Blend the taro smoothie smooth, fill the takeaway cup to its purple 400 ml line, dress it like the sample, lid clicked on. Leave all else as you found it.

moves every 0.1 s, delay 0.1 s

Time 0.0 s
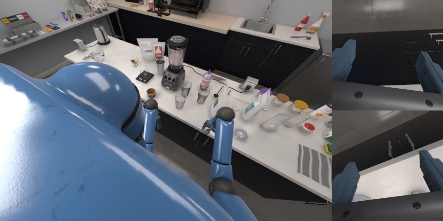C556 R570674323500600500432500573094e555641248 L479694353500600500432500573094e471654276 E546555

hold
R499500500502500500500
R498501500505500499500
R496502499511500498500
R493502498517500497500
R489501495521500496500
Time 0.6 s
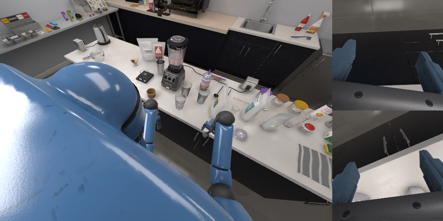C556 R568675323503599516432490572094e552646239 L479695353500600500432500573094e471654276 E546555

R486498491523500495500
R485496488522500495500
R486495489521500496500
R489496492516500497500
R493498494510500498500
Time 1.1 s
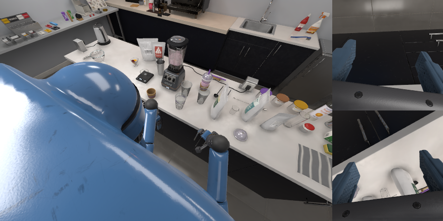C556 R562674318510586550430470565094e547653218 L479695353500600500432500573094e471654276 E546555

R497499497506500499500
hold
hold
hold
hold
B500502500
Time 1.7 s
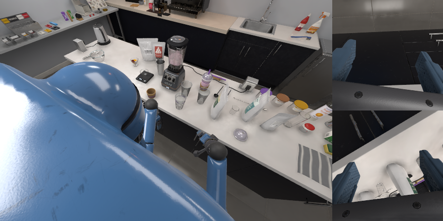C556 R560673317512582556430467563094e546654209 L479695353500600500432500573094e471654276 E546555

B500507500
B501514499
B502521499
B502528499
B502534499
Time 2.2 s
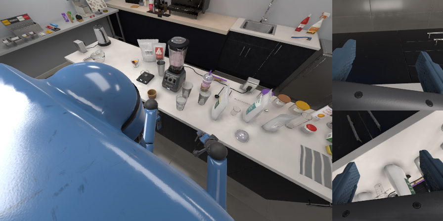C555 R560673317511582557430466563094e545654211 L478694354500600500432500573094e470655277 E546555

B503540498
B503544498
B503548498
B503551498
B504553498
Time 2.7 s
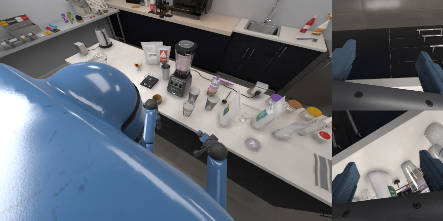C556 R560673317512582556430467563094e546654210 L479694353500600500432500573094e471654276 E546555

B504555498
B504556498
B503556498
B503555498
L500499499 B504554498
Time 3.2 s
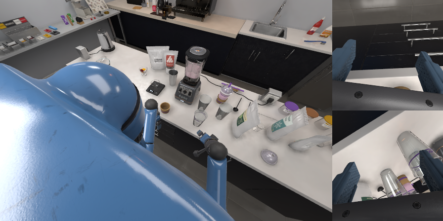C556 R560673317512582556430467563094e544654212 L479695353500600500432500573094e469654278 E546555

B504551498
B503547498
B502543498
B503538498
B502533499
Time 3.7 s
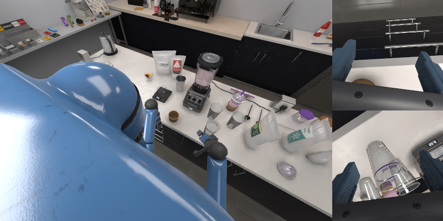C556 R560673317512582556430467563094e545654210 L479695353500600500432500573094e470654277 E546555

B502527499
B501520499
B501513499
B500507500
hold
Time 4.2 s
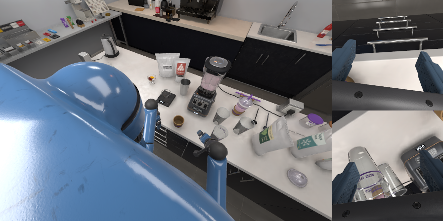C556 R560673316512582556430467563094e547654209 L479695353500600500432500573094e472654275 E546555

hold
hold
hold
hold
hold
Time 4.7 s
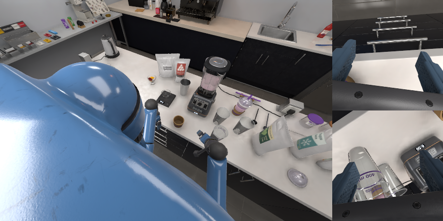C556 R560673317512582556430467563094e546654210 L479694353500600500432500573094e471654276 E546555

R500503500 L500503500
R500509499e500509500 L500509499e500509500
R500517499e500518500 L500517499e500518500
R500522500e500522500 L500522500e500522500
R500523501e500521499 L500523501e500521500
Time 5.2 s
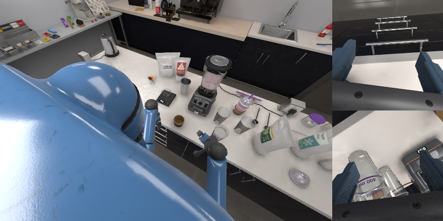C556 R560674317512582556430467563094e546654209 L479695353500600500432500573094e471654276 E546555

R500522500e500520499 L500522500e500520500
R500516500e500520501 L500516500e500520501
R500507500e500513502 Le500513501
hold
hold
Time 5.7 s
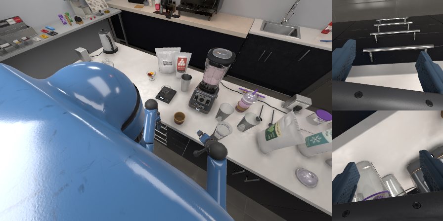C556 R560673317512582556430467563094e546654210 L479694353500600500432500573094e471654276 E546555

hold
hold
R499496503501497498500 L502500501501497498497
R498491508502494496491 L506499503502492496489
R496483515504490493500 L510497505503485494500
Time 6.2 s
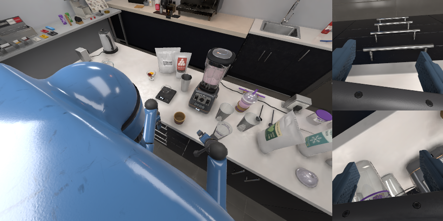C556 R560672318512581557427468560094e546654211 L480694354502600501429501571094e471654276 E546555

R495477520506486490484 L514495507503479491486
R496474523506484487500 L516493508503476488500
R498472524507484485492 L516492508502475487491
R501471524507484483500 L516491507499475487500
R504472523507486482493 L516489508497475487490
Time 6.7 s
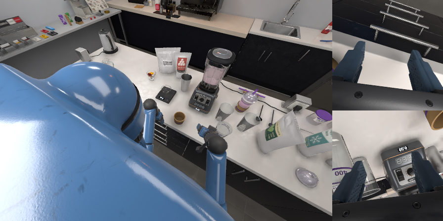C556 R558660328512573568410479538070e546653217 L487691357517598509409512540065e471654275 E546555

R506473524507487480500 L516487508496475487500
R507473524506488479493 L515487508494475486491
R508473523505490479500 L515487508492476486500
R508473523505490479493 L516486508491478486491
R508472523505491478500 L517485508491478486500
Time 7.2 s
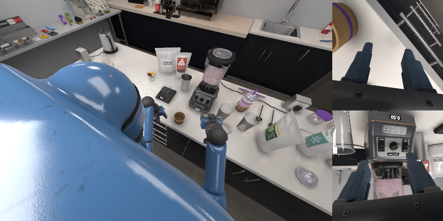C556 R562644343520557580402517512050e547650228 L496684362538592512409540488039e471655279 E546555

R507472522505491478493 L517485509490479485491
R505472521505491478500 L518485510489480485500
R505471521505492477493 L518485509488480485491
R504471522504493477500 L518486509487480485500
R504471521504493477492 L517486509486481484491
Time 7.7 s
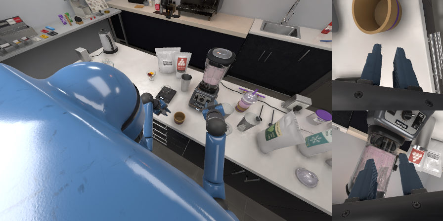C556 R565630354526542587415553500035e547648235 L505676366556582513432554450019e471654283 E546555

R504471521504494477500 L517487509486482484500
R504470521504494476500 L518488509485482484490
R503470520504494476500 L519489509484483484500
R504470520504495476500 L519490509484483484500
R504470521503496476500 L520492509484483484500
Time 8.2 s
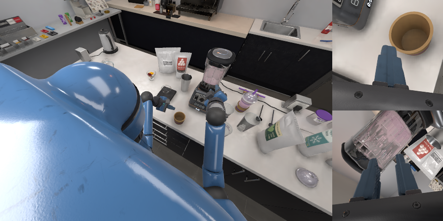C556 R568612367530521593452587496027e547643246 L517669372575565514476547415000e472654287 E546555

R503470520503496476497 L522495509483483484500
R502470519503497476500 L523496509483484483500
R501472517503498478500 L524498509484484483500
R500480512502498484500 L522500509485484484500
R500488507502499490500 L519500508486485485500
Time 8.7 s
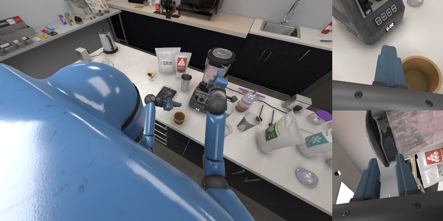C556 R569596377530503595494600499024e548637255 L529667377587545522516518403000e472654285 E546555

R500493503501500495500 L514500506489489489500
L508501503493494494500
L504501501497497497500
L501500500
hold
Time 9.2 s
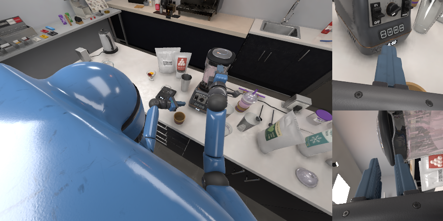C556 R569594379530500596500600500024e548637256 L535667379589536529531500405000e472654284 E546555

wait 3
R501500499
L500499499
hold
hold
L500500500
hold
L503501501
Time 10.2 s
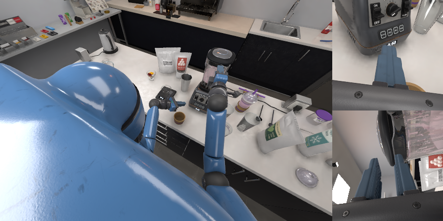C556 R569594379530500596500600500024e548637255 L535667379589536529531500405000e472654283 E546555

L508502501
L516505503
L525508505
L532510507
L534511508
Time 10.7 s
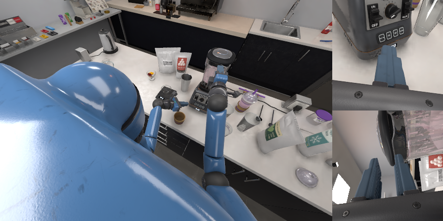C556 R569594379530500596500600500024e548637255 L542670381589536529531500405000e473654286 E546555

L532512509
L528512510
L521510510
L512507508
L505504506
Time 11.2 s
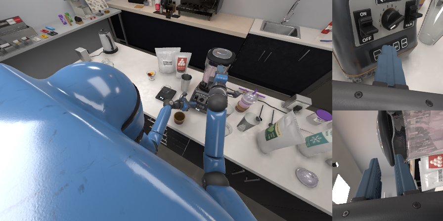C556 R569594379530500596500600500024e548637255 L559676386589536529531500405000e477653295 E546555

hold
L500500500
hold
hold
L500500500
L501500501
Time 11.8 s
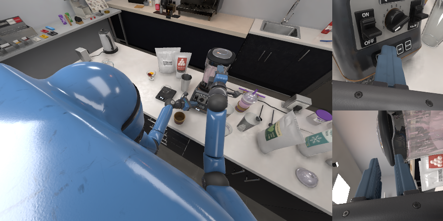C556 R569594379530500596500600500024e548637255 L560677387589536529531500405000e478653296 E546555

L501501503
L502502503
L502503503
L502503504
L503504505
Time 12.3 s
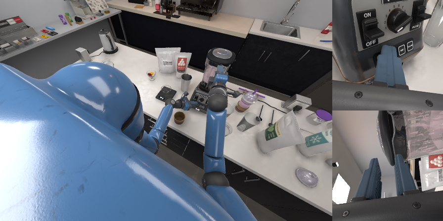C556 R570593379530500596500600500024e548637256 L561678389589536529531500405000e479653298 E546555

L501501501
hold
hold
hold
hold
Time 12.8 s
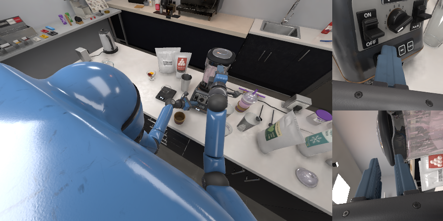C556 R569594379530500596500600500024e548637255 L560678388589536529531500405000e478653297 E546555

hold
L501501501
L500499499
L498497496
L497496494
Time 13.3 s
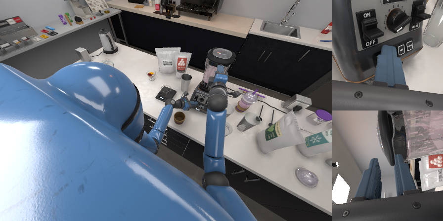C556 R569594379530500596500600500024e548637255 L560678388589536529531500405000e478653297 E546555

L496495493
hold
hold
hold
hold
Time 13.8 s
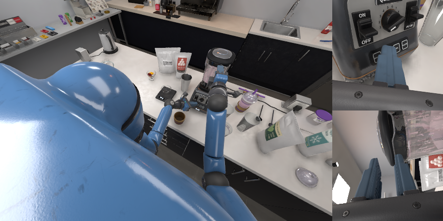C556 R569594379530500596500600500024e548637256 L559676386589536529531500405000e477653294 E546555

hold
hold
hold
hold
hold
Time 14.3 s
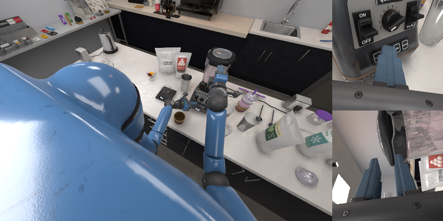C556 R569594379530500596500600500024e548637255 L559676386589536529531500405000e477653294 E546555

hold
hold
hold
hold
hold
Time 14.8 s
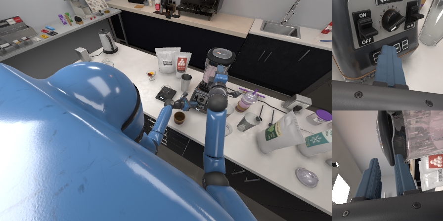C556 R569594379530500596500600500024e548637255 L559676386589536529531500405000e477653294 E546555

hold
hold
hold
hold
hold
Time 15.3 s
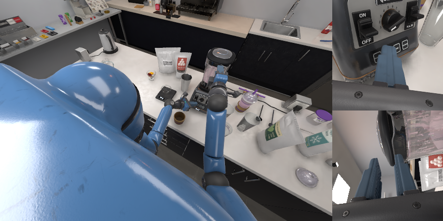C556 R569594379530500596500600500024e548637255 L559676386589536529531500405000e477653294 E546555

hold
hold
hold
hold
hold
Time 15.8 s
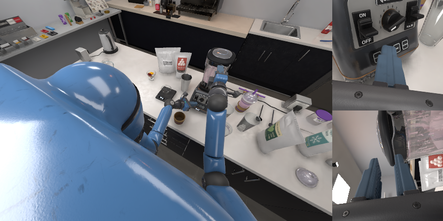C556 R569594379530500596500600500024e548637255 L559676386589536529531500405000e477653294 E546555

hold
hold
hold
hold
hold
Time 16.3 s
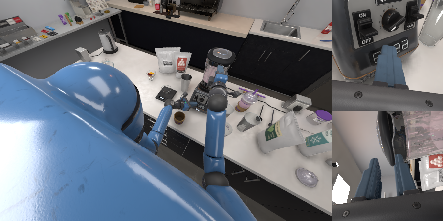C556 R569594379530500596500600500024e548637255 L559676386589536529531500405000e477653294 E546555

hold
L494497498
L487493497500500500510
L481485500501500499507
L479477507501500499510
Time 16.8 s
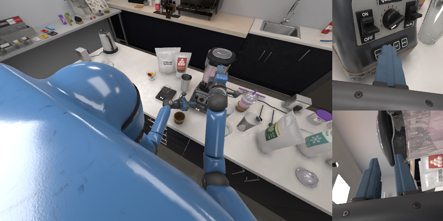C556 R569594379530500596500600500024e548637255 L554673385589535529531500405000e476654292 E546555

L484471519501500498500
L492466531502501498517
L498463536502501499500
L502463536502500500507
L505463536503500499500
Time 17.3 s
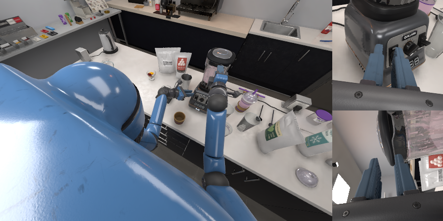C556 R569594379530500596500600500024e548637255 L550654401590532529530503405024e478650307 E546555

L506463535503500498507
L507463535503499496500
L508463535503499494507
L510463534503500493500
L510463533503501492503
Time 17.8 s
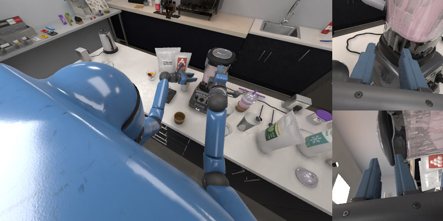C556 R569594379530500596500600500024e548637255 L554636419592524531531505405038e482643323 E546555

L511461531502503490500
L512460528501504490500
L512461525500504490500
L512464522500504490500
L508473516500503492500
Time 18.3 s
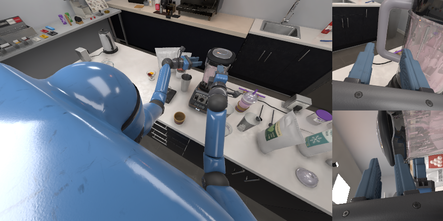C556 R569594379530500596500600500024e548637255 L561613436597504524524501403041e487626345 E546555

L505483509500502495500
L502491504
hold
hold
hold
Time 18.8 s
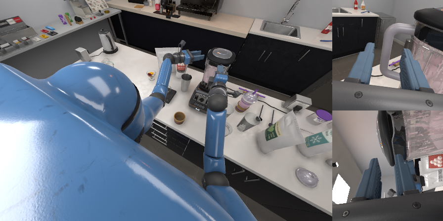C556 R569594379530500596500600500024e548637255 L563608438597500522522500403041e487622348 E546555

hold
hold
hold
hold
hold
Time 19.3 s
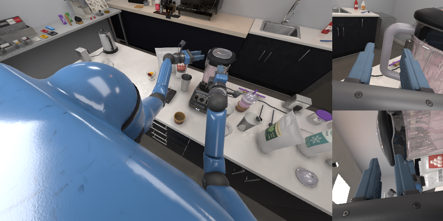C556 R569594379530500596500600500024e548637255 L562609438597500523523500403041e487622348 E546555

hold
hold
hold
hold
hold
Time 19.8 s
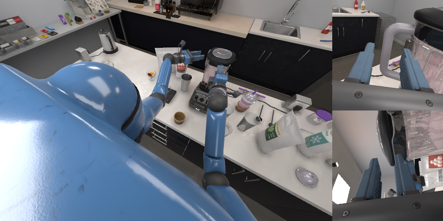C556 R569594379530500596500600500024e548637255 L562609438597500523523500403041e487622348 E546555

hold
hold
hold
hold
hold
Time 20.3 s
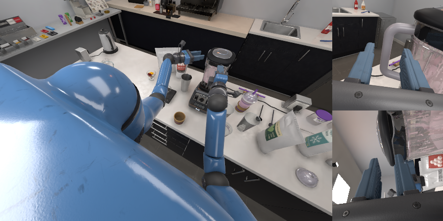C556 R569594379530500596500600500024e548637255 L562609438597500523523500403041e487622348 E546555

hold
hold
hold
hold
hold
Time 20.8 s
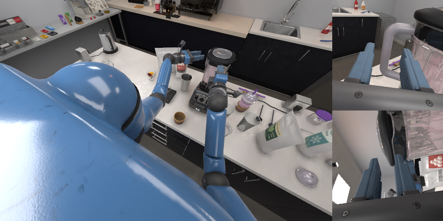C556 R569594379530500596500600500024e548637255 L562609438597500523523500403041e487622348 E546555

hold
hold
hold
hold
hold
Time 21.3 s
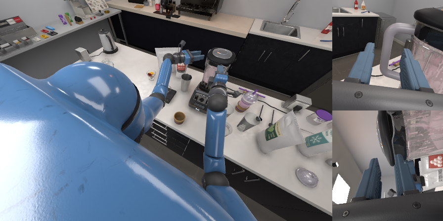C556 R569594379530500596500600500024e548637255 L562609438597500523523500403041e487622348 E546555

hold
hold
hold
hold
hold
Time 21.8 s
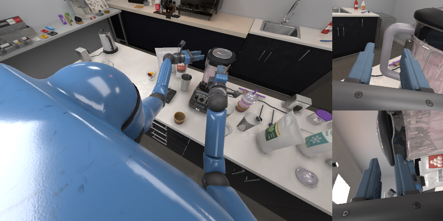C556 R569594379530500596500600500024e548637255 L562609438597500523523500403041e487622348 E546555

hold
hold
hold
hold
hold
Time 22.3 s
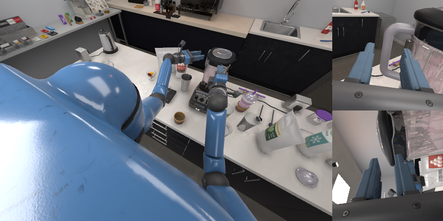C556 R569594379530500596500600500024e548637255 L562609438597500523523500403041e487622348 E546555

hold
hold
hold
hold
hold
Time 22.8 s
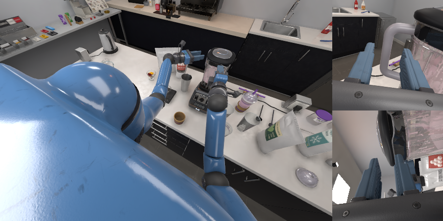C556 R569594379530500596500600500024e548637255 L562609438597500523523500403041e487622348 E546555

hold
hold
hold
hold
hold
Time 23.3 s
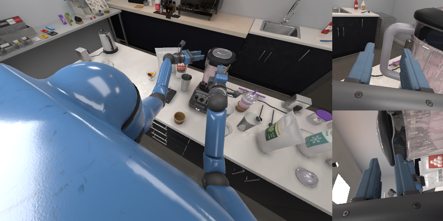C556 R569594379530500596500600500024e548637255 L562609438597500523523500403041e487622348 E546555

hold
hold
hold
hold
hold
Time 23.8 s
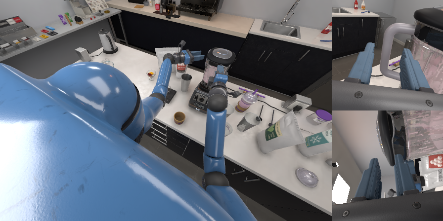C556 R569594379530500596500600500024e548637255 L562609438597500523523500403041e487622348 E546555

hold
hold
hold
hold
hold
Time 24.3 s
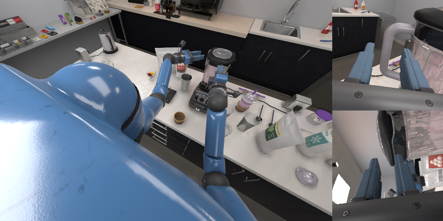C556 R569594379530500596500600500024e548637255 L562609438597500523523500403041e487622348 E546555

hold
hold
hold
hold
hold
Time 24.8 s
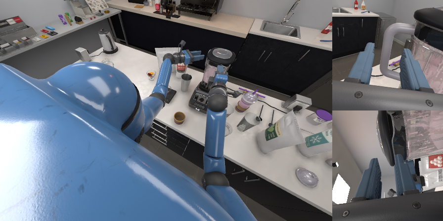C556 R569594379530500596500600500024e548637255 L562609438597500523523500403041e487622348 E546555

hold
hold
hold
hold
hold
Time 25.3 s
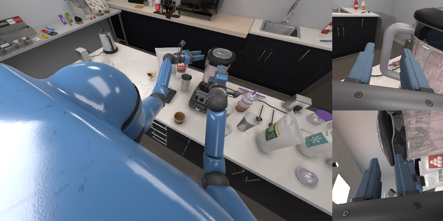C556 R569594379530500596500600500024e548637255 L562609438597500523523500403041e487622348 E546555

hold
hold
hold
hold
hold
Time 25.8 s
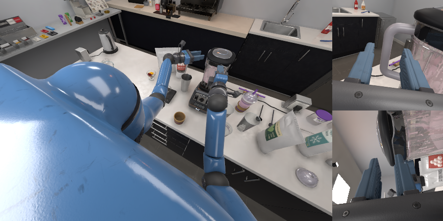C556 R569594379530500596500600500024e548637255 L562609438597500523523500403041e487622348 E546555

hold
hold
hold
hold
hold
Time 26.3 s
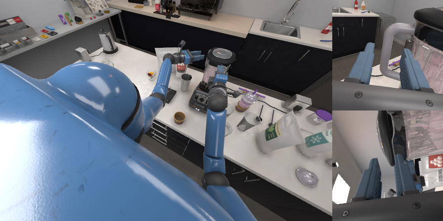C556 R569594379530500596500600500024e548637255 L562609438597500523523500403041e487622348 E546555

hold
hold
hold
hold
hold
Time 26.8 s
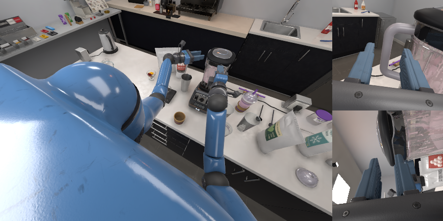C556 R569594379530500596500600500024e548637255 L562609438597500523523500403041e487622348 E546555

hold
hold
hold
hold
hold
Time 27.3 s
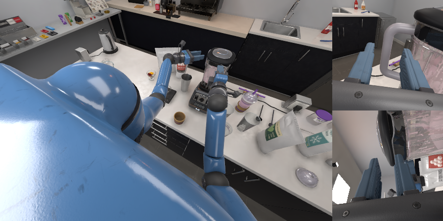C556 R569594379530500596500600500024e548637255 L562609438597500523523500403041e487622348 E546555

hold
hold
hold
hold
hold
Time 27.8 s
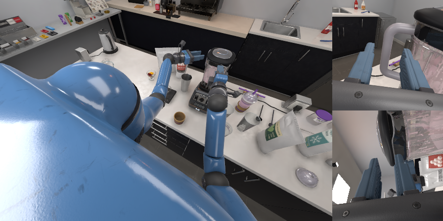C556 R569594379530500596500600500024e548637255 L562609438597500523523500403041e487622348 E546555

hold
hold
hold
hold
hold
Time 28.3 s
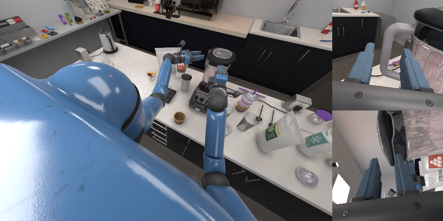C556 R569594379530500596500600500024e548637255 L562609438597500523523500403041e487622348 E546555

hold
hold
hold
hold
hold
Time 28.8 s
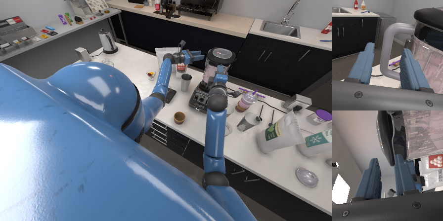C556 R569594379530500596500600500024e548637255 L562609438597500523523500403041e487622348 E546555

hold
hold
hold
hold
hold
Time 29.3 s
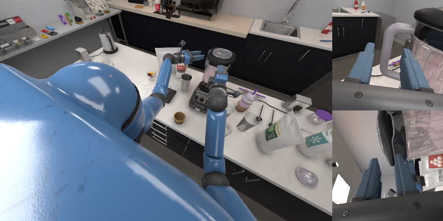C556 R569594379530500596500600500024e548637255 L562609438597500523523500403041e487622348 E546555

hold
hold
hold
hold
hold
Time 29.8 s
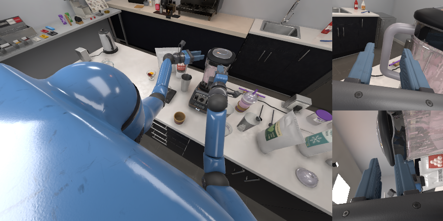C556 R569594379530500596500600500024e548637255 L562609438597500523523500403041e487622348 E546555

hold
hold
hold
hold
hold
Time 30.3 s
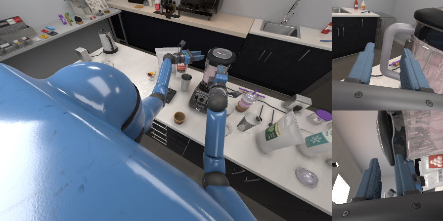C556 R569594379530500596500600500024e548637255 L562609438597500523523500403041e487622348 E546555

hold
hold
hold
hold
hold
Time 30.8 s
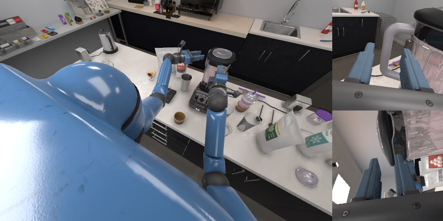C556 R569594379530500596500600500024e548637255 L562609438597500523523500403041e487622348 E546555

hold
hold
hold
hold
hold
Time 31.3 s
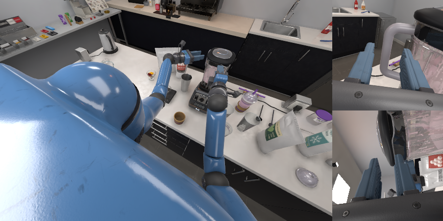C556 R569594379530500596500600500024e548637255 L562609438597500523523500403041e487622348 E546555

hold
hold
hold
hold
hold
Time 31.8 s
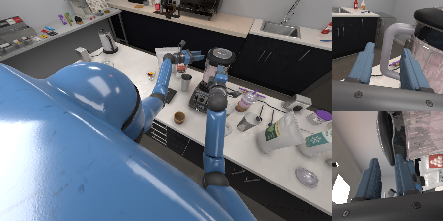C556 R569594379530500596500600500024e548637255 L562609438597500523523500403041e487622348 E546555

hold
hold
hold
hold
hold
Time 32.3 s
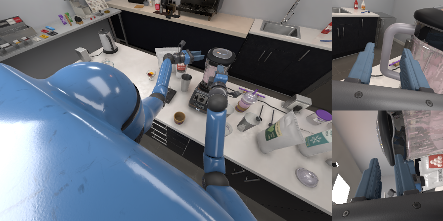C556 R569594379530500596500600500024e548637255 L562609438597500523523500403041e487622348 E546555

hold
hold
hold
hold
hold
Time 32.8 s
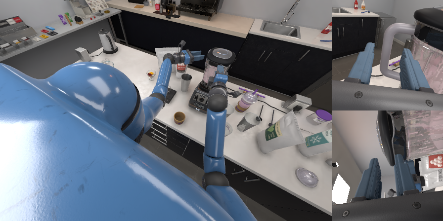C556 R569594379530500596500600500024e548637255 L562609438597500523523500403041e487622348 E546555

hold
hold
hold
hold
hold
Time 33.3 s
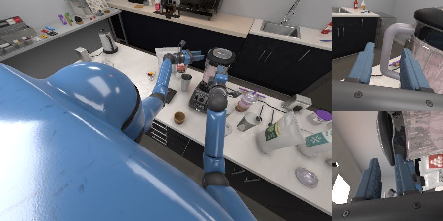C556 R569594379530500596500600500024e548637255 L562609438597500523523500403041e487622348 E546555

hold
hold
hold
hold
hold
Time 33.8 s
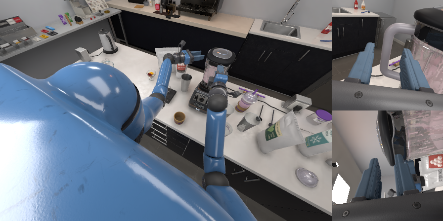C556 R569594379530500596500600500024e548637255 L562609438597500523523500403041e487622348 E546555

hold
hold
hold
hold
hold
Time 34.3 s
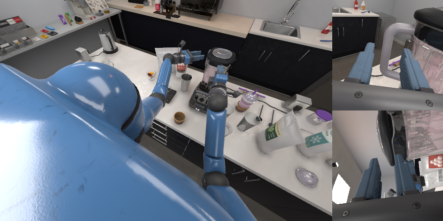C556 R569594379530500596500600500024e548637255 L562609438597500523523500403041e487622348 E546555

hold
hold
hold
hold
hold
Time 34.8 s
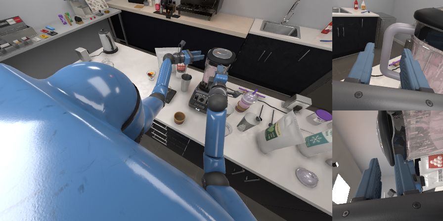C556 R569594379530500596500600500024e548637255 L562609438597500523523500403041e487622348 E546555

hold
hold
hold
hold
hold
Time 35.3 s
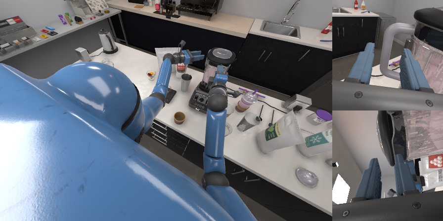C556 R569594379530500596500600500024e548637255 L562609438597500523523500403041e487622348 E546555

hold
hold
hold
hold
hold
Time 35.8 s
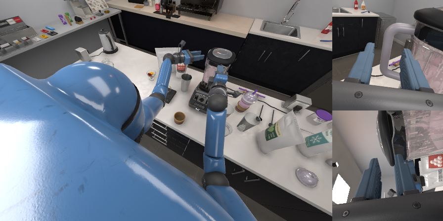C556 R569594379530500596500600500024e548637255 L562609438597500523523500403041e487622348 E546555

hold
hold
hold
hold
hold
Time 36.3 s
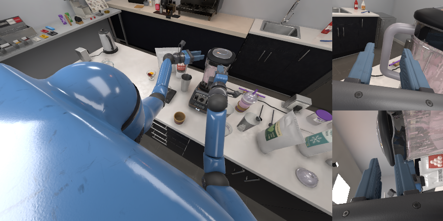C556 R569594379530500596500600500024e548637255 L562609438597500523523500403041e487622348 E546555

hold
hold
hold
hold
hold
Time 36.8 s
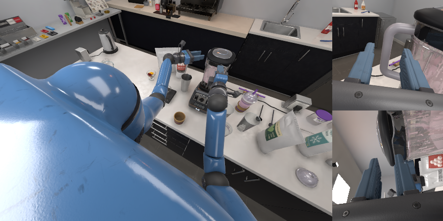C556 R569594379530500596500600500024e548637255 L562609438597500523523500403041e487622348 E546555

hold
hold
hold
hold
hold
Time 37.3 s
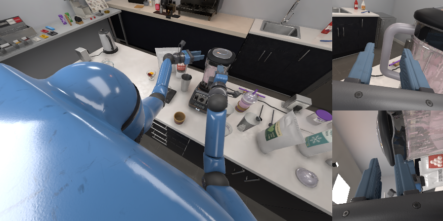C556 R569594379530500596500600500024e548637255 L562609438597500523523500403041e487622348 E546555

hold
hold
hold
hold
hold
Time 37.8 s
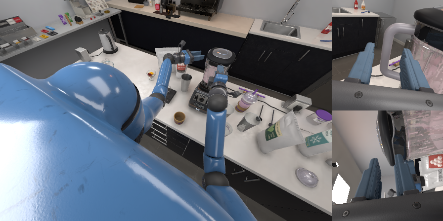C556 R569594379530500596500600500024e548637255 L562609438597500523523500403041e487622348 E546555

hold
hold
hold
hold
hold
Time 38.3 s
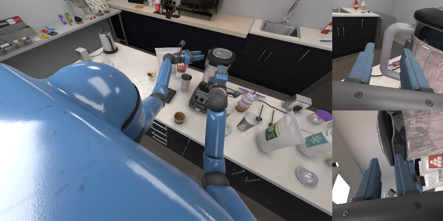C556 R569594379530500596500600500024e548637255 L562609438597500523523500403041e487622348 E546555

hold
hold
hold
hold
hold
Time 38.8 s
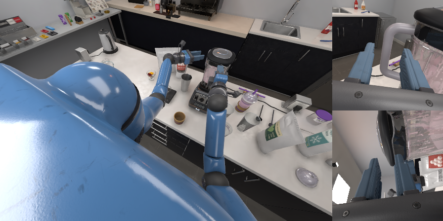C556 R569594379530500596500600500024e548637255 L562609438597500523523500403041e487622348 E546555

hold
hold
hold
hold
hold
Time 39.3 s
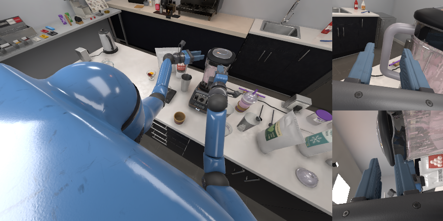C556 R569594379530500596500600500024e548637255 L562609438597500523523500403041e487622348 E546555

hold
hold
hold
hold
hold
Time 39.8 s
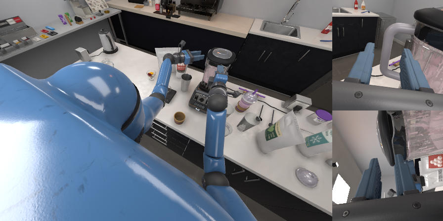C556 R569594379530500596500600500024e548637255 L562609438597500523523500403041e487622348 E546555

hold
hold
hold
hold
hold
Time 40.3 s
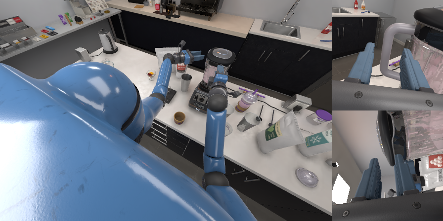C556 R569594379530500596500600500024e548637255 L562609438597500523523500403041e487622348 E546555

hold
hold
hold
hold
hold
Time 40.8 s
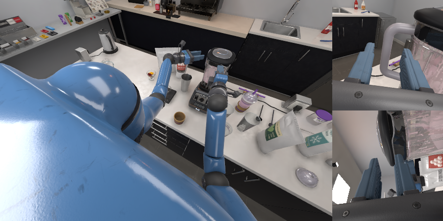C556 R569594379530500596500600500024e548637255 L562609438597500523523500403041e487622348 E546555

hold
hold
hold
hold
hold
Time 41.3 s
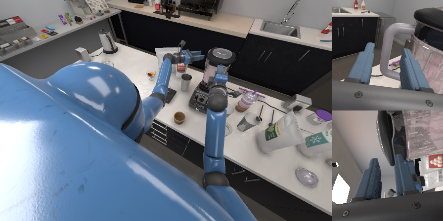C556 R569594379530500596500600500024e548637255 L562609438597500523523500403041e487622348 E546555

hold
hold
hold
hold
hold
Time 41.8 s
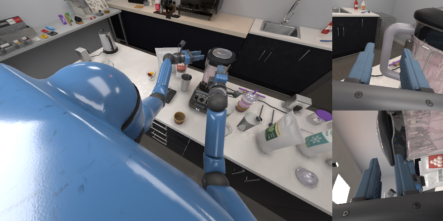C556 R569594379530500596500600500024e548637255 L562609438597500523523500403041e487622348 E546555

hold
hold
hold
hold
hold
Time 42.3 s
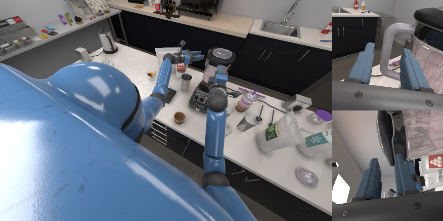C556 R569594379530500596500600500024e548637255 L562609438597500523523500403041e487622348 E546555

hold
hold
hold
hold
hold
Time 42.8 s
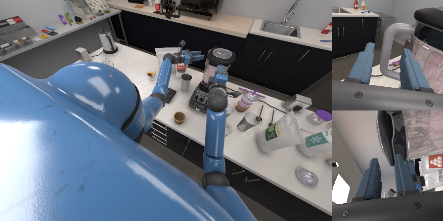C556 R569594379530500596500600500024e548637255 L562609438597500523523500403041e487622348 E546555

hold
hold
hold
hold
hold
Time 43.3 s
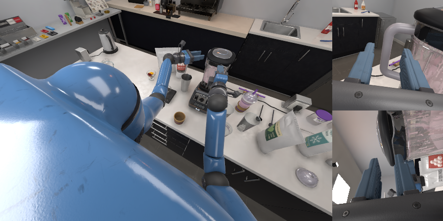C556 R569594379530500596500600500024e548637255 L562609438597500523523500403041e487622348 E546555

hold
hold
hold
hold
hold
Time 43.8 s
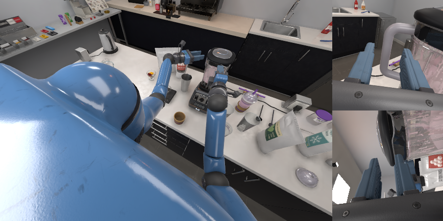C556 R569594379530500596500600500024e548637255 L562609438597500523523500403041e487622348 E546555

hold
hold
hold
hold
hold
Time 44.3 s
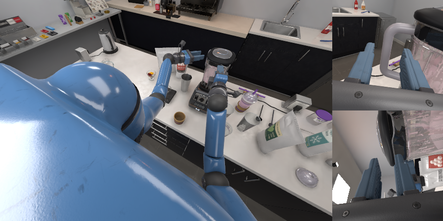C556 R569594379530500596500600500024e548637255 L562609438597500523523500403041e487622348 E546555

hold
hold
hold
hold
hold
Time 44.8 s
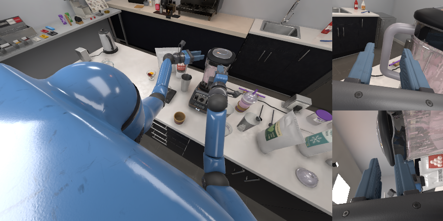C556 R569594379530500596500600500024e548637255 L562609438597500523523500403041e487622348 E546555

hold
hold
hold
hold
hold
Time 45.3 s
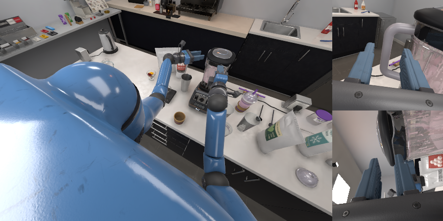C556 R569594379530500596500600500024e548637255 L562609438597500523523500403041e487622348 E546555

hold
hold
hold
hold
hold
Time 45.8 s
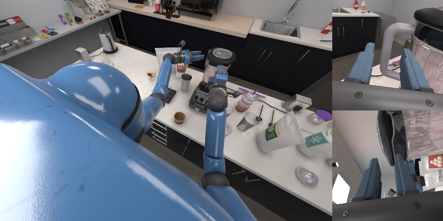C556 R569594379530500596500600500024e548637255 L562609438597500523523500403041e487622348 E546555

hold
hold
hold
hold
hold
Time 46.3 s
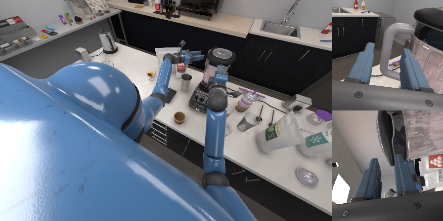C556 R569594379530500596500600500024e548637255 L562609438597500523523500403041e487622348 E546555

hold
hold
hold
hold
hold
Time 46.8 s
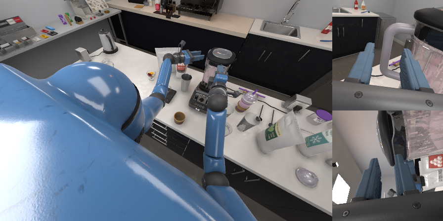C556 R569594379530500596500600500024e548637255 L562609438597500523523500403041e487622348 E546555

hold
hold
hold
hold
hold
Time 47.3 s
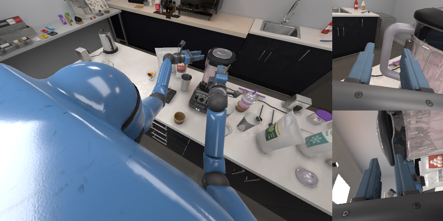C556 R569594379530500596500600500024e548637255 L562609438597500523523500403041e487622348 E546555

hold
hold
hold
hold
hold
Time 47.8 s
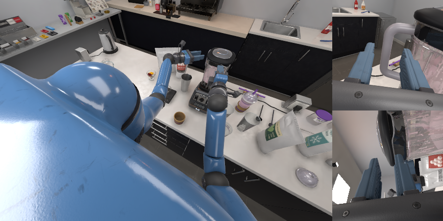C556 R569594379530500596500600500024e548637255 L562609438597500523523500403041e487622348 E546555

hold
hold
hold
hold
hold
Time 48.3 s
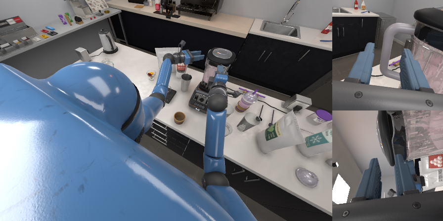C556 R569594379530500596500600500024e548637255 L562609438597500523523500403041e487622348 E546555

hold
hold
hold
hold
hold
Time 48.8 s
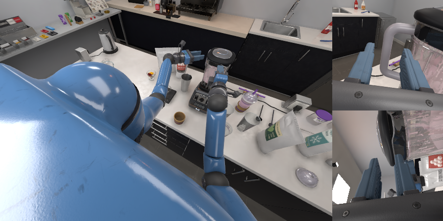C556 R569594379530500596500600500024e548637255 L562609438597500523523500403041e487622348 E546555

hold
hold
hold
hold
hold
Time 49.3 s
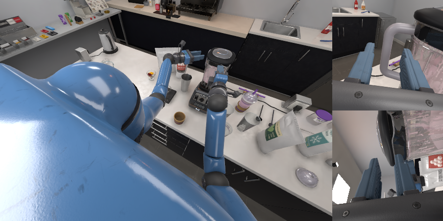C556 R569594379530500596500600500024e548637255 L562609438597500523523500403041e487622348 E546555

hold
hold
hold
hold
hold
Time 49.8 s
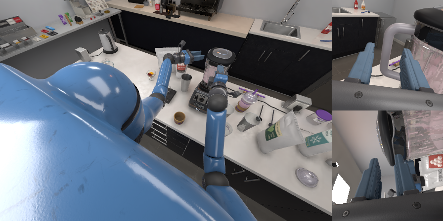C556 R569594379530500596500600500024e548637255 L562609438597500523523500403041e487622348 E546555

hold
hold
hold
hold
hold
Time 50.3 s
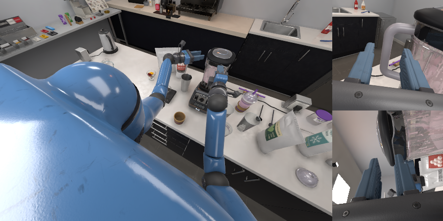C556 R569594379530500596500600500024e548637255 L562609438597500523523500403041e487622348 E546555

hold
hold
hold
hold
hold
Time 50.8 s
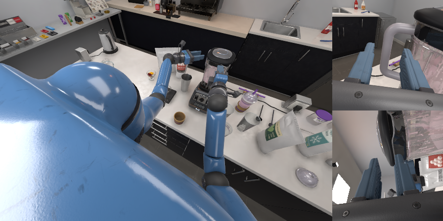C556 R569594379530500596500600500024e548637255 L562609438597500523523500403041e487622348 E546555

hold
hold
hold
hold
hold
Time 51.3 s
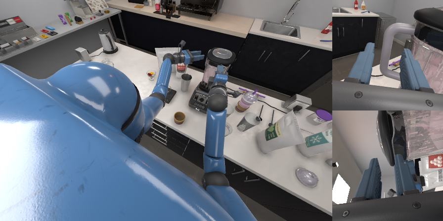C556 R569594379530500596500600500024e548637255 L562609438597500523523500403041e487622348 E546555

hold
hold
hold
hold
hold
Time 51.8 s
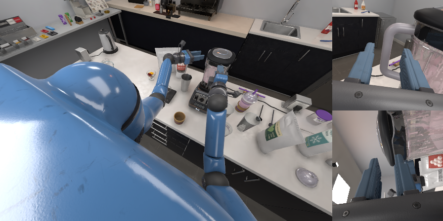C556 R569594379530500596500600500024e548637255 L562609438597500523523500403041e487622348 E546555

hold
hold
hold
hold
hold
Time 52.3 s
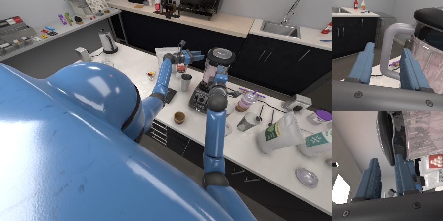C556 R569594379530500596500600500024e548637255 L562609438597500523523500403041e487622348 E546555

hold
hold
hold
hold
hold
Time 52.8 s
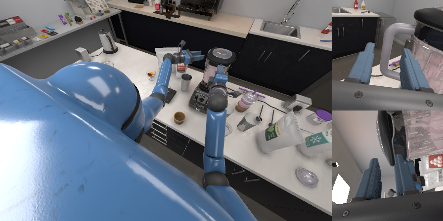C556 R569594379530500596500600500024e548637255 L562609438597500523523500403041e487622348 E546555

hold
hold
hold
hold
hold
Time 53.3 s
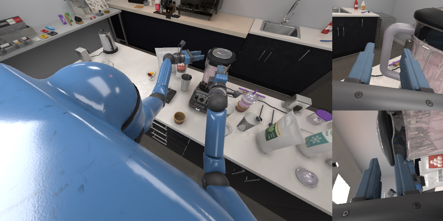C556 R569594379530500596500600500024e548637255 L562609438597500523523500403041e487622348 E546555

hold
hold
hold
hold
hold
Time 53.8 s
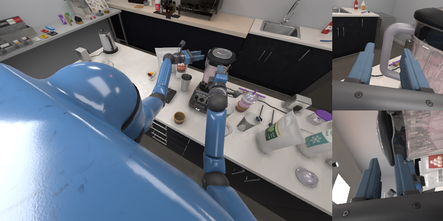C556 R569594379530500596500600500024e548637255 L562609438597500523523500403041e487622348 E546555

hold
hold
hold
hold
hold
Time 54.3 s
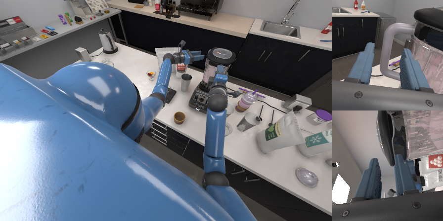C556 R569594379530500596500600500024e548637255 L562609438597500523523500403041e487622348 E546555

hold
hold
hold
hold
hold
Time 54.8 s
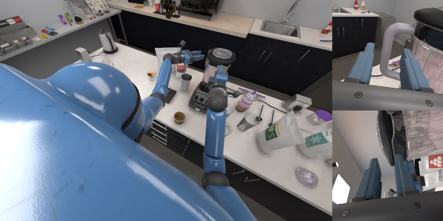C556 R569594379530500596500600500024e548637255 L562609438597500523523500403041e487622348 E546555

hold
hold
hold
hold
hold
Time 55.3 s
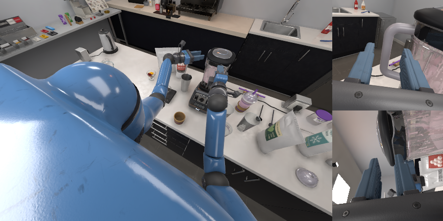C556 R569594379530500596500600500024e548637255 L562609438597500523523500403041e487622348 E546555

hold
hold
hold
hold
hold
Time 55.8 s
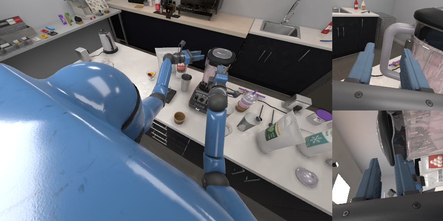C556 R569594379530500596500600500024e548637255 L562609438597500523523500403041e487622348 E546555

hold
hold
hold
hold
hold
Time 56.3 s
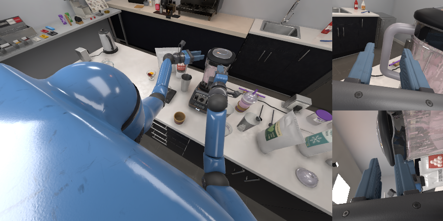C556 R569594379530500596500600500024e548637255 L562609438597500523523500403041e487622348 E546555

hold
hold
hold
hold
hold
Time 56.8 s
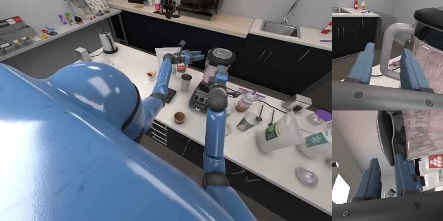C556 R569594379530500596500600500024e548637255 L562609438597500523523500403041e487622348 E546555

hold
hold
hold
hold
hold
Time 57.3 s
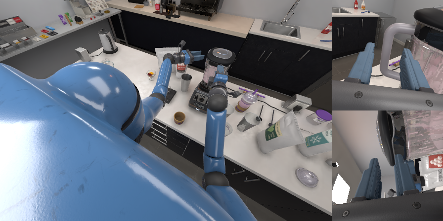C556 R569594379530500596500600500024e548637255 L562609438597500523523500403041e487622348 E546555

hold
hold
hold
hold
hold
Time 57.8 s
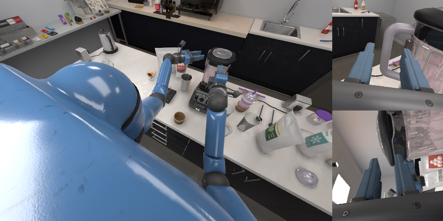C556 R569594379530500596500600500024e548637255 L562609438597500523523500403041e487622348 E546555

hold
hold
hold
hold
hold
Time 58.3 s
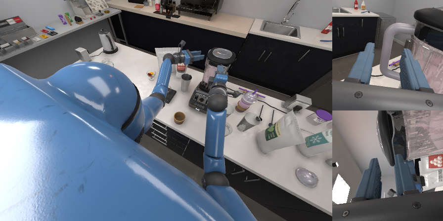C556 R569594379530500596500600500024e548637255 L562609438597500523523500403041e487622348 E546555

hold
hold
hold
hold
hold
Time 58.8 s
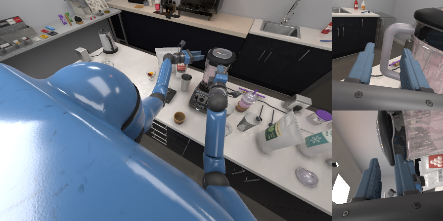C556 R569594379530500596500600500024e548637255 L562609438597500523523500403041e487622348 E546555

hold
hold
hold
hold
hold
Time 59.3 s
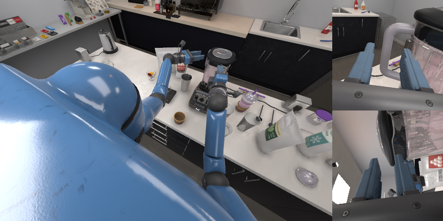C556 R569594379530500596500600500024e548637255 L562609438597500523523500403041e487622348 E546555

hold
hold
hold
hold
hold
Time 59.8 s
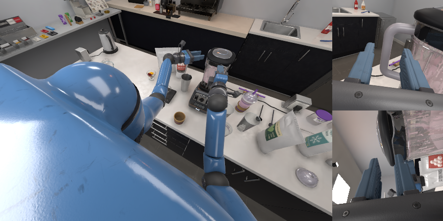C556 R569594379530500596500600500024e548637255 L562609438597500523523500403041e487622348 E546555

hold
hold
hold
hold
hold
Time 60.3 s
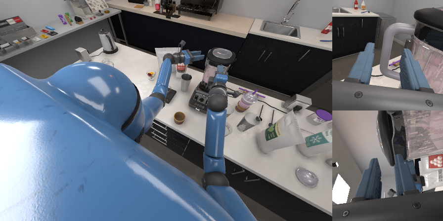C556 R569594379530500596500600500024e548637255 L562609438597500523523500403041e487622348 E546555

hold
hold
hold
hold
hold
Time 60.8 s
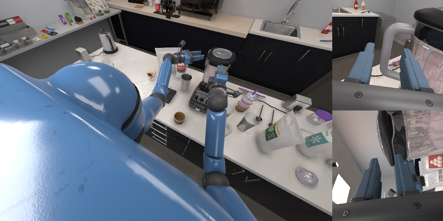C556 R569594379530500596500600500024e548637255 L562609438597500523523500403041e487622348 E546555

hold
hold
hold
hold
hold
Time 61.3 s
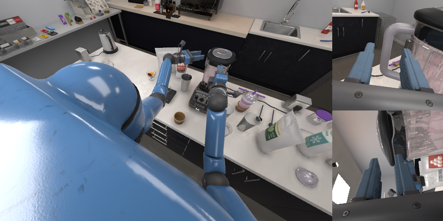C556 R569594379530500596500600500024e548637255 L562609438597500523523500403041e487622348 E546555

hold
hold
hold
hold
hold
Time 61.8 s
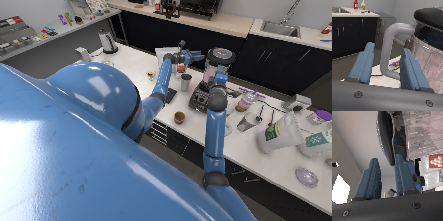C556 R569594379530500596500600500024e548637255 L562609438597500523523500403041e487622348 E546555

hold
hold
hold
hold
hold
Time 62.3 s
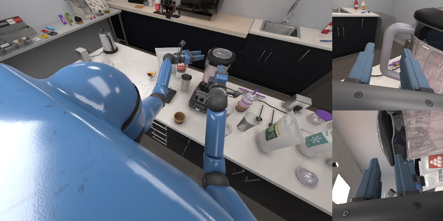C556 R569594379530500596500600500024e548637255 L562609438597500523523500403041e487622348 E546555

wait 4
R498500501500503500500 L507500501
R495501504500507500500 L516500503
R491502507500511500500 L524500506
R489501510500515500500 L529500507
R493500514500514500500 L529499507
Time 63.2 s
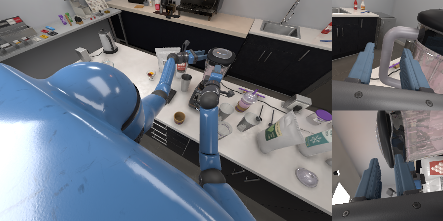C556 R566595382544500590500600499024e543634260 L572609441597500522522500403041e492617351 E546555

R499500517501510500500 L527500507
R506500519501505500500 L523500506
R511499519500502500500 L518499503500499500460
R511499515 L510499501
R508500512
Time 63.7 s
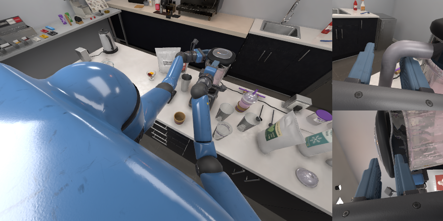C556 R569595391553500585500600500024e541627267 L583609443597500523523500403041e498609354 E546555

R506500510
R504499508
R502499504 L499500500
hold
hold
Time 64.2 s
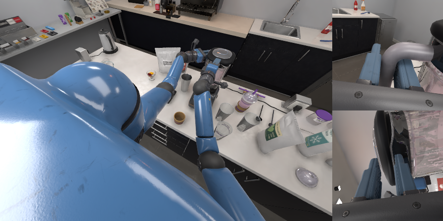C556 R572594395553500585500600500024e543623271 L583609443597500523523500403024e499609354 E546555

hold
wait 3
R498500501
hold
hold
hold
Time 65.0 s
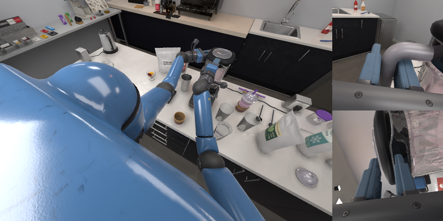C556 R571595395553500585500600500024e542623271 L583609443597500523523499403024e499609354 E546555

R502497502 L499501500502501500500
R504495504 L499502500
R504492504 L499503500503500501500
R501490503 L499504500
R500486502
R500482501
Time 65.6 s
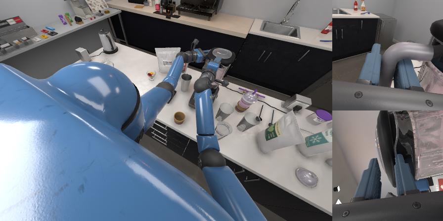C556 R572592397553501585500600499024e543620273 L583609443597500523523499403024e499608355 E546555

R500488500
R500492501 L500504500503500501500
R500496501
R500499501
hold
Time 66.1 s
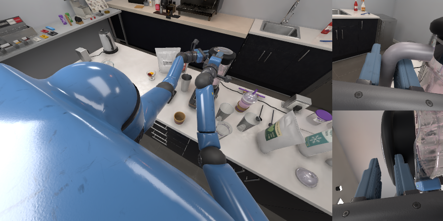C556 R573586397553500585500600500024e543619274 L583608443597499523523500403024e499609355 E546555

hold
hold
hold
R502501502
hold
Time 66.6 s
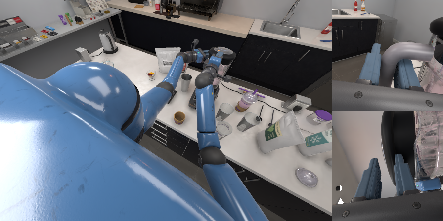C556 R573586397553500585500600500024e543619274 L583608443597499523523500403024e499609355 E546555

hold
hold
R502502504 L500502500502501501500
R503503506 L500501500500501500500
R504503506
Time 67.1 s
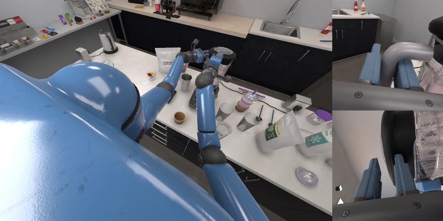C556 R573587398553500585500600500024e544618275 L583608443597499523523500403024e499609355 E546555

R503502506 L500500500
R502501504
hold
hold
R500500500500499500476
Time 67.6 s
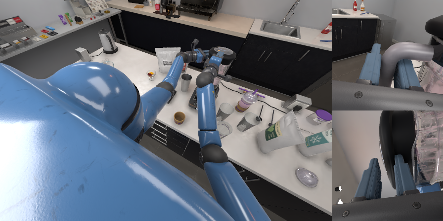C556 R574588400553500585500600500024e544617275 L583608443597499523523499403024e499608355 E546555

hold
R500500500500500500500
hold
hold
hold
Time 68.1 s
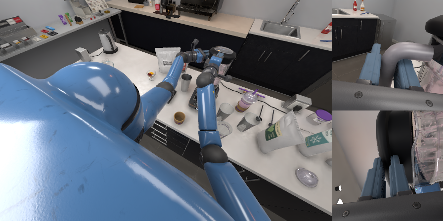C556 R574588400553500585500600500013e544617275 L583608443597499523523499403024e499608355 E546555

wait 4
R499499499
hold
hold
hold
R499493500
R500485499
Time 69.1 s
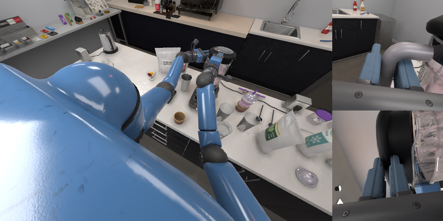C556 R574588399553500585500600500012e544617275 L583608443597499523523499403024e499608355 E546555

R501475495500502500500
R504469489501504499500
R509469478501507499500
R515476467501510499500 L499500500
R517486460502511499500
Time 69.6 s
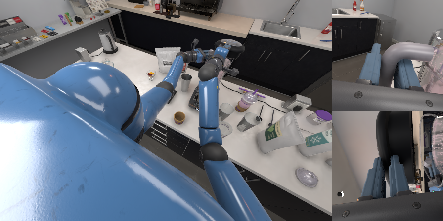C556 R577574392559500581500600500012e544615277 L583608443597499523523499403024e499608355 E546555

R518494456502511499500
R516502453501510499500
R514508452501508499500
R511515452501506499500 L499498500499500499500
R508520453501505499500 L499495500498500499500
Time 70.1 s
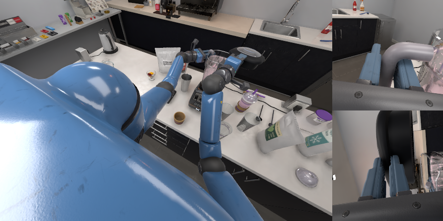C556 R585574367572498569501600501012e544626268 L583608443597499522522499403024e498608355 E546555

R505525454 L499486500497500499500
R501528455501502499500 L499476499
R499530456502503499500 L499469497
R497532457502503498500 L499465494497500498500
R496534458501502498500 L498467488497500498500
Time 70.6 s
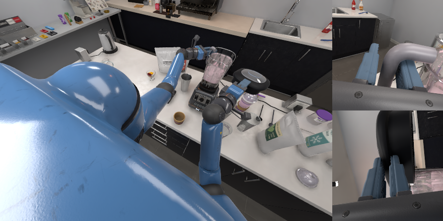C556 R586591340576497565502600503012e543645241 L583601441598500522522496402036e498610353 E546555

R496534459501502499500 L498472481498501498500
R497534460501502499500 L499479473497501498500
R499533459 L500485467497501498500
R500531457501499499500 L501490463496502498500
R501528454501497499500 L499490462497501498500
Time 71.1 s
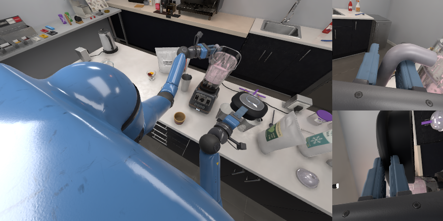C556 R586610318577495564503600503012e544654211 L584594426598499520520495402028e498622343 E546555

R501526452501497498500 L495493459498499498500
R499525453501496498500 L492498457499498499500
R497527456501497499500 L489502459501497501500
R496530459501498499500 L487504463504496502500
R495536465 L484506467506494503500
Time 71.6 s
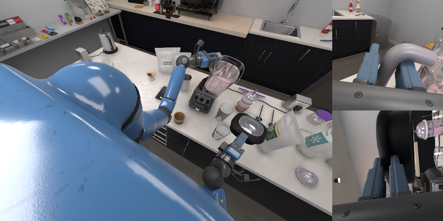C556 R585625295572493569505600505012e546651178 L579596406597500526525503403028e493637329 E546555

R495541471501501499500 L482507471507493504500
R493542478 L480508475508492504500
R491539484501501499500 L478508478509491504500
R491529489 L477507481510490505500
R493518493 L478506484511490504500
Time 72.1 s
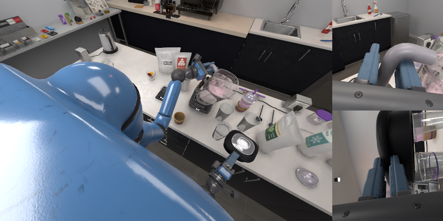C556 R582645284573492568506600505012e549647165 L569602394592503540538525411027e488646314 E546555

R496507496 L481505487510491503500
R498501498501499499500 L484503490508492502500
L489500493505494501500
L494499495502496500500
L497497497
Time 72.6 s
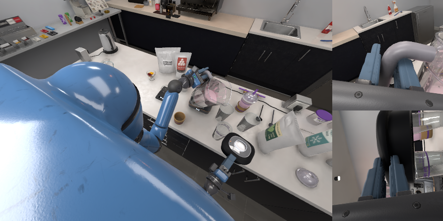C556 R581649283573491568507600506012e551647164 L561605389584500554548545425024e481652299 E546555

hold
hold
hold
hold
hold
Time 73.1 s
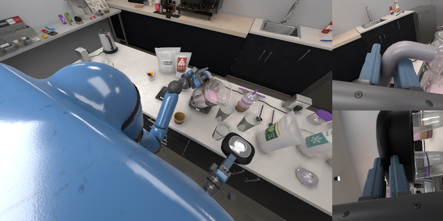C556 R581649283573491568506600506012e551647164 L561605389584499554549545425024e481652299 E546555

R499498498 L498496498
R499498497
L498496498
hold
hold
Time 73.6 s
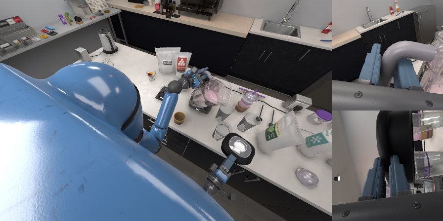C556 R581649283573491568506600506012e551646164 L561605389584499554549545425024e481652299 E546555

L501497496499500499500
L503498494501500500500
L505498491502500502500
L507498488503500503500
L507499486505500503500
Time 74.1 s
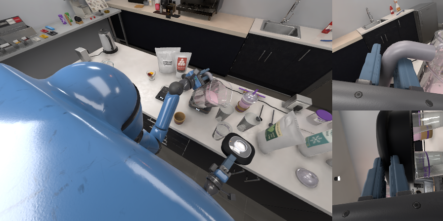C556 R581649283573491568506600506012e551646164 L563606386584500554547550428023e481652298 E546555

L506501486507500504500
L507502486508501505500
L507503485508501505500
R499498499 L508503484508500506500
L509503483508500506500
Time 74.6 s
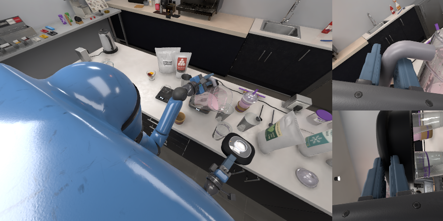C556 R581649283573491568507600506012e551647164 L568609378584500554540569439023e480653292 E546555

L509504483508500505500
L509505483507501505500
L508504484506501505500
L507502486507500505500
L506501487506500505500
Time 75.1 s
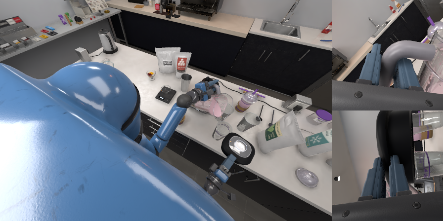C556 R581649283573491568506600506012e551647164 L573613371584499554532581451023e478654287 E546555

L505501489506500504500
L504500490506500504500
L504498491505500504500
L503496492504500503500
L503495492504500503500
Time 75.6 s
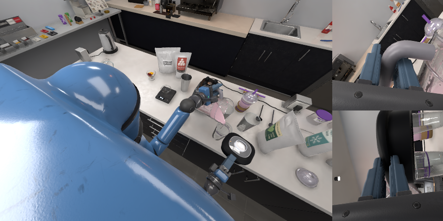C556 R580649283573491568506600506012e551647164 L576614366584499554527587459023e477654285 E546555

L502495493504500503500
L502494493504500502500
L502494494503500502500
L502495494503500502500
L502495495503500502500
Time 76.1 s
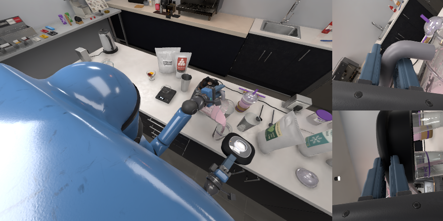C556 R581649283573491568506600506012e551647164 L578613363584500554523591465023e477654285 E546555

L502496494503500502500
L501495494503500501500
L501495495502500501500
L501495495502500502500
L501495495503500502500
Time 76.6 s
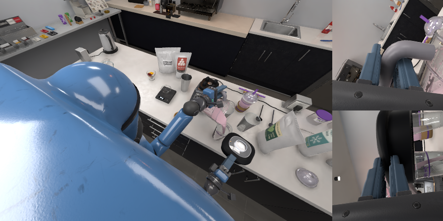C556 R581649283573491568506600506012e551647164 L579612361584500554521593469023e477654285 E546555

L502495495
L502495496502500501500
L501495496502500501500
L500496496502501501500
L500496497502501502500
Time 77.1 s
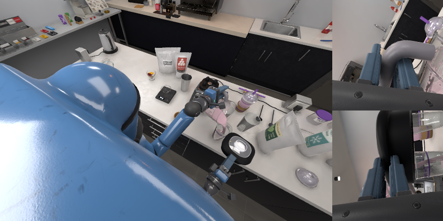C556 R581649283573491568506600506012e551647164 L580611359584499554519594472023e478654285 E546555

L500496497
hold
L499497498501500500500
hold
hold
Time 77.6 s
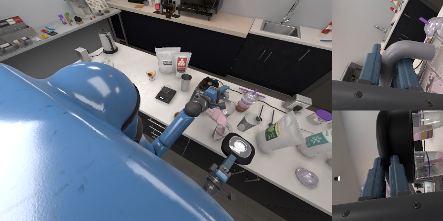C556 R581649283573491568506600506012e551647164 L580611359584500554518595473023e478654285 E546555

hold
hold
hold
hold
hold
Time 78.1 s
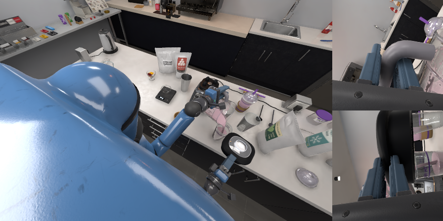C556 R581649283573491568506600506012e551647164 L580611359584500554518595473023e478654285 E546555

hold
hold
hold
hold
L500497498
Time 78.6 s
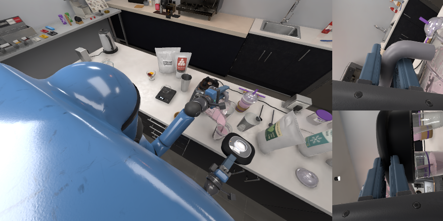C556 R581649283573491568506600506012e551647164 L580611359584500554518595473023e478654285 E546555

L500497498502500501500
L500497498
hold
hold
hold
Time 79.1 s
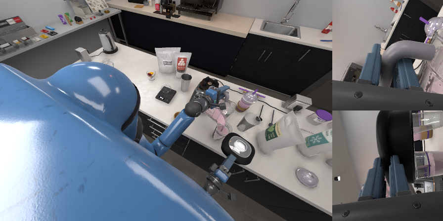C556 R581649283573491568506600506012e551647164 L581611359584499554517595474023e478654285 E546555

hold
L500497498
L500497497501500501500
L500497497
hold
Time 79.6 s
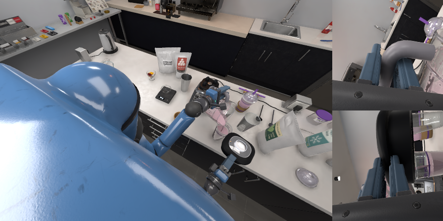C556 R581649283573491568506600506012e551647164 L581610358584500554517595474023e478654285 E546555

hold
hold
hold
hold
hold
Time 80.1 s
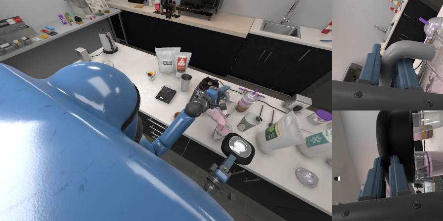C556 R581649283573491568506600506012e551647164 L581610358584500554517595474023e478654285 E546555

L495500504498500499500
L491503510495500496500
L489505514492500494500
L488505516490499494500
L487501517490499494500
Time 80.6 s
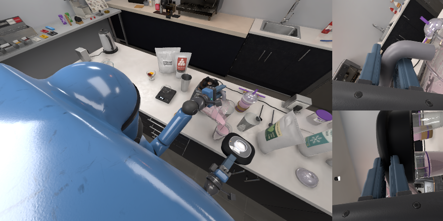C556 R581649283573491568506600506012e551647164 L578613363584499554524590464023e477654285 E546555

L487497517490500494500
L488493517490500493500
L488491516490500493500
L489491515491500494500
L490490513492499495500
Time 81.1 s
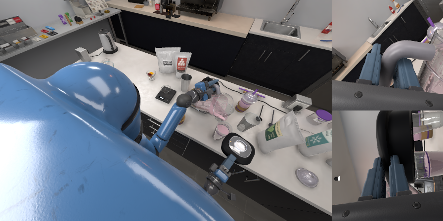C556 R581649283573491568506600506012e551647164 L571612373585500553534577446023e478654288 E546555

L492491510493499495500
L493493507494500496500
L496495504
L498496501499500499500
hold
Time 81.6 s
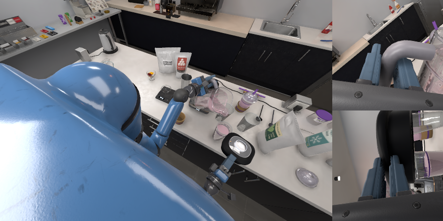C556 R581649283573491568507600506012e551647164 L568609378584500554539570440023e480653292 E546555

hold
L499498498
hold
hold
hold
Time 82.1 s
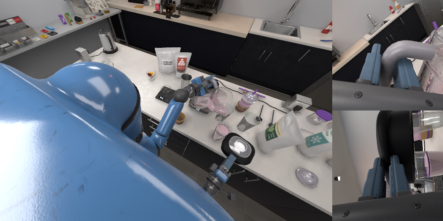C556 R581649283573491568506600506012e551647164 L568609378584500554539570440023e480653292 E546555

hold
hold
L500498498
L502499494502500501500
L505502490505500503500
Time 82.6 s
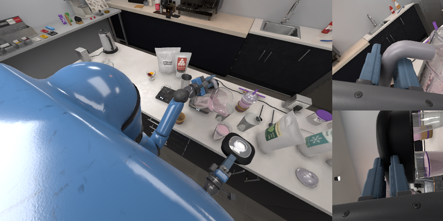C556 R581649283573491568506600506012e551647164 L569609377584499554538571441023e479653291 E546555

L508504485507500505500
L510505482509500506500
L511506480510500507500
L512504480511500507500
L511500481510500507500
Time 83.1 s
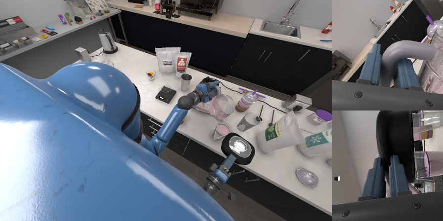C556 R581649283573491568506600506012e551647164 L575613368584499554530585456023e477654286 E546555

L510497483510500507500
L508494485509500506500
R499499499 L507492486508501505500
L506492488507501504500
L505492490505500504500
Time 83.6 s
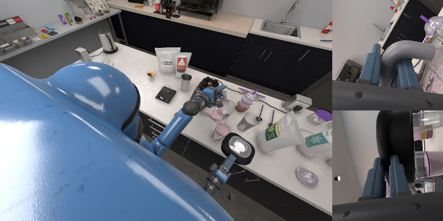C556 R581649283573491568506600506012e551647164 L579612361584499554520593470023e477654285 E546555

L504494492504500503500
L503494494504500502500
hold
L500497498
hold
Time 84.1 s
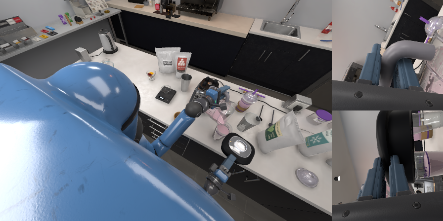C556 R580649283573491568506600506012e551647164 L581610358584500554517595474023e478654285 E546555

hold
hold
L498498499
L495500504498500498500
L492503510494500496500
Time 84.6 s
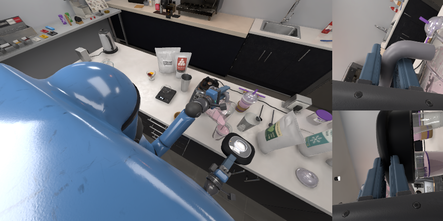C556 R580649283573491568506600506012e551647164 L581611358584499554517595474023e478654285 E546555

L489505514492500495500
L488504516490500494500
L487501517490500494500
L487497517490500493500
L488494517490500493500
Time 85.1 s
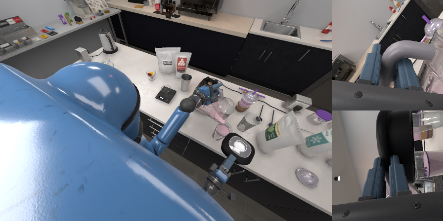C556 R581649283573491568507600506012e551647164 L574613368584499554529584455023e477654286 E546555

L488491516490499494500
L489490515491499494500
L490490513492500494500
L492492510493500495500
L493493508494500496500
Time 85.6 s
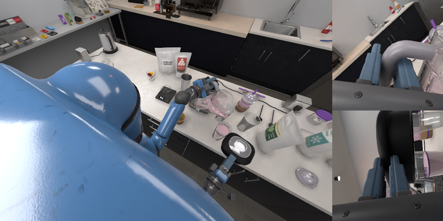C556 R581649283573491568507600506012e551647164 L569610376584500554538572441023e479653291 E546555

L496495504
hold
hold
hold
hold
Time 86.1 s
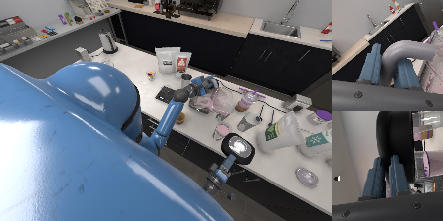C556 R581649283573491568506600506012e551647164 L568609378584499554539570440023e480653292 E546555

hold
hold
hold
hold
hold
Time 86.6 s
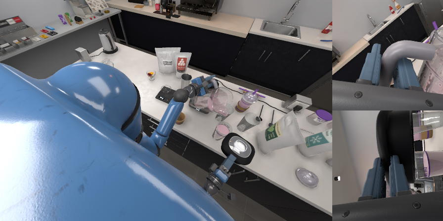C556 R581649283573491568507600506012e551647164 L568609378584499554539570440023e480653292 E546555

hold
hold
hold
hold
hold
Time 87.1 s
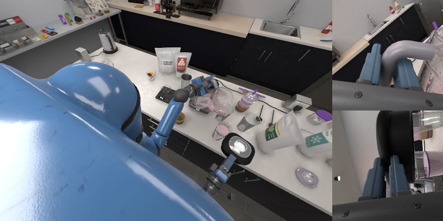C556 R581649283573491568506600506012e551647164 L568609378584499554539570440023e480653292 E546555

hold
L498497499
L497496501498500498500
L495495505496500497500
L493493510492501495500
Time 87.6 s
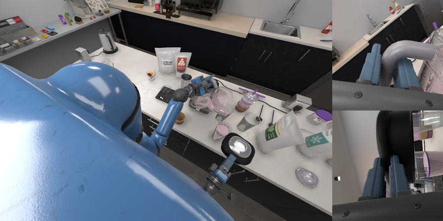C556 R581649283573491568506600506012e551647164 L568609379584499554540568438023e480653292 E546555

L493491514487501494500
L495489518483503492500
R500498499 L498488522480506492500
R502492501500501500500 L501488524479508493500
R505485504 L504488524479509494500
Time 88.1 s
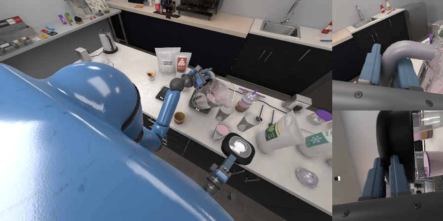C556 R581648283573491568506600506012e551647164 L566604389589504546540542419023e483651303 E546555

R508472510500501500500 L507487526481509494500
R509461517500502500500 L508486529482509494500
R507459525500503500500 L509486531482508495500
R506462533501504500500 L509485532482508495500
R504466539501505500500 L509486535483507495500
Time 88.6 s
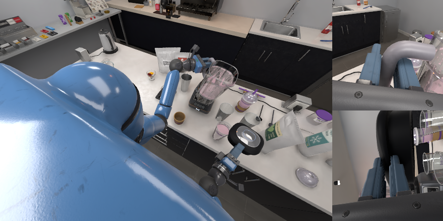C556 R585631293576493565505600504012e547650174 L571598405596508527526509404023e490640325 E546555

R502469541500506500500 L510487537486506496500
R500469541500505501500 L511488540490505496500
R499468541500503501500 L512489542493503495500
R498467541500500500500 L513492542497500495500
R498465540500497500500 L513494541500497496500
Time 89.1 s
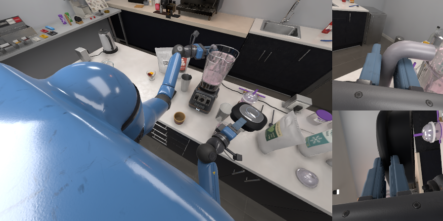C556 R587612319581495559503600503012e544654214 L578593429599502517517492402023e495618348 E546555

R497463537500495500500 L511497534501496497500
R496461535500494500500 L508500525501496498500
R494460535500495499500 L504506514500497499500
R493459534500496499500 L502511506
R492459534500497500500 L500514501498500500500
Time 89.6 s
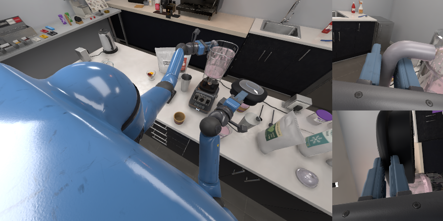C556 R585594338576497565503600502012e543648235 L582596442598499522522497402023e498608354 E546555

R491461535 L499513498
R489463537500500500500 L499512498
R487466538 L500509498
R486471541500498500500 L500508498
R485476544500495500500 L499509498
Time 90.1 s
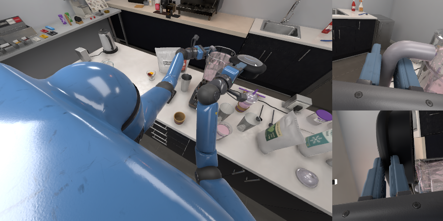C556 R580574360575498566502600501012e541632261 L583604443598499522522497402023e498608354 E546555

R484484546500492500500 L499508499499500499500
R483493546500488500500 L499506499500500500500
R484501544500486500500 L499503499501499500500
R486506539501486500500 L499502499502499501500
R490507529501489500500
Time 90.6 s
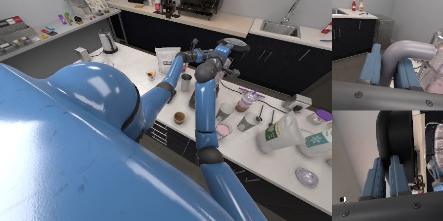C556 R573569386561500579501600500012e540617274 L583608443598499522522498402023e498609354 E546555

R493506517500492500500
R496503507
hold
hold
hold
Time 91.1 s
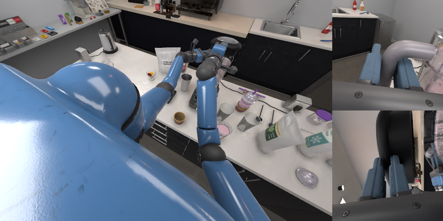C556 R571572393553500585500600500012e542615276 L583608443597499523523498403023e498609354 E546555

R502504503502499500500 L499499499502501500500
R504509507503499499500
R506515510503500498500
R506518512503500498500 L500499498
R504518509503500499500
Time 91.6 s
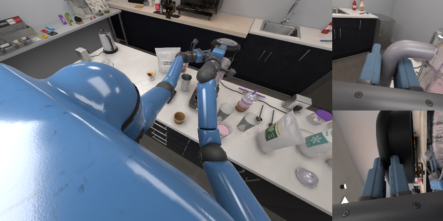C556 R573577397553496585502600503012e543616276 L583609443597499522522497403023e498608355 E546555

R502515504502500499500
R500514500
R500514498
R499512498
R500510499
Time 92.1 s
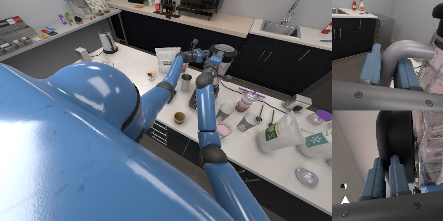C556 R574586399553494585503600505012e544618274 L583609443598499522522498403023e498608355 E546555

R500505499
R500501499500500500512
hold
hold
hold
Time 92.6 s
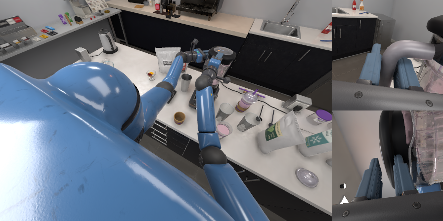C556 R574588399553495585502600505024e544618274 L583609443598499522522498403023e498608354 E546555

R499499498
R498501495498500501500
R495503491496500502500
R493506489497500502500
R492508488498500502496
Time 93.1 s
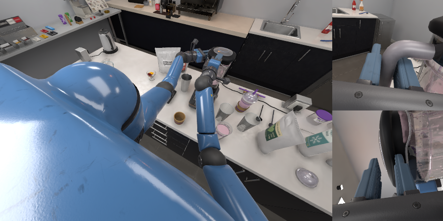C556 R572590397553499585501600501024e543620273 L583609443598499522522498402023e498608354 E546555

R492502485498500502500
R492494485496500502484
R496487491492500505500
R499483498487500508490
R503482504485500509500
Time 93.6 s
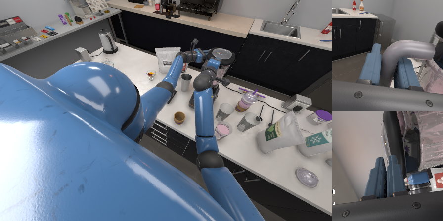C556 R569587391552514584492599488000e542619273 L583608443598499522522498403023e498608355 E546555

R506484509487500508500
R512489519491500505500
R517495528495500502500
R519499531
R519501530
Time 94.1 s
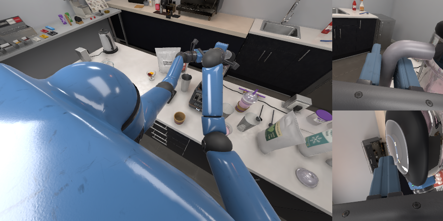C556 R576582403550531581484595474000e546600284 L583609443598499522522498403023e498608354 E546555

R513504521
R507507510501499500500
R502505503 L499498498
hold
hold
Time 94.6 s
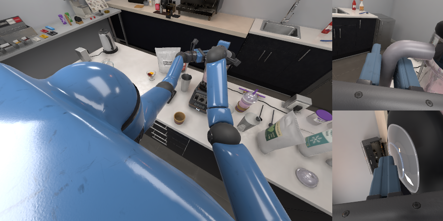C556 R580585410550531581484595474000e548594287 L583609443598499522522498402023e498608354 E546555

hold
hold
R500500499
hold
R501500500
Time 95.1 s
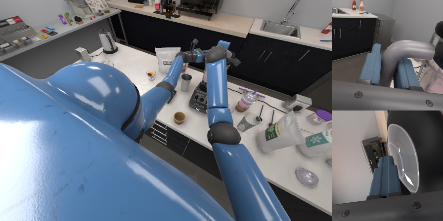C556 R580585409550531581484595474000e548595287 L583609443598499522522498402023e498608354 E546555

hold
hold
hold
hold
R499500499
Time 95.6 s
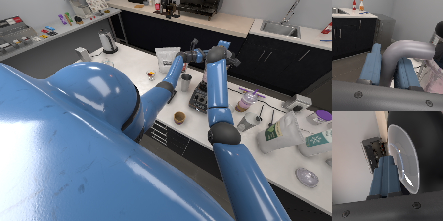C556 R581585410550531581484595474000e548594287 L583609443598499522522498402023e498608355 E546555

R499501499
R500503499
R500504499
R500505499
R500508499
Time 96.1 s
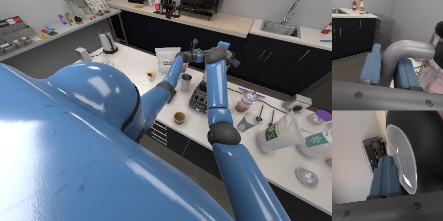C556 R581586410550530581484595475000e548595287 L583609443597499522522498403023e498608355 E546555

R500510500
R500512500
R500514500
R501517500
R501519501
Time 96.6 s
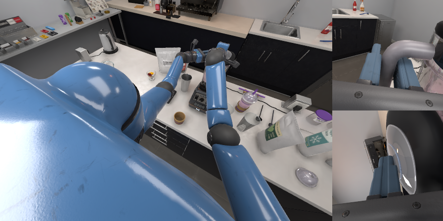C556 R581586410550527582485596477000e549596287 L583609443597499523523498403023e499608355 E546555

R501521501
R501522501
R501523501
hold
hold
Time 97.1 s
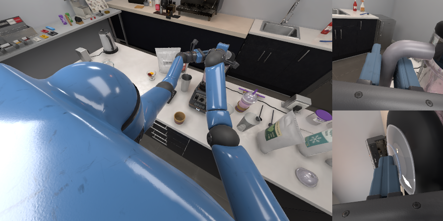C556 R581586410550526583486597479000e549597287 L583609444597499523523498403023e499608355 E546555

R497507495497500502500 L500501499501501500520
R494492489499500501500 L498500499
R496485480499501499500 L498501501
R501481473498503498500 L499499500
R513490468496505497500
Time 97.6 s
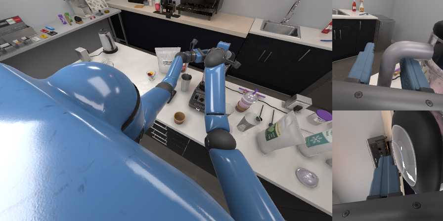C556 R579581402552526581487597477000e547603283 L582608443598498522522499402043e498609354 E546555

R526499466494506495500 L498499498
R536508467493507493500 L495500498
R540513469493508493500 L489501497
R542516470492508494500 L479501495
R539516470492507494500 L470500493
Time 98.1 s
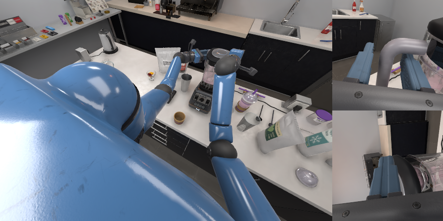C556 R597585384564529571494594466000e552613277 L576608442598499522522499402043e494614352 E546555

R537516468493507494500 L465500492
R537517467492507494500 L466499491
R537518468492507494500 L475500493
R538520469492506495500 L485500496
R538520469492506496500 L494500498
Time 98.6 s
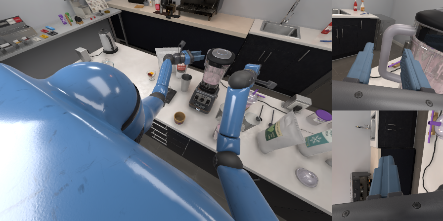C556 R618595367576531558499588453000e560623269 L562609438598498522522499402043e487622348 E546555

R538520470491505496500
R537521470491505496500
R537521469491505497500
R536519469491504497500
R536518469490504498500
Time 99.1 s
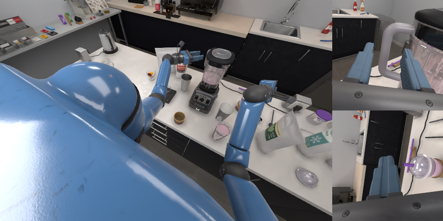C556 R638607350582535545500579439000e567629260 L561609438598498522522499402043e487622348 E546555

R537518469490504499500
R537517468490503500500 L500500500
R537516467490503501500
R536515467490503502500
R535514466490503503500
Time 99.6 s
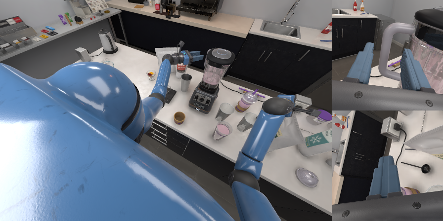C556 R657615334584542534496567426000e573632254 L561609438598498522522499402043e487622348 E546555

R534513464489503503500
R533512464489502504500
R532511463490502505500
R531511461490502505500
R529512460490502506500
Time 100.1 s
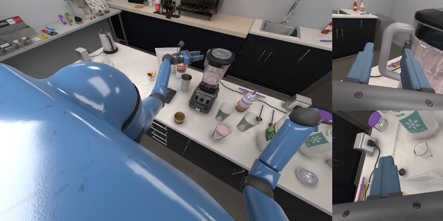C556 R677623311581555519487548413000e584631247 L561609438598498522522499402043e487622348 E546555

R527513460490502506500
R525515459490503506500
R522518458490504506500
R520521458491505506500
R518525459491506505500
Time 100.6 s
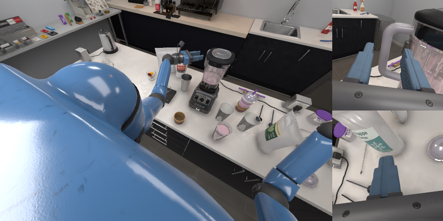C556 R689631291575566505478531408000e591631242 L561609438598498522522499402043e487622348 E546555

R516528460492506504500
R513531460492507503500
R512532460492507503500
R511532461493507502500
R510533462494506502500
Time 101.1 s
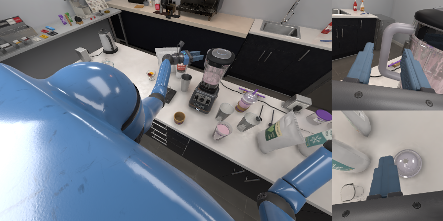C556 R697650266569570484464514408000e594633234 L561609438598498522522499402043e487622348 E546555

R509533461495506502500
R510531459496505503500
R510530458496505504500
R510529458497505505500
R509526458498504505500
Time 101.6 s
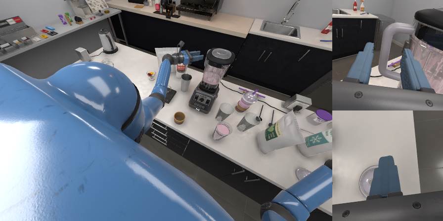C556 R702666246563573472455505411000e594635227 L561609438598498522522499402043e487622348 E546555

R508521461499503505500
R505515471500502504500
R503508482500502503500
R501504492
hold
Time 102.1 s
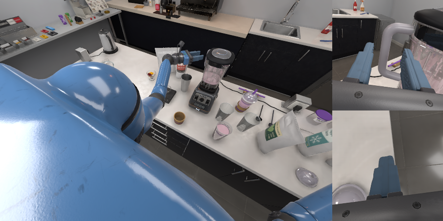C556 R705675230555577468450500413000e598635221 L561609438598498522522499402043e487622348 E546555

hold
hold
hold
hold
L500500500
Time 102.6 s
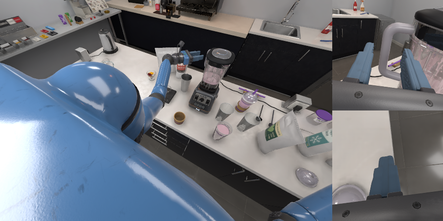C556 R705675230555577468450500413000e598635221 L561609438598498522522499402043e487622348 E546555

L501500501
hold
hold
hold
B498497505
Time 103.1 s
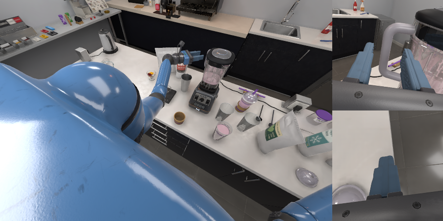C556 R705675230555577468450500413000e598635221 L561609438598498522522499402043e487622348 E546555

B494489518
B489478536
B485468550
B483463558
B483462558
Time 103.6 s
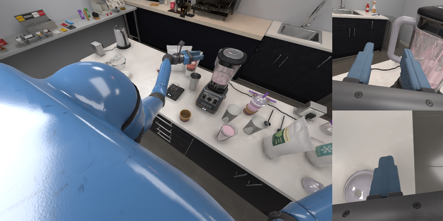C556 R706675229556577468450500413000e597635219 L562609438598498522522499402043e489622350 E546555

B485467551
B489475539
B495487522
hold
hold
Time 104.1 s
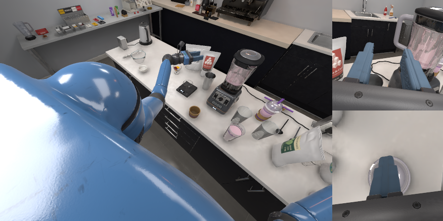C556 R705675230555577468450500413000e598635222 L561608439598498522522499402043e486622350 E546555

hold
hold
hold
L500497496
hold
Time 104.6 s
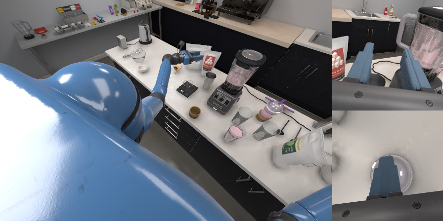C556 R706675230556577468450500413000e598635221 L561609439598498522522499402043e487622349 E546555

hold
hold
R499499501
R499499500500500500510 L500501496500501500503
L503504489
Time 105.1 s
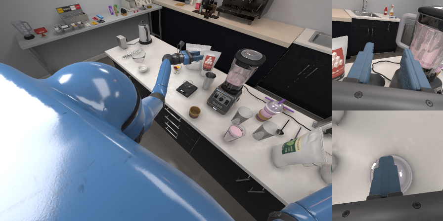C556 R705675230555577468450500413000e598635220 L561609438598498522522499402043e487622348 E546555

R501500499500500500528 L507510479500503500508
R501500500 L511517468501505499500
R501500501500500500528 L513521460501507499506
L514523456500507500500
R500499500500500500524 L514523455500507500506
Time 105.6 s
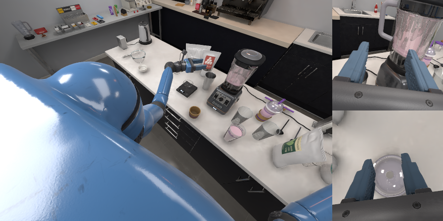C556 R706675230555577468450500413047e598635221 L566617423599498513513500401057e487630340 E546555

R500499500 L514524454501507499500
R500499500500500499524 L514524454501507499506
R500499501 L515524454500507500500
R500499501500500500514 L515524455500507500507
R501499501 L515524455500507500500
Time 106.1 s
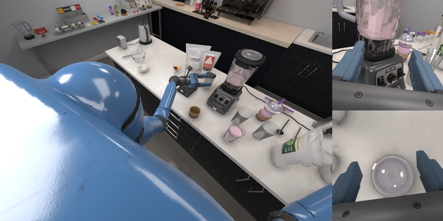C556 R706675231556577468450500413092e598635221 L574631397600497501501500400075e488642324 E546555

L514524454500507500506
L513523454500507500500
L513523454500507500506
L513524454500507500500
L513524454500507500506
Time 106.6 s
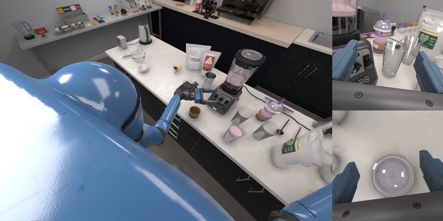C556 R706675231556577468450500413094e598634221 L582644372599498488488500401088e486648309 E546555

L514524454500506501500
L514524454500506501500
L514524454500507501500
L513524454500507501500
L513523456500506501500
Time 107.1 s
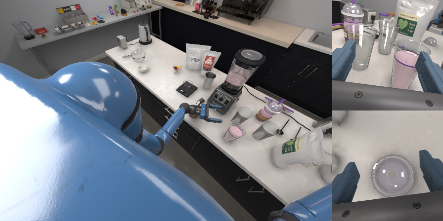C556 R706675231556577468450500413094e598634221 L590659344597499475475500403094e484652296 E546555

L510519464500505501500
L506512475500504500500
L503507486
hold
hold
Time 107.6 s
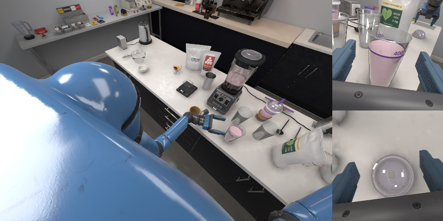C556 R706675231556577468450500413094e598634221 L593665331595499470470500405094e483653292 E546555

hold
hold
R500506500 L505504498
R499512501 L512509495
R499520501 L521514493500500501500
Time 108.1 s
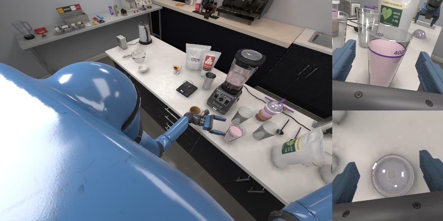C556 R706677231556577468450500413094e599634222 L596667331595499470470500405094e484653293 E546555

R499525501 L526517491
R500523501 L527515490
R500518501 L525511491
R500515500 L523507492
R499514500 L522504493
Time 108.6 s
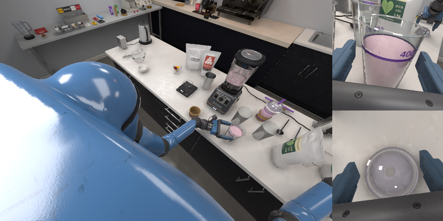C556 R706688231556577468450500413094e598634222 L609674326595500470470500405094e491651296 E546555

R499513500 L519502494
R499511500 L515501495
L508500498
R500501500
hold
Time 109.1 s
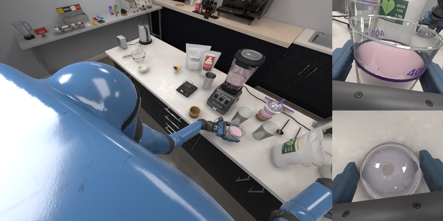C556 R706693231556577468450500413094e599634222 L617675324595500470470500405094e498649299 E546555

hold
hold
hold
hold
hold
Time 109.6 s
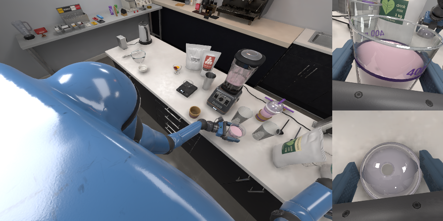C556 R706693231556577468450500413094e600633222 L617675324595500470470500405094e498649299 E546555

hold
hold
hold
R500501500500500500497 L500500500500500500497
hold
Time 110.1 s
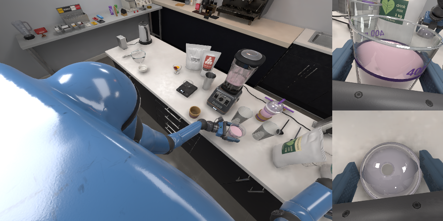C556 R706693231556577468450500413094e600633222 L617675324595500470470500405094e498649299 E546555

hold
R500501500500500500497 L501500500500500500497
hold
R500501500500500500497 L501500500500500500497
hold
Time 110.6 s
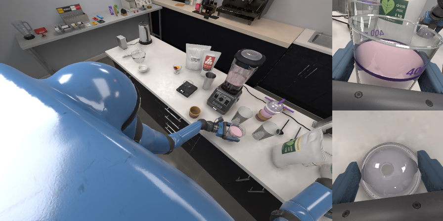C556 R706693231556576468450500413088e600633222 L617675324595500470470500405086e499649299 E546555

L500499500500500500497
R500501500500500500497
hold
hold
R500501500500500501497
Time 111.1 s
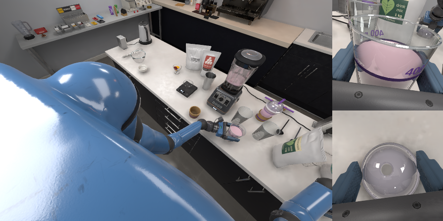C556 R706693231556576468450500413084e599634222 L617675323595500470470500405085e498649299 E546555

L500500500500500500497
hold
R500501500500500500497
hold
hold
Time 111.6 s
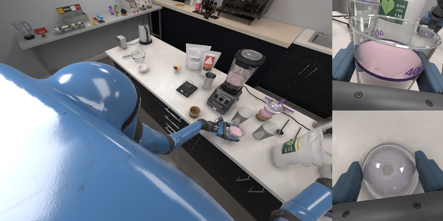C556 R706693231556576468450500413081e600633222 L617675323595500470470500405084e498649299 E546555

R500501500500499500497
L501500501
hold
R500501500500500500497
hold
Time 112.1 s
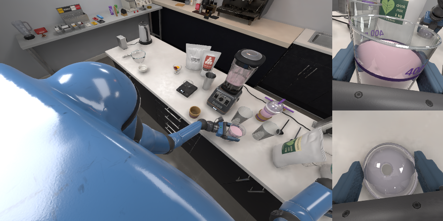C556 R706693231556576468451500413079e599634222 L617675324595500470470500405084e499648299 E546555

hold
hold
R500501500500500501497
hold
hold
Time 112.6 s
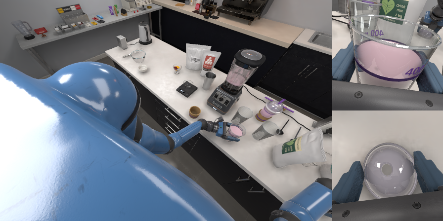C556 R706693232556576468451500413077e599634222 L617675324595500470470500405084e499648299 E546555

hold
R500501500500500500500
hold
R500501500500500500497
R500501500500500500496
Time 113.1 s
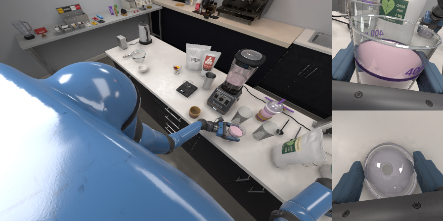C556 R706693231556576468451500413077e599634222 L617675324595500470470500405084e499648299 E546555

R500498500500500500508 L500495500
R500493499 L500487501
R501483499500500500508 L497477504
R500474500 L491471507
R499473499500500500508 L481471516501499499500
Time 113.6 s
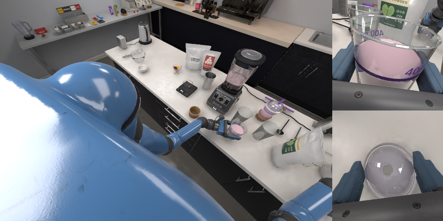C556 R705687231556576468451500413075e598634221 L615667325595501470470500405084e495650297 E546555

R499478499 L471475526500498499500
R500488500 L465482532500498500500
R500496500 L463487535500497500500
R500499500 L462492535500496500500
L462493535500496499500
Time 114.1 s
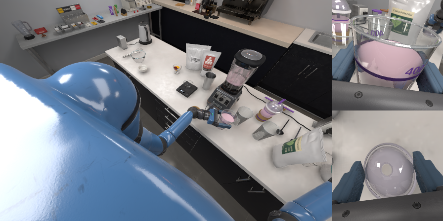C556 R706681231556577468451500413075e598635221 L599659341597501474474500403084e488651297 E546555

L462492535500497499500
L461490535500496500500
L461489535500496500500
L462490535500496499500
L464494534500496499500
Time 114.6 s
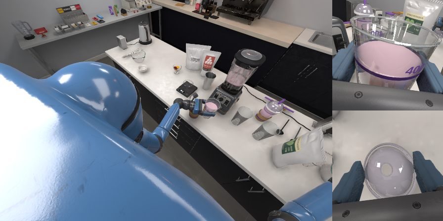C556 R706681231556576468451500413075e598635221 L576654362598501482482500402084e482651301 E546555

L465501531500495500500
L473504524500496500500
L483503515
L492501507500499499500
hold
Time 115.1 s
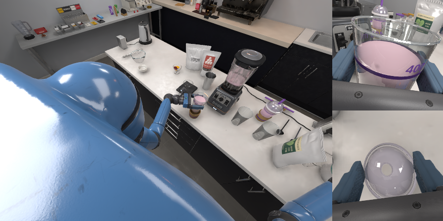C556 R706681231556576468451500413075e598635221 L563655373599500487487500401084e480651305 E546555

hold
L500499499
hold
hold
hold
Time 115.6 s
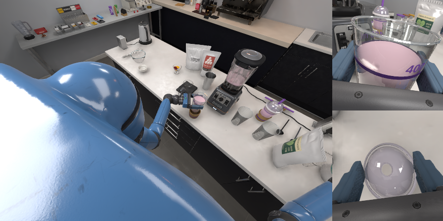C556 R706681231556576468451500413075e598635221 L563655374599500487487500401084e480651305 E546555

L499499499
hold
hold
L500504499
L500510500
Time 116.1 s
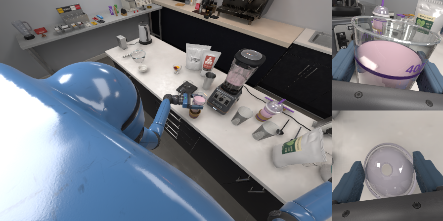C556 R706681231556576468451500413075e598635221 L563656373599500487487500401084e480651305 E546555

L499516500
L499520500
L500522499
L500521500500500501500
L500519500
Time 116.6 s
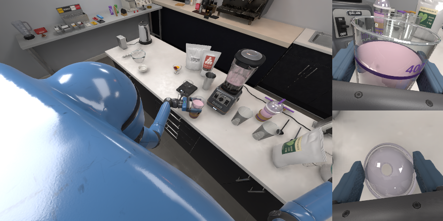C556 R706681231556576468451500413075e598635221 L563667373599500487487500401084e480650306 E546555

L499516500
L499512499
L499507499
L500502499
L500501500500500500510
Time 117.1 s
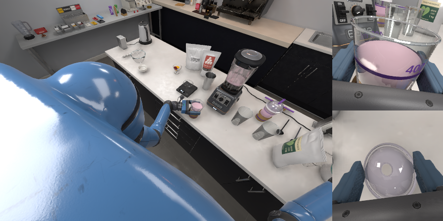C556 R706681231556576468451500413075e598635221 L563674374599500487487500401084e481650308 E546555

hold
hold
hold
hold
hold
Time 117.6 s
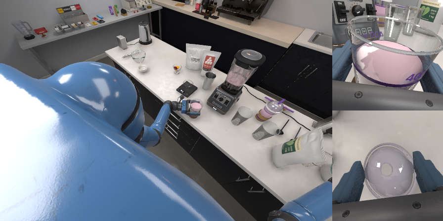C556 R706681231556576468451500413075e598635222 L563674374599500487487500401094e481649309 E546555

hold
hold
R501493503 L494499500
R503486508500499500500 L487499501
R504474515500497500500 L478498502
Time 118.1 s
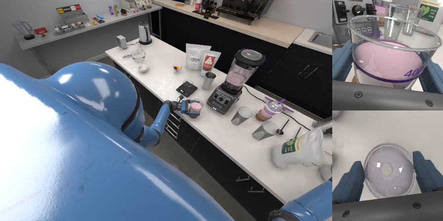C556 R706678233556576468451500413075e599634222 L560674374599500487487500401094e480650309 E546555

R504463521500496500500 L471497503
R503457524500496500500 L468497502
R501455526501495500500 L467497500
R499455528501495500500 L467497497
R498455528500495500500 L467498492
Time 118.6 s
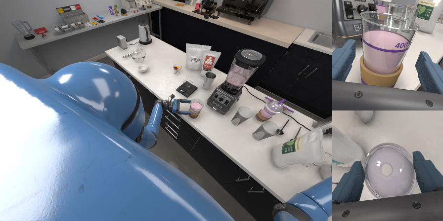C556 R708655246559577474459501409075e603629228 L543672375599501487487500401094e475651305 E546555

R495456529500494500500 L468498484
R492458529500494500500 L471499480
R489459531500494500500 L479499483
R487461532500494500500 L487499488
R485464535500495500500 L494500494
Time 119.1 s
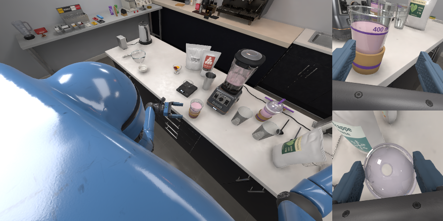C556 R703632263562576481470501405075e605622238 L530672367599501487487500401094e471653296 E546555

R482467537500495500500
R479472539500495500500
R477476540500495500500
R474481541500496500500
R471487542500496500500
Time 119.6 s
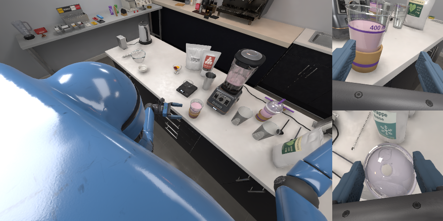C556 R691618285563576486479500402075e602615249 L529672366599500487487500401094e471653296 E546555

R469495542500497500500
R469501542500497500500
R468507541500497500500
R467511540500497500500
R467515538500497500500
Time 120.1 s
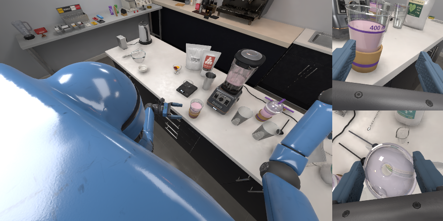C556 R676618306564576490484500401075e595614258 L529672366599500487487500401094e471653296 E546555

R466517536501497500500
R465520534501497500500
R465521533500496500500
R464521532500496500500
R463521531500496500500
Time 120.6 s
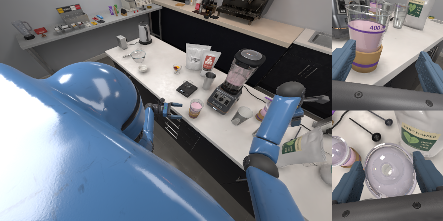C556 R657629326565576494490500400075e583616266 L529672366599500487487500401094e471653296 E546555

R462521529500495500500
R461519529500494500500
R459518528500493501500
R459515528501493501500
R458513527501493500500
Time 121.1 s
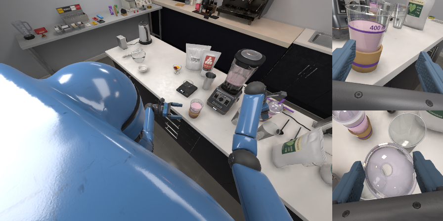C556 R633640344565576502502500400075e569617271 L529672366599500487487500401094e471653296 E546555

R457510527500492500500
R456508526500491500500
R455506526500491500500
R455505524500490500500
R455503523500490500500
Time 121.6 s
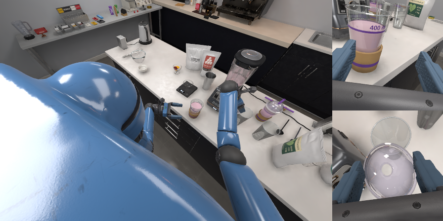C556 R611645358564576511517500401075e560616274 L529672366599500487487500401094e471653296 E546555

R454503522500490500500
R453504521500490500500
R453505518500490501500
R452505517500489501500
R452507515501489500500
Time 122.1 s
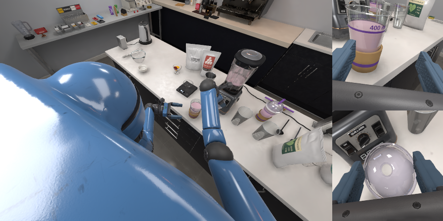C556 R585647369561576523535500406075e548614277 L529672366599500487487500401094e471653296 E546555

R452509512501490500500
R454510510500491500500
R458509508500491500500
R469507505500493500500
R481505502500496500500
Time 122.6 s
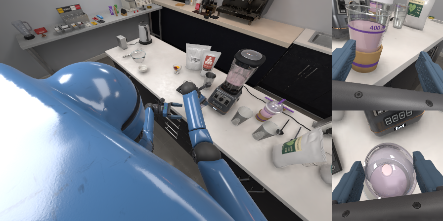C556 R561652376556576534552500414075e537614277 L529672366599500487487500401094e472653296 E546555

R491501501
R498500500500499501508
R501500500500500501508
R501500500500500500508
R500499500500500500508
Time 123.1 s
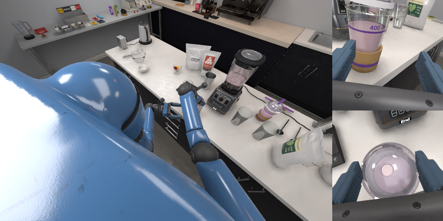C556 R557653376554576535554501416083e535614276 L529672366599500487487500401094e471653296 E546555

R499499500500500500508
hold
R500500499500500500508
hold
hold
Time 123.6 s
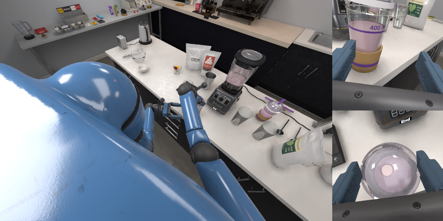C556 R557653376554576535554501416085e535614276 L529672366599500487487500401094e471653296 E546555

hold
R500501500
R500502500500500500508
R501503500
R501504500
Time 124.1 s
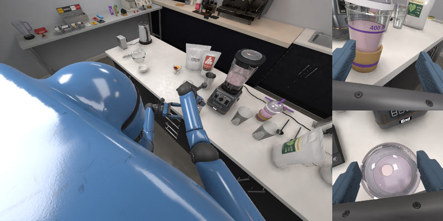C556 R557654376554576535554501416086e535614276 L529672366599500487487500401094e471653296 E546555

R501505500
R500505500
R500504500
R500504500
R500505499
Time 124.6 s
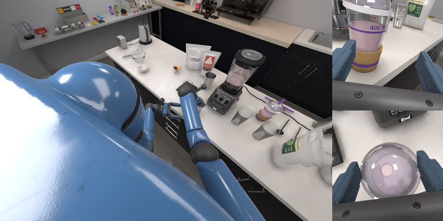C556 R557656377554576535554501416086e535614276 L529672366599500487487500401094e471653296 E546555

R500505499
R500505500
R500506500
R500508500
R500510500499500500500
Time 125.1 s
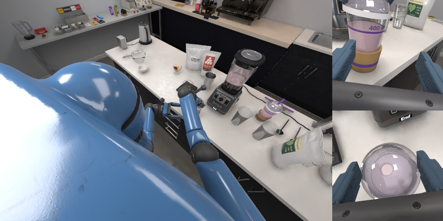C556 R558658377555576536554501416086e536614277 L529672366599500487487500401094e472653296 E546555

R500510500
R500511500
hold
R500501501500500500500
R500501501499500501500
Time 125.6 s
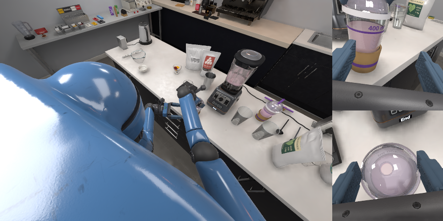C556 R558658377556575536554500416086e535614278 L529672367599500487487500401094e472653297 E546555

hold
hold
hold
hold
R500501499500500501510
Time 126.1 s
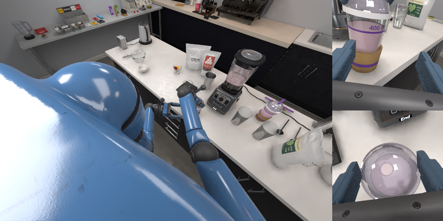C556 R557658377555575535554500416086e535614277 L529672366599500487487500401094e471653296 E546555

hold
hold
hold
hold
hold
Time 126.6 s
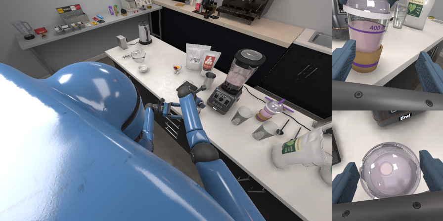C556 R557658376555576535554500416094e535614276 L529672366599500487487500401094e471653296 E546555

hold
hold
hold
hold
E492499
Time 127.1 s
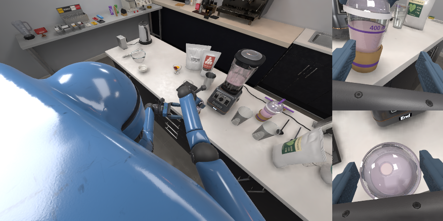C556 R557658376555576535554500416094e535614276 L529672366599500487487500401094e471653296 E546555

E472498
E442496
E410494
E382492
E361490
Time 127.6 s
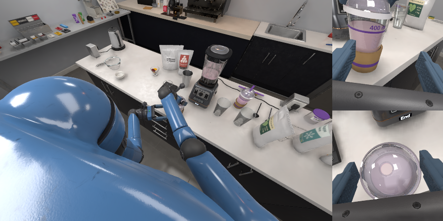C554 R506659387540576551579500439094e519615286 L483672368598500521521500402094e452654283 E527554

E349490
E347490
E356490
E374491
E401493
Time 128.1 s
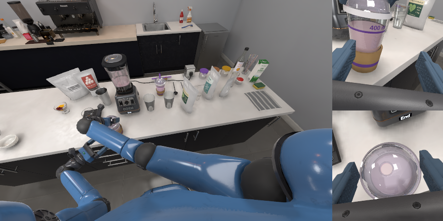C551 R393660345491576564599500514094e474616283 L390673315553500585585500447094e430655233 E481551

E435496
hold
hold
hold
hold
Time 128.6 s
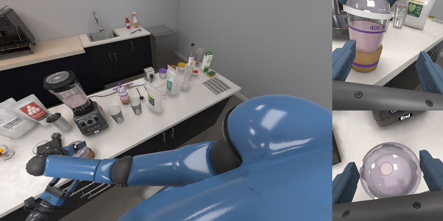C550 R370660318477576561594500535094e464616276 L374674288533500594594500467094e431655217 E468550

hold
hold
hold
R500493501499500499500
R500485502497500499500
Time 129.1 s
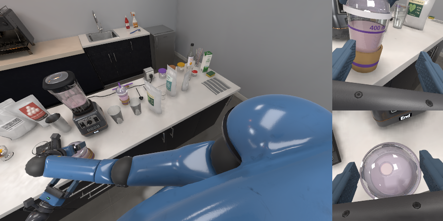C550 R370660317477576561593500536094e463616276 L374674288533500595595500467094e431655217 E468550

R502476505496501499500
R506470509497502499495
R515469515499506500500
R527473522501510500491
R536479525503512501500
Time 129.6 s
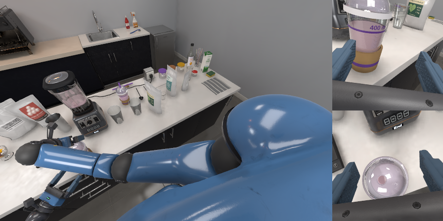C550 R375645323481579559596500529094e463615279 L374674288533500595595500467094e431655217 E468550

R541485525504513503487
R544490524505513503500
R546492523505513503496
R547493522505513503500
R547494521505513504496
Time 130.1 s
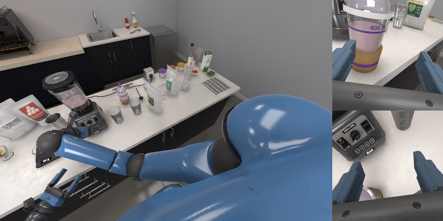C550 R401638337493573568600505504077e475629282 L374674288533500595595500467094e431655217 E468550

R548496521505513504500
R548496520505512504495
R548496520506511504500
R549497520506511504496
R550497520506511504500
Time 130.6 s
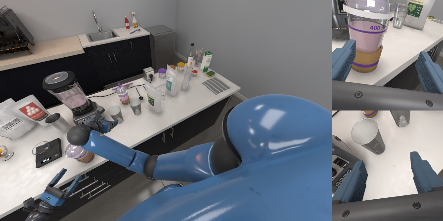C550 R424636347502566575598514486064e487639284 L374674288533500595595500467094e431655217 E468550

R549497519505511503496
R549497519505511503500
R549496518505511504496
R549496517505511504500
R549496516505511503496
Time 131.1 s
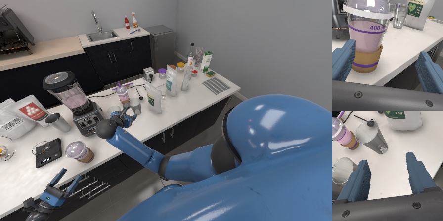C550 R454634358514559580591524466056e504648285 L374674288533500595595500467094e431655217 E468550

R550495515504511503500
R550494514503511504496
R550495514503511504500
R550495513503512503495
R550494511503513503500
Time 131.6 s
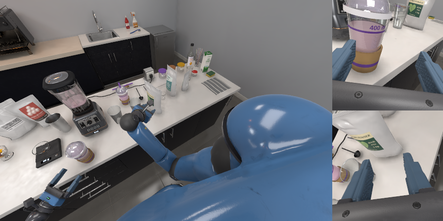C550 R479631365525556579581532452043e514651285 L374674288533500595595500467094e431655217 E468550

R550494510503513504496
R549494510502513504500
R550494509502513503496
R550494509503513503500
R550494508503514503496
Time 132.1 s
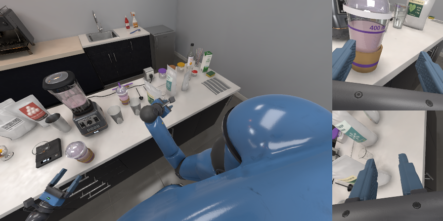C550 R507628370540554574565540436035e522653286 L374674288533500595595500467094e431655217 E468550

R549493507503514503500
R549493507503514504496
R550494507503513504500
R550493506503513503496
R550493505504513503500
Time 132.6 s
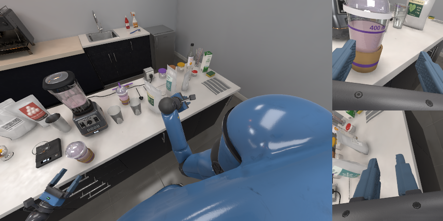C550 R535625374554554565544548424023e528653289 L374674288533500595595500467094e431655217 E468550

R549493505504513503500
R550493505504513503500
R550493504505512504500
R550492503505511504500
R550492502506511505500
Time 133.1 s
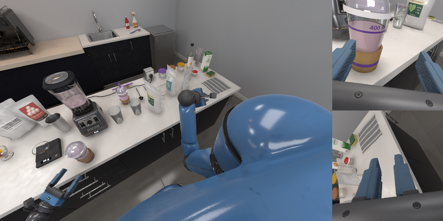C550 R566621376565553554519558421023e535652296 L374674288533500595595500467094e431655217 E468550

R550492501506511505500
R550491500507510505500
R549491498508510505500
R548490496508509505500
R547489495508508505500
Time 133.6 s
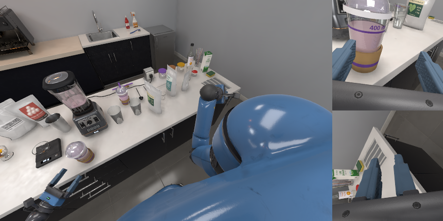C550 R593616375569553549498569428023e545650302 L374674288533500595595500467094e431655217 E468550

R543490494507507505500
R531493494505506503500
R519495495504504502500
R509497497
hold
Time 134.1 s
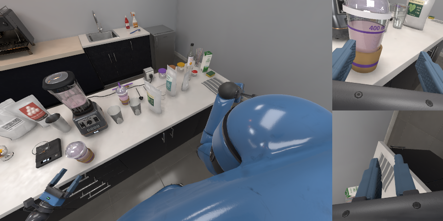C550 R608613372570553547487575435023e552649304 L374674288533500595595500467094e431655217 E468550

hold
hold
hold
hold
B500499502
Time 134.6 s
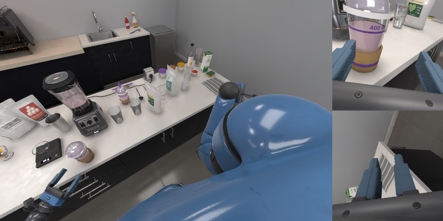C550 R608613372570553547487575435023e552649304 L374674288533500595595500467094e431655217 E468550

B500497507
B501494514
B501491521
B501488529
B501485536
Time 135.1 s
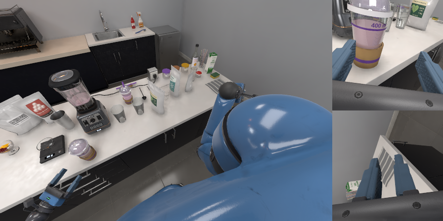C550 R608612372570553547487575435023e552649303 L374674288533500595595500467094e431655218 E468550

B502482543
B503480549
B503477554
B504475560
B504473565
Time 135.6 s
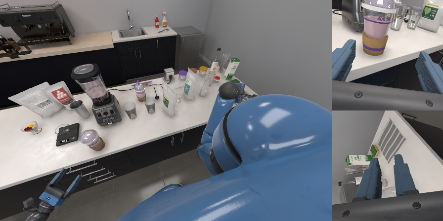C550 R608612372570553547487575435023e552649304 L374674288533500595595500467094e431655217 E468550

B504472569
B504470573
B505469576
B505468578
B505467580
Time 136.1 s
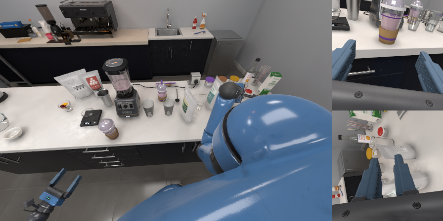C550 R608612372570553547487575435023e552649304 L374674288533500595595500467094e431655217 E468550

B505466582
B506466582
B506466582
B505467581
B505468579
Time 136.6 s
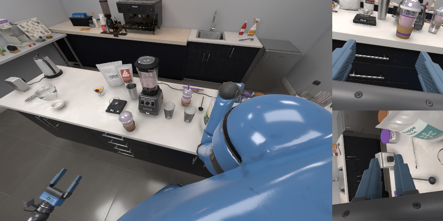C550 R608613372570553547487575435023e552649301 L374674288533500595595500467094e429655218 E468550

B505469577
B505470574
B504471571
B504472566
B503475561
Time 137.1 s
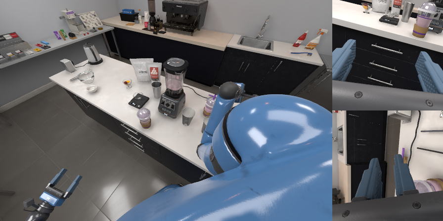C550 R608613372570553547487575435023e552649302 L374674288533500595595500467094e430655218 E468550

B503477556
B503479550
B502482544
B502485538
B501487531
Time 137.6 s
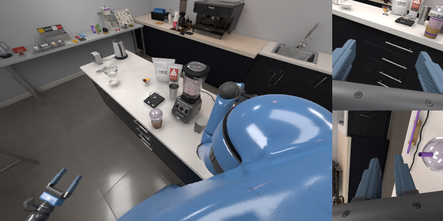C550 R608613372570553547487575435023e551649304 L374674288533501595595500467094e431655217 E468550

B501490524
B501493516
B501497508
hold
hold
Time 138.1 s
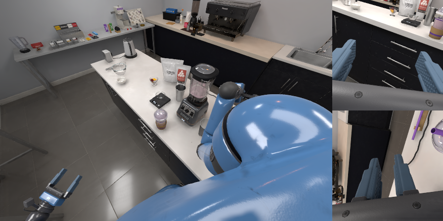C550 R608613372570553547487575435023e551649304 L374674288533501595595500467094e431655217 E468550

hold
hold
hold
hold
hold
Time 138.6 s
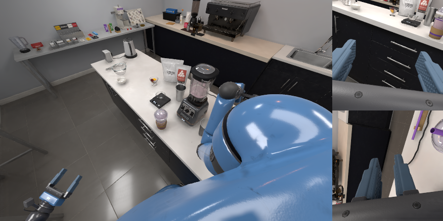C550 R608613372570553547487575435023e551649304 L374674288533500595595500467094e431655217 E468550

hold
hold
R500501499 L500501500
R500507500e500507500 L500507500e500507500
R500515500e500516501 L500515500e500516500
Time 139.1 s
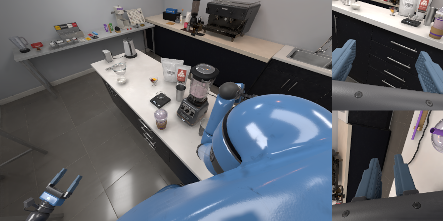C550 R608613372570553547487575435023e552648304 L374674288533500595595500467094e431655217 E468550

R500522500e500521500 L500521500e500521500
R500525501e499523496 L500525500e499521500
R500523500e499522497 L500524500e499520500
R500520499e500520500 L500521500e500520500
R500520499e500520500 L500520500e500520500
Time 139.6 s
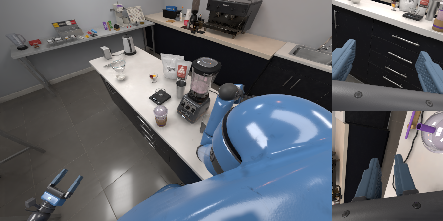C550 R608614372570553547487575435023e551649302 L374675288533500595595500467094e431655217 E468550

R500520500e500520500 L500520500e500520500
R500516500e501518504 L500515500e501520500
R500508500e502512506 L500507500e502516500
hold
hold
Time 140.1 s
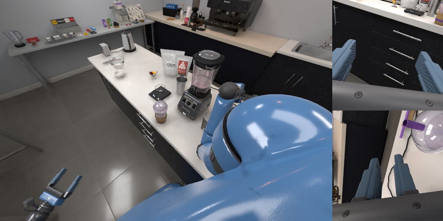C550 R608612372570553547487575435023e552648304 L374673288533500595595500467094e431655217 E468550

hold
L500501499
hold
R505499501500500501500
R512498503500500503500
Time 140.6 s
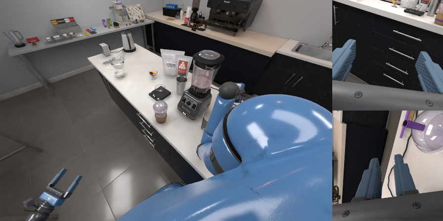C550 R609612372570553547487575435023e552648304 L374674288533500595595500467094e431655217 E468550

R523496506498503505500
R534494510496506506500
R538495514494509506500
R537499518491513504500
R535505518489516503500
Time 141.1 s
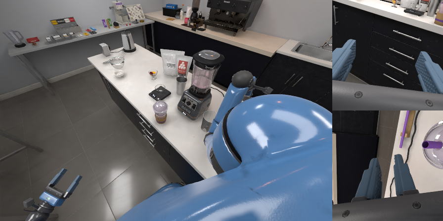C550 R624610377569563535473568432023e562641315 L374674288533500595595500467094e431655217 E468550

R533511517488517503500
R533518512488515504500
R535524507490512506500
R536529501493509509500
R536532497497507511500
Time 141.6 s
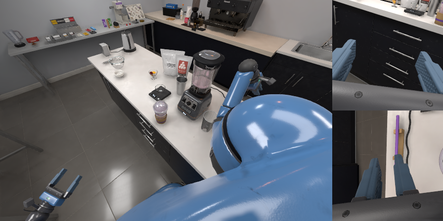C550 R644620384568574502448549430023e572627328 L374674288533500595595500467094e431655217 E468550

R536533494500504512500
R536533492503502512500
R535533491505500511500
R535532492507499510500
R534534492509498508500
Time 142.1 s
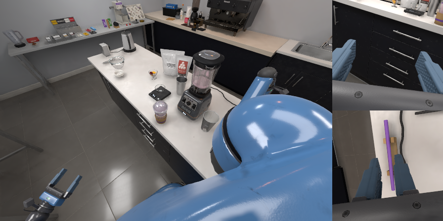C550 R665639380548588502434538435023e588620324 L374674288533500595595500467094e431655217 E468550

R534535492510497505500
R532536491510497503500
R528536491510498501500
R521529493508499499500
R513520495505499499500
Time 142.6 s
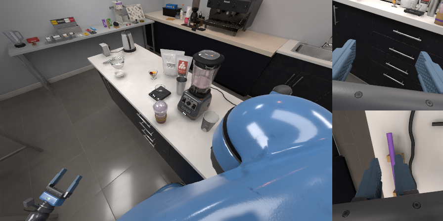C550 R681658375543588519434545440023e595621315 L374674288533500595595500467094e431655217 E468550

R506511497
R501504499501500500500
hold
hold
R503506501
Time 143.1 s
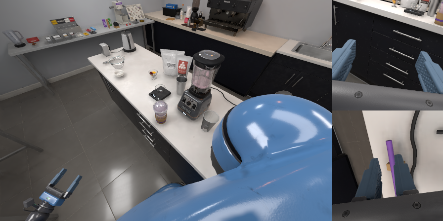C550 R683661374543588521434547441023e595622313 L374674288533500595595500467094e431655217 E468550

R505514503
R507521504500501499500
R509525505
R508521505
R506515504
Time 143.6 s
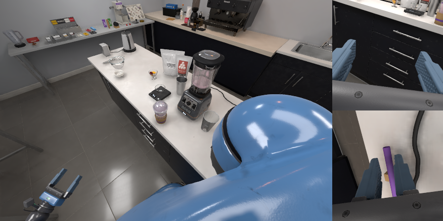C550 R687671376544587520434547441023e598617315 L374674288533500595595500467094e431655217 E468550

R505511502
R505508502
R503505501
hold
hold
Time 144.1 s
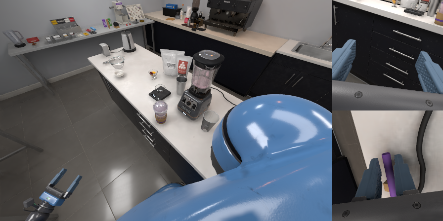C550 R689675377544587520434547441023e600613317 L374674288533500595595500467094e431655217 E468550

hold
hold
R500500500500500500487
hold
hold
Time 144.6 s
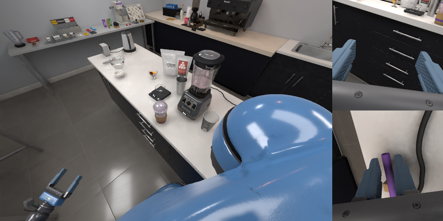C550 R689676377544587520434547441023e600613317 L374674288533500595595500467094e431655217 E468550

hold
hold
hold
hold
hold
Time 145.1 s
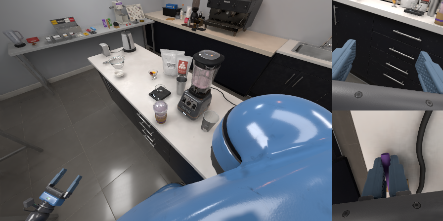C550 R689675377545587520434547441011e600613317 L374674288533500595595500467094e431655217 E468550

R500492500 L504497505500502500500
R500483500 L510493512500504501500
R499475500 L518488520499508501500
R497470501499499500500 L525484527499511501500
R493466503497498499500 L530480531499513502500
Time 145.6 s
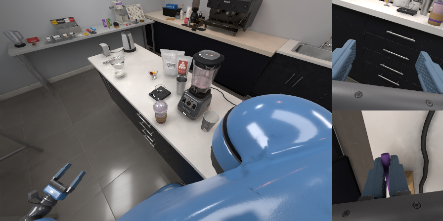C550 R689667377545587520434547441011e599614317 L380670295541502591591500459094e431655218 E468550

R488465505495496498500 L532479532499514502500
R482463509492494498500 L532479532500514502500
R476462511490493497500 L532479532500513502500
R471462511490492496500 L532479533499513502500
R469463509490492495500 L531479533499513502500
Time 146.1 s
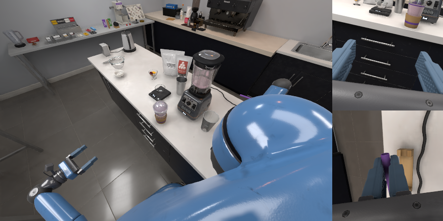C550 R679647382547587514443542429011e595615321 L398659312563505578578503437094e430654224 E468550

R468464508491492494500 L530478533499513502500
R467465507492491494500 L530478533499512502500
R466465506493490494500 L531479533499512502500
R465466506494490493500 L531479533499512502500
R464469505495489492500 L531478533498512502500
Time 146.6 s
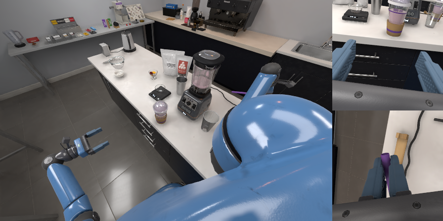C550 R659625386556582510464535414011e584619327 L418646333581510558558504419094e423649239 E468550

R463470503496488491500 L531478532498512503500
R463471501497488490500 L531478531499512503500
R463472500497488489500 L531478530499512502500
R463475497498487489500 L531478530498512502500
R462477494498486488500 L531478531498511503500
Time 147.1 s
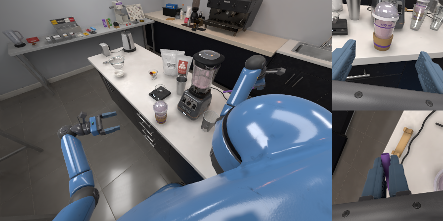C550 R638609387567571520492535407011e572627328 L435634350592515537537503407094e420639260 E468550

R462479491498486487500 L531478531498511503500
R462480489499487487500 L531478532498510503500
R461483486499488487500 L531478533498509503500
R459487484498489488500 L531478533498509503500
R457490482497491489500 L530477531498508503500
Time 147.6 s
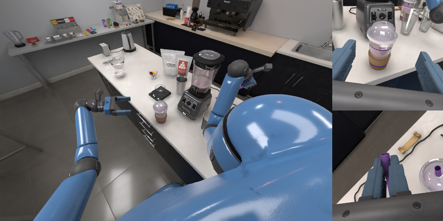C550 R618600381575556535520531407011e561635324 L451623366596521519519501402094e422625278 E468550

R456493482497492489500 L529478527499506503500
R453495485496493490500 L522484519499504503500
R451496489495494491500 L514490511499502502500
R450494493496495491500 L506495505500501501500
R449491497496495491500
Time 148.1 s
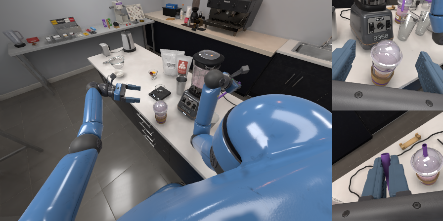C550 R590596373580543542538518409011e541644315 L464614377596526509510500400094e426603294 E468550

R449489501497494491500
R450487503498494490500
R452485503499494489500
R452483503500493489500
R452483503501491489500
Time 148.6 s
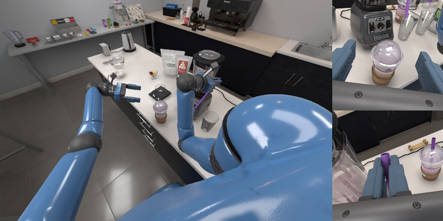C550 R562589374581529551551506414011e525644313 L464614377596526509510500400094e427603294 E468550

R453483503502491489500
R453483502503491489500
R452484503504490490500
R452486503505489490500
R452488503506488491500
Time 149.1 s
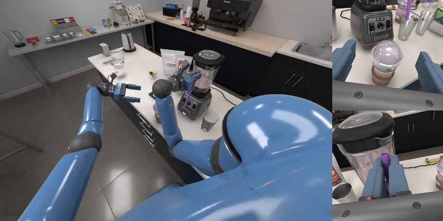C550 R538581376575512565565500424011e515645308 L464614377596526509510500400094e427603294 E468550

R451490503507487493500
R451492503507487494500
R450496503507487494500
R450499503507486495500
R452502502507485497500
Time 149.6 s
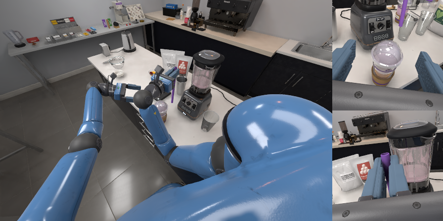C550 R508577378556492583583499444011e509647297 L464614377596526509510500400094e427603294 E468550

R457503500506486498500
R468503499504490499500
R480502500502494500500
R491501500501497500500
hold
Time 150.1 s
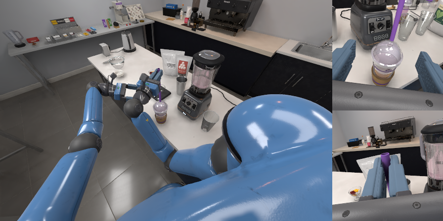C550 R493578378541486590591500458011e509648293 L464614377596526509510500400094e427603294 E468550

R501499500500499500500
R501499500
hold
hold
R500502499
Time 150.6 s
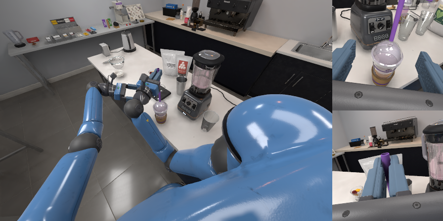C550 R492578378540485590591500459011e509648293 L464614377596526509510500400094e427603294 E468550

R500505500
R501507500
R501508500
R500509500
R500508500
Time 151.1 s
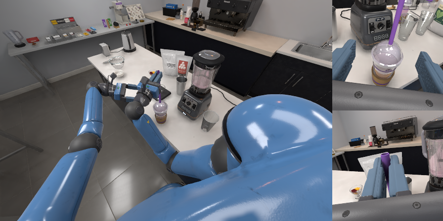C550 R492582378540485590591501459011e511649292 L464614377596526509510500400094e427603294 E468550

R500507500
R500506500
hold
hold
hold
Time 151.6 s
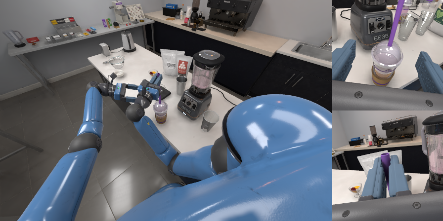C550 R492585378540485590591500459011e513650290 L464614377596526509510500400094e427603294 E468550

hold
R501506500 L494502496500499500500
R501515500 L487506491501497500500
R500524499 L477512484502494499500
R499531499 L469517478503492499500
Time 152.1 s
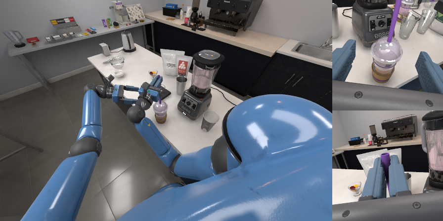C550 R493589378541485590591501459011e515651289 L460616374596526513513501401094e425608291 E468550

R499534499 L464519474503491499500
R500535499 L462519473503491499500
R500535499 L462520473503490499500
R500535500 L463520473503489499500
R500535500 L465519474503489500500
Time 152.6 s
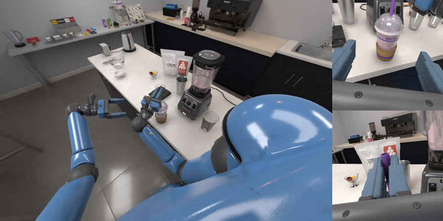C550 R492609378540485590591500459011e524654282 L439627361592523532532506405094e419629273 E468550

R501534500 L467517476502490500500
R500528500 L476512482502493500500
R500522500 L485508489501496500500
R500516500 L493504495
R501510500
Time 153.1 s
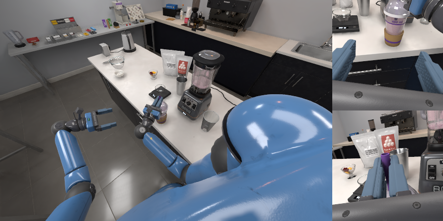C550 R492624378540485590591501459011e529655278 L425634351586522546545509411094e418639259 E468550

R500505500 L501499500500500500500
R500501500500500500522 L501499500
hold
hold
hold
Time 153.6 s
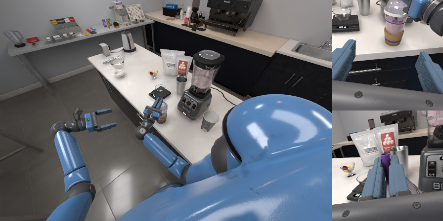C550 R492626378540485590591500459015e529655277 L425634351586522546545509411094e417639258 E468550

hold
hold
hold
hold
hold
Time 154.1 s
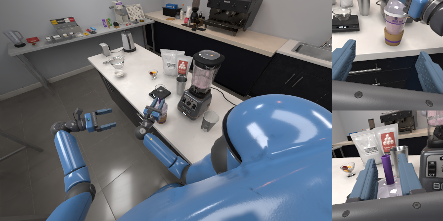C550 R492626378540485590591500459033e529655277 L425634351586522546545509411094e417639258 E468550

hold
hold
R498498494
R495496487
R491494481
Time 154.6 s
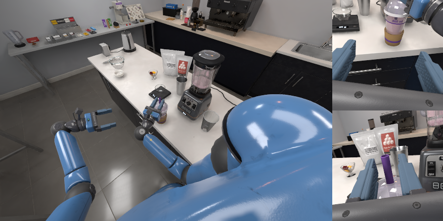C550 R491625375540485590591500459033e529656276 L425634351586522546545509411094e417639258 E468550

R489492476500500500511
R489493474
R489495474500501500530
R489496475
R489497475500500500540
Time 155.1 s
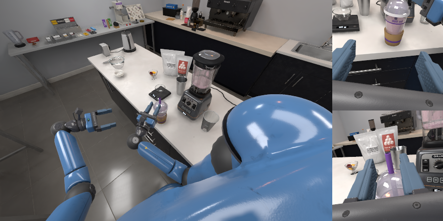C550 R486622363541486590591500459045e529656275 L425634351586522546545509411094e417639259 E468550

R489498474500500500531
R489498474500500500528
R489498475
R490498477
R492498481
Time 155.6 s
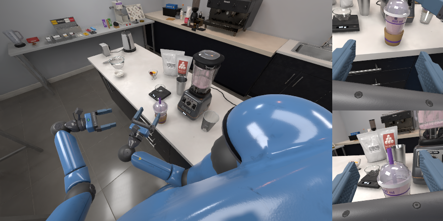C550 R479621348540485590591500459094e527656273 L425634351586522546545509411094e417639259 E468550

R494499486
R497500492
hold
R500499500
hold
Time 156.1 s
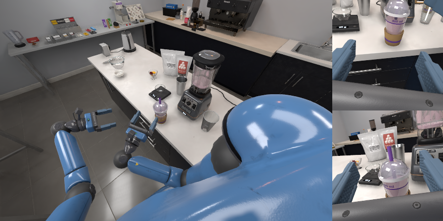C550 R477621344541486590591500459094e527655273 L425634351586522546545509411094e417639258 E468550

hold
R500500500
hold
R499500500
hold
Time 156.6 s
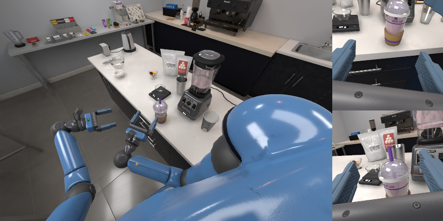C550 R477621344541485590591500459094e527655273 L425634351586522546545509411094e417639258 E468550

R500500500
hold
hold
hold
hold
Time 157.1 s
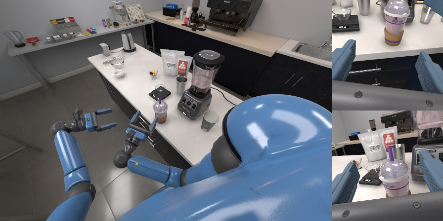C550 R477621344541485590591500459094e526655273 L425634351586522546545509411094e417639258 E468550

hold
hold
hold
hold
hold
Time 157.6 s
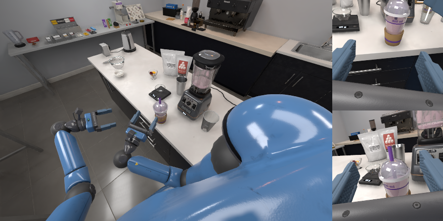C550 R477621344541485590591500459094e526655273 L425634351586522546545509411094e417639258 E468550

hold
hold
hold
hold
hold
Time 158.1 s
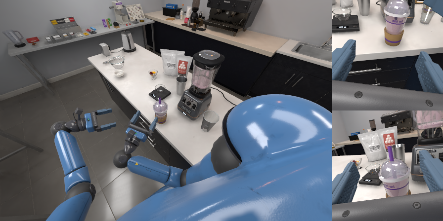C550 R477621344541485590591500459094e526655273 L425634351586522546545509411094e417639258 E468550

done
